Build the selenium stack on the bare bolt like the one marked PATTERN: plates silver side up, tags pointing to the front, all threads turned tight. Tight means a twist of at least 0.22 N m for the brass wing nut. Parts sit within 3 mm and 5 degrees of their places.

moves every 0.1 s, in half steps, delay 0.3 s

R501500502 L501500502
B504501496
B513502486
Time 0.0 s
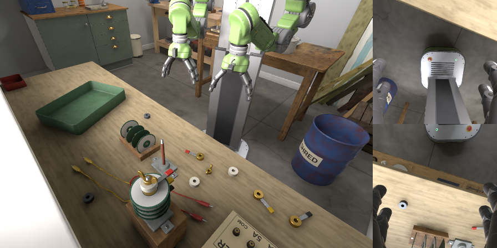C539 R496594445500600500590500456126t518426647i518574647m482574647r482426647e516559514 L546594415500600500410500544126t518574647i518426647m482426647r482574647e599558464

B525504472
B537505459
B546506450
B553507443
B555507441
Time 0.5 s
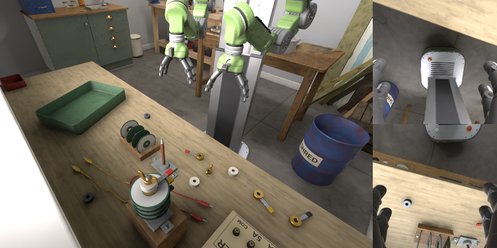C539 R491593444500600499587500451126t518426647i518574647m482574647r482426647e515559511 L540594411500600500413500549126t518574647i518426647m482426647r482574647e595558458

B554507441
B548506447
B540506455
B530504466
B518503479
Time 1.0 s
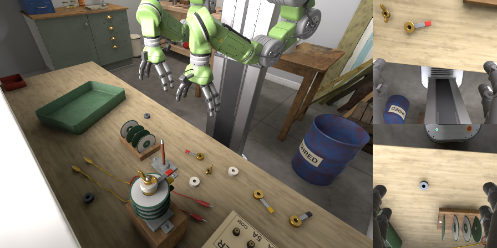C539 R468594433500600500575500434126t518426647i518574647m482574647r482426647e506559497 L509595391500600501425500566126t518574647i518426647m482426647r482574647e575558429

L505496506
hold
hold
hold
hold
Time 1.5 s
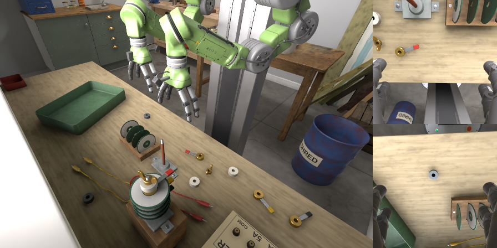C539 R459594432500600500569500428126t518426647i518574647m482574647r482426647e501559491 L496594387500600500431500572126t518574647i518426647m482426647r482574647e562558416

hold
hold
hold
hold
hold
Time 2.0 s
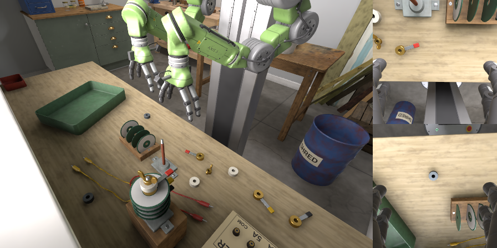C539 R459594432500600500569500428126t518426647i518574647m482574647r482426647e501559491 L496594387500600500431500572126t518574647i518426647m482426647r482574647e562558416

R486488496495500507500 L486496488497498502500t500498500i500502500m500502500r500498500
R467476491489500512500 L466494471492496503500t500493500i500507500m500507500r500493500
R449466484481500518500 L447490453488492504500t500488500i500512500m500512500r500488500
R442462482476500524500 L435488441483488508500t500489500i500511500m500511500r500489500
R437456481471500531500e496540495 L425484435477486510500t500491500i500511500m500511500r500489500e465508485
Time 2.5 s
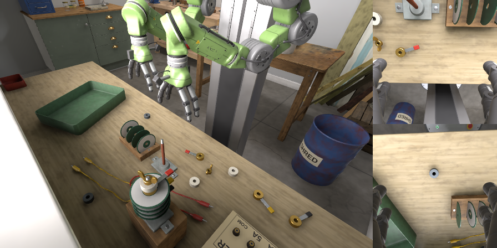C539 R457592432497600498569500428126t518426647i518574647m482574647r482426647e501560490 L494594385499600499430500571126t518573647i518427647m482427647r482573647e561559415

R434454481467500536500 L421484430473484514500t500494500i500511500m500511500r500489500
R434454481466500537500 L418482430472482517500t500495500i500511500m500511500r500489500
R437454481467500536500 L417482428471482518500t500495500i500511500m500511500r500489500
R442460482472500530500 L417484428469482519500t500494500i500511500m500511500r500489500
R451466483477500523500 L417484428469482522500t500492500i500511500m500511500r500489500
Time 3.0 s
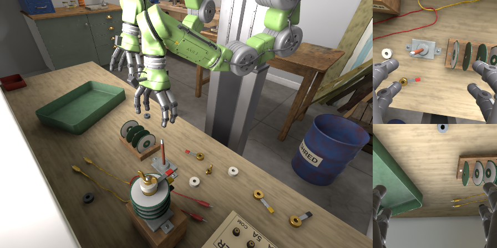C539 R440582426473593474570500428126t518426647i518574647m482574647r482426647e499568488 L476591368493598481422507562097t518558647i518445647m482445647r482555647e547559409

R463474489484500515500 L418484430470482524500t500492500i500512500m500512500r500488500
R477480493490500510500 L418484430470484524500t500491500i500512500m500512500r500488500
R490488497 L421486430472486522500t500491500i500511500m500511500r500489500
L424488433476488522500t500491500i500505500m500505500r500495500
R501498502 L435496441481490518500t500490500i500504500m500504500r500496500
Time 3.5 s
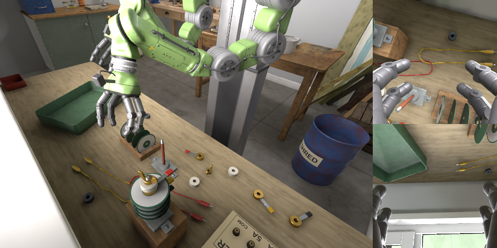C539 R425572421455577456570500428126t518426647i518574647m482574647r482426647e496577486 L451587347482586453411506545068t518546647i518463647m482463647r482537647e528562403

L447502453484492515500t500499499
L464508467489496512500t500492499i500515497m500515497r500485497
L478510479t500497500i500501500m500501500r500499500
L491506489t500495500
Lt500497500
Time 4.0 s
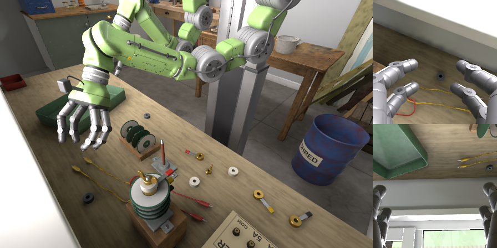C539 R425572421454577455570500428126t518426647i518574647m482574647r482426647e496577486 L436586333477576439407501537051t518537647i518469647m482469647r482531647e519560399

L503500500498500501500
Lr500501500
hold
hold
hold
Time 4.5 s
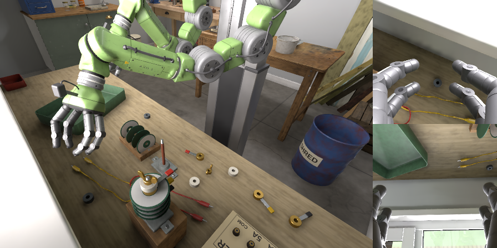C539 R425572421454577455570500428126t518426647i518574647m482574647r482426647e496577486 L433587330476574438407500536044t518530646i518470647m482470647r482530647e518560398

R503498500 L504498502
R506498501
hold
R503498500
L503498500
hold
R503502500e499498498 L503502500e499510498
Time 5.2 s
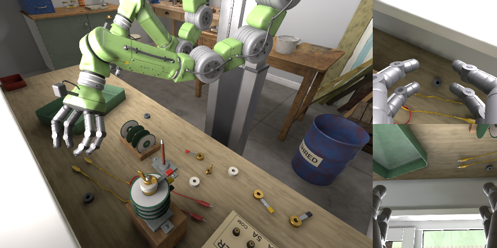C539 R425572421454577455570500428126t518426647i518574647m482574647r482426647e496577486 L434587331476574438407500536044t518530646i518470647m482470647r482530647e518560398

R503510500e500498500 L503510500e499520498
R503524500e502528499 L503522500e499528498
R504538502e499546498 L503536500e500536500
R503548500e498556497 L503548500e499550498
R500554500e500558500 L501556502e500556500
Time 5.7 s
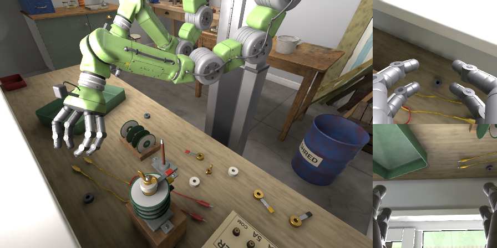C539 R425573421454577455570500428126t518426647i518574647m482574647r482426647e496577486 L434588331476574438407500537044t518530646i518470647m482470647r482530647e518562398

R501564502e505560503 L501564502e501556502
R503556500e502554503 L501554502e500552500
R503548500e501550502 L503548500e500548500
R503542500e499546498 L503542500e499546498
R501544502e500548500 L503544500e500546500
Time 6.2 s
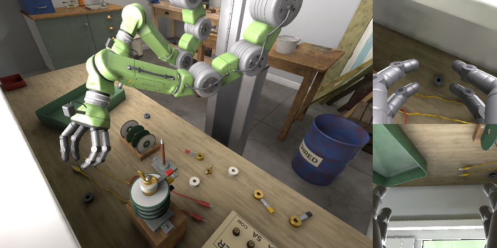C539 R425586421454577455570500428126t518426647i518574647m482574647r482426647e496591486 L434601331476574438407500536044t518530646i518470647m482470647r482530647e518575398

R503544500e500548500 L503544500e499546498
R503544500e499546498 L503542500e499544498
R503544500e500546500 L503544500e500544500
R501542502e499546498 L501542502e499542498
R501536502e498542497 L501536502e499542498
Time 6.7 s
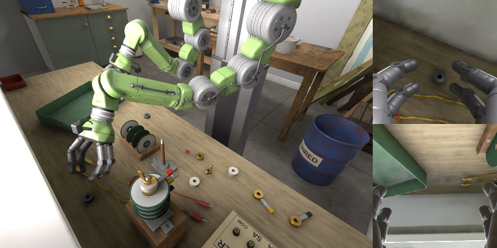C539 R425600421454577455570500428126t518426647i518574647m482574647r482426647e496606486 L434615331476574438407500536044t518530646i518470647m482470647r482530647e518590398

R501526502e493536495 L501524502e496536498
R503512500 L503512500
hold
hold
L503500500
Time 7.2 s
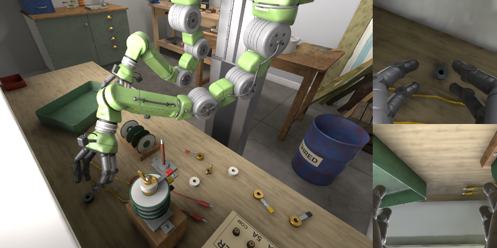C539 R425609421454577455570500428126t518426647i518574647m482574647r482426647e496614486 L434624331476574438407500537044t518530646i518470647m482470647r482530647e518598398

hold
hold
L495500494
L486500486
L481500479
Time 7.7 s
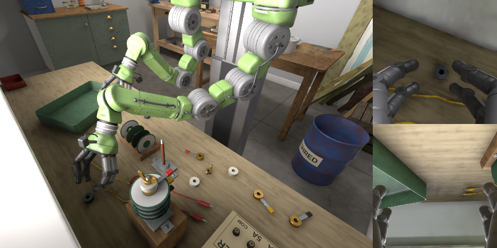C539 R425609421454577455570500428126t518426647i518574647m482574647r482426647e496615486 L434625331476574438407500536044t518530646i518470647m482470647r482530647e518599398

L480500478
L482498481
L485498481
L491500489
L496498495
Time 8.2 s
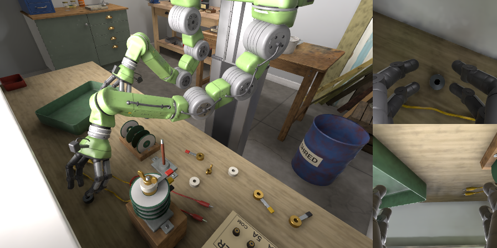C539 R425609421454577455570500428126t518426647i518574647m482574647r482426647e496615486 L429625326476574438407500536044t518530646i518470647m482470647r482530647e514596395

hold
L503498500
hold
L503510500
L503528500
L503536500
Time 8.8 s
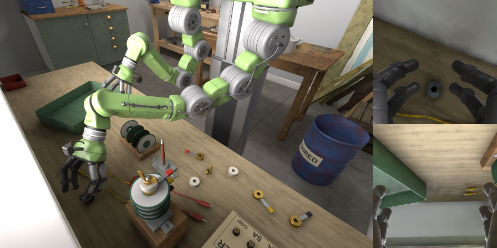C539 R425609421454577455570500428126t518426647i518574647m482574647r482426647e496615486 L427625324476574438407500536044t518530646i518470647m482470647r482530647e512594394

L503532500501500502500i500502500m500502500r500498500
L503526500t500494501i500507500m500507500r500493500
L503522500t500489501i500513500m500513500r500488500
L501512502t500488500i500513500m500513500r500487500
L501504502t500496499i500503499m500503499r500497499
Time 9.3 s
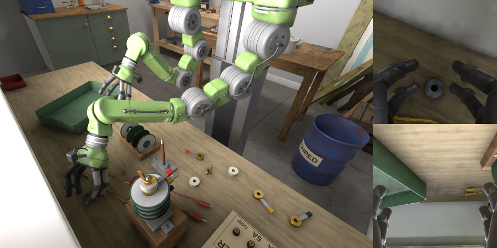C539 R425609421454577455570500428126t518426647i518574647m482574647r482426647e496615486 L427632324476575438407500536043t518530646i518471647m482471647r482529647e513596394

Lt500496498i500506497m500507497r500493497
Lt500494497i500509496m500513495r500487495
Lt500490496i500514494m500518493r500482493
Li500511496m500517494r500483494
L503498500t500496499
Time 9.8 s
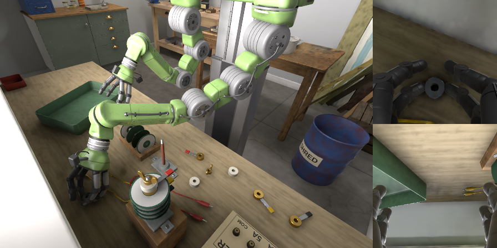C539 R425609421454577455570500428126t518426647i518574647m482574647r482426647e496615486 L427634324475575438407500536020t518518646i518483645m482479646r482521646e513597394

Li500502500
hold
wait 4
L503494500
L503488500
L503478500
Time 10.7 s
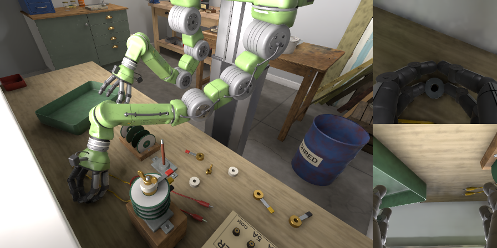C539 R425609421454577455570500428126t518426647i518574647m482574647r482426647e496615486 L427634324475575438407499536000t518510643i518495642m482480646r482520646e513597394

L501470502
L501464502
L501464502
L505472503
L511480507
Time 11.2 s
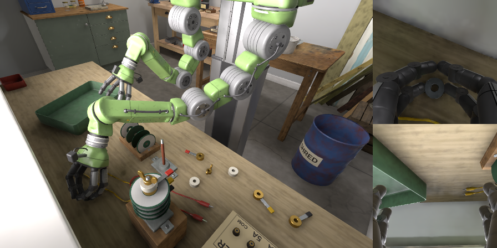C539 R425609421454577455570500428126t518426647i518574647m482574647r482426647e496615486 L427629324475574438407499537000t518510643i518495642m482480646r482520646e513595394

L521488519
L528494529
L531498529497500500500
L526498523
L514498514
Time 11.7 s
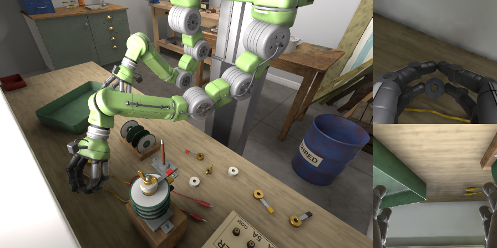C539 R425610421454577455570500428126t518426647i518574647m482574647r482426647e496615486 L430625327475574438407499537000t518510643i518495642m482480646r482520646e514595395

L505500506
hold
hold
hold
L503496500
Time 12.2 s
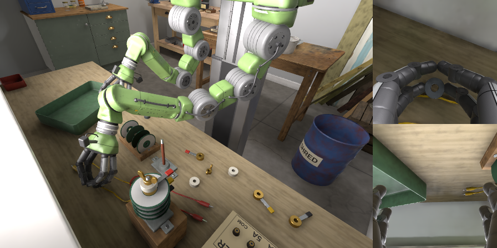C539 R425609421454577455570500428126t518426647i518574647m482574647r482426647e496615486 L434625331475574437407500537000t518510643i518495642m482480646r482520646e518599398

hold
hold
L503496500
R501490502e500492500 L503490500e499490498
R501476502e500480500 L503476500e499476498
R503462500e500466500 L501464502e499462498
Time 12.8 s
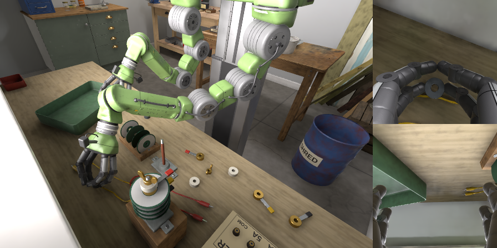C539 R425609421454577455570500428126t518426647i518574647m482574647r482426647e496615486 L434624331475574437407500537000t518510643i518495642m482480646r482520646e518599398

R503454500e500456500 L501454502e499454498
R503444500e498450497 L503444500e496448498
R503440500e495448497 L503438500e496446498
R503442500e496450495 L503442500e496448498
R501450502e499454498 L503450500e499452498
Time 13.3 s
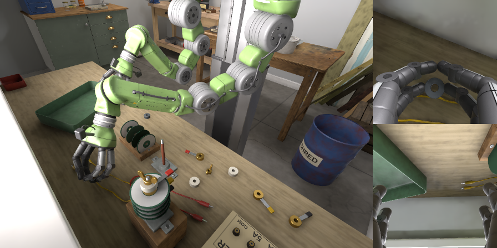C539 R425601421454577455570500428126t518426647i518574647m482574647r482426647e496608486 L434616331475574437407500537000t518510643i518495642m482480646r482520646e518593398

R501454502e500456500 L503454500e499454498
R503452500e500454500 L501452502e499452498
R503454500e500454500 L501454502e499452498
R503454500e500456500 L503452500e499452498
R501454502e500456500 L504454502e499454498
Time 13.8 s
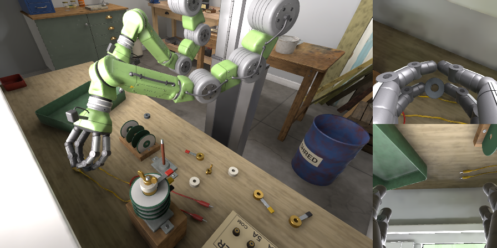C539 R425587421454577455570500428126t518426647i518574647m482574647r482426647e495595485 L434602330475574437407500537000t518510643i518495642m482480646r482520646e518580398

R501452502e500456500 L503454500e499454498
R503454500e500456500 L503454500e499454498
R503458500e501458502 L503456500e499454498
R503466500e505462503 L503464500e500458500
R503476500e505472503 L501476502e499470498
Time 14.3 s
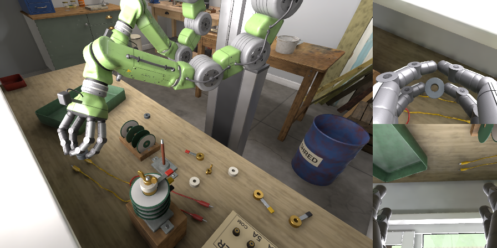C539 R425574421454577455570500428126t518426647i518574647m482574647r482426647e495581485 L434589330475574437407500537000t518510643i518495642m482480646r482520646e518565398

hold
hold
hold
L503496500
hold
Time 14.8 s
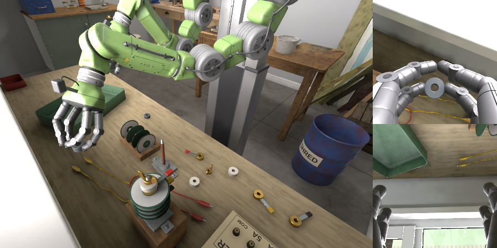C539 R425570421454577455570500428126t518426647i518574647m482574647r482426647e496575486 L434585331475574437407500537000t518510643i518495642m482480646r482520646e518559398

hold
hold
hold
hold
hold
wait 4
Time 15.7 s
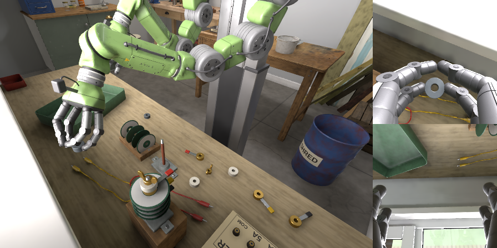C539 R425569421454577455570500428126t518426647i518574647m482574647r482426647e496575486 L434585331475574437407500537000t518510643i518495642m482480646r482520646e518559398

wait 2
L507490505
L512482508
L522480521
L532488531
L545508543
L557526552
L567544564
L575554571
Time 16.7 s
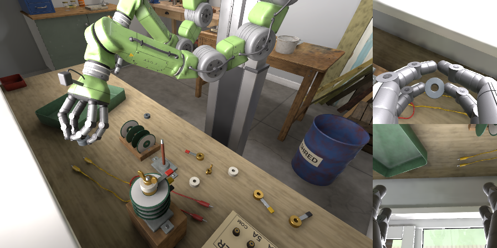C539 R425570421454577455570500428126t518426647i518574647m482574647r482426647e496575486 L438582334475574437407500537000t518510643i518495642m482480646r482520646e521561400

L577558574
L580558574
R501498502 L580560574
L578562576
L577562574
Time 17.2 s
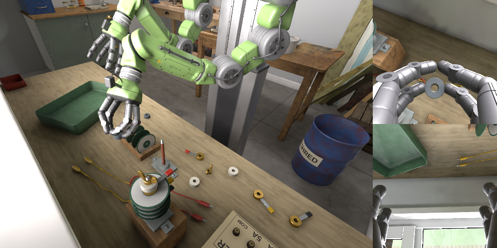C539 R425569421454577455570500428126t518426647i518574647m482574647r482426647e496575486 L456594353475573437407500537000t518510643i518495642m482480646r482520646e545574413

L578562576
L578560576
L578562576502500499500
L576562573
L569560568
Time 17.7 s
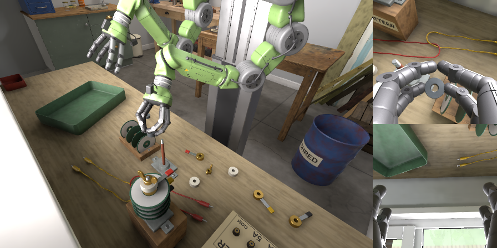C539 R425569421454577455570500428126t518426647i518574647m482574647r482426647e496575486 L476610372475574437407500537000t518510643i518495642m482480646r482520646e569580419

L556556555
L544554542
L530542528
L518528516
L509514508
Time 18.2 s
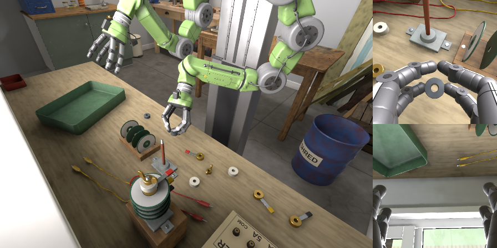C539 R425569421454577455570500428126t518426647i518574647m482574647r482426647e496575485 L492623388475574437407500537000t518510643i518495642m482480646r482520646e584580417

L504506505
hold
hold
hold
hold
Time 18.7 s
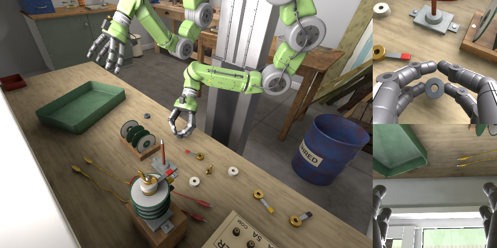C539 R425569421454577455570500428126t518426647i518574647m482574647r482426647e496575485 L496630392475574437407500537000t518510643i518495642m482480646r482520646e587581415

L500498500
L498498501
hold
hold
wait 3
L503504500
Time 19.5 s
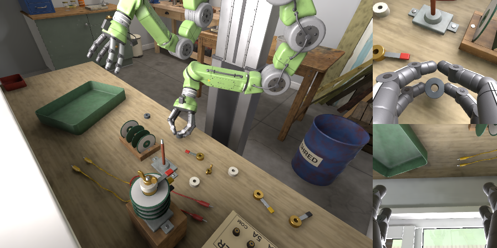C539 R425569421454577455570500428126t518426647i518574647m482574647r482426647e496575485 L496630392475574438407500537000t518510643i518495642m482480646r482520646e586581415

L502508499
L500510500
L500510500
L501512502
L501512502
Lt500505501i500494502m500510497r500490497
Lt500513503i500484504m500499499r500501499
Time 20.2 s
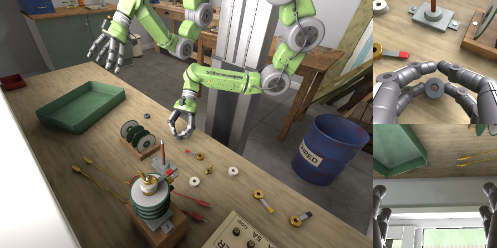C539 R425569421454577455570500428126t518426647i518574647m482574647r482426647e496575485 L496632392475574437407500537000t518510643i518495642m482480646r482520646e586581415

Lt500519503i500477505m500491500r500509500
Li500480503m500490500r500510500
Lm500490501r500509501
Lm500495500r500504500
Lm500499500r500501500
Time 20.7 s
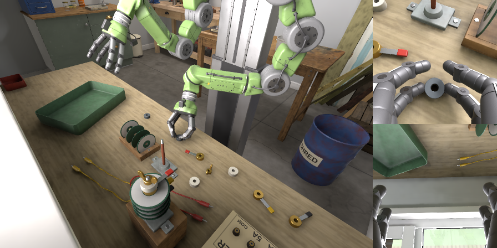C539 R425569421454577455570500428126t518426647i518574647m482574647r482426647e496575485 L496634392475574437407500537023t518521646i518483645m482478646r482522646e586582415

hold
hold
L501486502
L501472502
L501462502503500500500
L502458499506500498500
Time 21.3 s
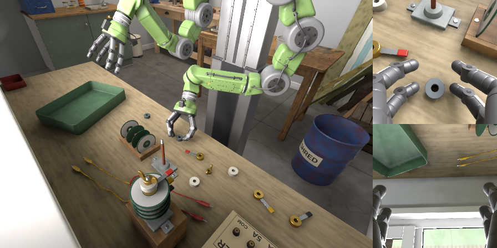C539 R425569421454577455570500428126t518426647i518574647m482574647r482426647e496575485 L496634392475574438407500537044t518530646i518470646m482470646r482530646e586582415

L502456499517500492500
L499452498524500488500
L499450498525500490500
L500452500519500492500
L500458500512500496500
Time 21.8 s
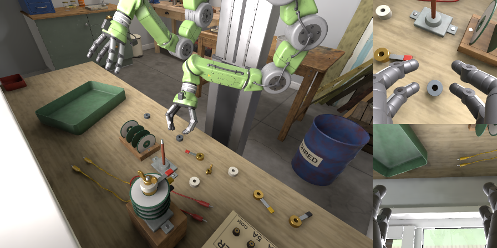C539 R425569421454577455570500428126t518426647i518574647m482574647r482426647e496575486 L496622392479581446407500537044t518530646i518470646m482470646r482530646e585579417

L503468500
L503482500
hold
hold
L500500500
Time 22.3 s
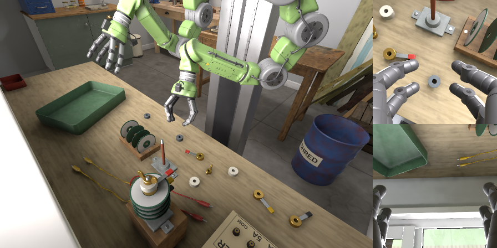C539 R425569421454577455570500428126t518426647i518574647m482574647r482426647e496575486 L496613392482587455407500537044t518530646i518470646m482470646r482530646e582577418

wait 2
B499503500
B497511500
B494524501
B490536501
B487547502
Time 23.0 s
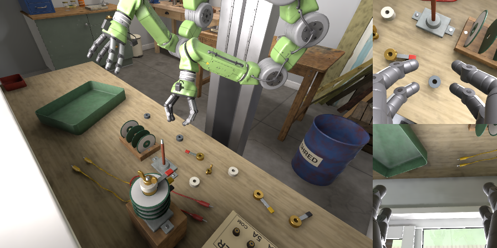C539 R425570421454577455570500428126t518426647i518574647m482574647r482426647e496575485 L496613392482587454407500537044t518530646i518470646m482470646r482530646e582577418

B485554502
B484559502
B483561502
B484560502
B485555502
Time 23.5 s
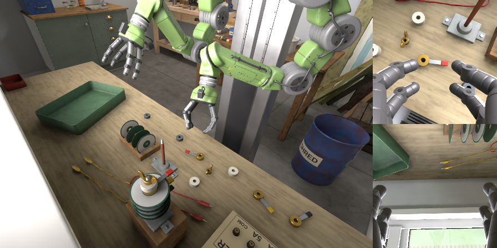C539 R446569408454577455570500429126t518426647i518574647m482574647r482426647e513575475 L517613379482587454407500536044t518530646i518470646m482470646r482530646e600577408

B487549501
B489540501
B492529501
B495516501
hold
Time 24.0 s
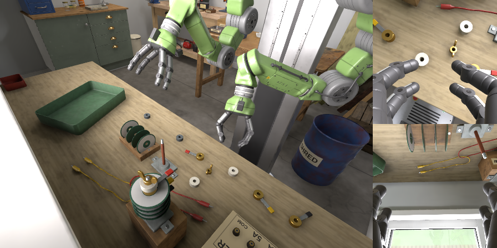C539 R473569392454577455570500429126t518426647i518574647m482574647r482426647e539575459 L543613364482587454407499536044t518530646i518470646m482470646r482530646e627577393

hold
hold
hold
hold
hold
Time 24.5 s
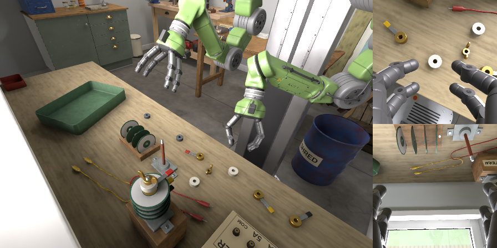C539 R477569390455577455571500429126t518426647i518574647m482574647r482426647e547575455 L548613361482587454407500536044t518530646i518470646m482470646r482530646e634577389

hold
hold
hold
R486512511502500499500t500502500i500498500m500498500r500502500 L493508488494502502500t500502500i500498500m500498500r500502500
R472524520503500498500t500508500i500492500m500492500r500508500 L488516472488504504500
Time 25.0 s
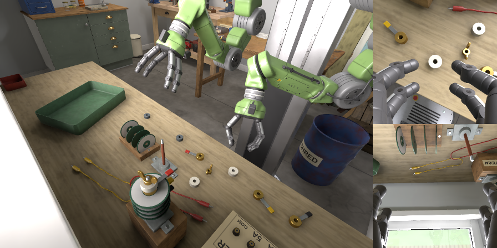C539 R478569389455577455571500429126t518426647i518574647m482574647r482426647e547575455 L549613361482587454407500536044t518530646i518470646m482470646r482530646e634577389

R457536529505500496500t500512500i500488500m500488500r500512500 L484522461481508508500
R448546534505500493500t500511500i500489500m500489500r500511500 L483526460477510510500
R438552541507500492500t500508500i500489500m500489500r500511500 L487532467477508510500
R431560548508500491500t500506500i500489500m500489500r500511500 L491534476482506509500
R431560548509502493500t500505500i500489500m500489500r500511500 L496532488489504506500
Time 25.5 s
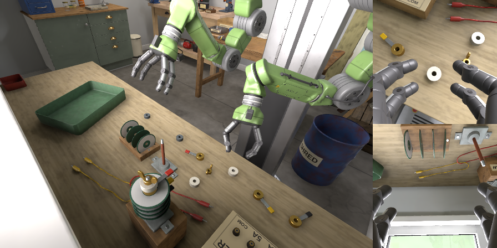C539 R471575393457579456571500429112t518436647i518564647m482564647r482436647e546576455 L545617355477581447408500539047t518531646i518469646m482468646r482532646e635578389

R435556544509502493500t500505500i500489500m500489500r500511500 L499526496
R446548538508500494500t500507500i500489500m500489500r500511500 L500516500
R455538531505500496500t500508500i500489500m500489500r500511500 L501506502
R467526523503502498500t500509500i500489500m500489500r500511500
R480516516t500509500i500489500m500489500r500511500
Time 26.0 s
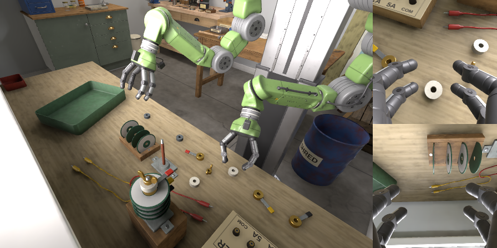C539 R453590405463585462571499429087t518445647i518548647m482548647r482452647e538577453 L543624350471574439410500543047t518531646i518468646m482468646r482532646e638581389

R492508509503500500500t500509500i500488500m500488500r500512500
Rt500508500i500488500m500488500r500512500
Rt500510500i500487500m500487500r500513500
Rt500512500i500487500m500487500r500513500
Rt500512500i500487500m500487500r500513500
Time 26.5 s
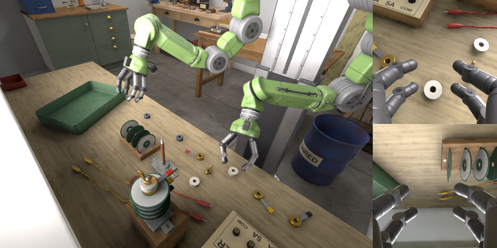C539 R446596409465587465571500429057t518459647i518532647m482532647r482468647e534577453 L543625350471574440410500543047t518531646i518468646m482468646r482532646e638581389

Rt500513499i500494499m500494499r500506499
Rt500513499i500495499m500495499r500505499
Rt500506500i500496499m500496499r500504499
Rt500508497i500483494m500483494r500517494
Rt500502500i500499500m500499500r500501500
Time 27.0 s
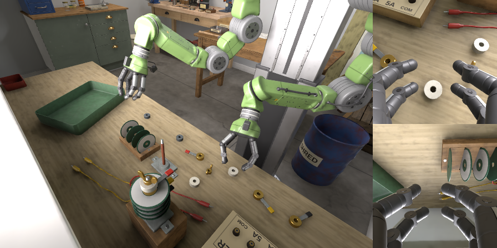C539 R447596409465587465571500429022t518478647i518516647m482516647r482484647e534577453 L543625350471574440410500543047t518531646i518468646m482468646r482532646e638581389

Rt500504499i500496499m500496499r500504499 L503500500
Rt500497502i500507503m500507503r500493503 L503510500
Rt500502501i500505502 L503526500
Rt500507498i500492497m500492497r500508497 L503534500
Rt500502500i500503500m500502500r500498500 L503534500t500499500i500501500m500501500r500499500
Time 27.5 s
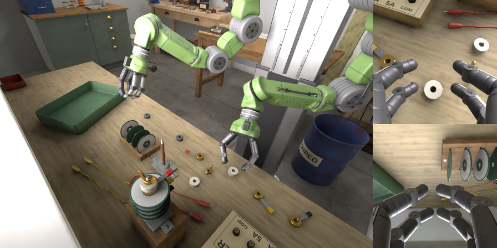C539 R447596409465587465571500429009t518484646i518510645m482510645r482490645e534577453 L543626350471574440410500543047t518531646i518468646m482468646r482532646e638581389

Rt500500501i500502500 L503528500t500494500i500506500m500506500r500494500
Rt500498501i500506502m500506502r500494502 L503520500t500489500i500511500m500512500r500488500
L503512500t500489500i500511500m500512500
Lm500508500
L501500502t500498499i500504499m500504499r500496499
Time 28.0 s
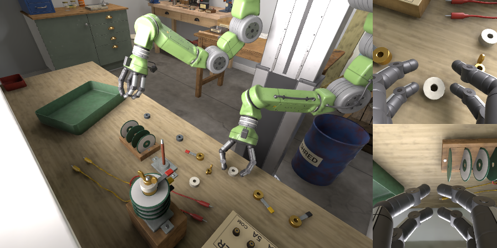C539 R447596409465587465571500429011t518486647i518513646m482513646r482487646e534577453 L543634350471574439410500543038t518526646i518473646m482473646r482527646e638582389

Lt500496498i500508497m500510496r500490496
Lt500492497i500513495m500516494r500484494
Li500511496
Lt500496498
Li500502499
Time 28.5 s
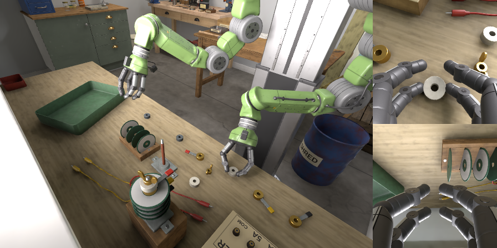C539 R447596409465587465571500429011t518486646i518513646m482514646r482486646e534577453 L544634350471574440410500543019t518518645i518483645m482478646r482522646e638582389

hold
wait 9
L500492500
L496484501
L490472503
L481460505500502500500
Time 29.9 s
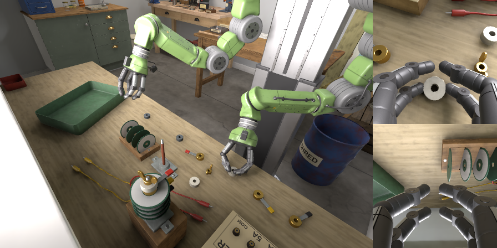C539 R447596409465587465571500429011t518486646i518513646m482514646r482486646e534577453 L543634350471574440410500543005t518512643i518492641m482478646r482522646e638582389

L463446504500504500500
L443440505500508500500
L421440507500510500500
L408440510500512500500
L402440509500512500500
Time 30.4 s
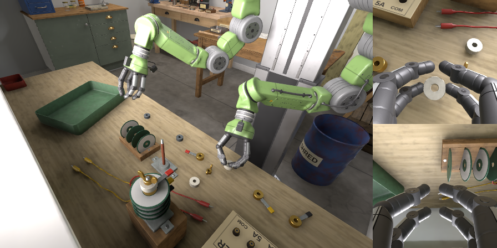C539 R447596409465587465571500429011t518486646i518513646m482514646r482486646e534577453 L535623351469574441411500546005t518512643i518492641m482478646r482522646e631582389

L401442510500514500500
L401442510500512500500
L403442510500512500500
L405444509
L408448510
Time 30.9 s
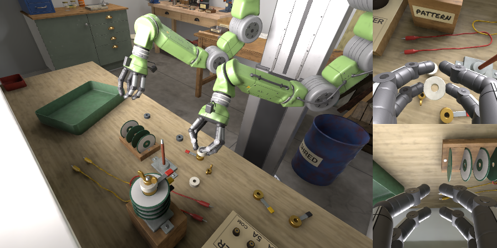C539 R446596409465587465571500429011t518486646i518513646m482514646r482486646e534577453 L509608353464574444416501555005t518512643i518492641m482478646r482522646e607579389

L419460508500502503500
L435474508
L455490505
L471498502
L488504502
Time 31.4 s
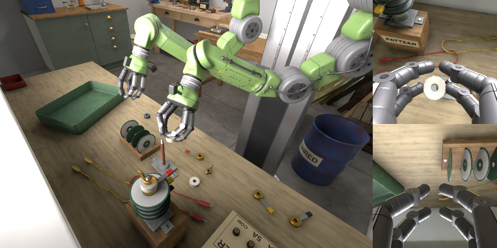C539 R446596409465587465571500429011t518486646i518513646m482514646r482486646e534577453 L486597355462574445418501558005t518512643i518492641m482478646r482522646e585571389

hold
L503500500
hold
hold
hold
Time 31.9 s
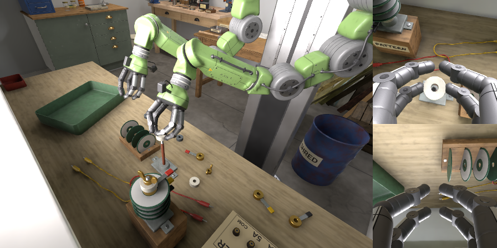C539 R447596409465587465571500429011t518486646i518513646m482514646r482486646e534577453 L482597355461574445418500558005t518512643i518492641m482478646r482522646e581570389

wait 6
L504504499
L506512501
L506518501
L503520500
L503522500
L503526500
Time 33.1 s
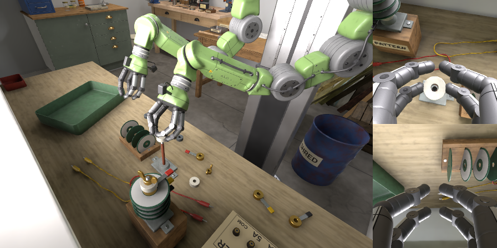C539 R446596409465587465571500429011t518486646i518513646m482514646r482486646e534577453 L482599355461574445418500558005t518512643i518492641m482478646r482522646e582571389

L503530500
L503534500
L503546500
L503558500
L503564500500500500500
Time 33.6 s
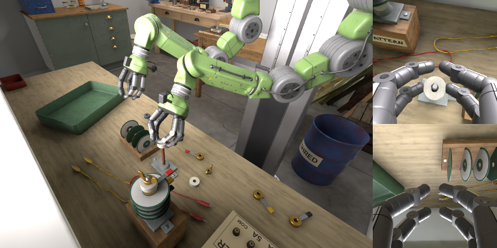C539 R446596409465587465571500429011t518486646i518513646m482514646r482486646e534577453 L482607355461574445418500558005t518512643i518492641m482478646r482522646e583573389

L503564500
L503556500
L503546500
L503532500
L504522499
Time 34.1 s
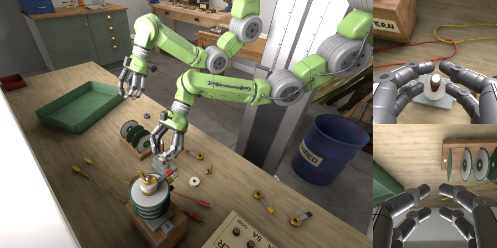C539 R446596409465587465571500429011t518486646i518513646m482514646r482486646e534577453 L482622355462574445418501558005t518512643i518492641m482478646r482522646e584575389

L503510500t500505502i500494502m500509497r500491497
L503504500t500513503i500484504m500498499r500502499
Lt500518504i500478505m500491501r500509501
Lt500515503i500481504m500490501r500510501
Lt500509501m500491501r500509501
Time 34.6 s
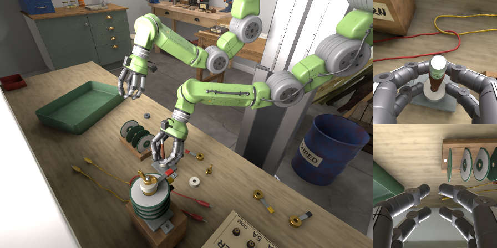C539 R446596409465587465571500429011t518486646i518513646m482514646r482486646e534577453 L482629355461574445418501558009t518515644i518490642m482478646r482522646e584577389

Lt500503500m500496500r500504500
Li500498500
hold
hold
hold
hold
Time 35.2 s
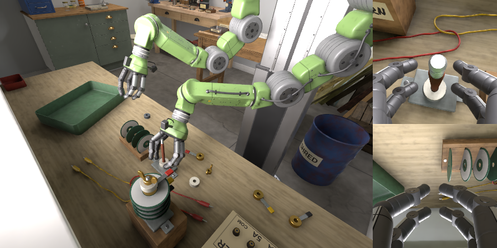C539 R446596409465587465571500429011t518486646i518513646m482514646r482486646e534577453 L482629355461574445418500558048t518532647i518468647m482468647r482532646e584577389

L504498499
hold
L504498499
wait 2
R504502499505486506500 L509486508
R506504498512470511500 L515474516
R508506497519454518500 L523462523
R511506494525442521500 L528456526501498502500
R511508494527430524500 L538452528509486508500
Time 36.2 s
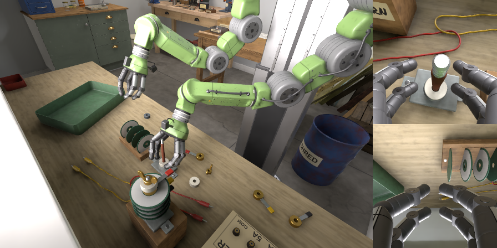C539 R447597409465587465575504434011t518486646i518513646m482514646r482486646e534577453 L483627356461574445418500558048t518532647i518468647m482468647r482532646e585577390

R511508494530424528500 L550454524521472517500t500498500i500502500m500502500r500498500
R511508494531420529500 L564468516531456526500t500496499i500506499m500506499r500495499
R511508494532418531500 L576480506538442531500t500498500i500502500m500502500r500498500
R511508494531420529500 L582492496542434533500t500496499i500506499m500505499r500495499
R509506493531420529500 L582498491545432533500t500501500i500499500m500499500r500501500
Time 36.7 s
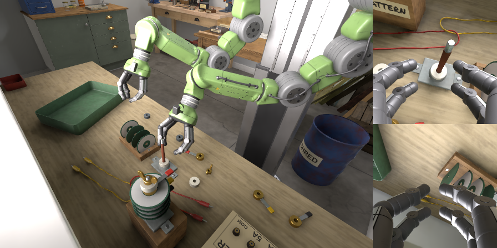C539 R448599408467588465594528482011t518486646i518513646m482514646r482486646e535576453 L491617362462576447414492550048t518532647i518468647m482468647r482532646e592578391

R508506494531418529500 L580504488543430532500
R509508495530418528500 L577504485542428530500t500502501r500502501
R509508495528418529500 L575504481542426530500
R509506495528418529500 L573504475542424528500
R508508497528418529500 L569504471540424524500
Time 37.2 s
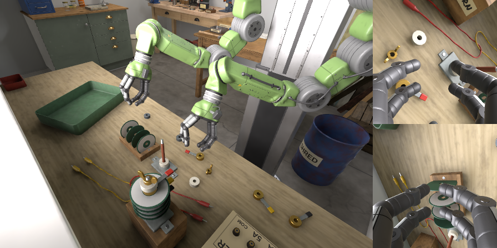C539 R450601406469589466569546556011t518486646i518513646m482514646r482486646e536575453 L511615362466583456410457489041t518529646i518472646m482472646r482529646e608581389

R506508495528416529500 L568504466539422523500
R506510495527416527500 L567504462539422520500
R506510495527418527500 L564504459538422518500
R503510495526424526500 L565504456537422517500
R502510496522432524500 L566504455532422515500
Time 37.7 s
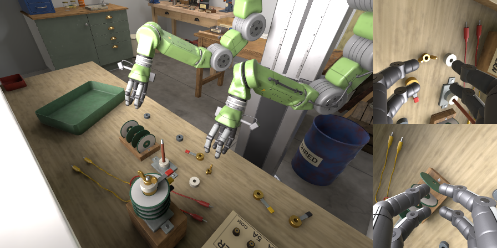C539 R452604405471590467498534594011t518486646i518513646m482514646r482486646e537574453 L530617356471589466454456423043t518530647i518471646m482471646r482530647e621583389

R501512494517446518500 L571504451531424513500
R501514494512462511500 L573504450530426509500
R498516494506478508500 L573504441528432506500
R495518494 L572504430522440505500
R499514496 L572506414512464503500
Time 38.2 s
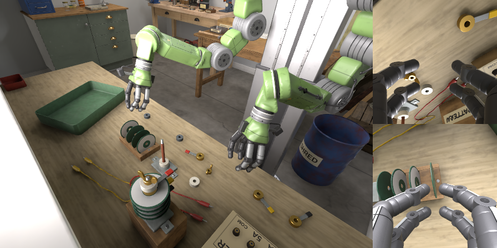C539 R452608403473591468434507575011t518486646i518513646m482514646r482486646e537574453 L549618343476595479530487406043t518530647i518471646m482471646r482530647e627584393

L570506405
L568508402
R501498502 L562512407
L548520426
L536526446
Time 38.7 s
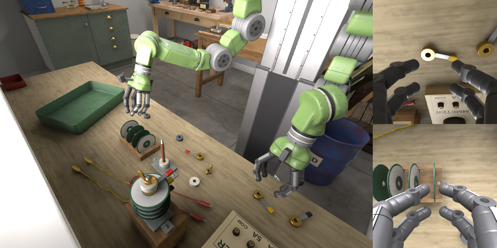C539 R451611402473591467429505571011t518486646i518513646m482514646r482486646e536574452 L566620326479597485561501421043t518530647i518471646m482471646r482530647e624584392

L524526466
L512518480
L507510492
hold
hold
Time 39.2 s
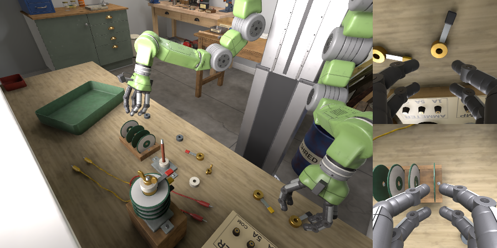C539 R451611402473591467429505571011t518486646i518513646m482514646r482486646e536574452 L577625308479597485561501421043t518530647i518471646m482471646r482530647e620585386

hold
hold
hold
L500500503
hold
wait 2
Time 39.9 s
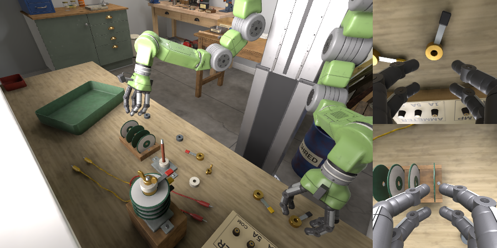C539 R451611402473591467429505571011t518486646i518513646m482514646r482486646e536574452 L578626307480597484561500421043t518530647i518471646m482471646r482530647e620585386

R496514495 L500516500
R491530489501502502500 L500530500
R489536486 L500536500
R492532486 L500530500t500497500i500502501m500502501r500497500
R494524492500500500500 L501526502t500491500i500508501m500508501r500491500
R496518495 L501518502t500487500i500512500m500511500r500488500
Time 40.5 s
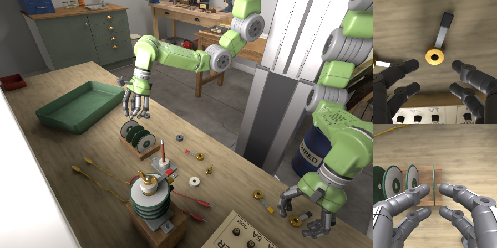C539 R450615401473591468430504571011t518486646i518514646m482514646r482486646e536575452 L578631307480597484561500421043t518530647i518471646m482471646r482530647e620585386

R499510498 Lt500488500i500513500m500512500r500488500
L501502502t500497499i500505499m500505499r500496499
Lt500494497i500510496m500508497r500492497
Rt500502500i500498500m500497500r500503500 Lt500490495i500517493m500512495r500488495
Rt500504500i500495500m500495500r500505500 Lt500488495i500517493m500512495r500488495
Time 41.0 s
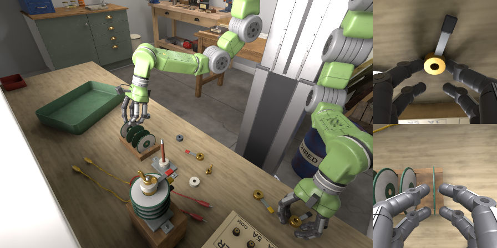C539 R449620399473591468430504571011t518486646i518513646m482514646r482486646e534576451 L577636307479597484561500420026t518520648i518478648m482481647r482518647e620586387

Lt500487495i500518493m500510496r500490496
Rt500504500i500495500m500495500r500505500 Lt500487496i500518494
Rt500504500i500495500m500495500r500505500 Lm500503499r500497499
Rt500504500i500495500m500495500r500505500
Rt500502501i500499500m500499500r500501500
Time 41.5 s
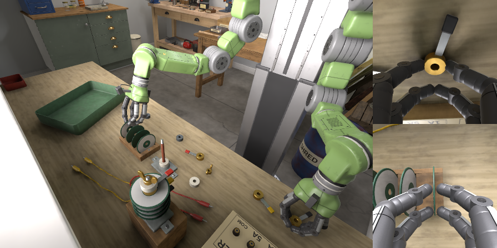C539 R449620399473591468430504571002t518490646i518509646m482509647r482491647e535576451 L577636307480597484561500421024t518519646i518480646m482493642r482507642e620586387

Rt500503499i500494497m500493497r500507497
Rt500507496i500488493m500487493r500513493
Rt500511494i500483491m500482491r500518491
Rt500510494m500483491r500517491
Ri500485493m500484492 L501498502
L500492503
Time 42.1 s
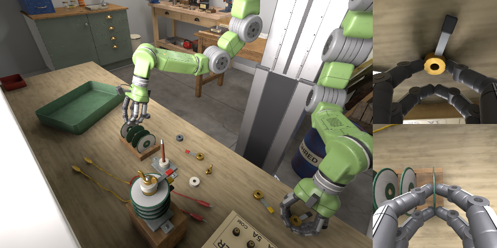C539 R449620399473591468430504571000t518493646i518506646m482507647r482493647e535576451 L577636307480597484561500421024t518519647i518480647m482493642r482507642e620586387

Rr500516492 L494482505
L485466510500498500500
L470454517
L448450528500494500500
L427452537500492500500
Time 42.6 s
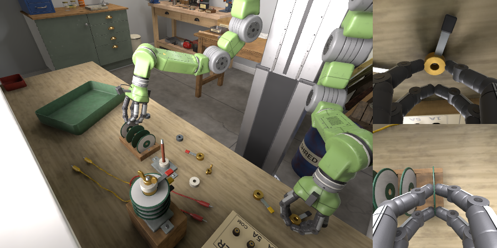C539 R449620399473591468430504571000t518493646i518506646m482506646r482494646e535576451 L576634307480597484561500421024t518519647i518480647m482493642r482507642e620586387

L411458545500490500500
L402460550501490502500
L399460553501488502500
L400460551503486500500
L400462551503486500500
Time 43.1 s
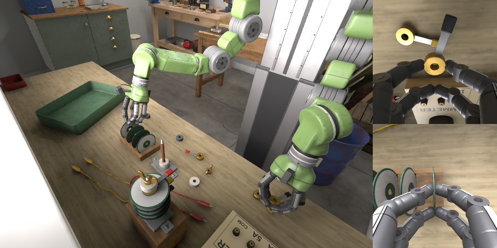C539 R449620399473591468430504571000t518493646i518506646m482506646r482494646e535576451 L559622316481597482566499425024t518519647i518480647m482493642r482507642e618585385

L400462551501488502500
L399462553501488502500
L399462553501486502500
L397460551500486503500
L400460551498488501500
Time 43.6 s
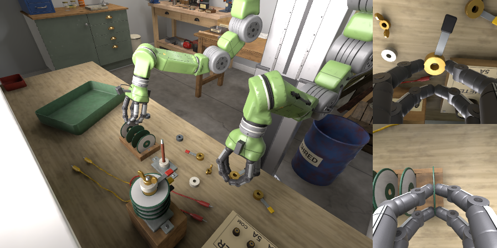C539 R449620399473591468430504571000t518493646i518506646m482506646r482494646e535576451 L532612329484597481575499433024t518519647i518480647m482493642r482507642e605582379

L400460551500488500500
L402462553501488502500
L403464549501488502500
L409468547500490503500
L423478541500492503500
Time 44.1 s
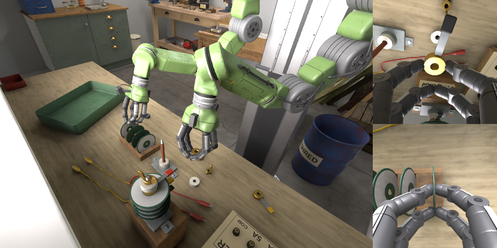C539 R448620399473591468430504571000t518493646i518506646m482506646r482494646e535576451 L502602344487597478583499444024t518519647i518480647m482493642r482507642e579571377

L439490533500494503500
L461502521
L476506512
L491506505501500502500
hold
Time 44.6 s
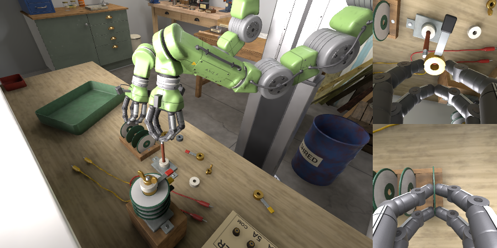C539 R448620399473591468430504571000t518493646i518506646m482506646r482493646e535576451 L484597353488597477587499450024t518519647i518480647m482493642r482507642e565563379

L503498500501500502500
hold
L503500500
L504506499
L506512501
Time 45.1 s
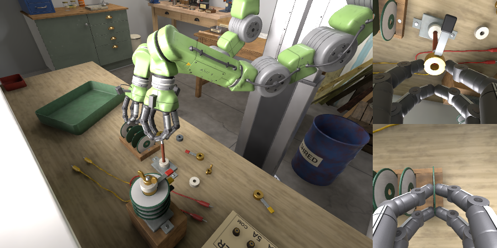C539 R448620399473591468430504571000t518493646i518506646m482506646r482493646e535576451 L482599354487597477587500451024t518519647i518480647m482493642r482507642e562561380

L504514502
L503516500
L503520500
L503524500
L503524500
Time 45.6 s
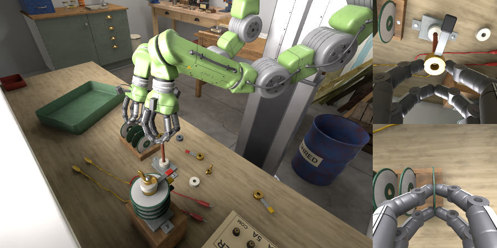C539 R448620399473591468430504571000t518493646i518506646m482506646r482493646e535576451 L482601354487597477587500451024t518519647i518480647m482493642r482507642e563562380

L503528500
L503538500
L503550500
L503558500
L503560500500500500500
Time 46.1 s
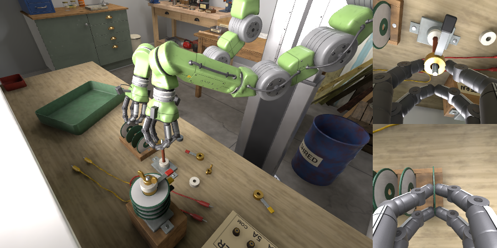C539 R448620399473591468430504571000t518493646i518506646m482506646r482493646e535576451 L482609354487597477587500450024t518519647i518480647m482493642r482507642e564565380

L503552500
L503542500
L503528500
L504520502t500490496i500514495r500498499
L503508500t500497499i500505499m500501500r500499500
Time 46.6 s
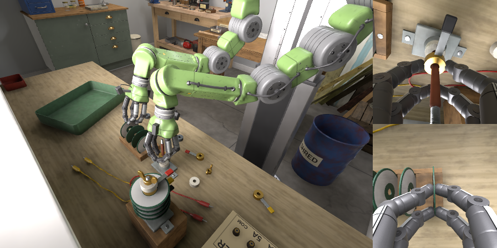C539 R448620399473591468430504571000t518493646i518506646m482506646r482493646e535576451 L482623354488597477587499451024t518519647i518480647m482493642r482507642e565568380

Lt500501500i500499500m500499500r500501500
Lt500501500
Lt500502500i500498500m500498500r500502500
Lt500502500i500498500m500497500r500503500
Lt500505500i500494500m500491502r500509502
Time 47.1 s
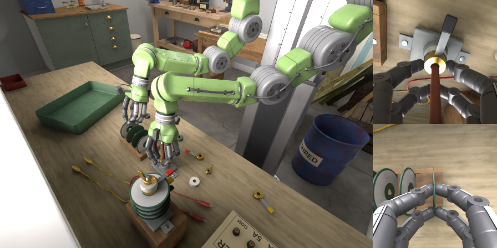C539 R448620399473591468430504571000t518493646i518506646m482506646r482493646e535576451 L482627354488597477587500450027t518521647i518478647m482492642r482508642e566568380

Lt500509499i500491499m500483503r500517503
Lt500507500i500494500m500483504r500517504
Lt500504500m500486503r500513503
Li500499500r500508502
hold
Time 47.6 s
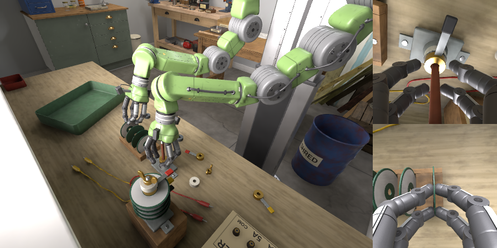C539 R448620399473591468430504571000t518493646i518506646m482506646r482493646e535576451 L482627354488597477587500450041t518528647i518472647m482482644r482518644e566568380

Lm500498500
hold
Lr500501500
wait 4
L504498499
hold
Rt500509496i500486494
hold
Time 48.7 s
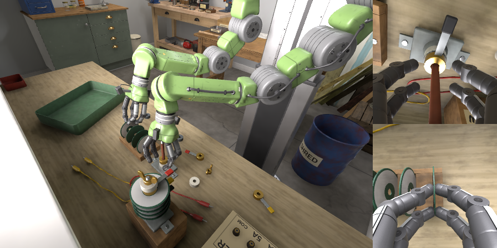C539 R448620399473591468430504571000t518493646i518506646m482506646r482493646e535576451 L482627354488597477587500450045t518530647i518470647m482470646r482530647e566568380

hold
R503486500 L509488508
R501472502 L514474517
R503464500 L519464523
R504462499500502500500 L524458527500502500500
R506456495498508501500 L535454531500512497500
R511448491498518501500e505484496 L548454531503526495500e513508507
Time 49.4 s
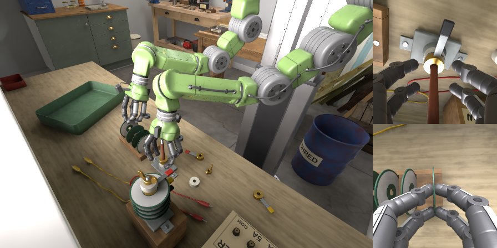C539 R448618399473591468430504571000t518493646i518506646m482506646r482494646e534576451 L483625355487597477587500450045t518530647i518470647m482470646r482530647e567569381

R519442485495532504500 L564464523504544492500
R527438479492544506500 L580478513505558491500
R533440474489554509500 L592492506505566491500
R536444469486558511500 L592498500505572491500
R537450466483560514500 L592502493507574492500
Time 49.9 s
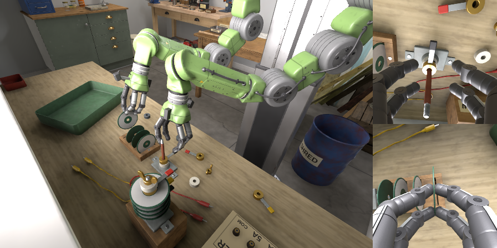C539 R450606397468590470440505580000t518493646i518506646m482506646r482494646e536573450 L492614363486597481577498436045t518530647i518470647m482470646r482530647e575573383

R538454464478562515500 L590504487505576493500
R540462463474560516500 L586504480505578496500
R543470464471558518500 L583506472504578499500
R544478462468558521500 L582504465505576503500
R544484459466556522500 L583504460504574505500
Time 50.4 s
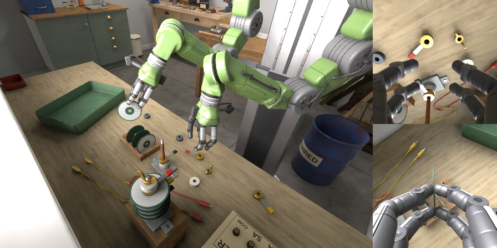C539 R459591388444581482492516598000t518493646i518506646m482506646r482494646e543574450 L518613363485599497516499401045t518530647i518470647m482470646r482530647e599580383

R546494458462552523500 L583504454502574506500
R546498458460550524500 L584504451503572508500
R546504458459548525500 L586506447505566509500
R548506457456544528500 L585506440502556509500
R548512457454540529500 L581504428499536506500
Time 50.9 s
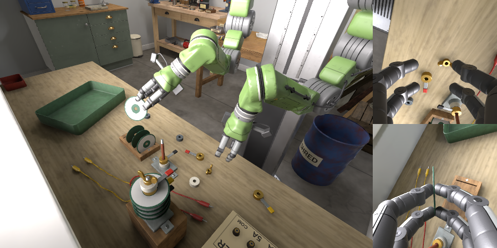C539 R469586379425566492529543585000t518493646i518506646m482506646r482494646e546576448 L537614354483598510457502410045t518530647i518470647m482470646r482530647e611579383

R548516457451538529500 L578504418498516501500
R548524457451534529500 L569504414
R546532458451530529500 L562504417
R541536462454524529500e507506477 L552502428e493478469
R535536467459518525500e510506461 L541500442
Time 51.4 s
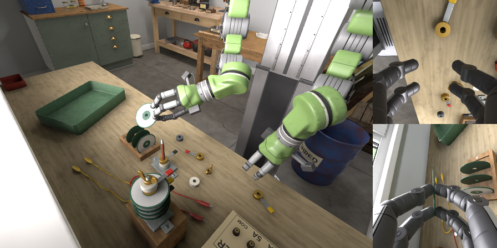C539 R481588368410544502540579546000t518493646i518506646m482506646r482494646e549580441 L558615337482596520425500434045t518530647i518470647m482470646r482530647e616575383

R528536475468514521500e510502464 L528500462
R522532483476510514500 L518500478
R515526490485506507500 L508498491
R509520495494502502500
R504510499
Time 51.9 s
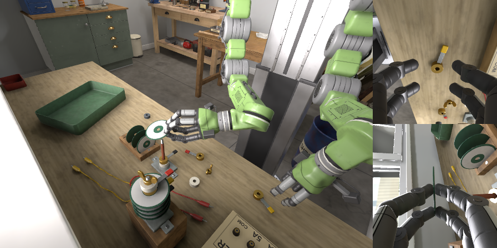C539 R491598358403522509523597503000t518493646i518506646m482506646r482494646e552581429 L571616319483596520425500434045t518530647i518470647m482470646r482530647e615571375

L500498503
hold
hold
hold
hold
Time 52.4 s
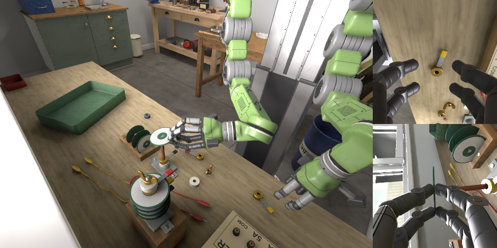C539 R493601356403521509521598498000t518493646i518506646m482506646r482494646e552581427 L572616318483597519425500434045t518530647i518470647m482470646r482530647e615571375

R498498504 L498500504
hold
L498498504
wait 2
R498504501
R498512501
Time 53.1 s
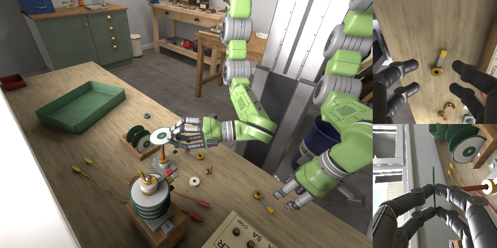C539 R493601357403521509521598498000t518493646i518506646m482506646r482494646e552581428 L572616319483597519425500434045t518530647i518470647m482470646r482530647e615571375

R500516500
R501518502
R500522503
R500526503
R500528503
R500534503
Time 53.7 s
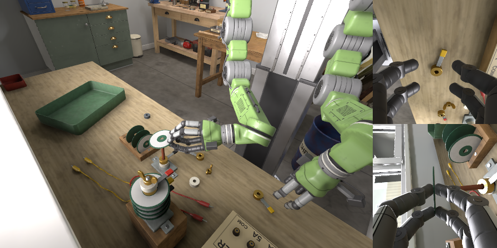C539 R493605356403521509521598498000t518493646i518506646m482506646r482494646e552581427 L572616319483597519425500434045t518530647i518470647m482470646r482530647e615571375

R500544503
R500556503
R498554504
R498548504
R501536504
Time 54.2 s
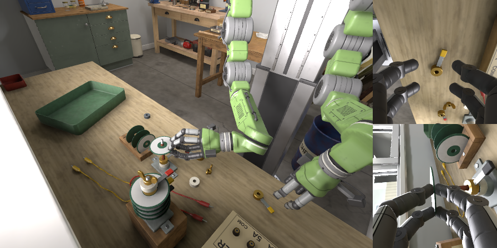C539 R493614356403520509520598498000t518493646i518506646m482506646r482494646e552581424 L572616319483597519425500434045t518530647i518470647m482470646r482530647e615571375

R500524503t500508496i500490495m500488494r500512494
R498512504t500503499i500496498m500496498r500504498
Rt500499500i500501500m500501500r500499500
Rt500498500i500501500m500501500r500499500
Rt500498500i500502500m500502500r500498500
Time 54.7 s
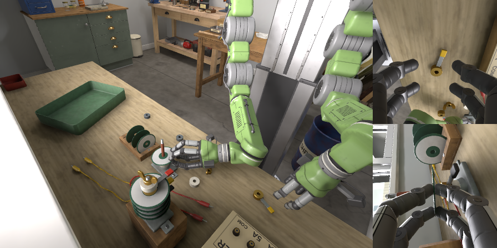C539 R493624356403520509520598498000t518493646i518506646m482506646r482494646e552580421 L572616319483597519425500434045t518530647i518470647m482470646r482530647e615571375

Rt500498500i500502500m500502500r500498500
Rt500496500i500506500m500506500r500495500
Rm500505500r500495500
hold
hold
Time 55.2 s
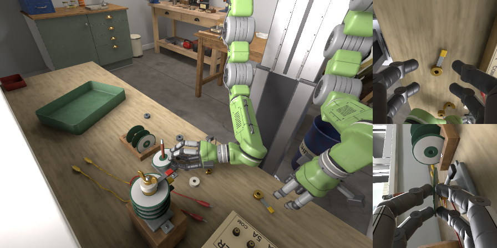C539 R492625356403521509521598498002t518490646i518508647m482509647r482491646e552580421 L572616319483597519425500434045t518530647i518470647m482470646r482530647e615571375

hold
hold
R510494503t500499500
R518492503
R527488504
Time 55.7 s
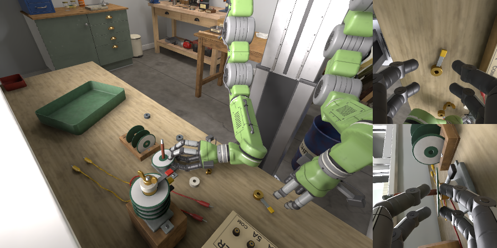C539 R492625356403521509521598498011t518487646i518514647m482514647r482486646e552580421 L572616319483597519425500434045t518530647i518470647m482470646r482530647e615571375

R528484506
R528478513502500493500
R522474524506498485500t500497500i500504500m500503500r500496500
R504468540508498475500t500491500i500509500m500509500r500491500
R485464555512496470500t500486500i500514500m500514500r500486500
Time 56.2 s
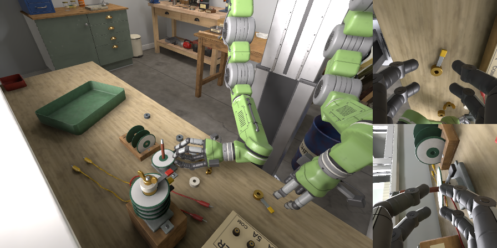C539 R497622357403521509521598498012t518486646i518514647m482514647r482486646e554581423 L572616319483597519425500434045t518530647i518470647m482470646r482530647e615571375

R466460570513494464500t500487500i500513500m500513500r500487500
R456460579514492460500m500509500
R450466581515490458500
R448472582515488455500
R446482584514486453500
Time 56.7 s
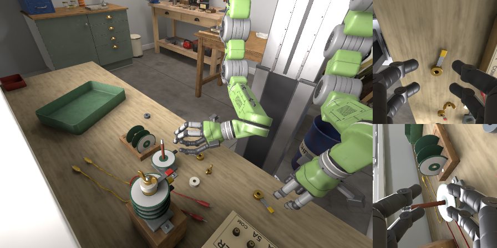C539 R496614370411546508546588509039t518472646i518527647m482527647r482473646e551584444 L572616319483597519425500434045t518530647i518470647m482470646r482530647e615571375

R448488585512484454500
R448494585511482453500
R449498584509482454500
R448502582509480454500
R446510584508480455500
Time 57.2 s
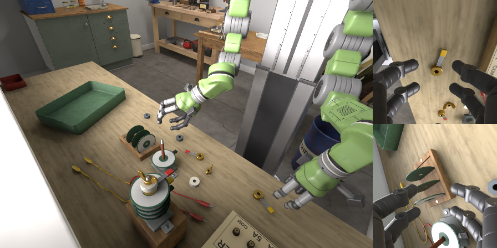C539 R483610389434575506573563525044t518470646i518530647m482530647r482470646e550582456 L572616319483597519425500434045t518530647i518470647m482470646r482530647e615571375

R446520584505480455500
R446530584504480456500
R448538580502480460500
R452544574500480464500
R463546560499484473500
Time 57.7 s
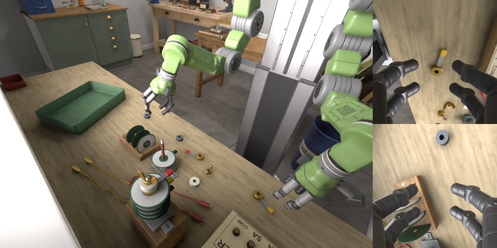C539 R470613410469595503586527543044t518470646i518530647m482530647r482470646e546578455 L572616319483597519425500434045t518530647i518470647m482470646r482530647e615571375

R474544544499488480500
R487536528500494490500
R492524516500498497500
R499512508
hold
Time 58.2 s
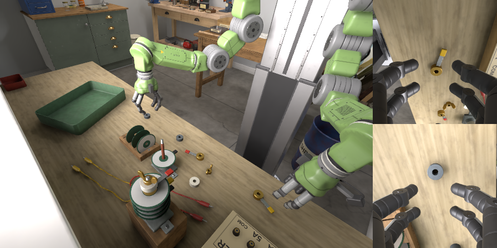C539 R460624427498600500583501556044t518470646i518530647m482530647r482470646e533575452 L571616319483597519425500434045t518530647i518470647m482470646r482530647e615571375

hold
hold
hold
hold
R502500499
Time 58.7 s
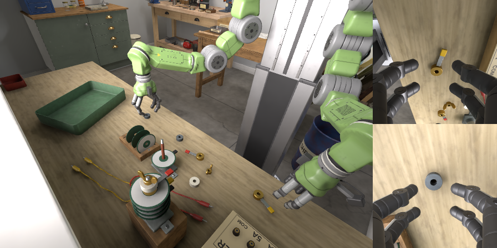C539 R459628429500600500582500557044t518470646i518530647m482530647r482470646e532576453 L572616319483597519425500434045t518530647i518470647m482470646r482530647e615571375

hold
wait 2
R501514502
R501530502
R501536502
R500532500t500502500i500497500m500497500r500503500
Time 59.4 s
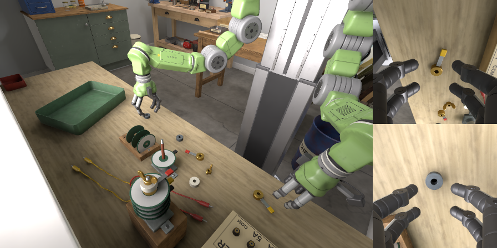C539 R459628428500600500582500557044t518470646i518530647m482530647r482470646e532576453 L572616319483597519425500434045t518530647i518470647m482470646r482530647e615571375

R500524500t500508500i500491500m500491500r500508500
R503518500t500511500i500488500m500488500r500512500
Rt500511500i500488500m500488500r500512500
R501502502500500500500t500501500i500497499m500497499r500502499
Rt500503499i500493497m500494498r500505498
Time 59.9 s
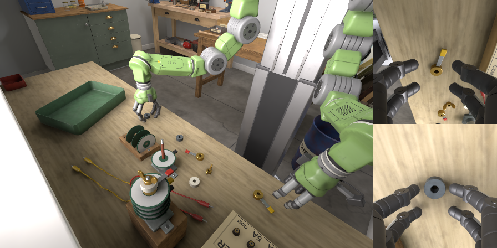C539 R459636428500600500582500557035t518474646i518525647m482525647r482474647e532578453 L571616319483597519425500434045t518530647i518470647m482470646r482530647e615571375

Rt500508497i500487495m500490496r500509496
Rt500511496i500484494m500487495r500513495
hold
Rt500513496i500483494m500492497r500508497
R503490498m500496499r500504499
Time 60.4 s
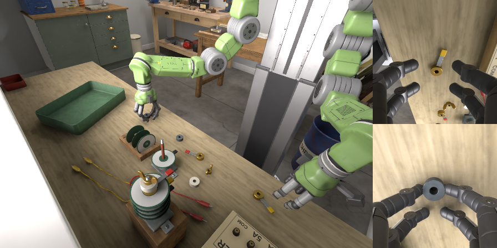C539 R459637428500600500582500557024t518479646i518520646m482512644r482486644e532578453 L572616319483597519425500434045t518530647i518470647m482470646r482530647e615571375

R505478493t500512496
R508464484500496500500
R513454472500494500500
R521446450500488500500
R529444431500482500500
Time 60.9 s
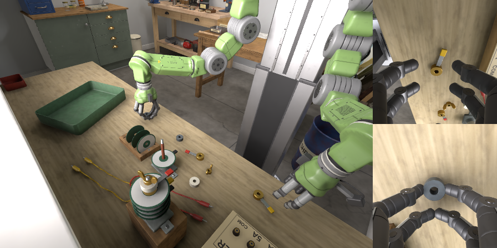C539 R459634427500600500582500557024t518480646i518520646m482506642r482493642e532578453 L571616319483597519425500434045t518530647i518470647m482470646r482530647e615571375

R535448416500476500500
R538450406499472498500
R540452402499470498500
R540450402499470498500
R541452404500470500500
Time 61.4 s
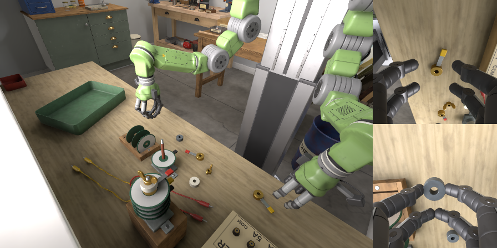C539 R466621411500600500573500569024t518480646i518520646m482506642r482493642e532574449 L572616319483597519425500434045t518530647i518470647m482470646r482530647e615571375

R540450402500470500500
R541452404499470498500
R539452405499470498500
R538454406497472500500
R537458412497474500500
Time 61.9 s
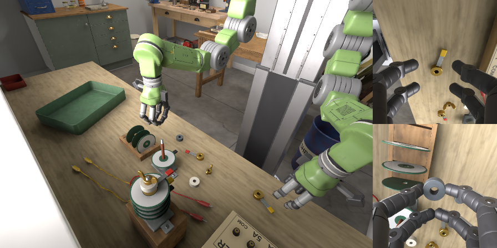C539 R476609385500600501551499586024t518480646i518520646m482506642r482493642e530567438 L572616319483597519425500434045t518530647i518470647m482470646r482530647e615571375

R533470423498478501500
R527482438500484500500
R519496457499490498500
R512502473497494500500
R506504488
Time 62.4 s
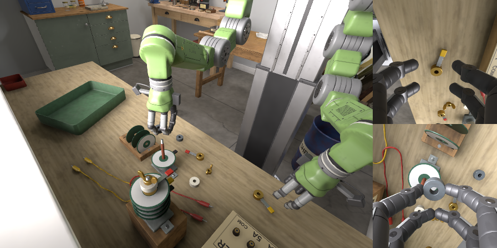C539 R486599362500600501530499595024t518480646i518520646m482506642r482493642e527559424 L572616319483597519425500434045t518530647i518470647m482470646r482530647e615571375

hold
hold
hold
hold
hold
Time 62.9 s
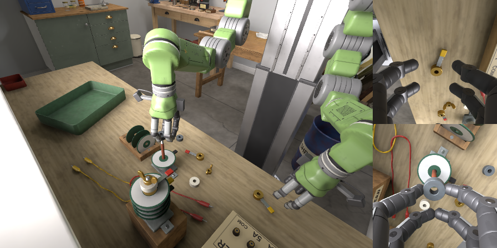C539 R488600356500600500527500596024t518480646i518520646m482506642r482493642e527558420 L572616319483597519425500434045t518530647i518470647m482470646r482530647e615571375

hold
R501498504
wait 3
R500504500
R500512500
R500516500
R501518502
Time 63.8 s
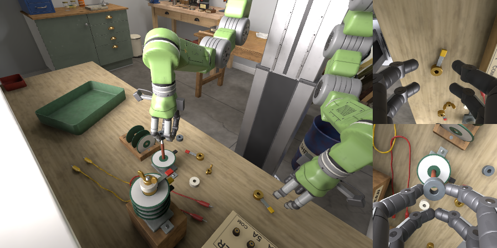C539 R488600357500600500527500596024t518480646i518520646m482506642r482493642e527558420 L572616319483597519425500434045t518530647i518470647m482470646r482530647e615571375

R500522503
R501526504
R500530503
R501534502
R501546502
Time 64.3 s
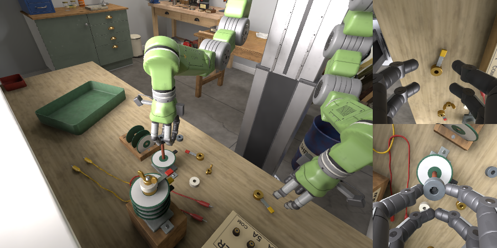C539 R488604356500600500527500596024t518480646i518520646m482506642r482493642e527560420 L572616319483597519425500434045t518530647i518470647m482470646r482530647e615571375

R500556503
R501556504
R500546503
R500534503t500513495i500484495
R500522503t500510497i500488497
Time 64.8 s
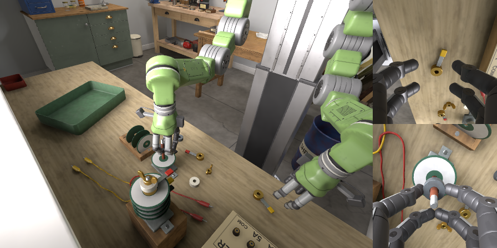C539 R488616356500600500527500596024t518480646i518519646m482506642r482493642e528566421 L572616319483597519425500434045t518530647i518470647m482470646r482530647e615571375

R502512503t500503499i500496499m500499500r500501500
Rt500499500i500500499m500501500r500499500
Rt500498500i500501499
R500498503t500498500i500501500m500502500r500498500
Rt500498500i500502500m500503500r500497500
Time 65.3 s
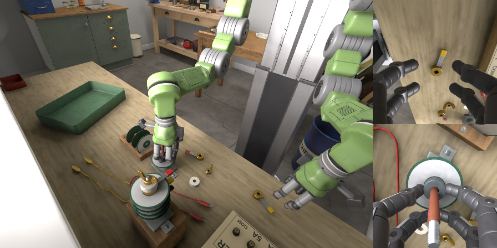C539 R488624356500600500527500596024t518480646i518520647m482506642r482493642e528569422 L572616319483597519425500434045t518530647i518470647m482470646r482530647e615571375

Rt500495500i500505500m500509501r500491501
Rt500492500i500508500m500518503r500483503
Rt500494500m500518503r500483503
Rt500497500m500514503r500487503
Rr500493502
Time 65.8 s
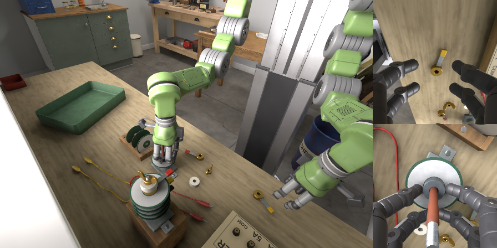C539 R488624356500600500527500596031t518476647i518523646m482510643r482489642e528569422 L572616319483597519425500434045t518530647i518470647m482470646r482530647e615571375

Rm500504501r500496501
hold
hold
R494486505 L502486496
R487470506 L504474486
R477460506498498501500 L511478468
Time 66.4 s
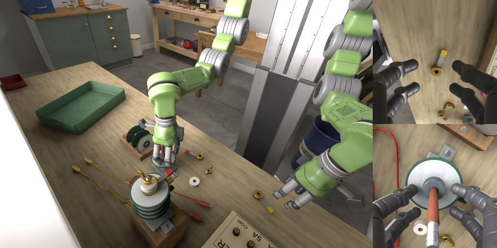C539 R488624356500600500527500596044t518470647i518530646m482529646r482471646e528569422 L572616319483597519425500434045t518530647i518470647m482470646r482530647e615571375

R469458507498492501500 L515492455
R455456508495478507500 L515500452
R440458512489460512500t500503500i500498500m500497500r500502500 L512502460
R436466523485448517500t500508500i500492500m500492500r500508500 L508500478
R439474536486444521500t500512500i500488500m500488500r500511500
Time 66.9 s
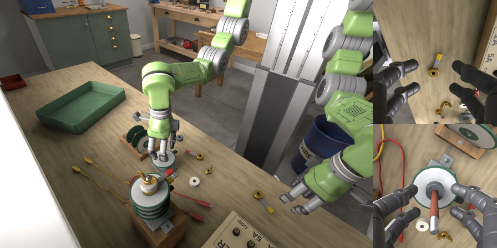C539 R483617357500600499525501597044t518470647i518530646m482529646r482470646e526566421 L573613313483597519425500434045t518530647i518470647m482470646r482530647e613568370

R456478551487442526500t500512500i500488500m500488500r500511500
R475480561488442527500t500502500i500498500m500498500r500502500
R499486572490440529500t500505498i500493498m500493498r500507498
R517490576494442531500t500502500i500498500m500498500r500502500
R526500568495448529500t500504500i500496500m500496500r500504500
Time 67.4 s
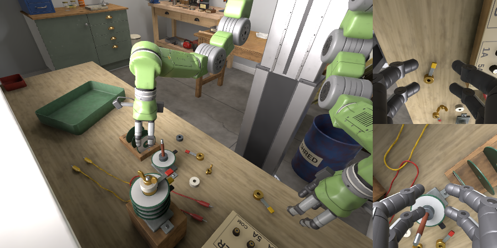C539 R468609363487598485479512597023t518481647i518520646m482519647r482479646e525567429 L575614307483597520425500434045t518530647i518470647m482470646r482530647e613567366

R527510553497458525500t500502501i500498501r500502501
R519520533500472516500t500502499i500496499m500496499r500504499
R509522518501486507500t500507497i500489496m500489496r500510496
R503516508500496503500t500501500i500499500m500499500r500501500
Rt500503500i500496499m500496499r500504499
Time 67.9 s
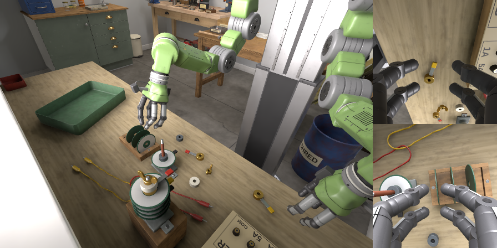C539 R471607380474591469434506575014t518485646i518515646m482515646r482484646e541575449 L575613307483597519425500434045t518530647i518470647m482470646r482530647e613567366

R502500503500500500500t500496502i500505503m500506503r500496503
Rm500504502
Rt500497501
Ri500502500
Rm500501500r500499500
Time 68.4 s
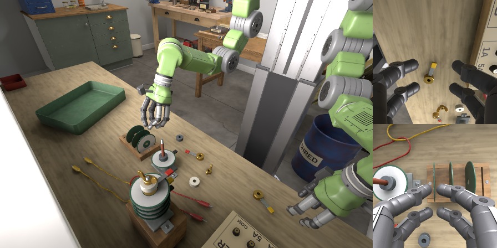C539 R472611382473591468429504571005t518489646i518510645m482510645r482489645e544576452 L575614307483597519425500434045t518530647i518470647m482470646r482530647e612567366

R497506500
R493514495
R491524492
R490530487
R490530487
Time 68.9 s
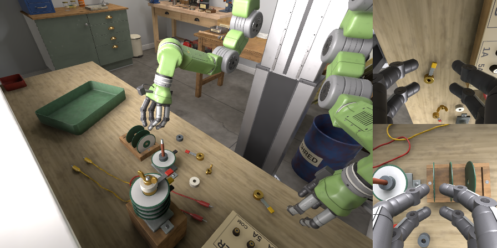C539 R471612382473591468429504571012t518486647i518514646m482514647r482486647e544576452 L575613307483597519425500434045t518530647i518470647m482470646r482530647e612567366

R493522491
R496516495
R498514497
R499508498
R500502500
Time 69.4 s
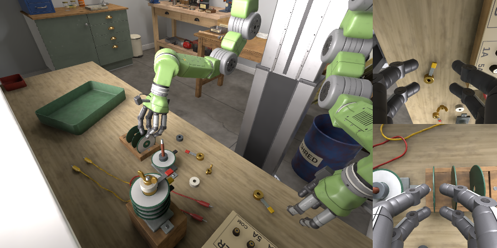C539 R469619379473591468429504571012t518486647i518514646m482514647r482486647e542578450 L575614307483597519425500434045t518530647i518470647m482470646r482530647e612567366

hold
R500500503t500503500i500498500m500497500r500503500
Rt500505500i500496500m500495500r500505500
Rt500505500i500496500m500495500r500505500
Rt500505500i500495500m500494500r500506500
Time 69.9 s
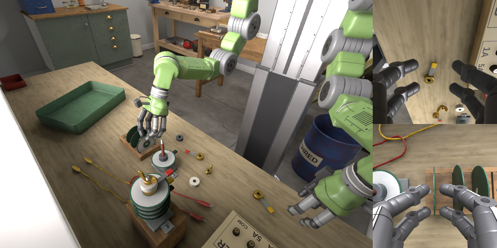C539 R468620378473591468429504571012t518486647i518514646m482514647r482486647e541578450 L575613307483597519425500434045t518530647i518470647m482470646r482530647e612567366

Rt500505500i500495500m500494500r500506500
Rt500505500i500495500r500505500
Rt500501500i500499500m500498499r500502499
Rt500504498i500493497m500492496r500508496
Rt500508495i500487493m500485492r500514492
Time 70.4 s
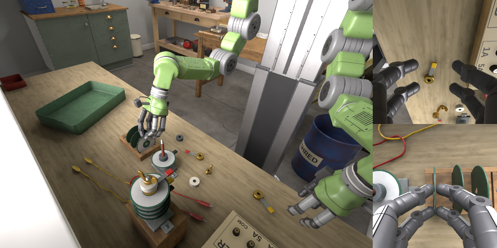C539 R468620378473591468429504571000t518493647i518509647m482508648r482492648e542578450 L575613307483597519425500434045t518530647i518470647m482470646r482530647e612567366

Rt500512494i500483492m500482491r500518491
Rt500511494i500484492
R501496502r500516492
R501484502
R500468503t500510495
R500458503
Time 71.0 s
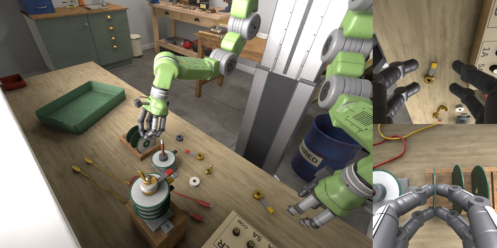C539 R468620378473591468430504571000t518494646i518507646m482506646r482494646e542578450 L575613307483597519425500434045t518530647i518470647m482470646r482530647e612567366

R503452500500504500500
R506446498497520502500
R511442494494540505500
R515438490489560509500 L501498502
R520438487484572512500
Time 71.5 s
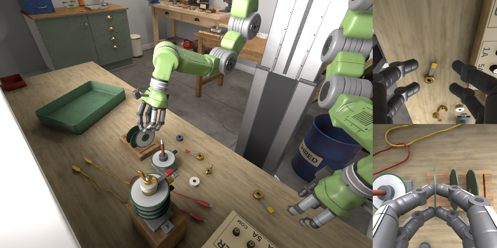C539 R469610378470590468434504575000t518494646i518507646m482506646r482494646e541576449 L575613307483597519425500434045t518530647i518470647m482470646r482530647e612567366

R522444483478576515500
R525448480472576517500
R527456479467574519500
R528464478462574523500
R530472476457572526500
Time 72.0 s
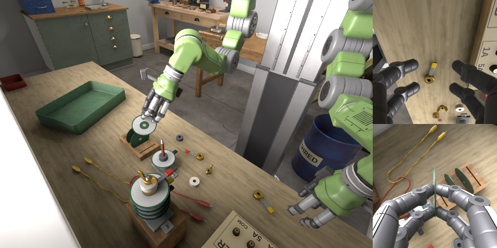C539 R472596375447583479481512597000t518494646i518507646m482506646r482494646e544575447 L575613307483597519425500434045t518530647i518470647m482470646r482530647e612567366

R532480472454568529500
R535492470448562531500
R536502469445558534500
R538512467442552536500
R538520467440546537500
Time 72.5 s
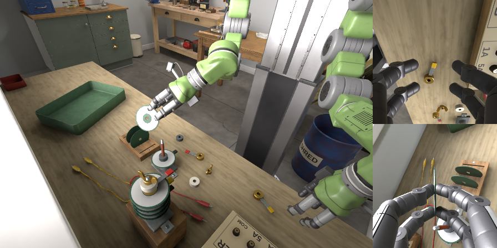C539 R480588368420560495536554576000t518494646i518507646m482506646r482494646e547578441 L575613307483597519425500434045t518530647i518470647m482470646r482530647e612567366

R536532471437540537500
R533538474439534536500
R527542479448526531500
R520540484459518525500
R514536492476510514500
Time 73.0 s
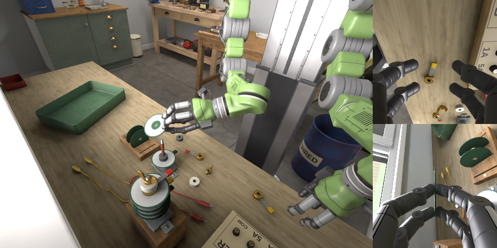C539 R489593359405531506532593520000t518494646i518507646m482506646r482494646e551581433 L575613307483597519425500434045t518530647i518470647m482470646r482530647e612567366

R509526495489504506500
R504514499
hold
hold
hold
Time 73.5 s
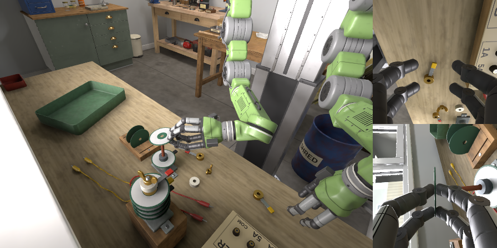C539 R493601356403520510520598498000t518494646i518507646m482506646r482494646e552581428 L575613307483597519425500434045t518530647i518470647m482470646r482530647e612567366

R500506503
R500512503
R500514503
R500514503
R500518503
R500522503
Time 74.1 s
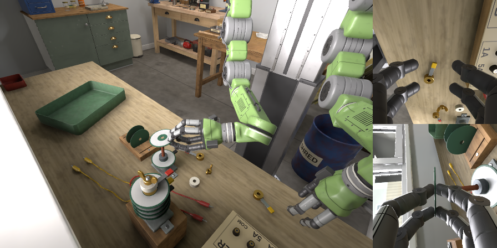C539 R493603356403521510521598499000t518494646i518507646m482506646r482494646e552581427 L575613307483597519425500434045t518530647i518470647m482470646r482530647e612567366

R500524503
R500528503
R501536502
R502544503
R502542503
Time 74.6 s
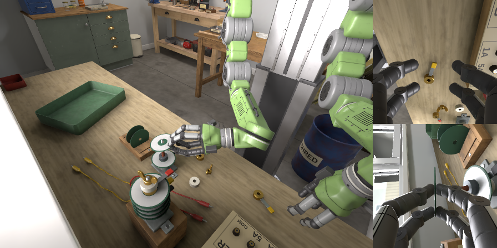C539 R493608356403521510521598498000t518494646i518507646m482506646r482494646e552582427 L575613307483597519425500434045t518530647i518470647m482470646r482530647e612567366

R501536504
R501528504
R502518503t500507496i500488494m500487494r500512494
R502510503t500503499i500496498m500496498r500504498
Rt500499500i500501500m500501500r500499500
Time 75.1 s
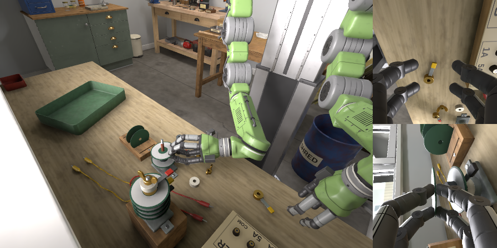C539 R493618356403520510520598498000t518494646i518507646m482506646r482494646e552581424 L575614307483597519425500434045t518530647i518470647m482470646r482530647e612567366

Rt500499500r500499500
Rt500498500i500502500m500502500r500498500
Rt500498500i500502500m500502500r500498500
Rt500495500i500505500m500506500r500495500
Rt500495500r500495500
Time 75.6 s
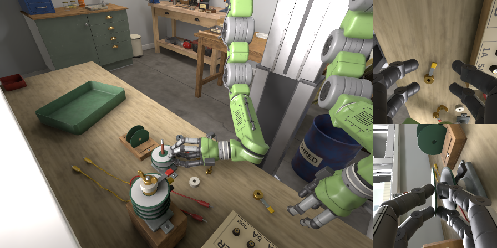C539 R493621356403521509521598499000t518493647i518509647m482508647r482492647e552581423 L575613307483597519425500434045t518530647i518470647m482470646r482530647e612567366

Ri500504500
Rt500498500
hold
hold
R510496503 L491502517500502500500
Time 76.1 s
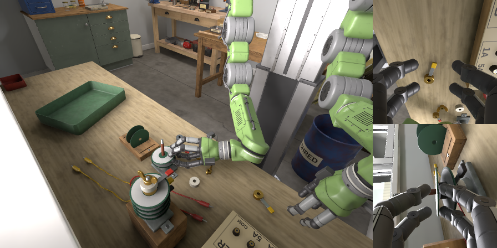C539 R493621356403521509521598498011t518487646i518514646m482514647r482487647e553581423 L575613307483597519425500434045t518530647i518470647m482470646r482530647e612567366

R520492502 L482506532500506500500
R528486503 L473510547500510500500
R531484506503498498500i500499500 L466512557500514500500
R524482511517494489500 L460516568500518500500
R511482520532488479500 L455518572500522500500
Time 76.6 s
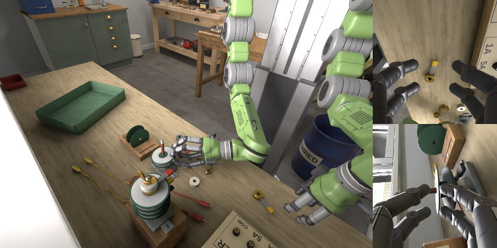C539 R496620356403521509521598498012t518486646i518515647m482514647r482486647e554581424 L573615311484597520423500436045t518530647i518470647m482470646r482530647e612569369

R492480529546480474500 L457520568500522500500
R476480540556472468500 L462522561501518502500
R461480547561464464500 L472524548501514502500
R453480550563458463500 L481528533501510502500
R450482550561452467500 L489528519
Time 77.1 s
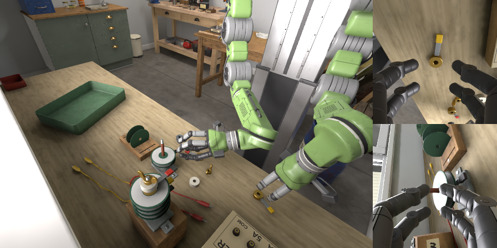C539 R498616360406534506534590526012t518486646i518514647m482514647r482486647e553584435 L562620327488597522413501451045t518530647i518470647m482470646r482530647e613572377

R450482550559448468500 L496522511
R452482549556442468500 L499512506
R452482549553438470500
R451482547548434474500
R451484547544430475500
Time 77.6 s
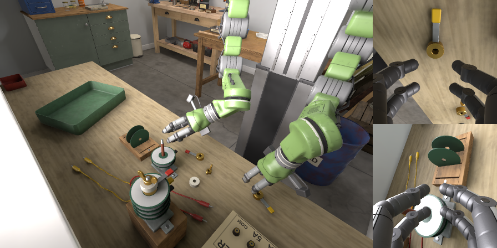C539 R486612373421562496533548581012t518486646i518514647m482514647r482486647e550583452 L558626334489597524410500456045t518530647i518470647m482470646r482530647e613575379

R449484548540428476500
R447484550535426480500
R449488548530424483500
R449494546524424486500
R452500536517434489500
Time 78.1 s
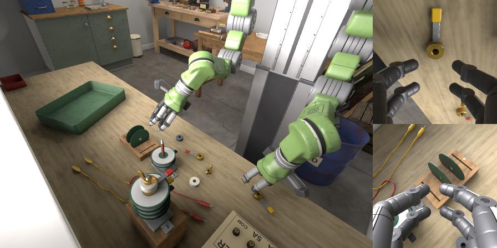C539 R475609383443580484488511599012t518486647i518514647m482514647r482486647e550579456 L558626334488596524410500456045t518530647i518470647m482470646r482530647e613575379

R460506527512448493500
R470514517508468497500
R479516509503486498500
R491510505
R500502503
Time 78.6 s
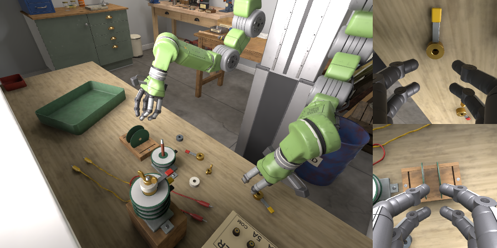C539 R462608393466590473434498575012t518486647i518514647m482514647r482486647e543575453 L558626334488596524410500456045t518530647i518470647m482470646r482530647e613575379

R501498502501500502500
hold
hold
hold
hold
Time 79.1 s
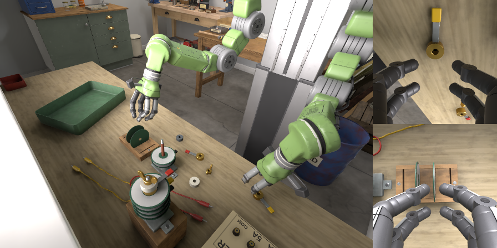C539 R459611394469591472430497571012t518486647i518514647m482514647r482486647e541575452 L558626334488597524410500456045t518530647i518470647m482470646r482530647e613575379

R503500500 L503500500
hold
hold
R503498500
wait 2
R495514497 L500516500
R490530490 L500532500
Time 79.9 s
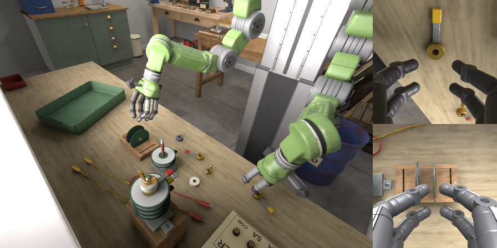C539 R460611394468591473430497571012t518486646i518514647m482514647r482486647e541575452 L559627333488596524410500456045t518530647i518470647m482470646r482530647e613575379

R487538487 L503536500
R490534490 L503530500t500497500i500503500m500502500r500497500
R492524493 L501524502t500491500i500509500m500508500r500491500
R495516497 L501520502t500487500i500512500m500512500r500488500
Lt500487500i500512500m500512500r500488500
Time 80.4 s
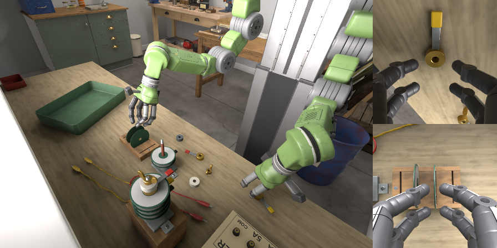C539 R457617391469591473430497571012t518486646i518514647m482514647r482486647e540576451 L558632333489596524410500456045t518530647i518470647m482470646r482530647e613577379

R501504502 Lt500497499i500503499m500503499r500497499
Lt500496497i500509496m500505497r500494497
Rt500503500i500497500m500496500r500503500 Lt500492496i500515494m500509496r500490495
Rt500505500i500495500m500494500r500505500 L501500502t500491496
Rr500505500 Lt500494498i500507498m500501500r500498500
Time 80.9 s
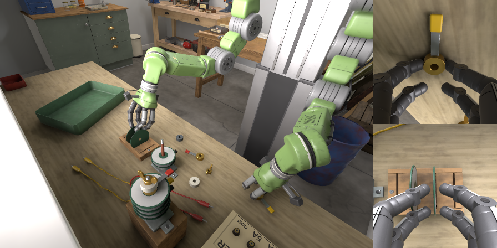C539 R456620391469591473430497571012t518486647i518514647m482514647r482486647e539577451 L558636333488597524410500456027t518521647i518478647m482482645r482518646e613578379

Rt500505500i500495500m500494500r500505500 Lt500496499i500505499m500496502r500504502
Rt500505500i500495500m500494500r500505500 Lm500495502
Rt500505500i500495500r500505500
Rt500502499i500496498m500495498r500504498 Lt500493498i500508498m500501500r500499500
Rt500506497i500490495m500489494r500510495
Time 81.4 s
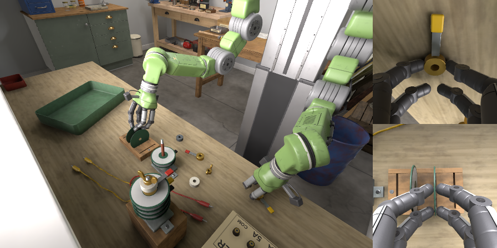C539 R456620391468591473430497571000t518492647i518509647m482508647r482492647e539577451 L558636333488596524410500456026t518521646i518479646m482485645r482513644e614579379

Rt500510494i500484491m500483490r500516491
Rt500511494m500483491
hold
Rm500484492
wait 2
L498490501
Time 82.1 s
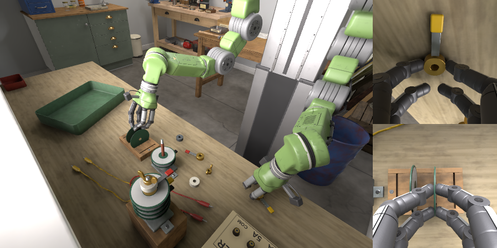C539 R456620391468591473430497571000t518494646i518507646m482506646r482493646e539577451 L558636333488596524410500456026t518520646i518478646m482486645r482512644e613578379

L494480502500498500500
L484464505499492498500
L470454511498482497500
L450448517496468495500i500510497
L432446521497454492500t500493498i500512497m500503499r500498499
L417450525495442491500t500492497i500513496m500504498r500496498
L410454525494436492500t500490497i500515495m500506498r500495498
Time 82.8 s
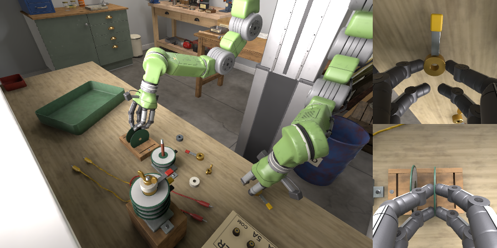C539 R456620391468591473430497571000t518494646i518507646m482506646r482493646e539577451 L555630334488597522413501450026t518520646i518478646m482486645r482512644e612577379

L410458528493432495500t500489497i500516495m500505498r500494498
L410456528495430497500t500488496i500518494m500505498r500494498
R501498502 L413458529494428499500
L414458527496428501500r500498499
L416460526495428504500i500517494r500498499
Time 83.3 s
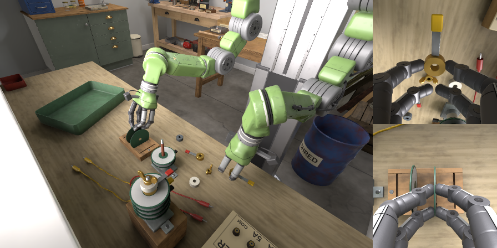C539 R456620391468591473430497571000t518494646i518507646m482506646r482493646e539577451 L534618340487599510449502414025t518520646i518479646m482491643r482508642e603576376

L416458526497428505500
L414458527498430507500
L412458527496432508500
L413460529497434510500
L416462526497440512500
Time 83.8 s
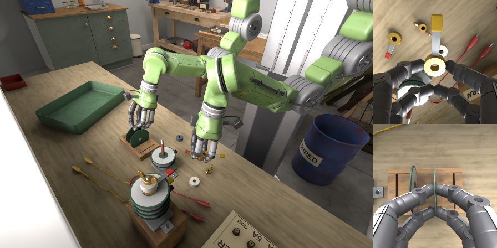C539 R456620391468591473430497571000t518494646i518507646m482506646r482493646e539577451 L508606347484599495517498402025t518520647i518479646m482492642r482506642e583572376

L428474522499448511500
L442486518499458508500
L460498514498474507500
L475504507499486506500
L490504503
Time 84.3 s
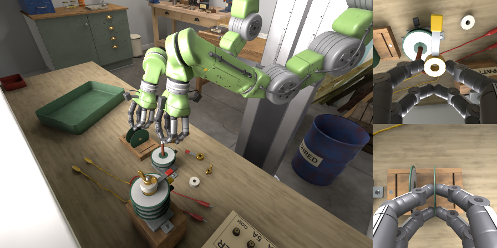C539 R456620391469591473430497571000t518494646i518507646m482506646r482493646e539577451 L486598353483597483565499424025t518520647i518479646m482492642r482506642e567564378

hold
hold
hold
hold
hold
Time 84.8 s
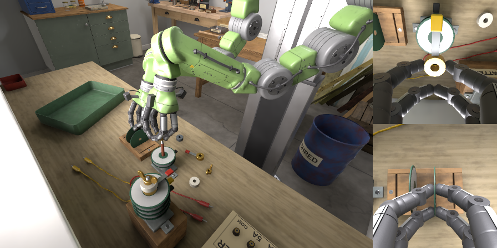C539 R456620391469591473430497571000t518494646i518507646m482506646r482493646e539577451 L481599354482597481572500431025t518520647i518479646m482492642r482506642e564563379

L504498499
hold
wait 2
L507504502
L507510505
L505514503
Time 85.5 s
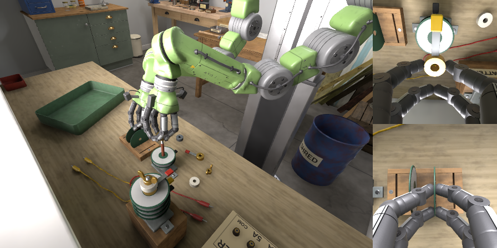C539 R456620391469591473430497571000t518494646i518507646m482506646r482493646e539577451 L481599354482596481572500430025t518520647i518479646m482492642r482506642e565563379

L503514500
L503518500
L503522500
L503524500
L504526499
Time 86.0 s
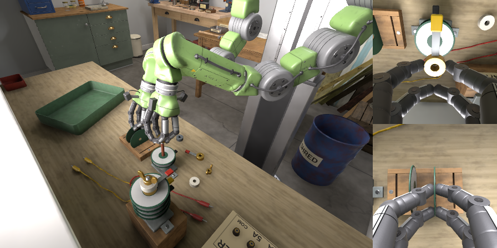C539 R456620391469591473430497571000t518494646i518507646m482506646r482493646e539577451 L481603355482597481572500431025t518520647i518479646m482492642r482506642e566565379

L503534500
L503544500
L503546500
L504538499
L504528499
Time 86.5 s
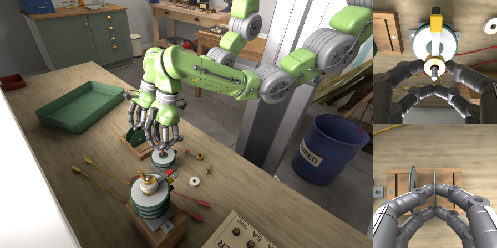C539 R456620391469591473430497571000t518494646i518507646m482506646r482493646e539577451 L481612355482597481572500431024t518520647i518479646m482492642r482506642e567567380

L504520499t500491497i500513496m500502499r500499499
L503510500t500497499i500505499m500501500r500499500
Lt500501500i500499500m500499500r500501500
Lt500502500i500499500m500498500r500501500
L503498500t500502500i500498500m500498500r500502500
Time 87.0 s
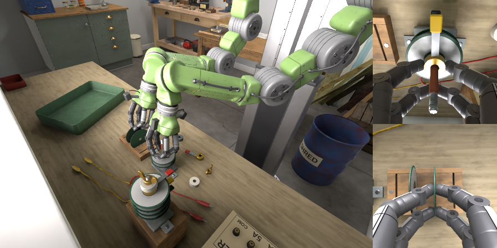C539 R456620391469591473430497571000t518494646i518507646m482506646r482493646e539577451 L481619355482597481572500430025t518520647i518479647m482492642r482506642e568569380

Lt500502500i500498500m500497500r500503500
Lt500505500i500495500m500491502r500509502
Lt500508500i500492500m500484503r500518503
Li500494500m500484504r500518504
Lm500488503r500514503
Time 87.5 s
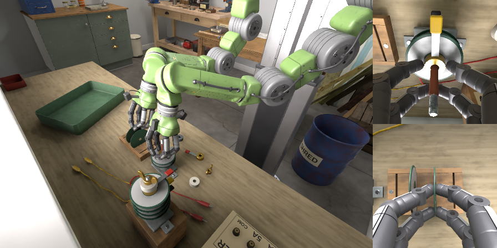C539 R456620391469591473430497571000t518494646i518507646m482506646r482493646e539577451 L481619355482597481572500430032t518524647i518476647m482488643r482510642e568569380

Lt500501500m500493502r500508502
hold
Lm500498500
hold
Lm500499500r500501500
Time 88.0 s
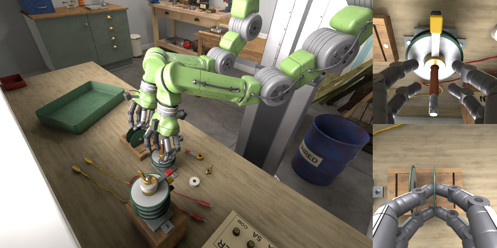C539 R456620391469591473430497571000t518494646i518507646m482506646r482493646e539577451 L481619355482597481572500430045t518530647i518470647m482471647r482529647e568569380

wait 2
L504484499
R501498502 L504468499
L504454499
L506448501
L513436500
R503496500 L523430497
R504482499 L542436495
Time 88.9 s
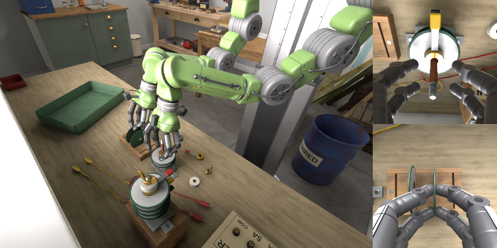C539 R456620391469591473430497571000t518494646i518507646m482506646r482493646e539577451 L482614354482596481572500430045t518530647i518470647m482471647r482530647e568568380

R504468499 L562448494
R503456498 L585460491
R505452496 L602468487
R509440493502498506500 L612476477
R516432488507496512500 L613482466
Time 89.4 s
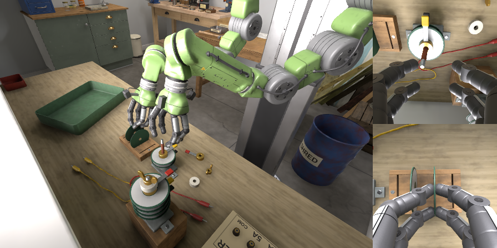C539 R456617391468591473430497571000t518494646i518507646m482506646r482493646e539576450 L489598354481596481572501430045t518530647i518470647m482471647r482530647e571568379

R527438479516492526500 L609490451
R539452466523488538500 L603496441
R552468453530484548500 L600500430
R559480445537482553500 L594502425
R565492443541484554500 L584506415
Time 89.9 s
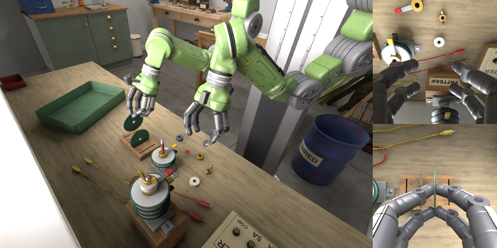C539 R459603388461589476428487568000t518494646i518507646m482506646r482493646e540573449 L516592347480596481572501430045t518530647i518470647m482471647r482530647e591573379

R565498443541486554500 L572508407
R564502442542488553500 L559512404
R562502440544488552500 L548512406
R564502442544492549500 L538512419
R563504445543494545500 L530508435
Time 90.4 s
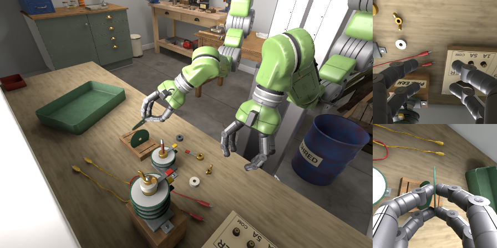C539 R473598375426567494438436546000t518494646i518507646m482506646r482493646e547575448 L539593327481596482572501430045t518530647i518470647m482471647r482530647e603574376

R554510452538496538500 L521504455
R543514464529498530500 L514500473
R530516476518500519500 L507500489
R519514485507500509500
R508508494502500503500
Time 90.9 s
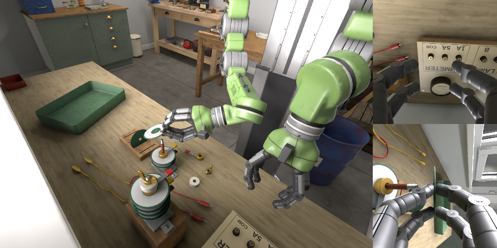C539 R488598360405530507470405510000t518494646i518507646m482506646r482493646e551574433 L548596307481597482572501430045t518530647i518470647m482471647r482530647e603574368

hold
hold
hold
hold
hold
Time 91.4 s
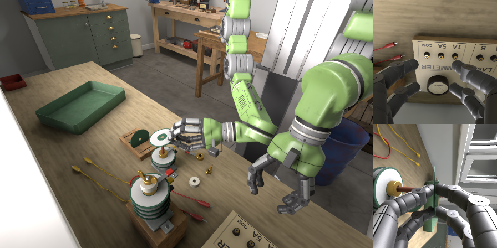C539 R493601356403520510480402502000t518494646i518507646m482506646r482493646e552573426 L549596305482597482572500430045t518530647i518470647m482471647r482530647e603574368

L498498504
R501498504
L498498504
hold
R500500503
hold
R497502500
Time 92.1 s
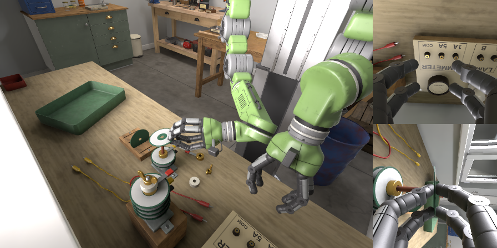C539 R493601356403521510480402502000t518494646i518507646m482506646r482493646e552574426 L549596305482597482572500430045t518530647i518470647m482471647r482530647e603574368

R493506498
R494512499
R498516501
R500520503
R500524503
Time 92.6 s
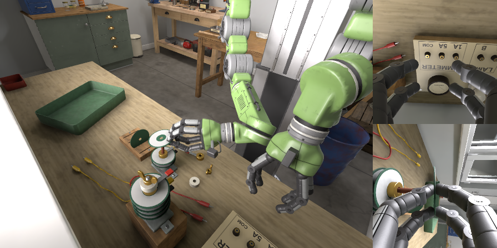C539 R492602356403520510480402502000t518494646i518507646m482506646r482493646e552574426 L548596305481597482572500430045t518530647i518470647m482471647r482530647e603574368

R500528503
R500534503t500511494i500487494m500485493r500516492
R500540503
R498550504
R497548505t500510495i500480491m500478490r500514492 L497500500
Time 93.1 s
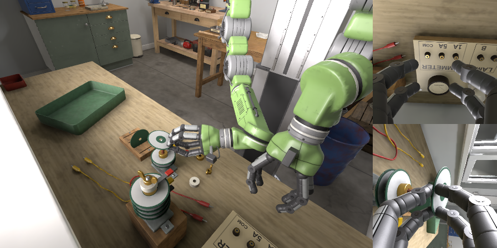C539 R492607356402519510481402503000t518493646i518508646m482507647r482493647e552574424 L549596305481596481572500430045t518530647i518470647m482471647r482530647e603574368

R496524501t500506497i500485493m500484492r500510495
R500510503t500503498i500490495m500488494r500506496
R504502505t500496501i500499499m500498498r500498500
Rt500491502i500506501m500506500r500491502
Ri500507501m500507500r500491502
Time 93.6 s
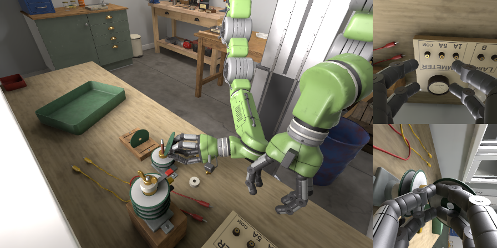C539 R491617356403520510480402502000t518496645i518507646m482507647r482496645e552575422 L548596305482597482572500430045t518530647i518470647m482471647r482530647e603574368

Rt500494501
hold
Rm500502500
R500498503
hold
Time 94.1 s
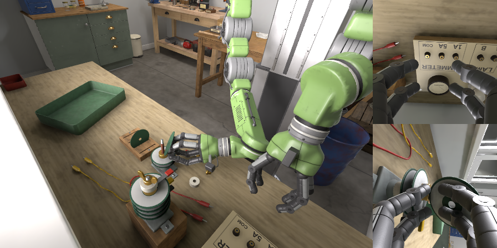C539 R492617356403521510480402502010t518487647i518513647m482513646r482487646e552575422 L549596305481597482572500430045t518530647i518470647m482471647r482530647e603574368

hold
hold
R510496503
R520492502
R525488503
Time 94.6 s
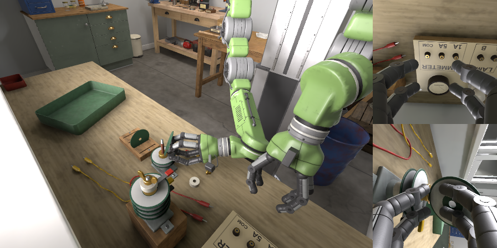C539 R492617356403521510480402502011t518486647i518514647m482514646r482486647e552575422 L549596305481597482572500430045t518530647i518470647m482471647r482530647e603574368

R527488504499500498500
R522484511494502492500
R516482520489502486500 L499498506
R495482532483502478500 L491502520499504498500
R472484545479504473500 L481508541500508497500
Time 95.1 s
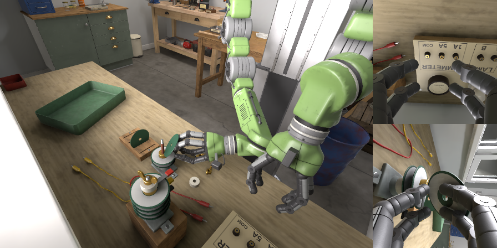C539 R497615356403522509478402503011t518486647i518513647m482514646r482486647e554575423 L549596305481597482572501430045t518530647i518470647m482471647r482530647e603574368

R451482557474506467500 L469514561499514496500
R439484564471508464500 L460520575499520493500
R433486566469510461500 L455524587501526492500
R431490568469512458500 L451528595500530490500
R433492566471512457500 L448528598501532489500
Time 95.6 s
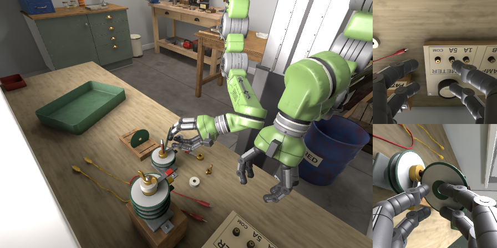C539 R492611366411546506456412521011t518486647i518514647m482514646r482486647e551576437 L544598314483597482567498425045t518530647i518470647m482471647r482530647e603575371

R433494566472514456500 L448528598501534489500
R434496565472516456500 L448526595503538490500
R431496565474518454500 L448528595504540489500
R431500565477518455500 L449526597505538491500
R430502566478518456500 L451526595505538491500
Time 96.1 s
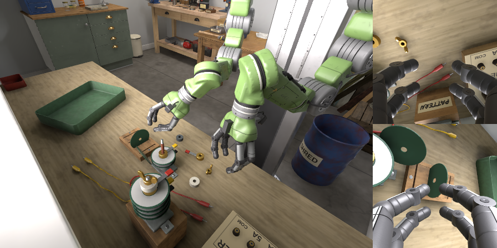C539 R474610383436577498432444547011t518486647i518514647m482514646r482486647e548576452 L530606339488598487543493410045t518530647i518470647m482471647r482530647e601576378

R431508568482518458500 L451526595504538492500
R433508564484516461500 L449528597505538493500
R442508556488514469500 L449528597507536492500
R453508547493510478500 L450528594507536492500
R468506533496508485500 L453528591506532495500
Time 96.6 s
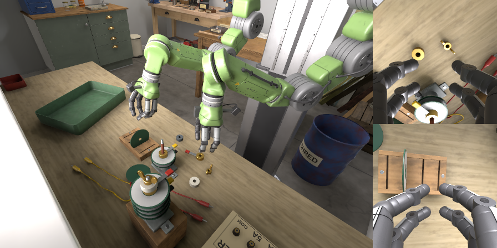C539 R456612400470595489426484566011t518486647i518514647m482514646r482486647e539572450 L517613364494600493508493401045t518530647i518470647m482471647r482530647e593576382

R481502521498506491500 L458530585506528498500
R493500511 L467534567504522499500
R501498504500500500500 L475534548504516499500
L485530530503510500500
L492522516
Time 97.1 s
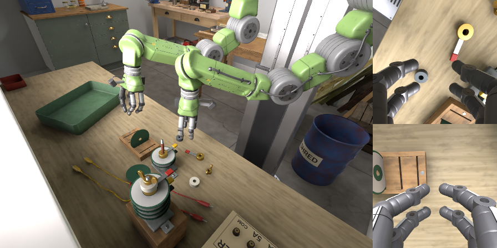C539 R446613409485598485430501572011t518486647i518514647m482514646r482486647e526569448 L504622387500600498479498402045t518530647i518470647m482471647r482530647e581574388

L499512506
L501502502
L502498499
hold
hold
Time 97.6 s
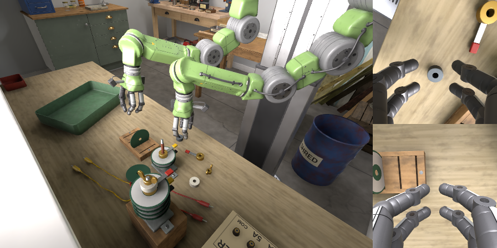C539 R447614409485598485430500571011t518486647i518514647m482514646r482486647e526569448 L501628394500600500473500404045t518530647i518470647m482471647r482530647e577574391

hold
R503498498 L503498498
R505498496 L505498496
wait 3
L503516500
L503532500
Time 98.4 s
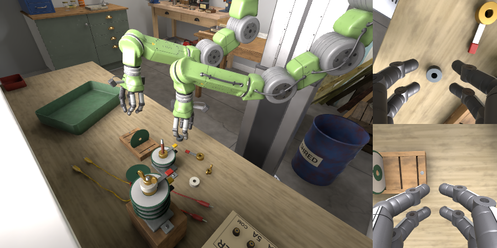C539 R447614409485598485430500571011t518486647i518514647m482514646r482486647e526569448 L501628393500600500473500404045t518530647i518470647m482471647r482530647e578574391

L503536500
L503530500t500497500i500504500m500503500r500497500
L504526499t500491500i500509500m500509500r500491500
L503518500t500487500i500513500m500512500r500488500
L503510500t500487500i500513500m500512500r500488500
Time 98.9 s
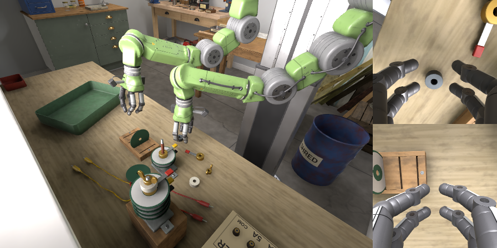C539 R447614409485598485430500571011t518486647i518514647m482514646r482486647e526569448 L501634393500600500473500404045t518530647i518470647m482471647r482530647e578575391

Lt500497499i500505499m500505499r500495499
Lt500497498i500507497m500509497r500492497
Lt500495497i500510495m500514494r500486494
Lt500493496i500512494m500516493r500484493
Li500508496
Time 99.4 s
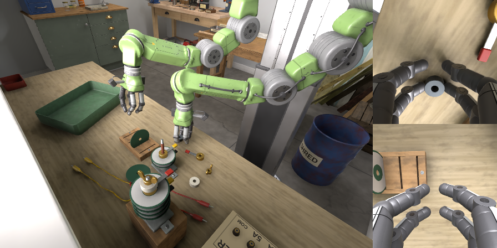C539 R447613409485598485430500571011t518486647i518514647m482514646r482486647e526569448 L501637393500600500473500404018t518517646i518483647m482479647r482521647e578576391

Lt500498499r500485494
hold
Li500500501
hold
hold
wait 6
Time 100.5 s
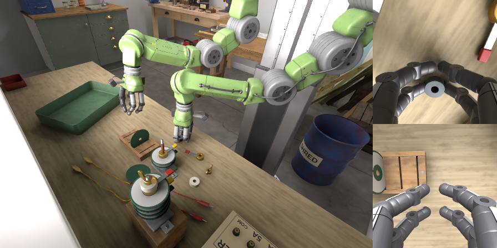C539 R447614409485598485430500571011t518486647i518514647m482514646r482486647e526569448 L501637393500600500473500404001t518511643i518494642m482480646r482520646e578576391

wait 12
R517492486497500502500 L505490496
R535484470494500505500 L508478491
R551478454488500507500 L515464478
R559474445485500510500 L524456463
R560474444483500511500 L537456437
R556478448483500511500 L548462416
R542492456485500510500 L557470401
R528506465488500507500 L559474394
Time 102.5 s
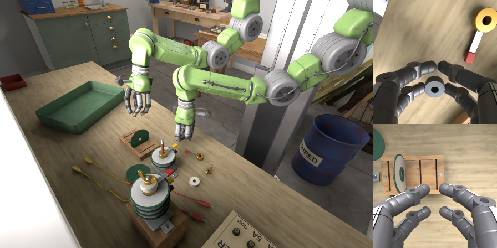C539 R457609399479595476430502571011t518486647i518514647m482514646r482486647e536572450 L504630387499600500473500404001t518511643i518494642m482480646r482520646e582576388

R514518473 L561474390
R503520482 L561474390
R500514490 L562474392
L562474392
L562474392
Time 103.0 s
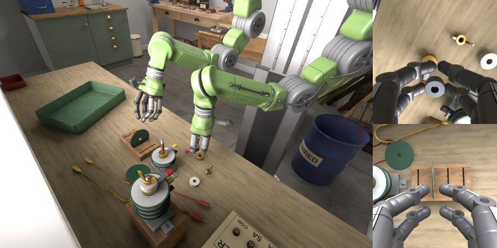C539 R465609389473591467430505571011t518486647i518514647m482514646r482486647e542575452 L517623364499600500473500404000t518511643i518494642m482480646r482520646e591577382

L562474392
L562474392
L562474392
L560474393
L557476398
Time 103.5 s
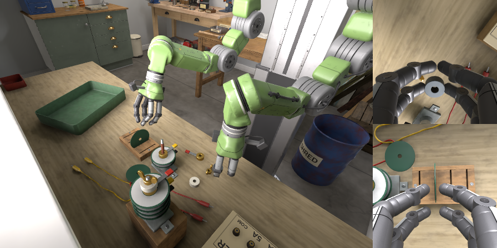C539 R464611388473591467430505571011t518486647i518514647m482514646r482486647e542575452 L533616336499600500473500404000t518511643i518494642m482480646r482520646e597574374

L551478413
L541482429
L528486452
L519490469
L510494487
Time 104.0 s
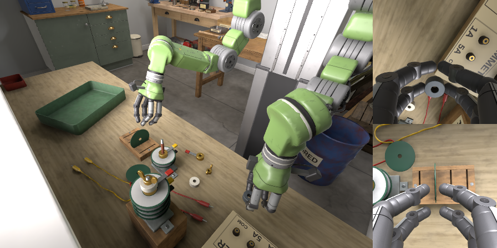C539 R464611388473591467430505571011t518486647i518514647m482514646r482486647e542575452 L548610309499600501473500404000t518511643i518494642m482480646r482520646e598569364

hold
hold
hold
hold
hold
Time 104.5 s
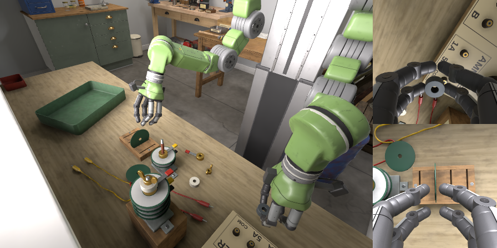C539 R464611388473591467430505571011t518486647i518514647m482514646r482486647e542575452 L552608301500600500473500404000t518511643i518494642m482480646r482520646e598567360

R500500503 L501500504
hold
hold
hold
R501498502
hold
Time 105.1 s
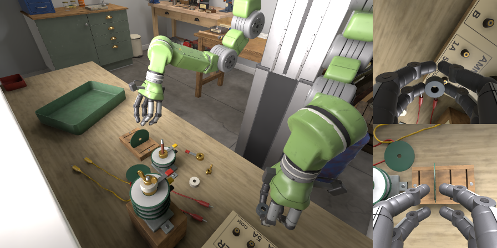C539 R464611388473591467430505571011t518486647i518514647m482514646r482486647e542575452 L552609302500600500473500404000t518511643i518494642m482480646r482520646e598567360

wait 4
R496516495
R491532489
R490536487
R490530490
R492522493
R496518495 L501498502
R499508498
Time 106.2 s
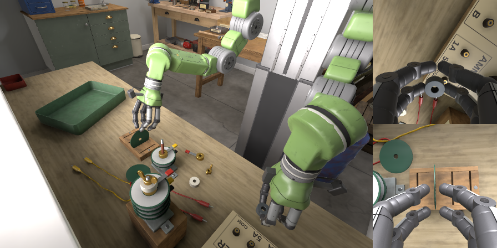C539 R462617386474591467430505571011t518486647i518514647m482514646r482486647e540576451 L552609302500600500473500404000t518511643i518494642m482480646r482520646e598567360

hold
R501500502
Rt500503500i500497500m500498500r500503500
Rt500505500i500495500m500496500r500505500
Rt500505500i500495500m500496500r500505500
Rt500505500i500495500m500495500r500505500
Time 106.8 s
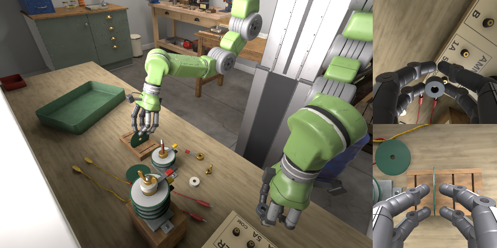C539 R461620385473591467430505571011t518486647i518514647m482514646r482486647e539577450 L552609302500600500473500404000t518511643i518494642m482480646r482520646e598567360

Rt500505500i500495500m500495500r500505500
Rt500505500i500495500m500495500r500505500
Rt500501500i500498500m500497500r500502500
Rt500505497i500492496m500494497r500507496
Rt500509495i500485492m500488493r500513493
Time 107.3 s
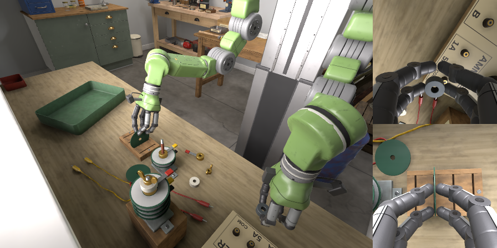C539 R461620384473591467430505571000t518492647i518508647m482509647r482492647e539577450 L552609302500600500473500404000t518511643i518494642m482480646r482520646e598567360

Rt500512493i500482490m500484491r500517491
Rt500511494i500483491m500485492r500516492
hold
Rm500486493
hold
hold
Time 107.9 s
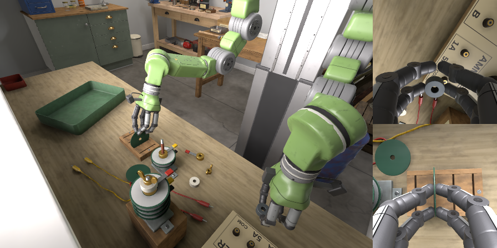C539 R461620384473591467430505571000t518494646i518506646m482507646r482494646e539577450 L552609302500600500473500404000t518511643i518494642m482480646r482520646e598567360

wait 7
R501484502
R501468502
R503460500
R506458498501500502500
R511452494507496512500
R518446488513492523500
R529446479521488537500
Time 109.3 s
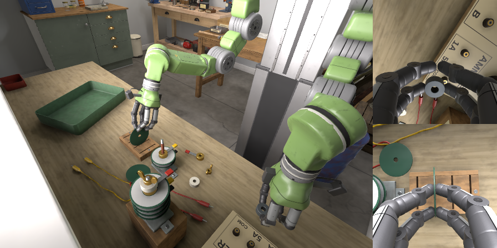C539 R461615384473591467430505571000t518494646i518506646m482507646r482494646e539576450 L552609302500600500473500404000t518511643i518494642m482480646r482520646e598567360

R539452469527486547500
R546460461534484552500
R549472459538486554500
R552482456541486554500
R552490456542488553500
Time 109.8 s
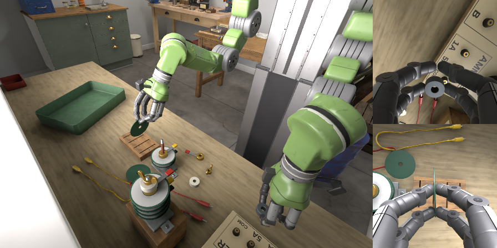C539 R466603380453585477427477564000t518494646i518506646m482507646r482494646e544574450 L552609302500600500473500404000t518511643i518494642m482480646r482520646e598567360

R553494455544490552500
R555498454543492550500
R552502453543494548500
R549506456543496545500
R543510464537498537500
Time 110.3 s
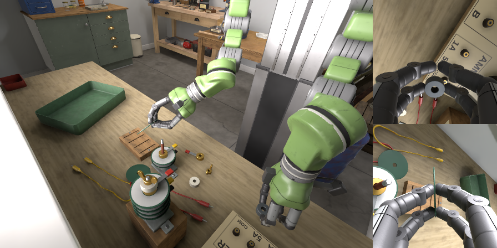C539 R479598369419559497444426538000t518494646i518506646m482507646r482494646e548574445 L552609302500600500473500404000t518511643i518494642m482480646r482520646e598567360

R536514471528498529500
R525516480517498518500
R518514488509500508500
R509506495502500503500
hold
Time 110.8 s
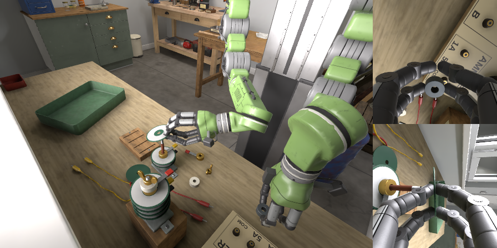C539 R491599358404525509475403506000t518494646i518506646m482507646r482494646e552573430 L552609302500600500473500404000t518511643i518494642m482480646r482520646e598567360

R500500503
hold
hold
hold
hold
R498500504
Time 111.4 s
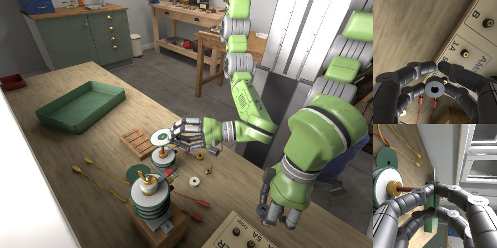C539 R493601356403521509479402502000t518494646i518506646m482507646r482494646e552573427 L552609302500600500473500404000t518511643i518494642m482480646r482520646e598567360

hold
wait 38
R500506503
R498512504
R498516504
R500516503
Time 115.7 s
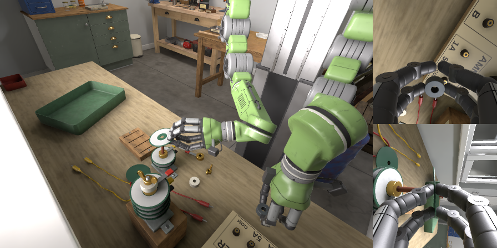C539 R493602356403521509479402502000t518494646i518506646m482507646r482494646e552573427 L552609302500600500473500404000t518511643i518494642m482480646r482520646e598567360

R500520503
R500524503
R500526503
R500528503
R501530502
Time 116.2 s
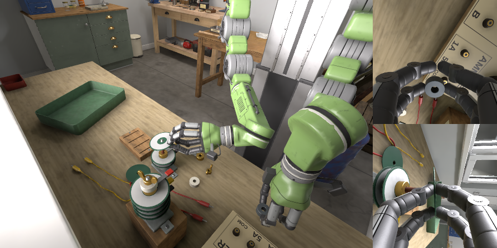C539 R492606357403521509479402502000t518494646i518506646m482507646r482494646e552574426 L552609302500600500473500404000t518511643i518494642m482480646r482520646e598567360

R500534503
R500530503
R500522503t500508497i500487494m500490496r500512495
R500510503t500503499i500496498m500496499r500504498
Rt500499500i500501500m500501500r500499500
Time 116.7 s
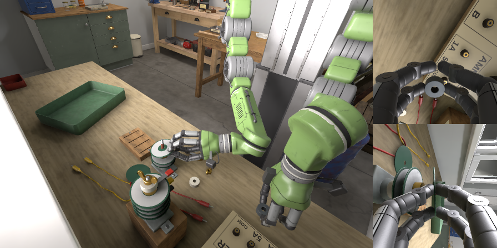C539 R492614356403521509480402502000t518494646i518506646m482507646r482494646e552575424 L552609302500600500473500404000t518511643i518494642m482480646r482520646e598567360

Rt500499500i500501500m500501500r500499500
Rt500498500i500501500m500502500r500498500
Rt500498500i500502500m500502500r500498500
Rt500495500i500506500m500505500r500495500
Rr500495500
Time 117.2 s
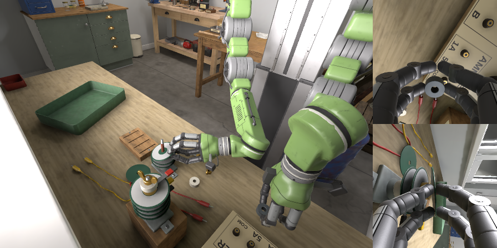C539 R492617357403521509479402502000t518492647i518508647m482509646r482492647e552575423 L552609302500600500473500404000t518511643i518494642m482480646r482520646e598567360

Rt500496500i500504500
hold
hold
hold
hold
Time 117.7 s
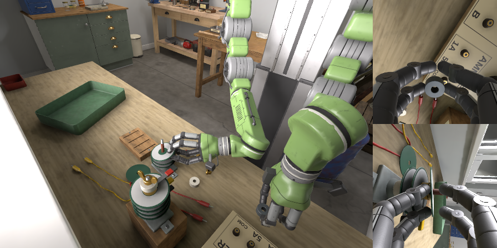C539 R492617357403521509479402502011t518486647i518514647m482513646r482487647e552575423 L552609302500600500473500404000t518511643i518494642m482480646r482520646e598567360

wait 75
R510496503 L498492504
R520492502 L495484507
R527490504 L489474512500502500500
R529490508497502500500 L482468519500504500500
R527486514488504494500 L471468528500508500500
R520484525476508489500 L457472536500512500500
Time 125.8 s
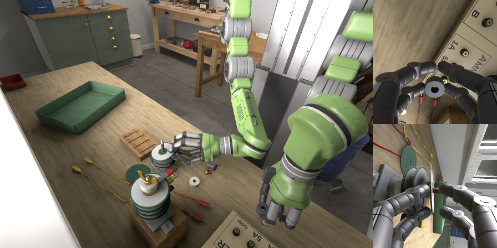C539 R495616356403521509479402502012t518486647i518514647m482514646r482486647e553575423 L551607302500600500473500404000t518511643i518494642m482480646r482520646e598566360

R501488546463512483500 L443480548500518500500
R481492559455516482500 L432484556500520500500
R461494570449524477500 L426490561500522500500
R449494574444530475500 L425490563500524500500
R438494570442534475500e492506537 L426492561501524502500e466478515
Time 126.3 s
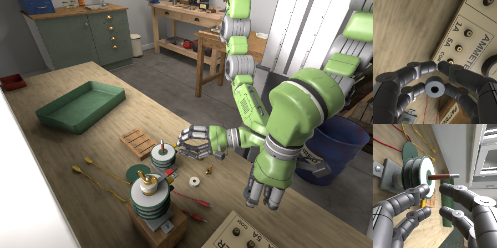C539 R499613361405530510473406519012t518486647i518514647m482514646r482486647e554576430 L543601309500600500465500406000t518511643i518494642m482480646r482520646e594562362

R435496562443538474500e488508546 L426492561501526502500
R430494553443542474500 L426492561500526503500
R425496547446546474500 L426492561498526501500
R419494539449550474500 L426490561498526501500
R419496536454554475500 L426492561501526502500
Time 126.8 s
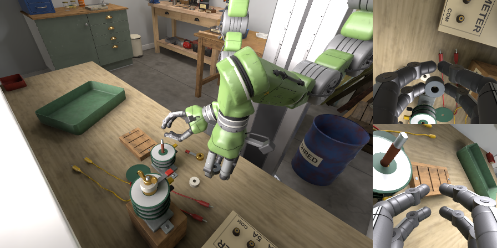C539 R486613379418556512466435568012t518486647i518514647m482514646r482486647e550578447 L523599325500600500445500416000t518511643i518494642m482480646r482520646e585558365

R417498530459556474500 L426492561501524502500
R416502523462558474500 L429492559501522502500
R412504514466560476500 L434496555501520502500
R411508507470560478500 L442500549500518503500
R409510498475558479500 L453506540500514503500
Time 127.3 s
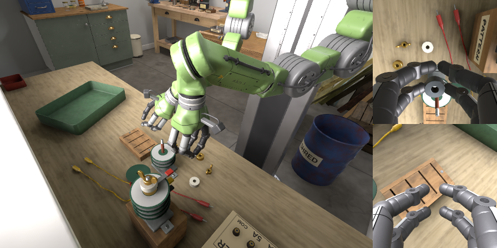C539 R465613389441580515496478598012t518486647i518514647m482514646r482486647e542578444 L503597340500600500428500431000t518511643i518494642m482480646r482520646e572554369

R411512494479552481500 L465512530501510502500
R423510493485542484500 L478512520501506502500
R438508493488534489500 L487510513
R458504495494522492500 L498504507
R473502496498512497500
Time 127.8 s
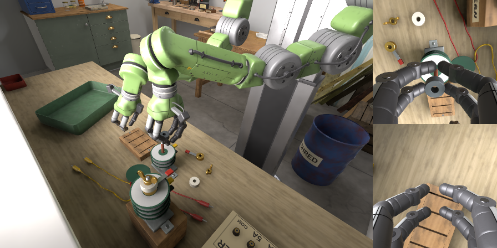C539 R442617390468593517545499590012t518486647i518514647m482514646r482486647e519569430 L488599352500600500418500442000t518511643i518494642m482480646r482520646e561551372

R490500497497506500500
R500498500498502501500
hold
hold
hold
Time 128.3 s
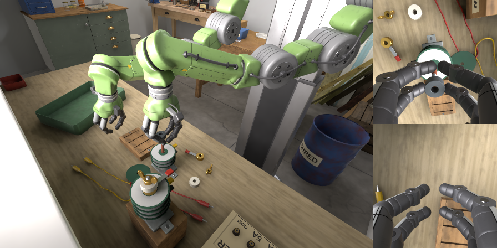C539 R431619389479596517561500579012t518486647i518514647m482514646r482486647e506562425 L486600354500600500418500443000t518511643i518494642m482480646r482520646e560551373

hold
R506498498 L504498499
R508496497 L506498498
hold
hold
hold
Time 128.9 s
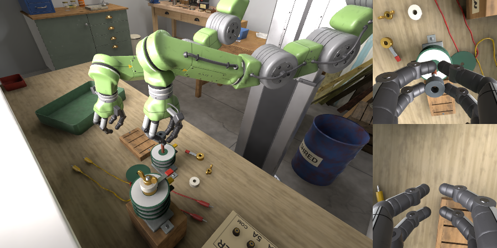C539 R431619389478596517561500579012t518486647i518514647m482514646r482486647e507562425 L486600354500600500418500443000t518511643i518494642m482480646r482520646e560551373

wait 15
L503504500
L503510500
L504514502
L504516502
L506522501
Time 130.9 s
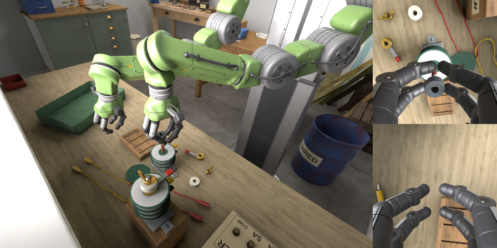C539 R431619388478596517561500579012t518486647i518514647m482514646r482486647e507562425 L486601353500600500418500443000t518511643i518494642m482480646r482520646e560551373

L504524499
L503526500
L502528499
L503532500
L504534499
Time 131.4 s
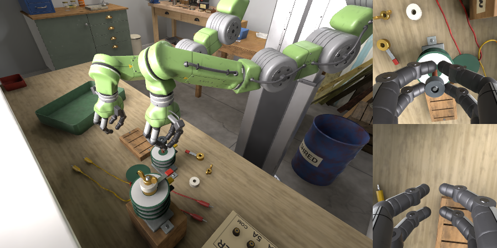C539 R431619388478596517561500579012t518486647i518514647m482514646r482486647e507562425 L486607353500600500418500443000t518511643i518494642m482480646r482520646e561554373

L504530499
L503520500m500515495
L503510500t500505501i500494501m500509497r500491497
Lt500513503i500484504m500498500r500502500
Lt500518504i500477505m500491501r500509501
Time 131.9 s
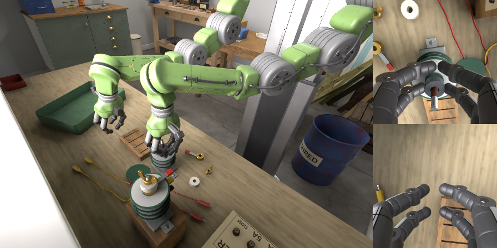C539 R431619388478596517561500579012t518486647i518514647m482514646r482486647e507562425 L486615353500600500418500443000t518511643i518494642m482480646r482520646e561557373

Lt500515503m500490501r500510501
Lt500508501m500491500r500509500
Lt500503500i500495500m500496500r500504500
hold
hold
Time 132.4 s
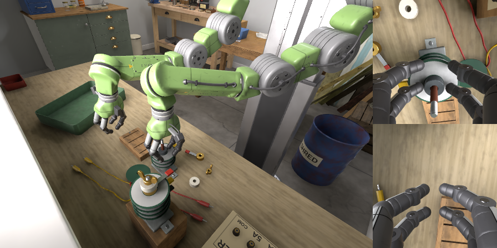C539 R431619388478596517561500579012t518486647i518514647m482514646r482486647e507562425 L486616353499600500418500443039t518528647i518473647m482472647r482528647e561557373

hold
L504484499
L504468499
L506452498
R506496498 L509446495
R514490486 L517446489
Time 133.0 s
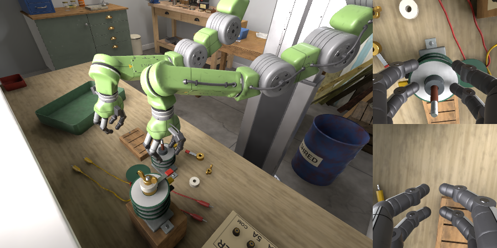C539 R431619388478596517561500579012t518486647i518514647m482514646r482486647e507562425 L486614353499600500418500443044t518530647i518470647m482470647r482530647e562556373

R522488470 L528452480
R534494453 L545466467
R544506439 L561482454
R551516429 L576498442
R554522421 L587506433
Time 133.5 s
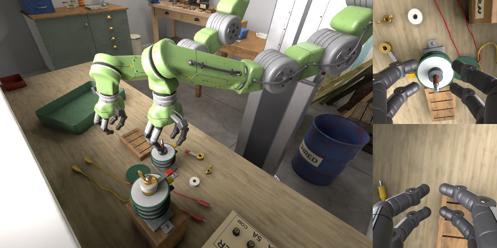C539 R433617385478596517561500579012t518486647i518514647m482514646r482486647e508562423 L489603351499600500418499443044t518530647i518470647m482470647r482530647e563554372

R556526420 L594512428
R551526423 L595514427
R543526438 L595514427
R534524453 L595512427
R523522468 L595512427
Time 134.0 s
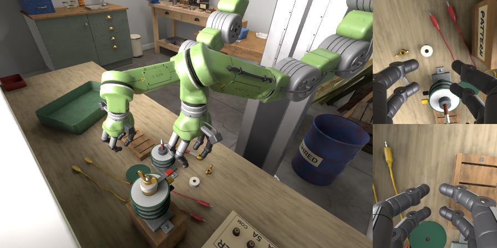C539 R445622367478596517561500579012t518486647i518514647m482514646r482486647e511560414 L508602336499600500418499443044t518530647i518470647m482470647r482530647e577559368

R515516480 L594512428
R509508493 L592512429
L586512434
L575510443
L559508455e520496487
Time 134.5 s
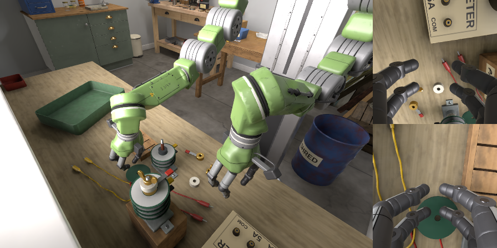C539 R453628355478596517561500579012t518486647i518514647m482514646r482486647e513556406 L533605317499600501418499443044t518530647i518470647m482470647r482530647e591562364

L542504469e513496490
L528502480e507498492
L514500492e501500494
Le498498497
L501498502
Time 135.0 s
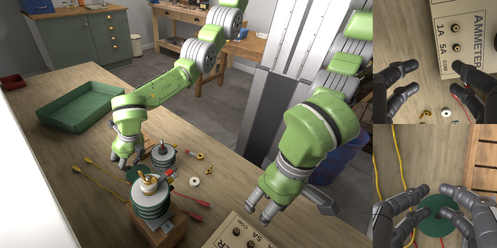C539 R454629354478596517561500579012t518486647i518514647m482514646r482486647e513556406 L550608303499600501418500443044t518530647i518470647m482470647r482530647e599562361

hold
hold
hold
R500498503 L498498504
R498498504
R499498506
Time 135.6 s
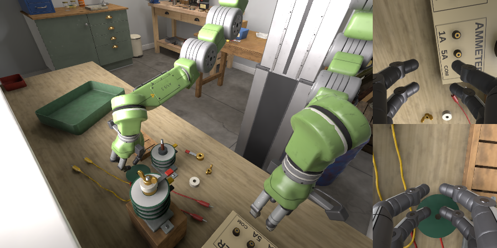C539 R454629354478596517561500579012t518486647i518514647m482514646r482486647e513556406 L552608301499600501418500443044t518530647i518470647m482470647r482530647e599562361

hold
hold
hold
R501512502
R501522502
R502522503
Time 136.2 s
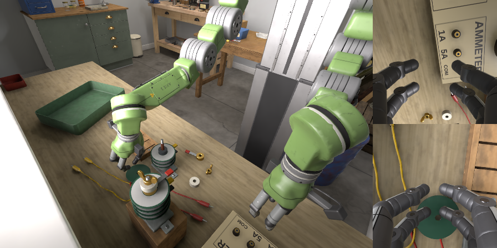C539 R453629355478596517561500579012t518486647i518514647m482514646r482486647e513556406 L552608302499600500418500443044t518530647i518470647m482470647r482530647e599562361

R502516503
R501510502
R502508503
R502508503
R502506503
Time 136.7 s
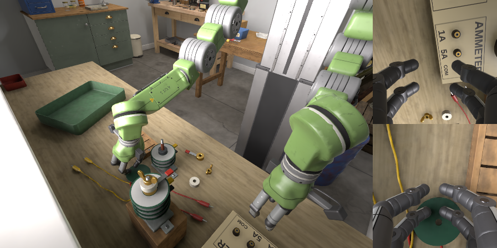C539 R453634355478596517561500579012t518486647i518514647m482514646r482486647e512556405 L552608302499600500418500443044t518530647i518470647m482470647r482530647e599562361

R498506507
R493506508r500499501
R490506510r500498501
R487506513m500501501
R481506518r500496502
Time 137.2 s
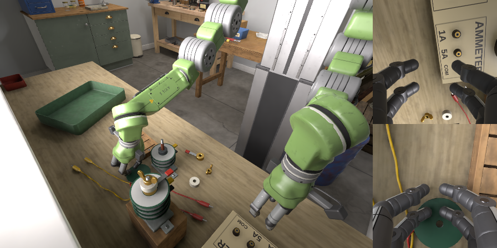C539 R452635355478596516561501579012t518486647i518514647m482513646r482488646e511554404 L552608302499600500418500443044t518530647i518470647m482470647r482530647e599562361

R476506522m500502501e484498502
R476506524m500502501r500495502e484498505
R474506526r500497501e484496505
R473504527m500504503r500500499
R476504527m500502501
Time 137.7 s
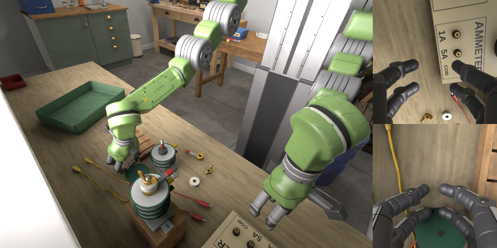C539 R448635357478596516561500579012t518486647i518514647m482512645r482486647e508553405 L552608302499600500418500443044t518530647i518470647m482470647r482530647e599563361

R478504527
R478504527r500500501
R480504526r500500501
R482502525
R489504519
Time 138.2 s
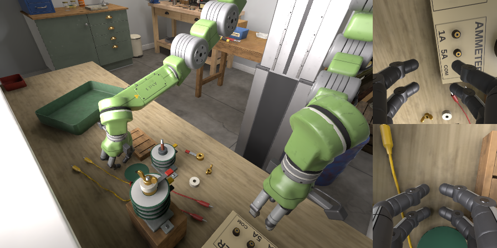C539 R441636362478596516561500579012t518486647i518514647m482513646r482486646e505553407 L552608302499600500418500443044t518530647i518470647m482470647r482530647e599563361

Rm500503501
Rr500498501
hold
R502500506m500503502
R504486502498504501500r500497501
R508470497496508501500t500497500i500503500m500506502r500494501
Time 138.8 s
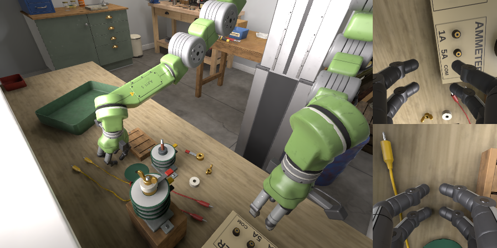C539 R438636365478596516561501579012t518486647i518514647m482513646r482487646e503553408 L552608302499600500418500443044t518530647i518470647m482470647r482530647e599563361

R512466493488522504500t500492500i500508500m500509500r500491500
R517474489479540506500t500487500i500514500m500512499r500487500 L502498503
R523484484471558508500t500487500i500514500m500512499r500488500
R527488479464568506500m500508499
R530492476460576504500
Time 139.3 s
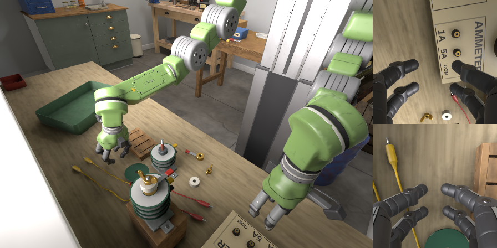C539 R440631363478597512573508568025t518479647i518520647m482522648r482479647e507558412 L552608302499600500418500443044t518530647i518470647m482470647r482530647e599563361

R530492476457580501500
R528494475458580498500
R530496476459576494500
R527498479464566493500
R522502483469554494500r500500499
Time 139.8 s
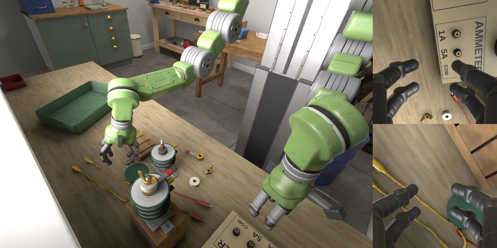C539 R446628357477597494597524510044t518470647i518530647m482530647r482470647e513566417 L552608302499600501418500443044t518530647i518470647m482470647r482530647e599563361

R516506485481536495500
R513508490488522494500
R506502495493510498500
hold
R501498502
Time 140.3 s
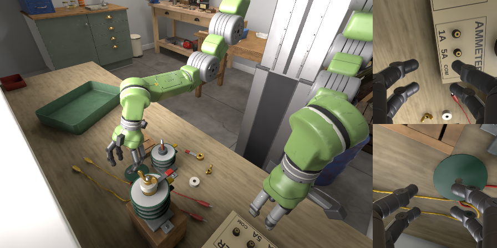C539 R452629351476595481590514458044t518470647i518530647m482530647r482471646e518572421 L552608302499600500418500443044t518530647i518470647m482470647r482530647e599563361

hold
R501500502
R501506502
R501514502
R501514502
R501510502
R501508502
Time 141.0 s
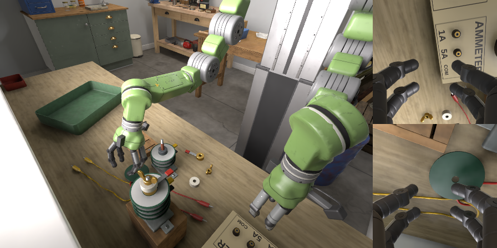C539 R452630351476595479589513456044t518470647i518530647m482530647r482470646e519573422 L552608302499600500418500443044t518530647i518470647m482470647r482530647e599563361

R501506502
R501506502
R501506502
R498504504
R495502504
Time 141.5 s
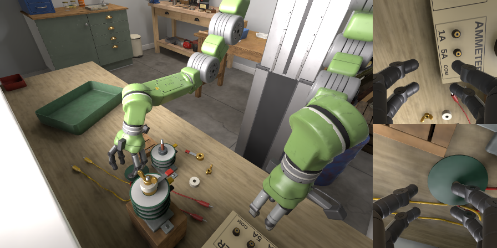C539 R452633350476595479589513456044t518470647i518530647m482530647r482470646e519573422 L552608302499600500418500443044t518530647i518470647m482470647r482530647e599563361

R494502505
R494502505
R491502507
R486502511
R483504514
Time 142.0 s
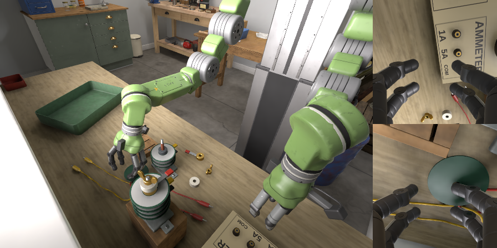C539 R451634351476595479589513456044t518470647i518530646m482530647r482470646e518573422 L552608302499600500418500443044t518530647i518470647m482470647r482530647e599563361

R484504515
R484504515
R484504515
R482504517
R482504519i500499500
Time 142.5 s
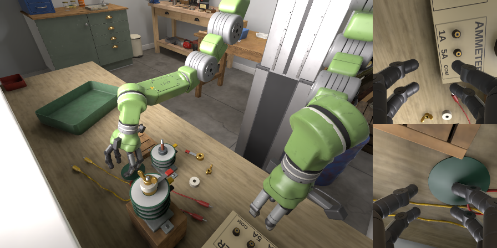C539 R448634353476595479589513456044t518470647i518531646m482530647r482470646e516572422 L552608302499600500418500443044t518530647i518470647m482470647r482530647e599563361

R482502519
R481502521
R477502523
R477502523
R479502522
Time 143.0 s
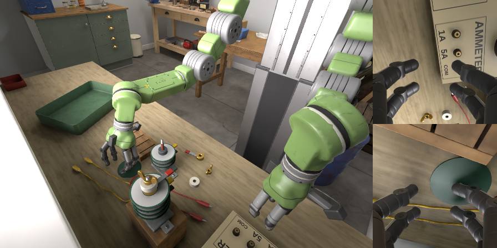C539 R443635356476595479589512456044t518470647i518531646m482530647r482470646e514571423 L552608302499600500418500443044t518530647i518470647m482470647r482530647e599563361

R481502521
R488502514i500498501
hold
hold
hold
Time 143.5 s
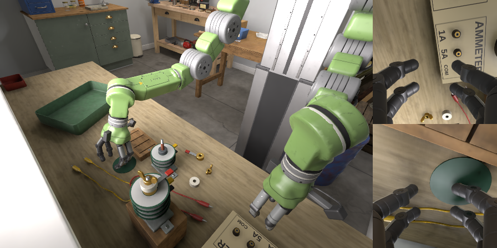C539 R438635361476595479589512456044t518470647i518531646m482530647r482470646e511571425 L552608302499600500418500443044t518530647i518470647m482470647r482530647e599563361

R498504507
R493504511
R488504517
R482504522
R472504532i500499500
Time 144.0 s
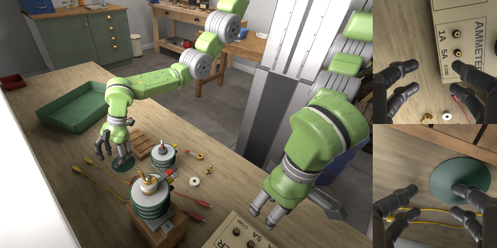C539 R437634362476595479589512456044t518470647i518530647m482530647r482470646e511571425 L552608302499600500418500443044t518530647i518470647m482470647r482530647e599563361

R462504543
R457504549
R455504549
R456504548
R457504549
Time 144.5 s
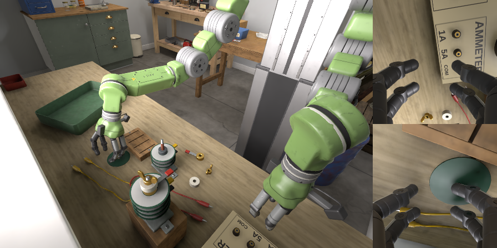C539 R428635370476595479589512455044t518470647i518530647m482530647r482470646e507569428 L552608302499600500418500443044t518530647i518470647m482470647r482530647e599563361

R459504551
R459504551
R464502554
R472502558
R486502562
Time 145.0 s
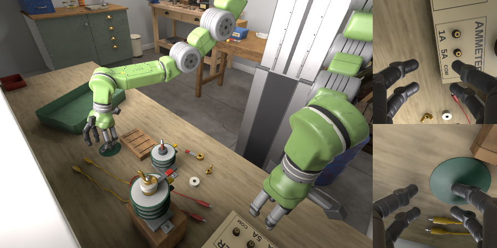C539 R418635381476595479589512456044t518470647i518530647m482530647r482470646e501567431 L552608302499600500418500443044t518530647i518470647m482470647r482530647e599563361

R500502564
R517502563i500499500
R529502559
R538502554
R544502549i500501500
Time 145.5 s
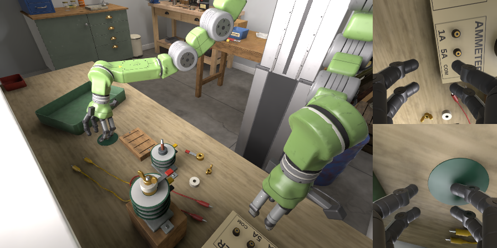C539 R413635395476595479589513456043t518470647i518529647m482530647r482470646e499568437 L552608302499600500418500443044t518530647i518470647m482470647r482530647e599563361

R547502547i500502500
R548502544i500503501
R548502544i500504501
R549500545i500504501
R554502542i500504501
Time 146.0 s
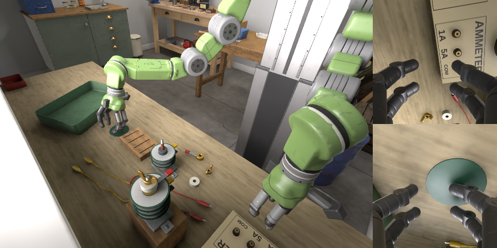C539 R423635408476595479589513456041t518470647i518527646m482530647r482470646e511577445 L552608302499600500418500443044t518530647i518470647m482470647r482530647e599563361

R554502536i500504501
R558502525i500504501
R564502516i500505501
R567502508
R567502500
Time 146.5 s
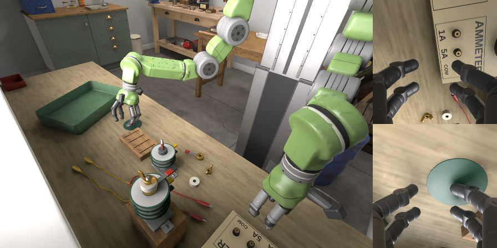C539 R436635418475595479589513455042t518470647i518529646m482530647r482470646e524583452 L552608302499600500418500443044t518530647i518470647m482470647r482530647e599563361

R566502493i500505501
R564502487
R563502483i500506501
R563502480
R563502480
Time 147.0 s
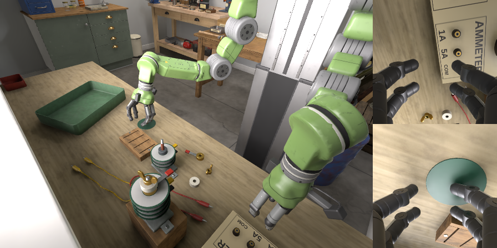C539 R453635419475595479589513456043t518470647i518529646m482530647r482470646e541586456 L552608302499600500418500443044t518530647i518470647m482470647r482530647e599563361

R563502480i500506501
R563504480
R563504480i500506501
R563504480
R559502481i500507502
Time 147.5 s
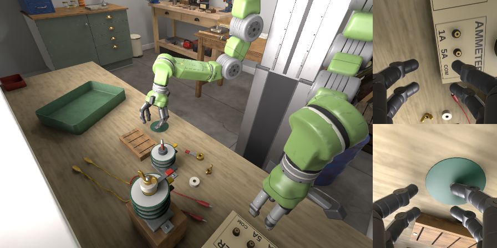C539 R469635413475595480589513456043t518470647i518529646m482530647r482470646e553587460 L552608302499600500418500443044t518530647i518470647m482470647r482530647e599563361

R547502485i500508502
R534504491
R517504496
hold
hold
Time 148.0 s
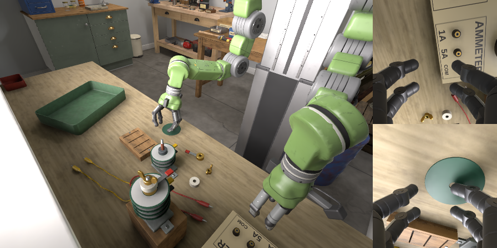C539 R480634409475595479589513456044t518470647i518530647m482530647r482470646e559586464 L552608302499600500418500443044t518530647i518470647m482470647r482530647e599563361

R509504498
R515504496
R521504494
R527504492
R538504487i500507501
R549504484
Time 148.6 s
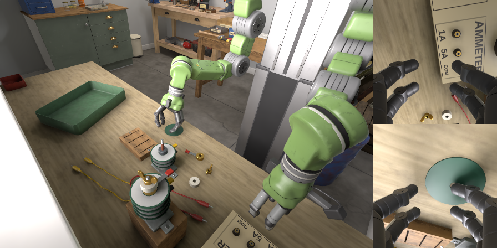C539 R483634408476595479589513456044t518470647i518530647m482530647r482470646e561586466 L552608302499600500418500443044t518530647i518470647m482470647r482530647e599563361

R555504482
R555504482
R553504480
R555504479
R556504481i500506502
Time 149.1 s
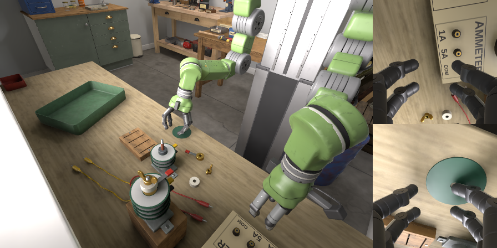C539 R492635405476595479589513456044t518470647i518530646m482530647r482470646e563585470 L552608302499600500418500443044t518530647i518470647m482470647r482530647e599563361

R556504481
R555504482
R556504481
R553504480
R552504482
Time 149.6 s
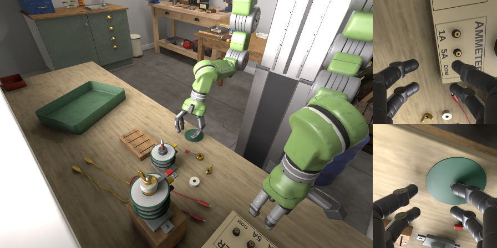C539 R507634399476595479589513456043t518470647i518530647m482530647r482470646e562584478 L552608302499600500418500443044t518530647i518470647m482470647r482530647e599563361

R541504488
R533504489
R525504493i500508501
R523504494
R521504494
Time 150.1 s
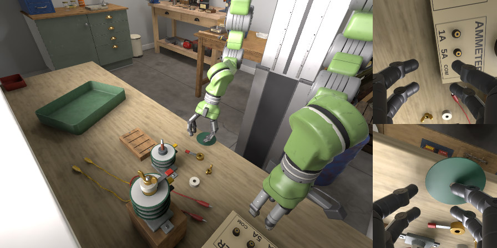C539 R518634395476595479589513456043t518470647i518530647m482530647r482470646e559584480 L552608302499600500418500443044t518530647i518470647m482470647r482530647e599563361

R517504496
R512504498
hold
hold
hold
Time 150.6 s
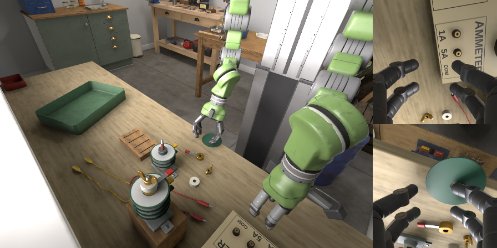C539 R524635393476595479589513456044t518470647i518530647m482530647r482470646e557584480 L552608302499600500418500443044t518530647i518470647m482470647r482530647e599563361

hold
R501498502i500506501
R503490500t500503500i500501501m500497500r500502500
R509480495500500503500t500509500i500491500m500492500r500508500
R514472489499498508500t500512500i500487499m500488500r500511500
R523474481498492520500t500512500i500486499m500488500r500511500
R533482477498484532500t500505500i500487499m500493500r500510500
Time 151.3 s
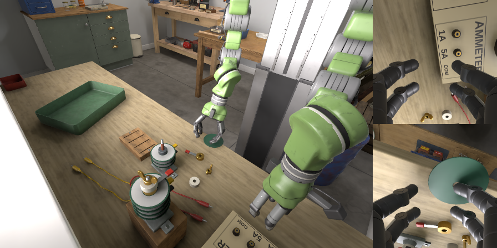C539 R524633392476595479589513456046t518471647i518534648m482529647r482471646e556584480 L552608302499600500418500443044t518530647i518470647m482470647r482530647e599563361

R546494474501478546500t500505500i500494500m500495500r500504500
R556506471501476556500i500495500m500496500r500504500
R563512476502476560500t500504499i500497499m500495499r500503499
R564514484504476563500t500507498i500491497m500490497r500509497
R562514501507480563500t500499500i500499500m500499500r500501500
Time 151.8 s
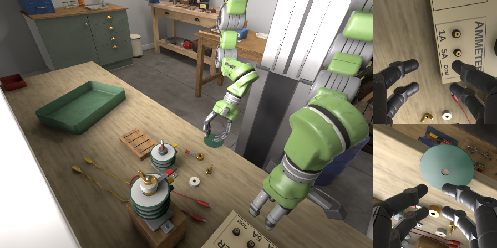C539 R532629387454585475587537466016t518484647i518516647m482516647r482484646e548585477 L552608302499600500418500443044t518530647i518470647m482470647r482530647e599563361

R561516515510482564500t500498501m500502501r500499501
R554520529513484564500
R545526541514488566500
R531530549514492563500
R520532551515494557500
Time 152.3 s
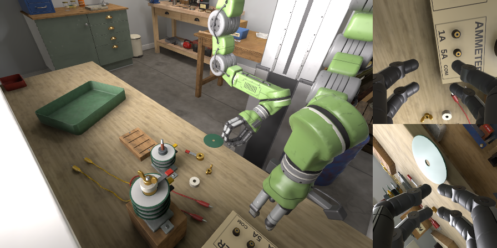C539 R547632386420550467557581484011t518486647i518513646m482512646r482487646e548588463 L552608302499600500418500443044t518530647i518470647m482470647r482530647e599563361

R507528541513498546500
R498524530510500535500
R490518523508502527500e535494477
R484514518505502516500e518494488
R486508511503502508500e505498496
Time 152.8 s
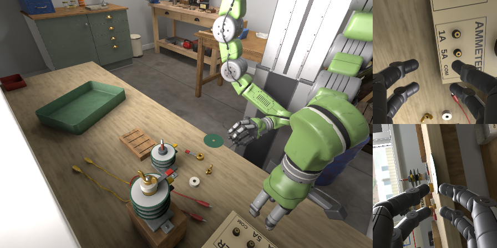C539 R553638396407511464514599496012t518486647i518514646m482514647r482486646e558588455 L552608302499600500418500443044t518530647i518470647m482470647r482530647e599563361

R492504506
hold
hold
hold
hold
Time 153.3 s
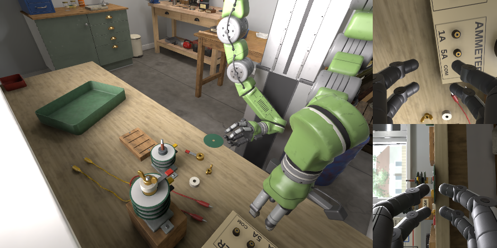C539 R550641399406499465499600500012t518486647i518514646m482514647r482486646e563587452 L552608302499600500418500443044t518530647i518470647m482470647r482530647e599562361

hold
R498500501
R498502501
hold
R501500502
hold
R498498501
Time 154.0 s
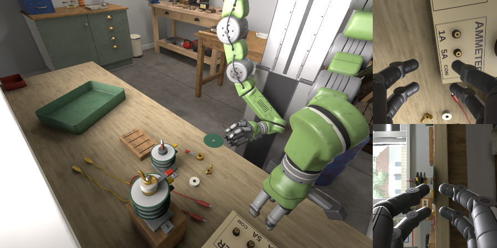C539 R550641399406500465500600500012t518486647i518514646m482514647r482486646e563588452 L552608302499600500418500443044t518530647i518470647m482470647r482530647e599562361

R488498497
R474498493
R467498491
R470498491
R475500494
R482500497
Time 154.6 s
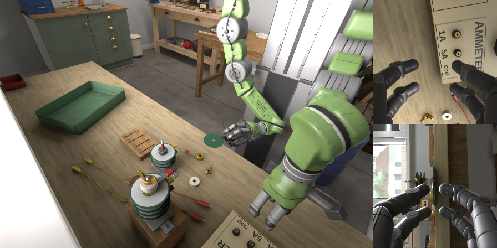C539 R547641398406500466500600500012t518486647i518514646m482514647r482486646e561588453 L552608302499600500418500443044t518530647i518470647m482470647r482530647e599562361

R492498499
hold
hold
Rt500503500i500498500m500497500r500502500
Rt500506500i500495500m500495500r500505500
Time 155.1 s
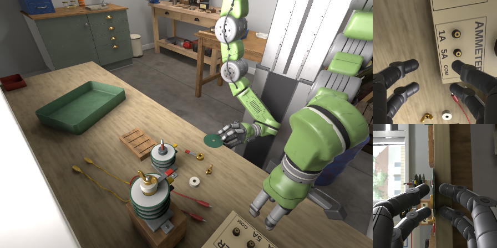C539 R541641396406500466500600500012t518486647i518514646m482514647r482486646e557589455 L552608302499600500418500443044t518530647i518470647m482470647r482530647e599562361

R500500500m500494500
Rt500506500i500495500m500494500r500505500
Rt500505500i500495500m500494500r500505500
Ri500495500r500505500
Rt500503498i500496498m500496498r500503498
R498498501t500507496i500490495m500490495r500509495
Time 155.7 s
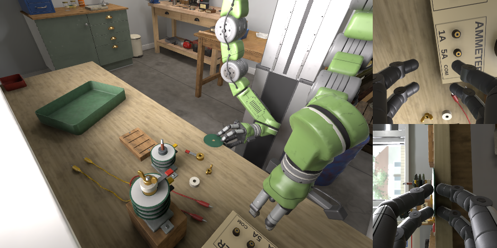C539 R541641396406500465500600500002t518492647i518509647m482509647r482491647e557589455 L552608302499600500418500443044t518530647i518470647m482470647r482530647e599562361

Rt500511494i500485492m500485492r500515492
Rt500508496i500489495m500489495r500511495
R501486502
R501472502
R498462501
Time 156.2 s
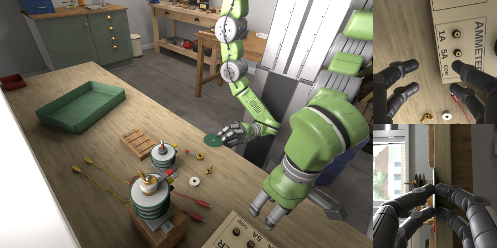C539 R541641396406500465500600500000t518494646i518507646m482506646r482493646e557589455 L552608302499600501418500443044t518530647i518470647m482470647r482530647e599562361

R494458502501500502500
R484450502517502505500
R473444501537506508500
R453444499560508514500t500510495i500487494m500487494r500513494
R438450499576508516500t500511495i500485493m500486493r500514493
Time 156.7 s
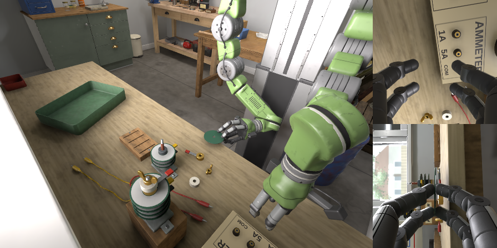C539 R540633396406501465500600502000t518494646i518507646m482506646r482493646e551587460 L552608302499600501418500443044t518530647i518470647m482470647r482530647e599562361

R428458496588508517500i500485492m500485492r500515492
R427464495591506517500r500515493
R429468488594506515500
R435468480595504514500
R441468471597502510500
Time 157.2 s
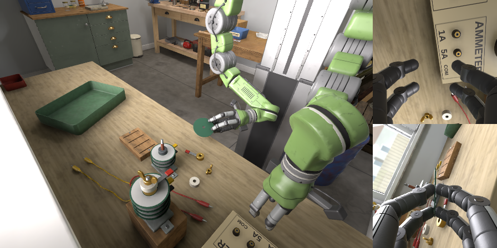C539 R527621395404508473492584554000t518494646i518507646m482506646r482493646e545584468 L552608302499600500418500443044t518530647i518470647m482470647r482530647e599562361

R443468464597502507500
R446468458596502505500
R448466454598500504500
R453466448598498501500
R458466444598498498500
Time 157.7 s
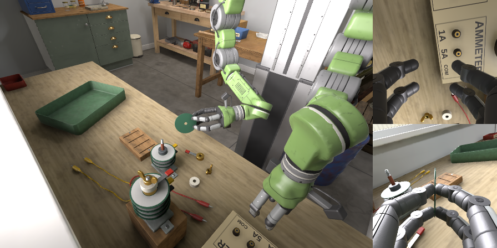C539 R510613389402515487489513599000t518494646i518507646m482506646r482493646e549582468 L552608302499600500418500443044t518530647i518470647m482470647r482530647e599562361

R466468438596498495500
R471468431595498494500
R477470429591496492500
R481476428584496490500
R486484437572498488500
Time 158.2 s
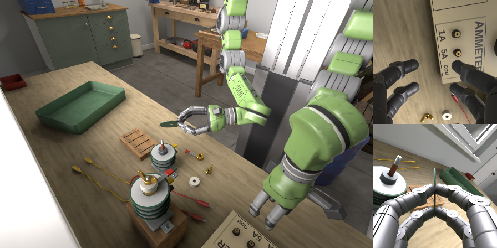C539 R497604374402519504488427567000t518494646i518507646m482506646r482493646e553577444 L552608302499600500418500443044t518530647i518470647m482470647r482530647e599563361

R489494450558498489500
R493502465538498493500
R497506477519498495500
R500504490506498498500t500509495i500487494m500488494r500513494
R499500498t500508496i500489495m500490496r500511495
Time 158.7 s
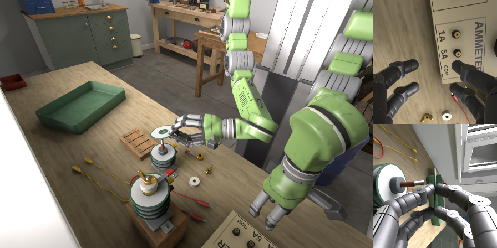C539 R493600359403520515481403512000t518494646i518507646m482506646r482493646e552570425 L552608302499600500418500443044t518530647i518470647m482470647r482530647e599563361

Ri500490495m500491496r500510495
Rr500510496
R501500504
R500506503
R500512503
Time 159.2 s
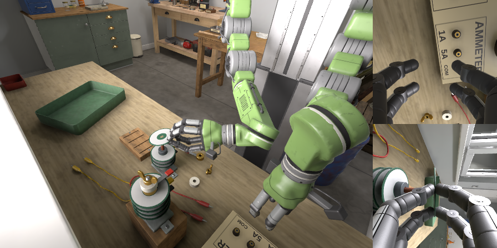C539 R493601355404521516480402504000t518494646i518507646m482506646r482493646e552568420 L552608302499600500418500443044t518530647i518470647m482470647r482530647e599563361

R500516503
R502518503
R501522502
R501526502
R500528503
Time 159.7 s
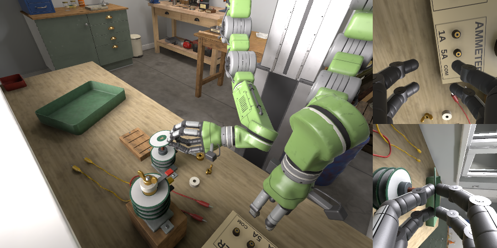C539 R493604356404521516480402504000t518494646i518507646m482506646r482493646e552569420 L552608302499600501418500443044t518530647i518470647m482470647r482530647e599563361

R500528503
R500526503
R500522503t500506497i500491496m500492496r500509496
R500512503t500502499i500497499m500497499r500503499
Rt500499500i500501500m500501500r500499500e500486487
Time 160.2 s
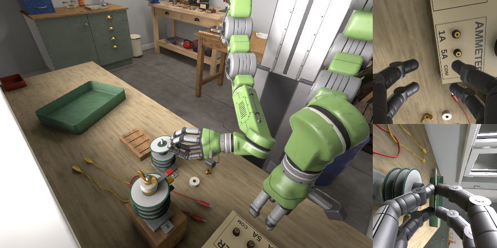C539 R493611355404521516480402504000t518494646i518507646m482506646r482493646e552570417 L552608302499600500418500443044t518530647i518470647m482470647r482530647e599563361

R502500503500500500500t500499500m500501500e500484490 Le499502498
Rt500498500i500502500m500502500r500498500
R500498503t500498500i500502500m500502500r500498500
Rt500495500i500505500m500505500r500495500
Rt500495500m500505500r500496500
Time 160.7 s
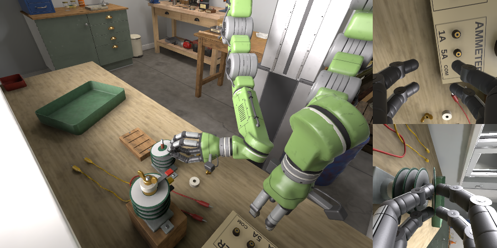C539 R493613355403521516480402504000t518493647i518509646m482508647r482491646e552569416 L552608302499600501418500443044t518530647i518470647m482470647r482530647e599563361

Ri500503500
hold
hold
Rm500501500
hold
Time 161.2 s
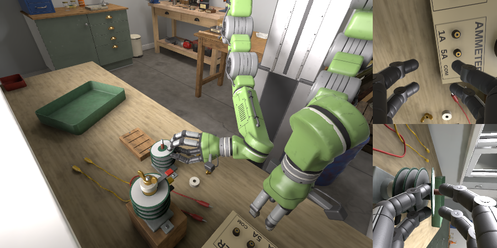C539 R493613355404521516480402504011t518487647i518513646m482513646r482487646e552568416 L552608302499600500418500443044t518530647i518470647m482470647r482530647e599563361

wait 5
R510496503
R521492501
R527490502 L501498502
R528488503497500500500
R522486508487502493500
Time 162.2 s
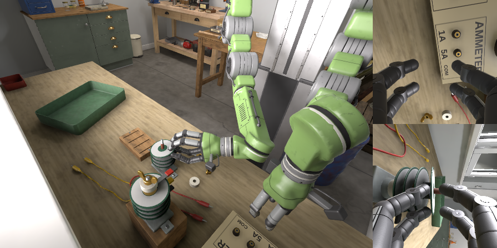C539 R495613355404521516480402504011t518486647i518514646m482514647r482486647e553568416 L552608302499600501418500443044t518530647i518470647m482470647r482530647e599563361

R514486514473504483500
R497488525459506471500
R482490535450510463500 L498498507
R467490542445514460500 L489500524499498498500
R456490548442520456500t500497500i500503500m500503500r500497500 L479506545498498497500
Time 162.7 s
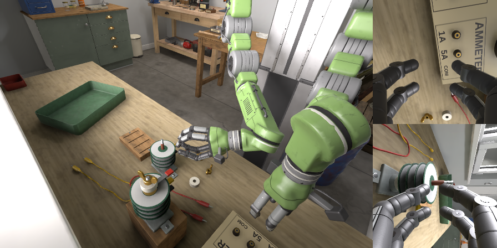C539 R499610358407535513468407521011t518486647i518514646m482514647r482486646e554569424 L552608301499600501418500443044t518530647i518470647m482470647r482530647e599563361

R452492549444524452500t500491500i500509500m500508500r500491500 L468510566495496497500
R449494548446528451500t500486500i500514500m500514500r500486500 L461514582493494495500
R447496550449530449500t500485500i500516500m500516500r500484500 L454516596494490492500
R447496552452532449500 L448518605493490491500
R444498555457532450500 L448520608490488490500
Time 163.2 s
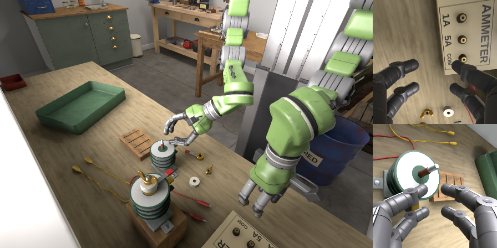C539 R490609367428570503447443563021t518481647i518518646m482518647r482482646e549571440 L547610311501600498419500441044t518530647i518470647m482470647r482530647e599565365

R441500557465532453500t500498500 L448520608490488490500
R436506561478522466500 L448520608491488492500
R431510565488512482500 L447520606491488492500
R437514563 L450522604491490492500
R447514555 L453524599492490493500
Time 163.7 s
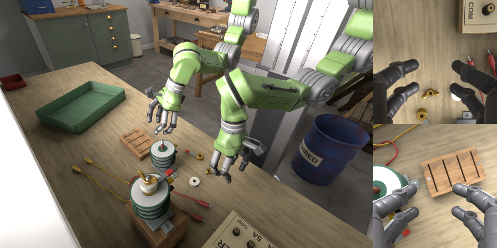C539 R476610381463592487456495589047t518468647i518532646m482532647r482468647e545571449 L534615338511599490425501433044t518530647i518470647m482470647r482530647e596568376

R463510540 L462528581493492495500
R477506526 L472532561495494497500
R490502510 L483530539
L493526523
R503498500500502500500 L497514510
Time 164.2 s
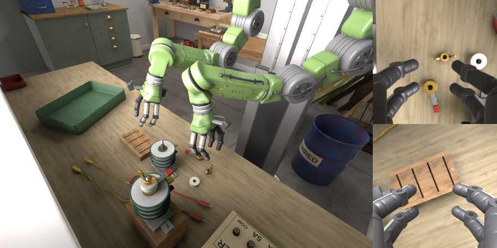C539 R461613394468593485458500591048t518468647i518532646m482532647r482468647e541572451 L521622362519597483432500427044t518530647i518470647m482470647r482530647e586569383

hold
R503498500 L503498500
hold
hold
hold
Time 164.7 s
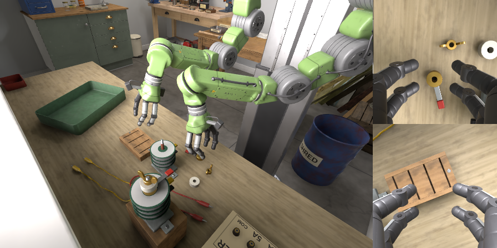C539 R461614395468593485459500591048t518468647i518532646m482532647r482468647e541572451 L519627367519596482432500426044t518530647i518470647m482470647r482530647e584571385

R503498498 L503500498
R505498496
hold
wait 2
L503516500
L503532500
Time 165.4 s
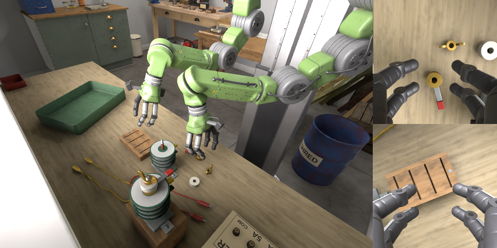C539 R461614394467593485459500591048t518468647i518532646m482532647r482468647e541572451 L519627366519597483432500427044t518530647i518470647m482470647r482530647e584571385

L503536500
L502528499t500497500i500503500m500503500r500497500
L503524500t500491500i500508500m500509500r500492500
L503518500t500488500i500512500m500512500r500488500
L501510502t500488500i500512500m500512500r500488500
Lt500498499i500503499m500503499r500497499
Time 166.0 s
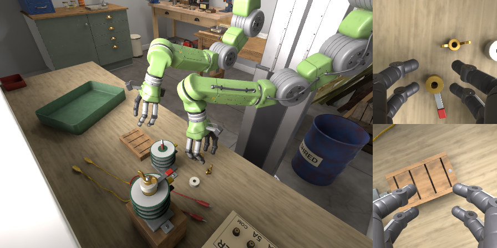C539 R461614394467593485459500591048t518468647i518532646m482532647r482468647e541572451 L519633366520596483432501427043t518530647i518470647m482470647r482530647e584573385

L503500500t500496498i500506497m500508497r500493497
Lt500494497i500510496m500514495r500487495
Lt500490496i500514495m500517494r500483494
Li500510496
Li500505498
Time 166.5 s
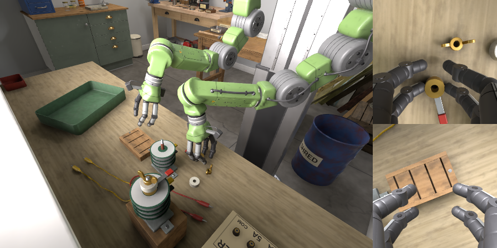C539 R461614395467593485459500591048t518468647i518532646m482532647r482468647e541572450 L520636366519597483432500427018t518517646i518483645m482480646r482521646e584574385

Lt500499500
hold
hold
hold
hold
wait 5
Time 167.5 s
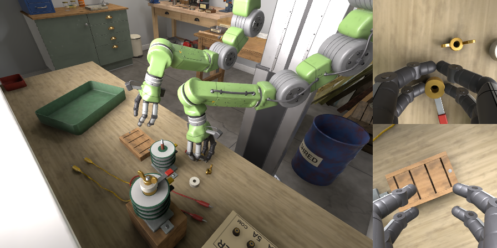C539 R461614394467593485459500591048t518468647i518532646m482532647r482468647e541572451 L520636366519597483432500427000t518509643i518494641m482480646r482520646e584574385

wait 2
L503490500
L502478499
L500458500
L497444500500504500500
L490430497503522500500
L482422494508542501500
L473422491510560503500
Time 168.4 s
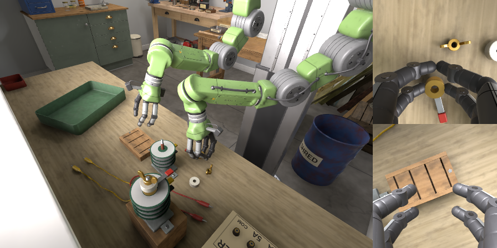C539 R461614394467593485459500591048t518468647i518532646m482532647r482468647e541572451 L519632366519597483432500427000t518509643i518494641m482480646r482520646e584573385

L463428489511572504500
L456440486508580504500
L452450485507582505500
L448460483504584505500
L443466484502582506500
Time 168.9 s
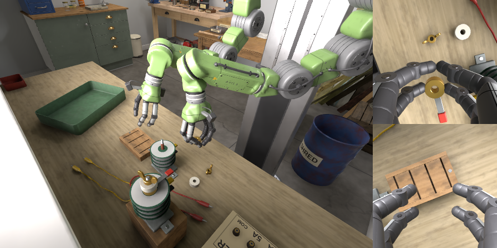C539 R461614395467593485459500591048t518468647i518532646m482532647r482468647e541572451 L513613364510598483409502460000t518509643i518494641m482480646r482520646e582565384

L441472483498582507500
L439474482495582507500
L439474482492580506500
L442474482492574506500
L452482485492562506500
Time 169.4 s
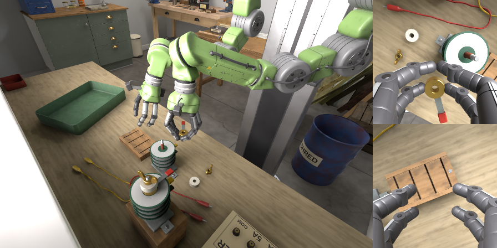C539 R461614394467593485459500591048t518468647i518532646m482532647r482468647e541572451 L498603360494599484405499532000t518509643i518494641m482480646r482520646e576559382

L463490489492550506500
L473498491494534505500
L479500493497520505500
L490500497
hold
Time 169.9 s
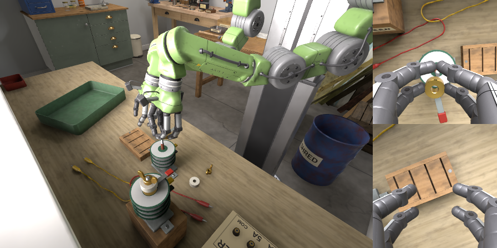C539 R461614394467593485459500591048t518468647i518532646m482532647r482468647e541572451 L482599356480597486444500583000t518509643i518494641m482480646r482520646e569554379

L503498500500500500500
hold
hold
hold
hold
hold
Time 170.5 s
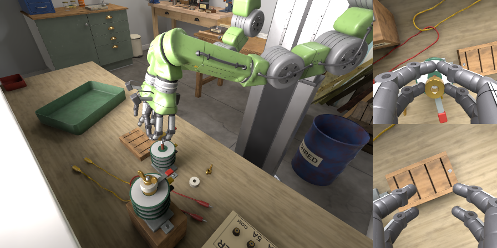C539 R461614395467593485459500591048t518468647i518532646m482532647r482468647e541572451 L480599355478597486448500586000t518509643i518494641m482480646r482520646e568554378

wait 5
L504504502
L504512502
L504516502500502500500
L504518502
L503522500
L503526500
L504526499
L504526499
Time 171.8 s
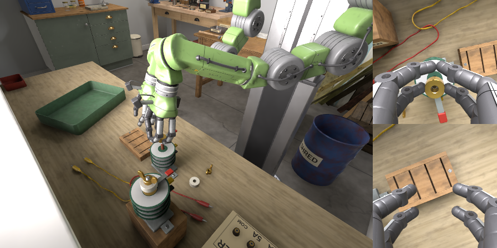C539 R461614395467593485459500591048t518468647i518532646m482532647r482468647e541572451 L480602355478597486449501586000t518509643i518494641m482480646r482520646e569555379

L503524500
L503520500t500501500r500485495
L503510500t500505502i500495502m500510497r500491497
Lt500514503i500484504m500498499r500501499
Lt500519503i500477505m500491500r500509500
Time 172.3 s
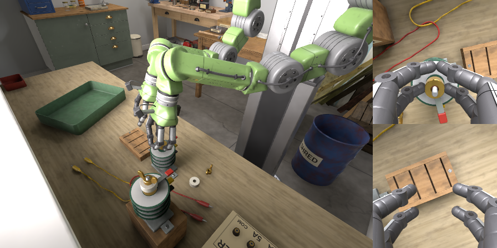C539 R461614395467593485459500591048t518468647i518532646m482532647r482468647e541572451 L480610355478597486449500586000t518509643i518494641m482480646r482520646e570558379

Lt500516502m500489500r500510500
Li500488502m500490501r500509501
Lm500496501r500504501
hold
hold
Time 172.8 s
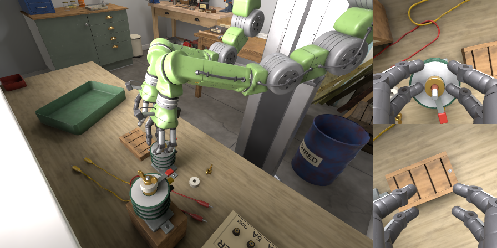C539 R461614395467593485459500591048t518468647i518532646m482532647r482468647e541572451 L480611355478597486449500586036t518526646i518475646m482474646r482526646e570559379

hold
L508486501
R503500500 L515470503
L524458501501494502500
L532454498504484502500t500498500i500503500m500503500r500497500
L540456486510462503500t500492500i500509500m500509500r500491500
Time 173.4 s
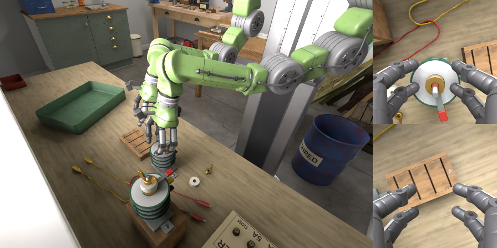C539 R461614394468593485459500591048t518468647i518532646m482532647r482468647e541572451 L481608355478596486449500586044t518530646i518470647m482470647r482530647e571558379

L547462475515442503500t500489500i500512500m500513500r500488500
L555472464518428503500t500489500i500511500m500512500r500488500
L560480457520420502500t500497499i500506498m500506498r500494498
L561488454520416502500t500499501i500502500m500502500r500498500
R504496499 L558490454520414502500t500499500i500502499m500503499r500497499
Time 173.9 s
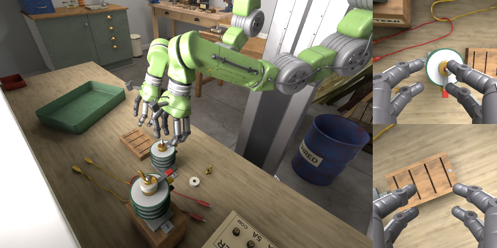C539 R461614395468593485459500591048t518468647i518532646m482532647r482468647e541572451 L490599352479597487426492566027t518521646i518479647m482479647r482522647e575558378

R513484487498500501500 L558494454518414503500t500494499i500508498m500509498r500492498
R526472472498500504500 L556494455518414503500t500499500i500499500m500501500r500501500
R541458455498500507500 L555496456517414502500t500496499i500505499m500505499r500495499
R552450443497500510500 L552496456516414500500t500501501i500497502m500496502r500503502
R565448430494500512500 L552500459514414499500m500497501
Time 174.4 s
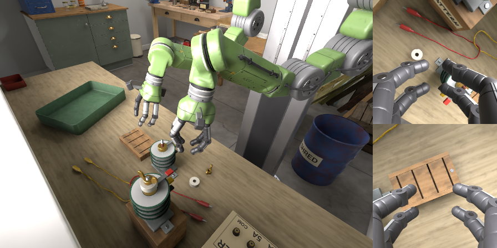C539 R463611392467593484459501591048t518468647i518532646m482532647r482468647e541571450 L507596340484598491402483487013t518515646i518487645m482488645r482513645e583561373

R571454423493500513500 L552500459513414500500
R576468416493500513500 L552500459513412500500r500501500
R578484412494500515500 L550502460513412500500
R578500412492498516500 L550506460512414498500
R577514413492498516500 L550512460510414497500
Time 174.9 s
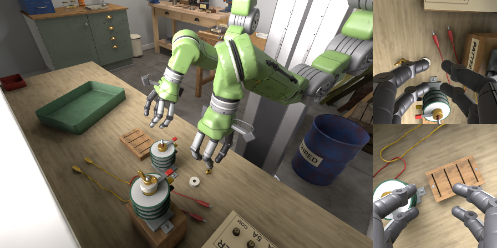C539 R477600376458588481459500591048t518468647i518532646m482532647r482468647e544570449 L519596330489599493435487425016t518516647i518484647m482485647r482516647e587563370

R573536421491500515500 L548518461509414498500
R568554428493500513500 L548524461508414497500
R560570437493498513500 L548530461508414497500
R552576443493498511500 L548536461508416497500
R540574458493498508500 L548540461505420496500
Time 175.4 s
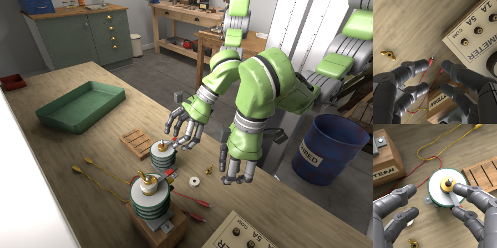C539 R497604353445580476459500591048t518468647i518532646m482532647r482468647e547572442 L531599319494600496508497400016t518516647i518484647m482484647r482516646e591566366

R528564470495498507500 L547540463505428496500
R516550485 L542534469503440498500
R509534493 L534528475500454497500
R504516499 L523520484500470497500
L515512490500482497500
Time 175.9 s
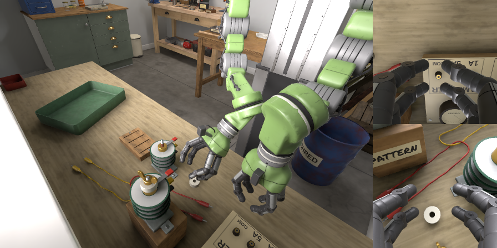C539 R508623340439574472458500591048t518468647i518532646m482532647r482468647e550577435 L545610308498600500574501433016t518516647i518484647m482484647r482516646e596573362

L508504497499492498500
hold
hold
hold
hold
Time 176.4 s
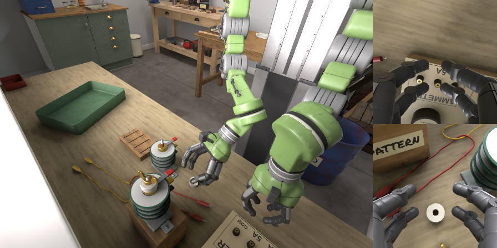C539 R508625340439574472458500591048t518468647i518532646m482532647r482468647e551577435 L549613305500600500584500446016t518516647i518484647m482484647r482516646e597574361

hold
R498500504 L499498506
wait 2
R500498503
hold
R500500503
R500516500
R500530500
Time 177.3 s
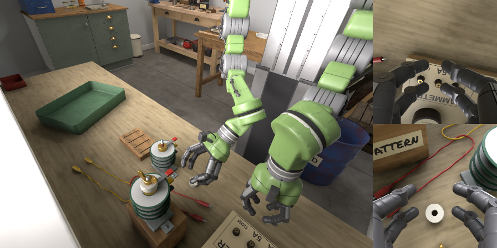C539 R508625340439574472458500591048t518468647i518532646m482532647r482468647e550577435 L549613306500600500584500445016t518516647i518484647m482484647r482516646e597575361

R500534503
R500530503t500503500i500498500m500497500r500503500
R500526503t500509500i500492500m500492500r500508500
R501518502t500512500i500489500m500488500r500512500
R501508502t500512500i500489500m500488500r500512500
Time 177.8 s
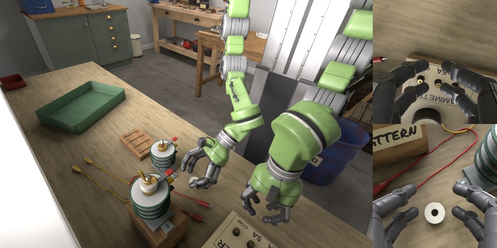C539 R508632340439574472458500591047t518469647i518532646m482532647r482468647e550578435 L549613305500600500584500445016t518516647i518484647m482484647r482516646e597575361

R501502502t500505500i500490500m500495500r500505500
Rt500504500i500496500m500500499r500500499
Rt500501500m500498499r500502499
Rt500504499i500497499m500492498r500508498
Rt500507497i500491496m500486496r500514496
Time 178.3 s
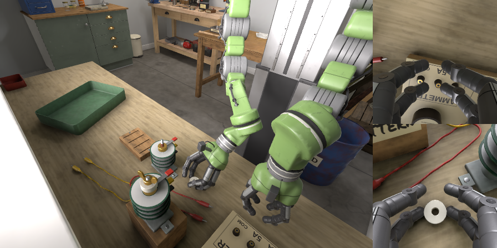C539 R508634340439574472458500591021t518482647i518518646m482523647r482477647e550579434 L549613306500600500584500445016t518516647i518484647m482484647r482516646e597575361

Rt500511495i500486494m500481494r500519494
Rm500481494
R500494503t500505498i500493498r500518494
R498484504t500501500i500498500
R497464502t500499501i500500501m500484495r500516495
R495448504t500495502i500507503m500491498r500509498
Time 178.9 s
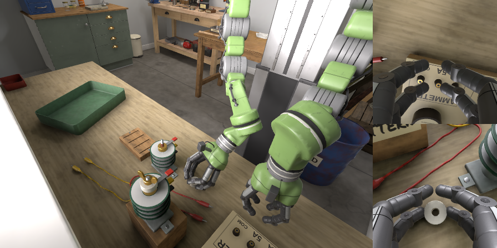C539 R508634340439574472458500591000t518492642i518507641m482522646r482479646e550579434 L549613306500600500584500445016t518516647i518484647m482484647r482516646e597575361

R491426507500496500500t500499500i500501500m500485495r500515495
R484408512500494500500t500502499i500498499m500482494r500517494
R478394517500492500500i500495498r500518494
R472390520500490500500
R467400523500490500500m500482494
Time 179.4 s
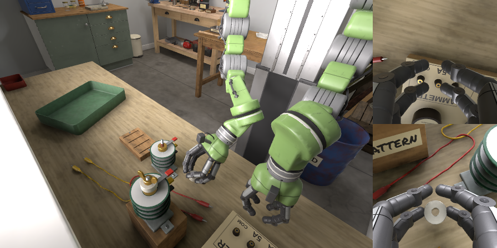C539 R507624340440574471457500590004t518489644i518510643m482522647r482478647e550577436 L549613305500600500584500445016t518516647i518484647m482484647r482516646e597575361

R462418526501490502500
R449442533501490502500i500499499r500517494
R437464540500492500500m500483494
R434488542500492500500i500499500r500516495
R437504543498494501500
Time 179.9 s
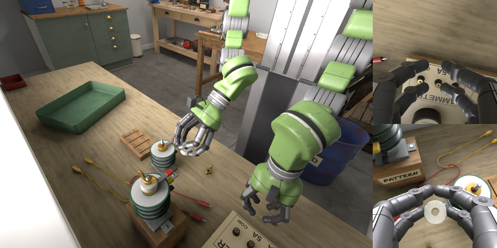C539 R499599345443574466449500586000t518492643i518506642m482522647r482478646e548573440 L549613306500600500584500445016t518516647i518484647m482484647r482516646e597575361

R451514534500496503500
R469516522
R486510511t500500501i500500499
R497504505500500500500t500500501m500484495
Ri500501500
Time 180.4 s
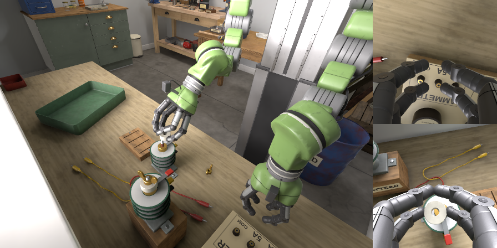C539 R483596355445574462443500582000t518492643i518507642m482522647r482478646e546574447 L548613306500600500584500445016t518516647i518484647m482484647r482516646e597575361

R501498502t500492503i500510505m500494500r500505500
Rm500493500r500506500
R500504500m500492500r500508500
R500512500t500497501i500503501m500490499r500509499
R501516502m500489497r500511498
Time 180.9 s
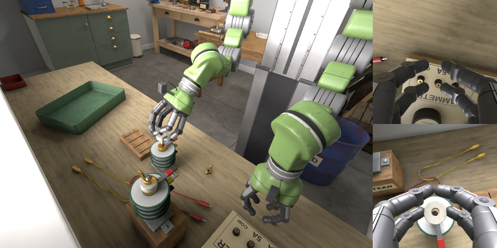C539 R481597356445574462443500582006t518489645i518511644m482523647r482478647e546574447 L548613306500600500584500445016t518516647i518484647m482484647r482516646e597575361

R501518502m500488497r500512497
R501520502m500487496r500513497
R501524502m500486496r500514496
R501524502m500485495r500515495
R501520502t500498500i500502500m500486495r500514495
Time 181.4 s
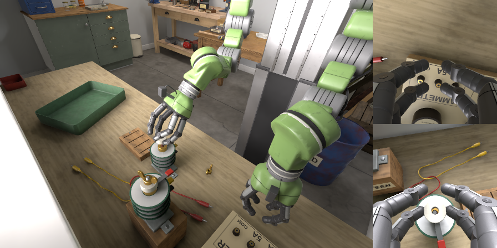C539 R481600356445574462443500582016t518484647i518516647m482522649r482478649e547575448 L548613306500600500584500445016t518516647i518484647m482484647r482516646e597575361

R500512503t500493500i500507500m500491495r500509495
R500506503t500487500i500513500m500498495r500502496
Rt500486500i500514500m500502496r500498496
Rm500504497r500496497
Rt500496500m500505498r500495498
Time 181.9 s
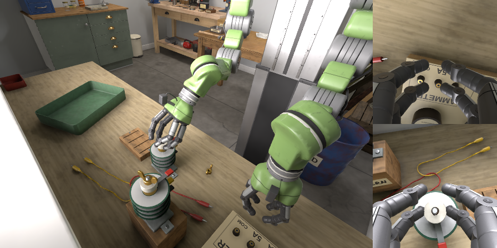C539 R481606356445574462443500582020t518482647i518518647m482522648r482478648e547576449 L549613306500600500584500445016t518516647i518484647m482484647r482516646e597575361

Rm500506500r500494500
Rm500506502r500494502
Rm500505503
Rr500497502
Rr500499501
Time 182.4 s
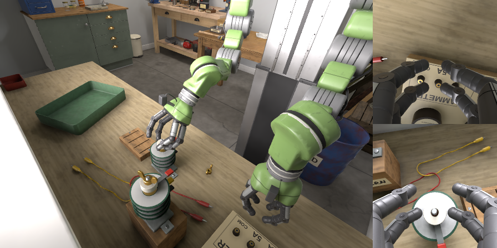C539 R481606356445574462443500582047t518468647i518532647m482527644r482473644e547576449 L548613306500600500584500445016t518516647i518484647m482484647r482516646e597575361

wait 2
R505484506 L490502523
R507470512 L477504549
R506460521502500499500 L465508574
R502456529503500495500 L454510590
R491462540507500489500 L447514604
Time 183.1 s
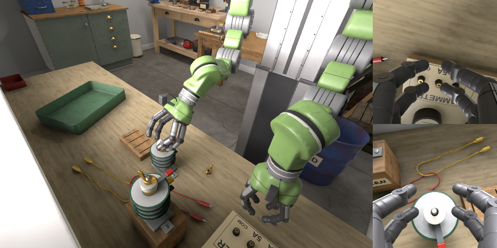C539 R482604356445574462443500582048t518468647i518532647m482532647r482468646e547576449 L547614308500600500584500445016t518516647i518484647m482484647r482516646e597575363

R474470551512500483500 L442516610
R457482565517500476500 L443516612
R445490575519502472500 L447518606
R438496583521502468500 L454524590
R435498585522500467500 L464530570
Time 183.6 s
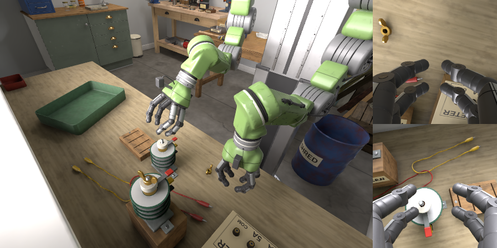C539 R480596365450579465443500582048t518468647i518532647m482532647r482468646e546572450 L535617330501600499584499445016t518516647i518484647m482484647r482516646e596579372

R435500585525500467500 L476530547502500503500
R435500582523500468500 L487526528
R437498581522500470500 L494516512
R438498580520500474500
R446498571517500479500
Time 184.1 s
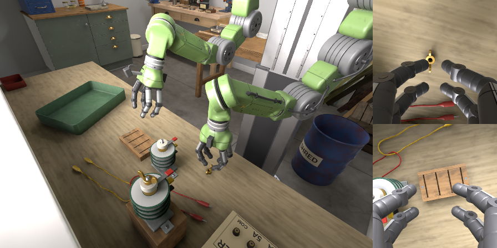C539 R464596386475595482443501582048t518468647i518532647m482532647r482468646e535564444 L524624351501600499584499445016t518516647i518484647m482484647r482516646e593581378

R458500559513500484500
R471500544510500490500
R482500529505500493500
R493498513503500498500
hold
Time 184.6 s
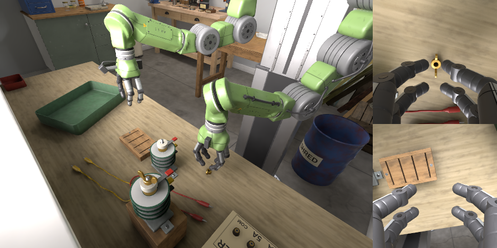C539 R449596405497600497443501582048t518468647i518532647m482532647r482468646e518552442 L523626353500600500584500445016t518516647i518484647m482484647r482516646e594582379

hold
hold
L503498500
hold
R503498498
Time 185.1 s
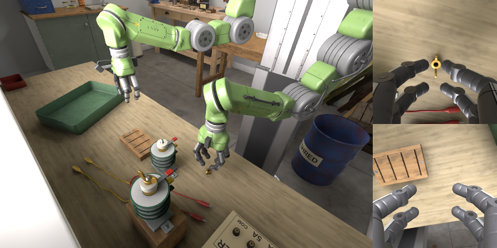C539 R447596409500600500443500582048t518468647i518532647m482532647r482468646e515550442 L523626353500600500584500445016t518516647i518484647m482484647r482516646e594582379

hold
R504498499
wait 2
L503516500
L503532500
L503536500
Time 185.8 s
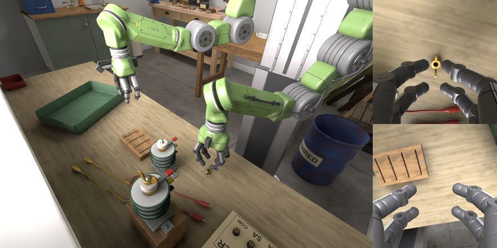C539 R447596409500600500443500582048t518468647i518532647m482532647r482468646e515550442 L523626353500600500584500445016t518516647i518484647m482484647r482516646e594582379

L503530500
L503524500
L503518500
L503510500
hold
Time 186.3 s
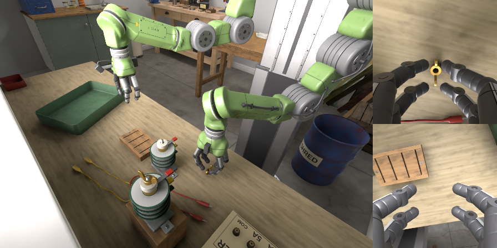C539 R447596409500600500443500582048t518468647i518532647m482532647r482468646e515550442 L523634353500600500584500445016t518516647i518484647m482484647r482516646e595584379

hold
Lt500497500i500503500m500503500r500498500
Lt500495500i500506500m500505500r500495500
Lt500495500
Lt500495500i500506500m500505500r500495500
Lt500495500i500506500m500505500r500495500
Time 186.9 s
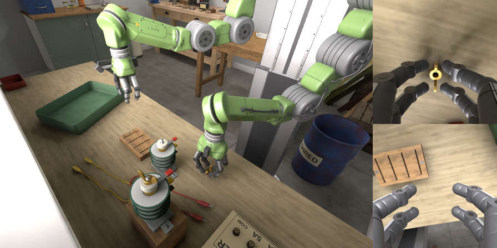C539 R447596409500600500443500582048t518468647i518532647m482532647r482468646e515550442 L523635353500600500584500445016t518516647i518484647m482484647r482516646e595584379

Lt500495500i500506500m500505500r500495500
Lt500499500i500501500m500505500r500495500
Lt500496498i500506497m500505498r500496498
Lt500490495i500515493m500513494r500488494
Lt500484492i500523488m500521488r500480489
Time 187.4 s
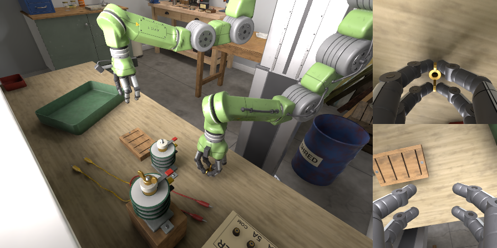C539 R447596409500600500443500582048t518468647i518532647m482532647r482468646e515550442 L523635353500600500584500445001t518508647i518491648m482491647r482509647e595584379

Lt500483491i500524486m500522487r500478487
Li500523487r500478488
Lt500484492m500521489
Lr500479489
hold
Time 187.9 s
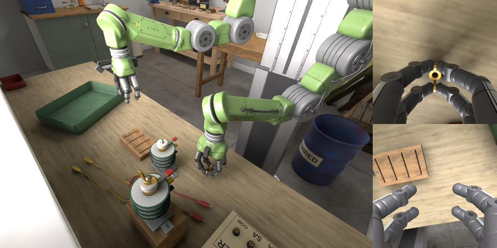C539 R447596409500600500443500582048t518468647i518532647m482532647r482468646e515550442 L523635353500600500584500445000t518507646i518493647m482493646r482508646e595584379

hold
hold
L504500499
hold
hold
L502498499
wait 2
L502490499
L498478494500498500500
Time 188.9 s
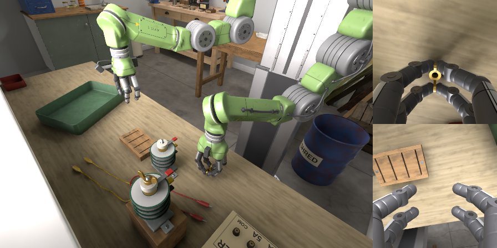C539 R447596409500600500443500582048t518468647i518532647m482532647r482468646e515550442 L523636352500600500584500445000t518507646i518493647m482493646r482507646e595584379

L490464487500492500500
L482454481500484500500
L468446469500468500500
L455442459500454500500
L442442456500442500500
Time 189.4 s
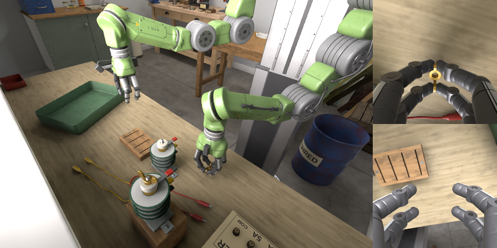C539 R447596409500600500443500582048t518468647i518532647m482532647r482468646e515550442 L521629350500600500587500450000t518507646i518493647m482493646r482507646e592582378

L434442463500436500500
L431440478500432500500
L431438494500430500500
L433438512498430501500
L436438528498430501500
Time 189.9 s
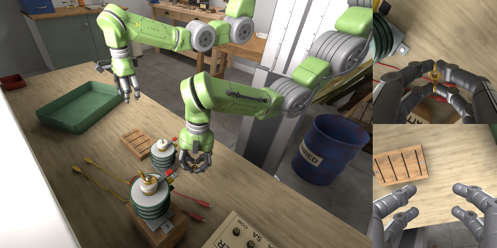C539 R447596409500600500443500582048t518468647i518532647m482532647r482468646e515550442 L508616341500600500600500493000t518507646i518493647m482493646r482507646e578574371

L444444545498434501500
L451452554500440503500
L462468556501448502500
L472480548501458502500
L480492536501472502500
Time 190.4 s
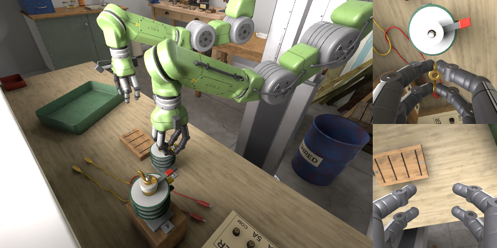C539 R447596409500600500443500582048t518468647i518532647m482532647r482468646e515550442 L490601347501600499585500552000t518507646i518493647m482493646r482507646e562561369

L487500526500486503500
L497504512500494500500
hold
hold
hold
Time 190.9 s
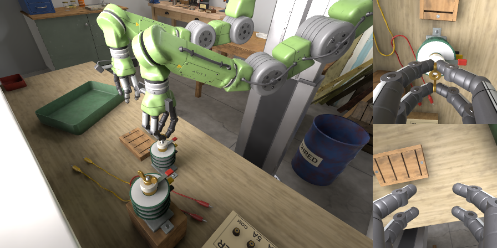C539 R447596409500600500443500582048t518468647i518532647m482532647r482468646e515550442 L483599357500600500568500573000t518507646i518493647m482493646r482507646e556557374

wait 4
L506506501
L506514501
L506518501
L503516500
hold
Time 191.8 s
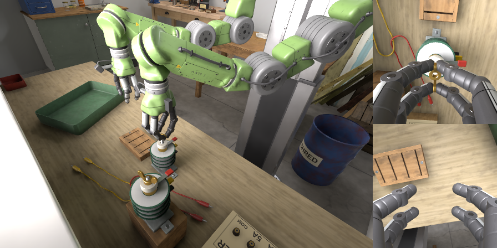C539 R447596409500600500443500582048t518468647i518532647m482532647r482468646e515550442 L483599357500600500568500574000t518507646i518493647m482493646r482507646e556557374

L503502500
hold
hold
L504498499500524500500
L504500499500566500500
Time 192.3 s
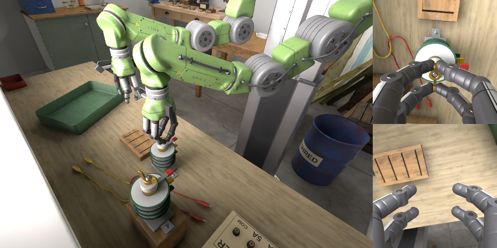C539 R447596409500600500443500582048t518468647i518532647m482532647r482468646e515550442 L483603357500600500568500574000t518507646i518493647m482493646r482507646e557558374

L504502499500598500500
L504504499500608500500
L504504499500610500500
L504502499499610498500
L504502499499610498500
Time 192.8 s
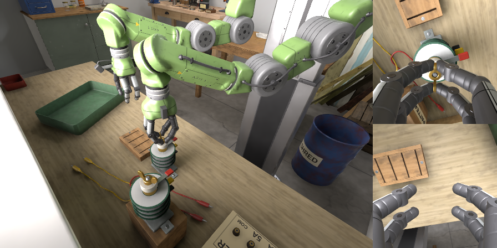C539 R447596409500600500443500582048t518468647i518532647m482532647r482468646e515550442 L484603357500600500595500533000t518507646i518493647m482493646r482508646e557558374

L504502499500610500500
L504502499502610499500
L504500499499610498500
L504500499499610498500
L503502500500610500500
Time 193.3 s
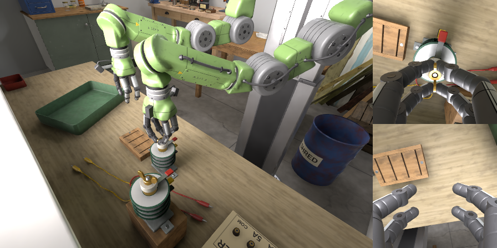C539 R447596409500600500443500582048t518468647i518532647m482532647r482468646e515550442 L484603357500600500579500439000t518507646i518493647m482493646r482507646e557557374

L502502499500610500500
L504500499500610500500
L503500500500610500500
L502502499500610500500
L503502500500610500500
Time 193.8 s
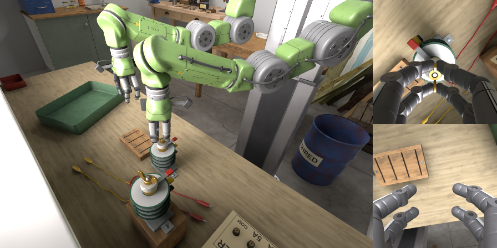C539 R447596409500600500443500582048t518468647i518532647m482532647r482468646e515550442 L484603357500600500493500400000t518507646i518493647m482493646r482507646e557556374

L503500500500610500500
L503500500500610500500
L503500500500612500500
L503502500500612500500
L503500500500610500500
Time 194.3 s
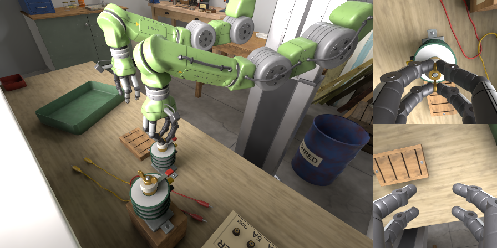C539 R447596409500600500443500582048t518468647i518532647m482532647r482468646e515550442 L484603357500600500413500451000t518507646i518493647m482493646r482507646e558554374

L503500500500610500500
L503500500500610500500
L503500500500610500500
L503502500500610500500
L504502499500610500500
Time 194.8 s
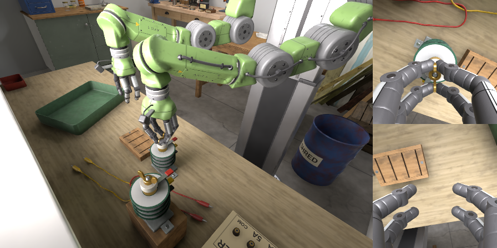C539 R447596409500600500443500582048t518468647i518532647m482532647r482468646e515550442 L484603357501600500412501547000t518507646i518493647m482493646r482507646e558551375

L504500499500610500500
L503500500502610499500
L503500500502610499500
L504500499500586500500
L504500499500544500500
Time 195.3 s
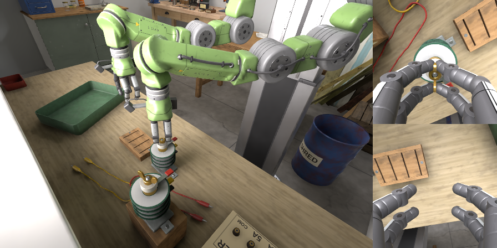C539 R447596409500600500443500582048t518468647i518532647m482532647r482468646e515550442 L484603357501600499500501600000t518507646i518493647m482493646r482507646e559547375

hold
hold
L504492499501500502500t500488494i500518491m500516491r500484492
L504484499t500496499i500506498m500506498r500494498
L504474499t500501500i500499500m500499500r500501500
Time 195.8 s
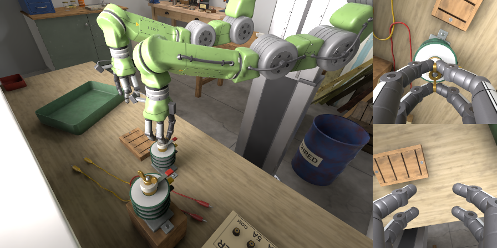C539 R447596409500600500443500582048t518468647i518532647m482532647r482468646e515550442 L484603357501600500539500592000t518507646i518493647m482493646r482508646e559545375

L504464499498490501500t500501500m500499500r500501500
L503468500498450501500t500501499i500499499m500498499r500501499
L504488502500406500500t500503500i500496500m500496500r500503500
L503500500503384500500t500509500i500491500m500491500r500509500
L502500499500380500500t500510500i500490500m500490500r500510500
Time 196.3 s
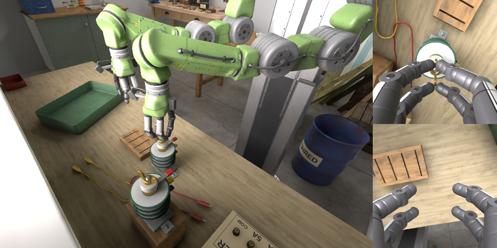C539 R447596409500600500443500582048t518468647i518532647m482532647r482468646e515550442 L484599357500600500533500594000t519508647i518492647m482492646r482509646e559544375

L502500499500378500500i500492500m500492500
L503500500500378500500t500504500
L506498501500378500500
L504496502500378500500
L504498502500378500500
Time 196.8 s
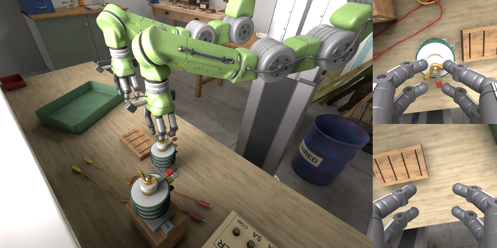C539 R447596409500600500443500582048t518468647i518532647m482532647r482468646e515550442 L484599357500600500435500576021t519519646i518482647m482482646r482518646e558547374

L503500500500378500500
L503500500500378500500
L503498500500378500500
L504498499500378500500
L504498499500378500500
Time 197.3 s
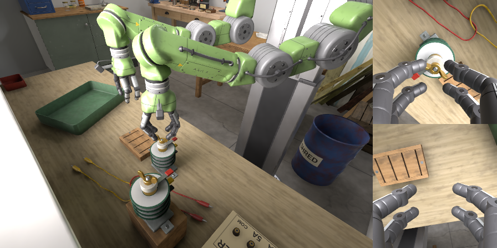C539 R447596409500600500443500582048t518468647i518532647m482532647r482468646e515550442 L484598357500600500403500477023t519519647i518481647m482481646r482519646e558551374

L504498499501378502500
L503498500501378502500
L503498500500378500500
L503498500500378500500
L503498500500378500500
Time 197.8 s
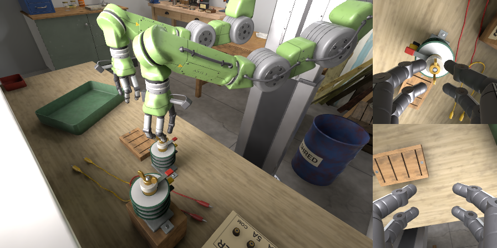C539 R447596409500600500443500582048t518468647i518532647m482532647r482468646e515550442 L484598357499600500487500401023t519519647i518481647m482481646r482519646e557555374

L503498500500380500500
L506498501502380499500
L506498501501378502500
L504498499501376502500
L503498500500378500500
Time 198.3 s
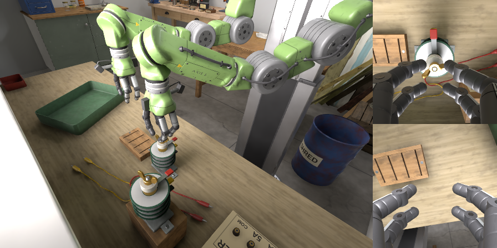C539 R447596409500600500443500582048t518468647i518532647m482532647r482468646e515550442 L484598357500600500582500443023t519519647i518481647m482481646r482519646e556556374

L503498500500378500500
L503498500500378500500
L504498499501378502500
L504496499501386502500
L506500501500426500500
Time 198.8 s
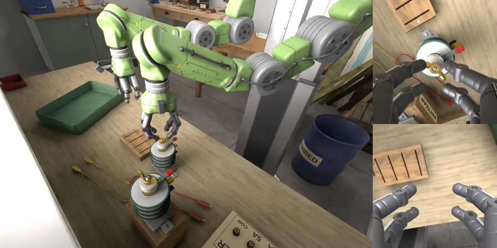C539 R447596409500600500443500582048t518468647i518532647m482532647r482468646e515550442 L484599357500600500588500547023t519519647i518481647m482481646r482519646e556557374

hold
L503498500500496500500
hold
L503498500
L504506502
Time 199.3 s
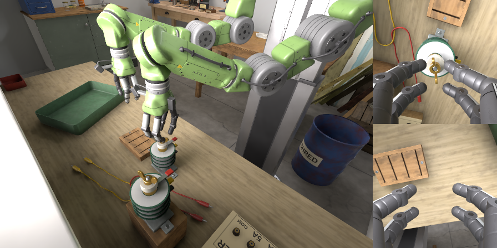C539 R447596409500600500443500582048t518468647i518532647m482532647r482468646e515550442 L484599357500600500551500586023t519519647i518481647m482481646r482519646e556557374

L504516502t500497500i500503500m500502501r500498501
L503522500t500495500i500505500m500504501r500496501
L503520500t500495500i500505500m500504500
L503510500500508500500t500495500i500505500m500506500r500494500
L504502499500522500500t500495500i500505500m500506500r500494500
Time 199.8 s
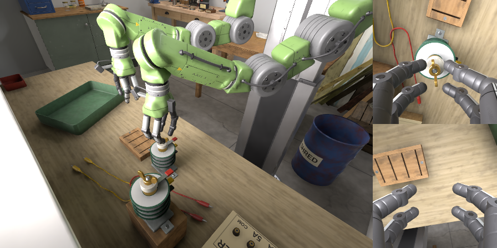C539 R447596409500600500443500582048t518468647i518532647m482532647r482468646e515550442 L484602357500600500551500586019t519517647i518483647m482482647r482518647e557558374

L504498499500560503500t500495500i500505500m500505500r500494500
L504498499500596503500t500495500i500501500m500506500r500499500
L504498499500616500500t500495500m500506499r500499499
L503500500499620498500t500495500m500506500
L503498500500622500500t500499499i500506498m500503498r500494498
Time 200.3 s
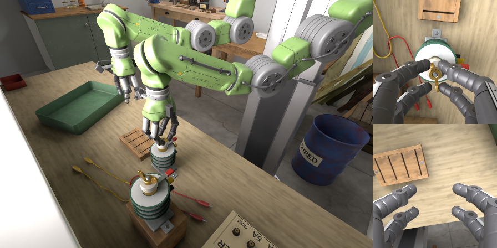C539 R447596409500600500443500582048t518468647i518532647m482532647r482468646e515550442 L484603357499600500574500567007t519510647i518487647m482489647r482513648e557559374

L503498500500622500500t500495497i500513495m500508496r500486495
L504498499500622500500t500490494i500521491m500515491r500478491
L503498500498622501500t500487493i500524488m500520489r500476488
L503496500498622501500i500522489r500478489
L503496500500622500500i500521489m500520489
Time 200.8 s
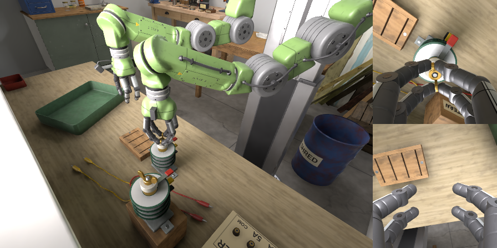C539 R447596409500600500443500582048t518468647i518532647m482532647r482468646e515550442 L484603357500600500590500457000t519506646i518490646m482495646r482510646e557558374

L503496500500622500500
L504496499500622500500
L504496499498622501500
L504496499498622501500
L503496500498620501500
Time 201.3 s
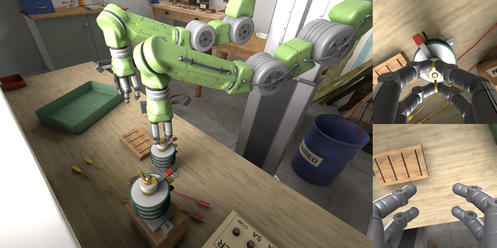C539 R447596409500600500443500582048t518468647i518532647m482532647r482468646e515550442 L484604357500600500514500401000t519505645i518491646m482495645r482510646e557557374

L503496500500622500500e497494500
L504496499500622500500
L503496500500622500500
L503496500498620501500
L504496499498620501500
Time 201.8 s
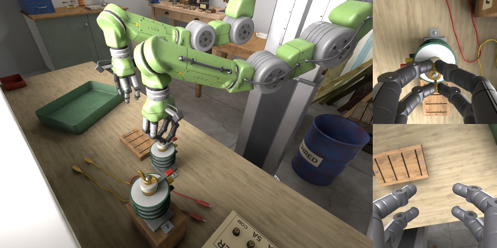C539 R447596409500600500443500582048t518468647i518532647m482532647r482468646e515550442 L484604357500600500418500442000t519505645i518491646m482495645r482510646e558556374

L503496500500622500500
L503496500500622500500
L503496500500622500500
L503496500500622500500
L503496500501622502500
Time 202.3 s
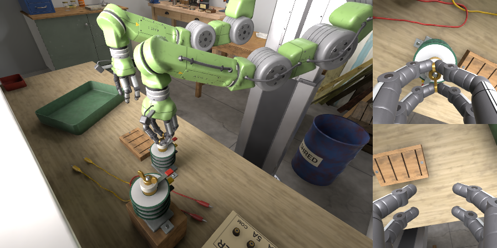C539 R447596409500600500443500582048t518468647i518532647m482532647r482468646e515550442 L484604357500600500416500555000t519505645i518491646m482495645r482509646e558553375

L503496500501618502500e500494500
L503496500498600501500
L503496500498580501500
L503496500500570500500
Re496502498 L503496500500554500500e499474498
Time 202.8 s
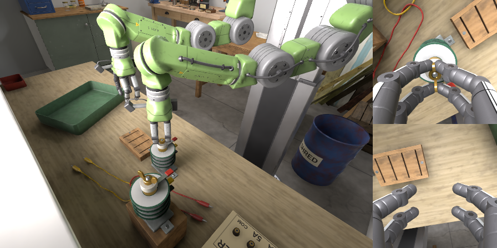C539 R447596409500600500443500582048t518468647i518532647m482532647r482468646e515550442 L484604357500600500497500600000t519505645i518491646m482495645r482509646e559551375

L503496500500528500500
hold
hold
hold
R503498500
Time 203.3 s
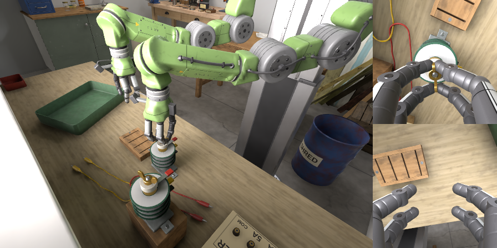C539 R447596409500600500443500582048t518468647i518532647m482532647r482468646e515551442 L484604357500600500541500591000t519505645i518491646m482495645r482509646e559547375

Lt500490495i500516492m500516491r500483492
L503490500t500496498i500506497m500506497r500493497
L503482500t500501500i500499500m500499500r500501500
L503472500t500501500i500499500m500499500r500501500
L503464500500496500500t500502500i500499500m500499500r500502500
L506478501500456500500t500502500i500498500m500498500r500502500
L506492501500410500500t500509500i500493500m500491500r500507500
L504502499502384499500t500511501i500491500m500488501r500508500
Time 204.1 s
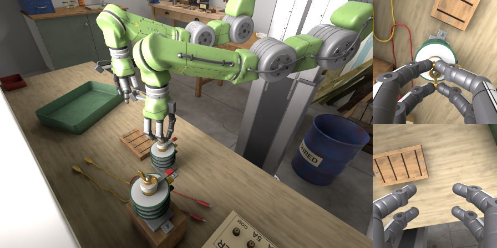C539 R447596409500600500443500582048t518468647i518532647m482532647r482468646e515551442 L483600357500600500541500591002t519507646i518490646m482494646r482511647e559545375

L502500499500380500500i500493500r500506500
L503500500500378500500
L504498502500378500500t500502500m500497500
L506498501500378500500
L504498499500378500500m500499500
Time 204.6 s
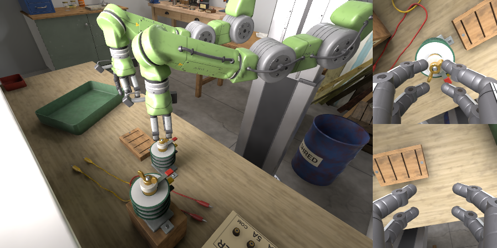C539 R447596409500600500443500582048t518468647i518532647m482532647r482468646e515551442 L483598357500600500468500595020t519517646i518482646m482484646r482518647e558548374

L503498500501378502500
L503498500500378500500
L504500499500378500500
L503498500500378500500
L503498500500378500500
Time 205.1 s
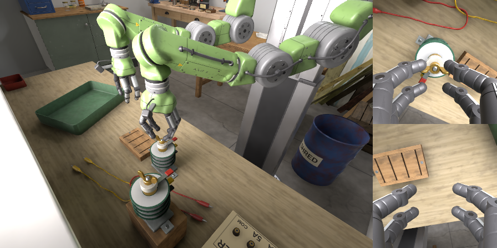C539 R447596409500600500443500582048t518468647i518532647m482532647r482468646e515551442 L484598357500600500400500504023t519519646i518481646m482481646r482519647e558552374

L503498500500378500500
L504498502500378500500
L504498499500378500500
L504498499501378502500
L503496500501378502500
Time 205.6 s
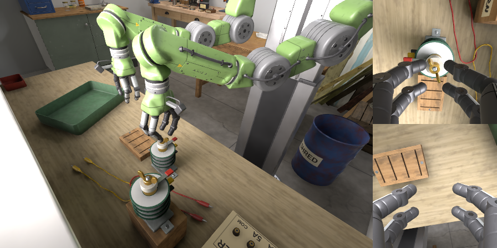C539 R447596409500600500443500582048t518468647i518532647m482532647r482468646e515551442 L484599357500600500442500419023t519519646i518481646m482481646r482519647e557554374

L503498500500378500500
L503498500502378499500
L503498500501378502500
L504498499500378500500
L504498499500378500500
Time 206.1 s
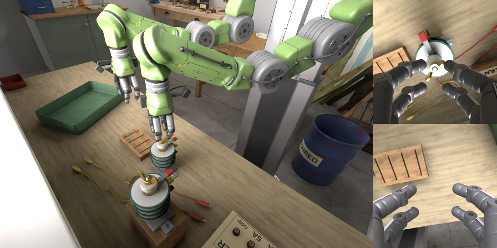C539 R447596409500600500443500582048t518468647i518532647m482532647r482468646e515551442 L484598357500600500555500417023t519519646i518481646m482481646r482519647e557555374

L504498502501378502500
L504498502501378502500
L503496500500378500500
L504498499500378500500
L504500499500382500500
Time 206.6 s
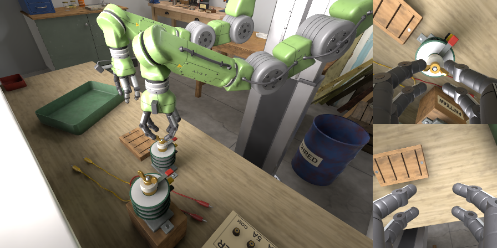C539 R447596409500600500443500582048t518468647i518532647m482532647r482468646e515551442 L484599357500600500599500511023t519519646i518481646m482481646r482519647e557557374

L504498499501422502500
L503496500501468502500
hold
hold
L504510499
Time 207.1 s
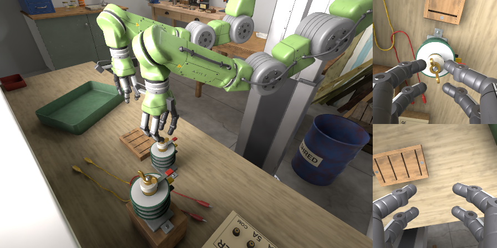C539 R447596409500600500443500582048t518468647i518532647m482532647r482468646e515551442 L484598357500600500556500583023t519519646i518481646m482481646r482519647e556557374

L503520500t500498500i500502500m500502500r500497500
L504524502t500495500i500505500m500505500r500495500
L504518502r500495500
L506510501500508500500t500495500i500505500m500505500r500495500
L504502499500522500500t500495500i500505500m500505500r500495500
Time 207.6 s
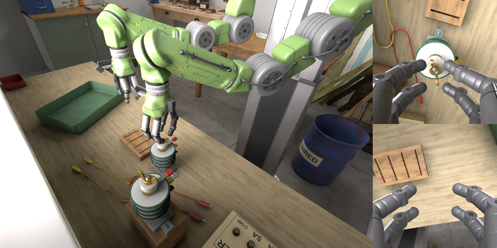C539 R447596409500600500443500582048t518468647i518532647m482532647r482468646e515551442 L484601357500600500553500585023t519519646i518481646m482481646r482519647e557557374

L503498500500560500500i500500501m500505500r500495500
L503498500500598500500t500495500i500499500m500505500r500500499
L503498500500618500500t500495500m500505500
L504500499498620501500i500500499m500505500r500500499
L504500499498620501500t500496500m500505500
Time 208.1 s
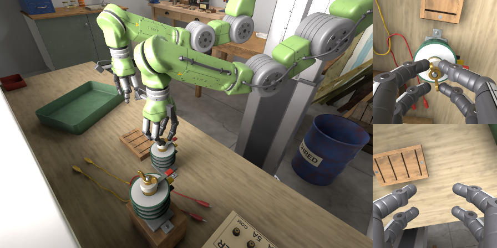C539 R447596409500600500443500582048t518468647i518532647m482532647r482468646e515551442 L484603357500600500569500572010t519511646i518486647m482488647r482513647e557558374

L503498500500622500500t500499499i500506498m500503498r500494498
L503498500500622500500t500494497i500513495m500509495r500487495
L503498500500622500500t500490494i500520491m500515491r500480491
L504498499500622500500t500487493i500522490m500518489r500477489
L504496499500622500500i500520491r500479490
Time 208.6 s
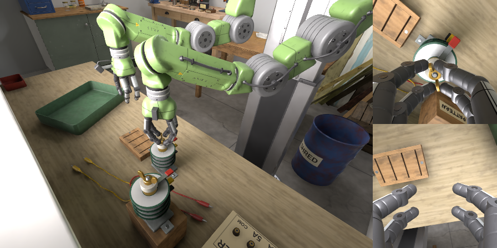C539 R447596409500600500443500582048t518468647i518532647m482532647r482468646e515551442 L484604357500600500593500464004t519505646i518485646m482495646r482514647e558558374

L503496500498620501500t500489494r500480491
L503496500498622501500m500518490r500481491
L503496500500622500500
L503496500500622500500
L503496500498622501500
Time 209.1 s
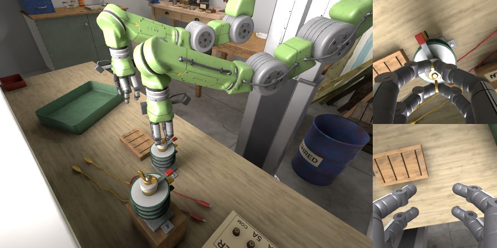C539 R447596409500600500443500582048t518468647i518532647m482532647r482468646e515551442 L484604357500600500522500402000t519504645i518489645m482496644r482511645e558557374

L503496500498622501500
L503496500500620500500
L503496500500620500500
L503496500500622500500
L503496500500622500500
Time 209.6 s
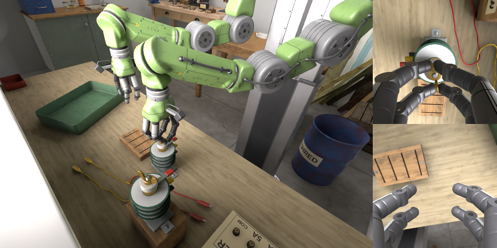C539 R447596409500600500443500582048t518468647i518532647m482532647r482468646e515551442 L484604357500600500423500436000t519504645i518489645m482496644r482511646e558555375

L503496500501622502500
L503496500501622502500
L503496500500622500500
L503496500498622501500
L503496500500622500500
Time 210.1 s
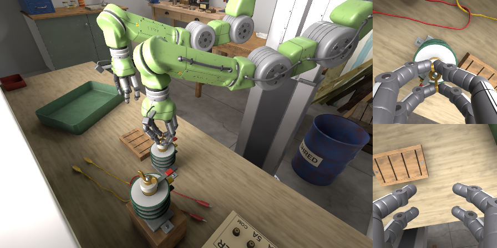C539 R447596409500600500443500582048t518468647i518532647m482532647r482468646e515551442 L484604357500600500408500538000t519504645i518489645m482496644r482511646e558553374

L503496500500618500500
L503496500500590500500
L504496502501562502500
L504496502501548502500
L503496500500544500500
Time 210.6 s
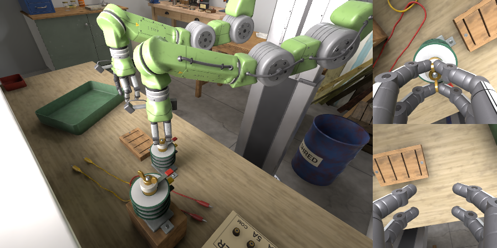C539 R447596409500600500443500582048t518468647i518532647m482532647r482468646e515551442 L484604357500600500491500600000t519504645i518489645m482496645r482511646e559550375

L503496500500544500500
L503496500500534500500
hold
hold
Li500518492m500517491
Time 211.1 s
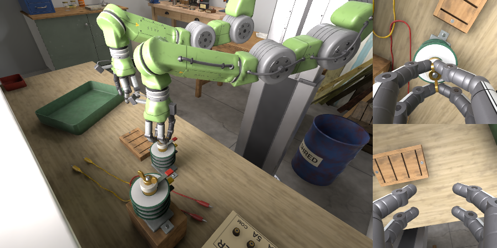C539 R447596409500600500443500582048t518468647i518532647m482532647r482468646e515551442 L484604357500600500541500591000t519504645i518489645m482496645r482511646e559547375

L504490502t500495497i500509496m500508496r500491496
L504482502t500501500i500500501m500500501r500500501
L503470500i500499500m500499500r500501500
L506464501498494501500t500502500i500499500m500499500r500502500
L506476501500452500500t500502500i500498499m500498499r500502499
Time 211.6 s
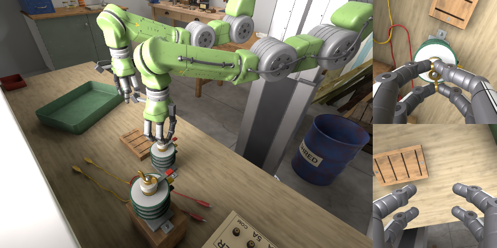C539 R447596409500600500443500582048t518468647i518532647m482532647r482468646e515551442 L484603357500600500544500590000t519505645i518488646m482495645r482512646e559546375

L506494501500408500500t500510501i500492500m500490501r500508500
L502500499500384500500t500512501i500491500m500487501r500508500
L502502499500378500500i500494501r500506501
L502498499500376500500t500506501i500498501m500493501r500502501
L506498501500378500500
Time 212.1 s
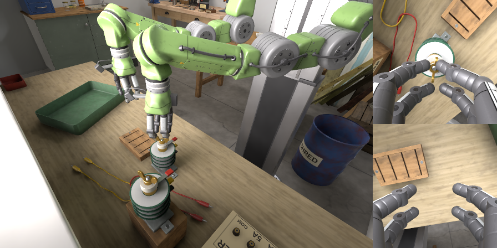C539 R447596409500600500443500582048t518468647i518532647m482532647r482468646e515551442 L484599357500600500502500600011t519511646i518484646m482490645r482516646e559544375

L506498501501378502500
L506498501501378502500m500499500
L503498500500378500500
L503498500500378500500
L503500500500378500500
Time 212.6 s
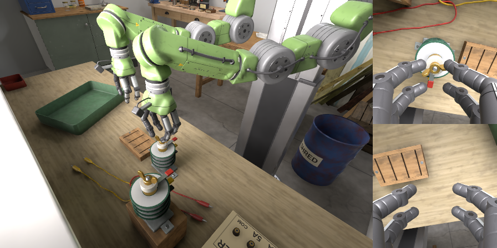C539 R447596409500600500443500582048t518468647i518532647m482532647r482468646e515551442 L484599357500600500407500537023t519519647i518480647m482481647r482520647e559549375

L503498500500378500500
L503498500500378500500
L504498502501378502500
L504498499501378502500
L504498499500378500500
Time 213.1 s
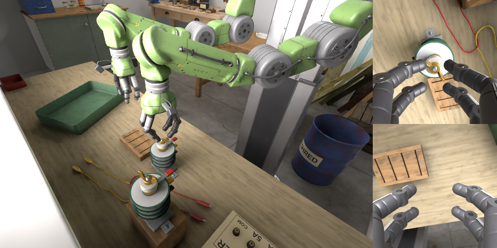C539 R447596409500600500443500582048t518468647i518532647m482532647r482468646e515551442 L484599357500600500418500443023t519519647i518481647m482481646r482520647e558552375

L503498500502378499500
L503498500502378499500
L504500499500378500500
L503498500500378500500
L504498502501378502500
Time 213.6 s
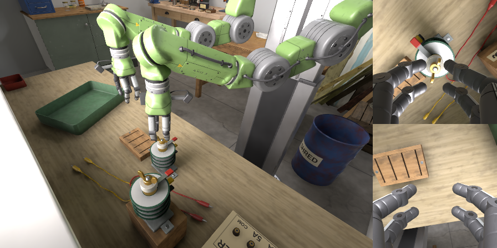C539 R447596409500600500443500582048t518468647i518532647m482532647r482468646e515551442 L484599357500600500513500401023t519519647i518481647m482481646r482520647e557554374

L504498499501378502500
L504498499500380500500
L503498500500378500500
L503498500500378500500
L503498500500378500500
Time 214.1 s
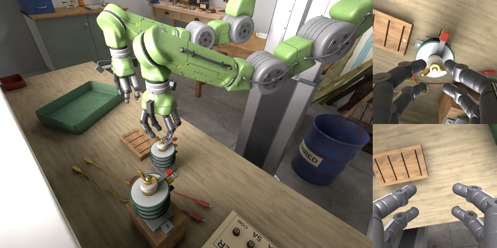C539 R447596409500600500443500582048t518468647i518532647m482532647r482468646e515551442 L484599357500600500594500466023t519519647i518481647m482481646r482520647e557556374

L504498499500378500500
L506498501501386502500
L503496500501426502500
L503498500500472500500
hold
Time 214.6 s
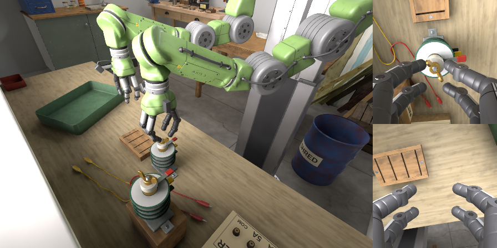C539 R447596409500600500443500582048t518468647i518532647m482532647r482468646e515551442 L484599357500600500573500568023t519519647i518481647m482481646r482520647e556556374

hold
L506508501
L506518501t500497500i500503500m500503500r500497500
L504524499t500494500i500505500m500505500r500494500
L503520500i500505500
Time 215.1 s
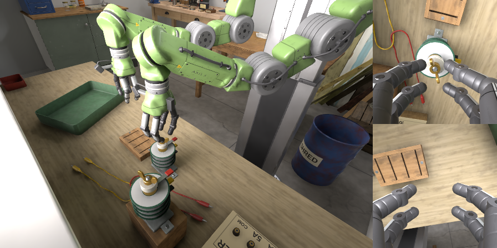C539 R447596409500600500443500582048t518468647i518532647m482532647r482468646e515551442 L483599357500600500556500583023t519519647i518481647m482481646r482520647e556557374

L503512500500508500500t499494500i500505500m500505500r500494500
L503502500498522501500t499494500i500501500m500505500r500499500
L503498500498560501500t500494500m500505500
L504498502500598500500t500494500m500505500r500500499
L506498501500618500500t500495500m500505500
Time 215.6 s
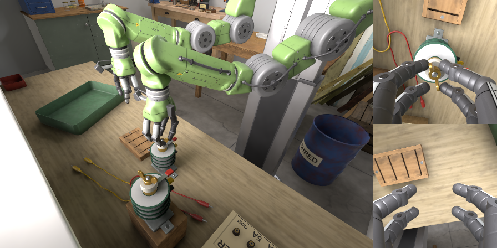C539 R447596409500600500443500582048t518468647i518532647m482532647r482468646e515551442 L484604357500600500560500580012t519512647i518485647m482486647r482515647e557558374

L504498499500620500500m500505500
L503498500500620500500t500499500i500502500m500503500r500499500
L503498500500622500500t500496498i500509497m500505497r500492498
L503498500500622500500t500491495i500516493m500512493r500484494
L503498500500622500500t500486492i500523489m500519489r500477489
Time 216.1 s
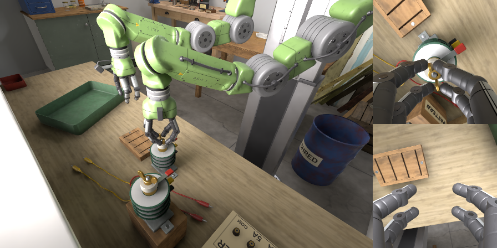C539 R447596409500600500443500582048t518468647i518532647m482532647r482468646e515551442 L484604357500600500600500503005t518505647i518483647m482493647r482516647e558558374

L503498500500622500500t500486492i500522489
L503496500500622500500i500521490
L503496500498622501500r500481491
L504496502498622501500
L504496502500622500500
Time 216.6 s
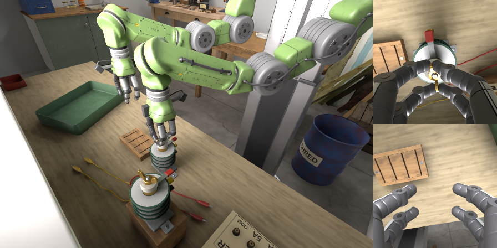C539 R447596409500600500443500582048t518468647i518532647m482532647r482468646e515551442 L484604357500600500549500413000t518502645i518487646m482497644r482512646e558557374

L504496502500620500500
L504496502500620500500
L504496502498622501500
L504496502500622500500
L504496502500622500500
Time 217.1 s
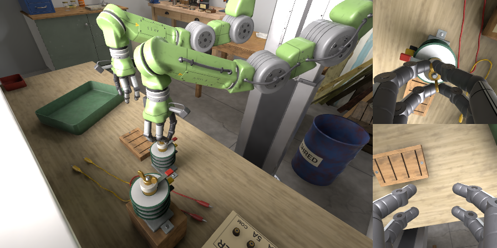C539 R447596409500600500443500582048t518468647i518532647m482532647r482468646e515551442 L484604357500600500445500416000t518502645i518488646m482497644r482512646e558555374

L504496502500622500500
L506496501500622500500
L506496501500622500500
L506496501498622501500
L506496501498620501500
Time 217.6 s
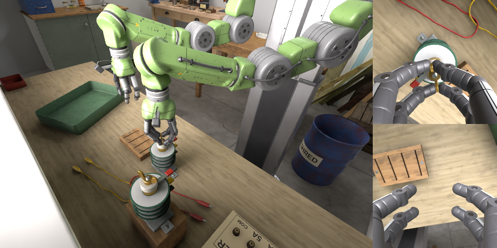C539 R447596409500600500443500582048t518468647i518532647m482532647r482468646e515551442 L484604357500600500401500510000t519502645i518488646m482497644r482512646e558553375

L506496501500620500500
L504496499500622500500
L504496499500618500500
L504496499500592500500
L504496499500564500500
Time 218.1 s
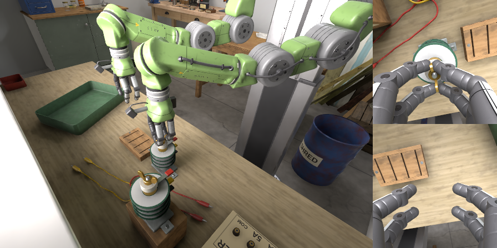C539 R447596409500600500443500582048t518468647i518532647m482532647r482468646e515551442 L484604357500600500463500593000t519502645i518488646m482497644r482512646e559550375

L504496499500550500500
L504496499500546500500
L504496499500544500500
L504496499500530500500
hold
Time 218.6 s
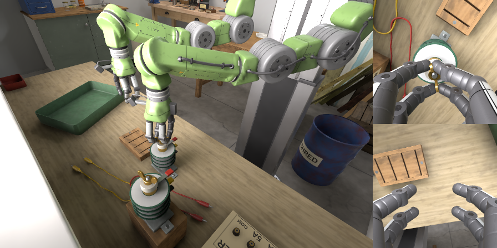C539 R447596409500600500443500582048t518468647i518532647m482532647r482468646e515551442 L484604357500600500535500594000t519502645i518488646m482497644r482512646e559547375

hold
hold
L504488499500500503500t500492496i500513495m500510495r500488495
L504482499t500499499i500502499m500502499r500498499
L504470499t500501500i500499500m500499500r500501500
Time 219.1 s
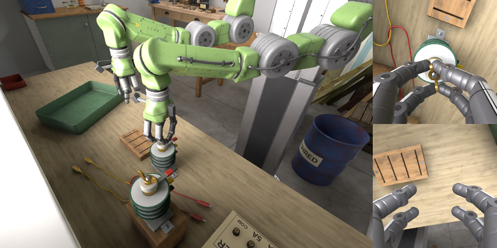C539 R447596409500600500443500582048t518468647i518532647m482532647r482468646e515551442 L484604357501600500547500588000t519502645i518488646m482497644r482512646e559544375

L503462500500492500500t500501500i500499500m500499500r500501500
L504474502500454500500t500501500i500498500m500498500r500501500
L504494502502410499500t500511500i500493500m500491501r500507500
L503502500502386499500t500515500i500490500m500487501r500510500
L502500499500382500500t500513500i500492500m500488501r500508500
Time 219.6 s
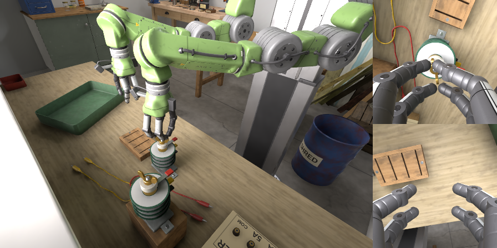C539 R447596409500600500443500582048t518468647i518532647m482532647r482468646e515551442 L484599357499600500543500590001t519504646i518487646m482496645r482513646e560541375

L503498500500382500500t500507501i500497501m500491501r500503501
L506498501500382500500i500501501r500499501
L504498499500382500500i500503501
L503498500500382500500r500498500
L503498500500382500500i500502500
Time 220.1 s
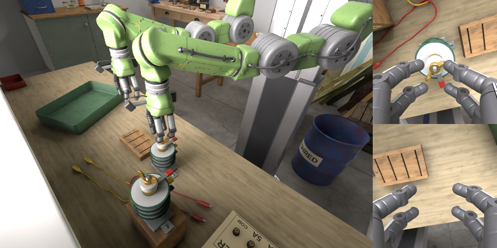C539 R447596409500600500443500582048t518468647i518532647m482532647r482468646e515551442 L484599357500600500437500578025t519519646i518478647m482482646r482521647e559545375

L503498500500384500500
L503498500500382500500
L503498500500382500500
L506500501500382500500
L504498499500382500500
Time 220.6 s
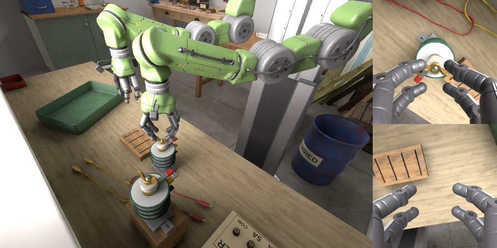C539 R447596409500600500443500582048t518468647i518532647m482532647r482468646e515551442 L484599357500600500400500495023t519519647i518481647m482481646r482520647e558548375

L503498500501382502500
L503498500500390500500
L503500500500428500500
L503498500
hold
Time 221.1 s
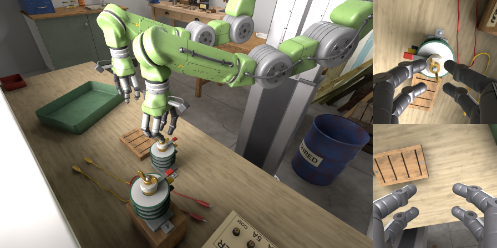C539 R447596409500600500443500582048t518468647i518532647m482532647r482468646e515551442 L484599357500600500465500406023t519519647i518481647m482481646r482520647e558552374

hold
L503508500
L503518500500500500500t500497500i500504500m500502501r500497500
L503522500t500495500i500506500m500504501r500495500
L503518500t500495500i500506500r500495500
L504512499500508500500t500495500i500506500m500506500r500494500
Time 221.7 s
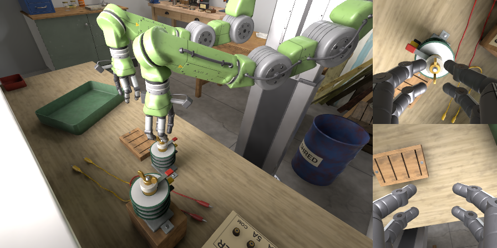C539 R447596409500600500443500582048t518468647i518532647m482532647r482468646e515551442 L484600357500600500476500403023t519519647i518481647m482481646r482520647e558553374

L504504499500522500500t500495500i500506500m500506500r500494500
L504498499500558500500t500495500i500506500m500506500r500494500
L503498500498594501500t500495500i500506500m500506500r500494500
L503498500498614501500t500495500i500502499m500506500r500499500
L503498500500618500500t500495500m500506499r500499499
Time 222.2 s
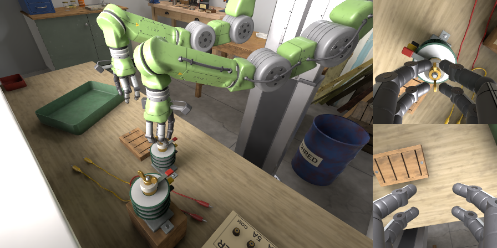C539 R447596409500600500443500582048t518468647i518532647m482532647r482468646e515551442 L484604357500600500470500405008t519512647i518488647m482487647r482513647e558554374

L503500500500618500500t500497498i500510496m500506497r500491496
L503500500500614500500t500493496i500519492m500512493r500482492
L503498500500594500500t500489493i500527487m500518489r500474488
L503498500500572500500t500487493i500526487m500519489r500475488
L503496500500560500500
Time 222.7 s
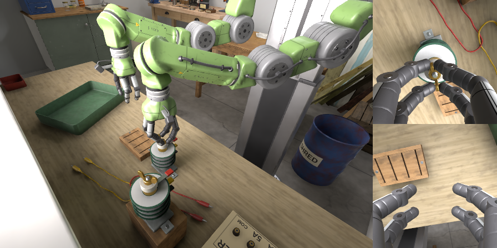C539 R447596409500600500443500582048t518468647i518532647m482532647r482468646e515551442 L484604357500600500405500469002t519505647i518487648m482495647r482513648e558552375

L503496500500556500500
L503496500501542502500
L503496500500528503500i500525487
L503496500498520501500
L503496500500520500500
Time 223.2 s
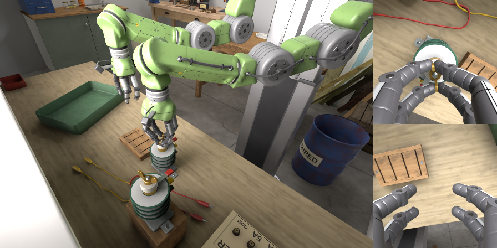C539 R447596409500600500443500582048t518468647i518532647m482532647r482468646e515551442 L484604357501600500406501535000t519505645i518490647m482496645r482510647e559550375

L503496500500520500500
L503496500500522500500
L503496500500534500500
L503496500501546502500
L503496500501542502500
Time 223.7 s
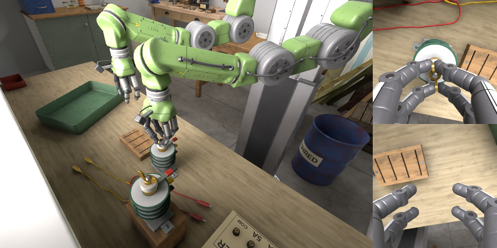C539 R447596409500600500443500582048t518468647i518532647m482532647r482468646e515551442 L484604357500600500416500554000t519505645i518490647m482496645r482510647e559550375

L503496500500530500500
L503496500500522500500
L503496500500520500500
L503496500498520501500
L503496500498522501500
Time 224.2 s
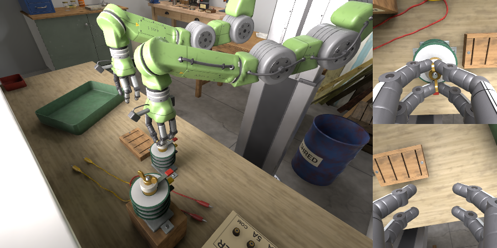C539 R447596409500600500443500582048t518468647i518532647m482532647r482468646e515551442 L484604357500600500437500578000t519504645i518490647m482496645r482510647e559548375

L503496500500534500500
L503496500500546500500
L503496500500542500500t500489494i500526486m500517490r500475487
L504496502500530500500
L503496500500522500500
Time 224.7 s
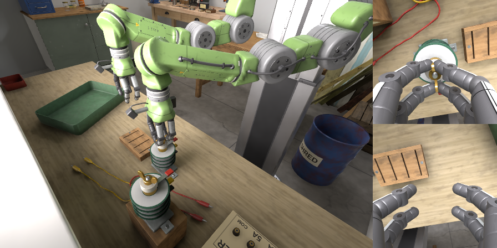C539 R447596409500600500443500582048t518468647i518532647m482532647r482468646e515551442 L484604357500600500453500588000t519504645i518490647m482496645r482511647e559548375

L503498500500496500500
hold
hold
hold
hold
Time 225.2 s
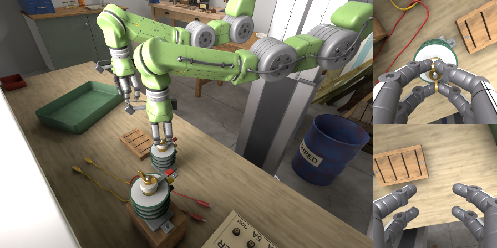C539 R447596409500600500443500582048t518468647i518532647m482532647r482468646e515551442 L484604357500600500472500596000t519505645i518490647m482496645r482510647e559547375

L506492501t500491496i500518492m500513494r500483492
L506486501t500498499i500505498m500504498r500495498
L508476504t500501500i500499500m500499500r500501500
L513462510t500501500i500499500m500499500r500501500
L525456521497500505500t500502499i500499499m500498499r500501499
L539466533495500507500t500504500i500497499m500495500r500504500
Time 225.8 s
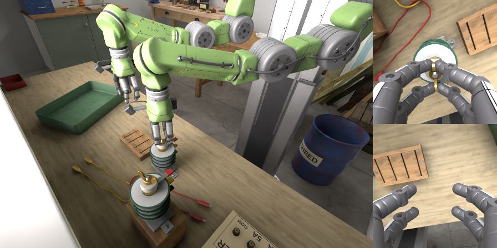C539 R446596409500600500443500582048t518468647i518532647m482532647r482468646e515551442 L484604357501600500470500595000t519506646i518490648m482494646r482511647e559547375

L552476546493500508500t500511501i500492500m500489501r500509500
L565484559489500509500t500514501i500488500m500485501r500512500
L575490568487500510500r500509500
L577490571489500512500t500507500
L570490565492500509500
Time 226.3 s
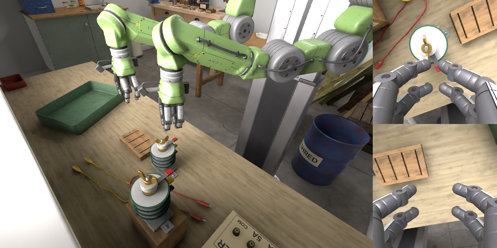C539 R447596409500600500443500582048t518468647i518532647m482532647r482468646e515551442 L492595365494600495470503595013t519513646i518485647m482488646r482516647e568550379

L557494552492500506500
L541498536m500499500
L530500525498498501500
L516498513
hold
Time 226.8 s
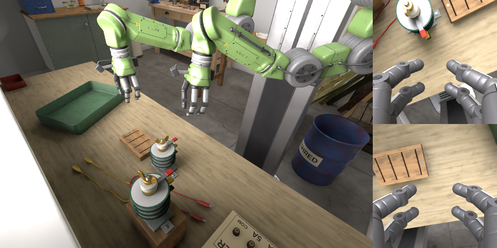C539 R447596409500600500443500582048t518468647i518532647m482532647r482468646e515551441 L508592381485598486470509595030t519523646i518477647m482478646r482523647e588558389

hold
hold
hold
hold
hold
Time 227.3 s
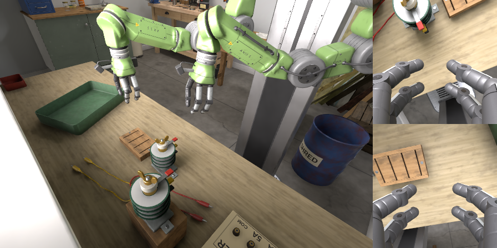C539 R447596409500600500443500582048t518468647i518532647m482532647r482468646e515551441 L510592383485598486469509595030t519523646i518477647m482477646r482523647e592559390

hold
hold
hold
hold
hold
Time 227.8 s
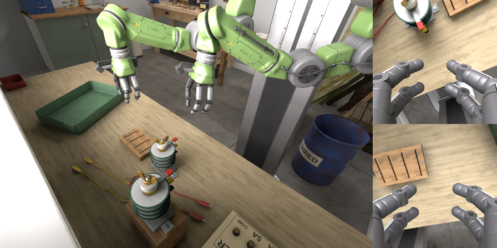C539 R447596409500600500443500582048t518468647i518532647m482532647r482468646e515551441 L510592383485598486469509595030t519523646i518477647m482477646r482523647e592559390

done
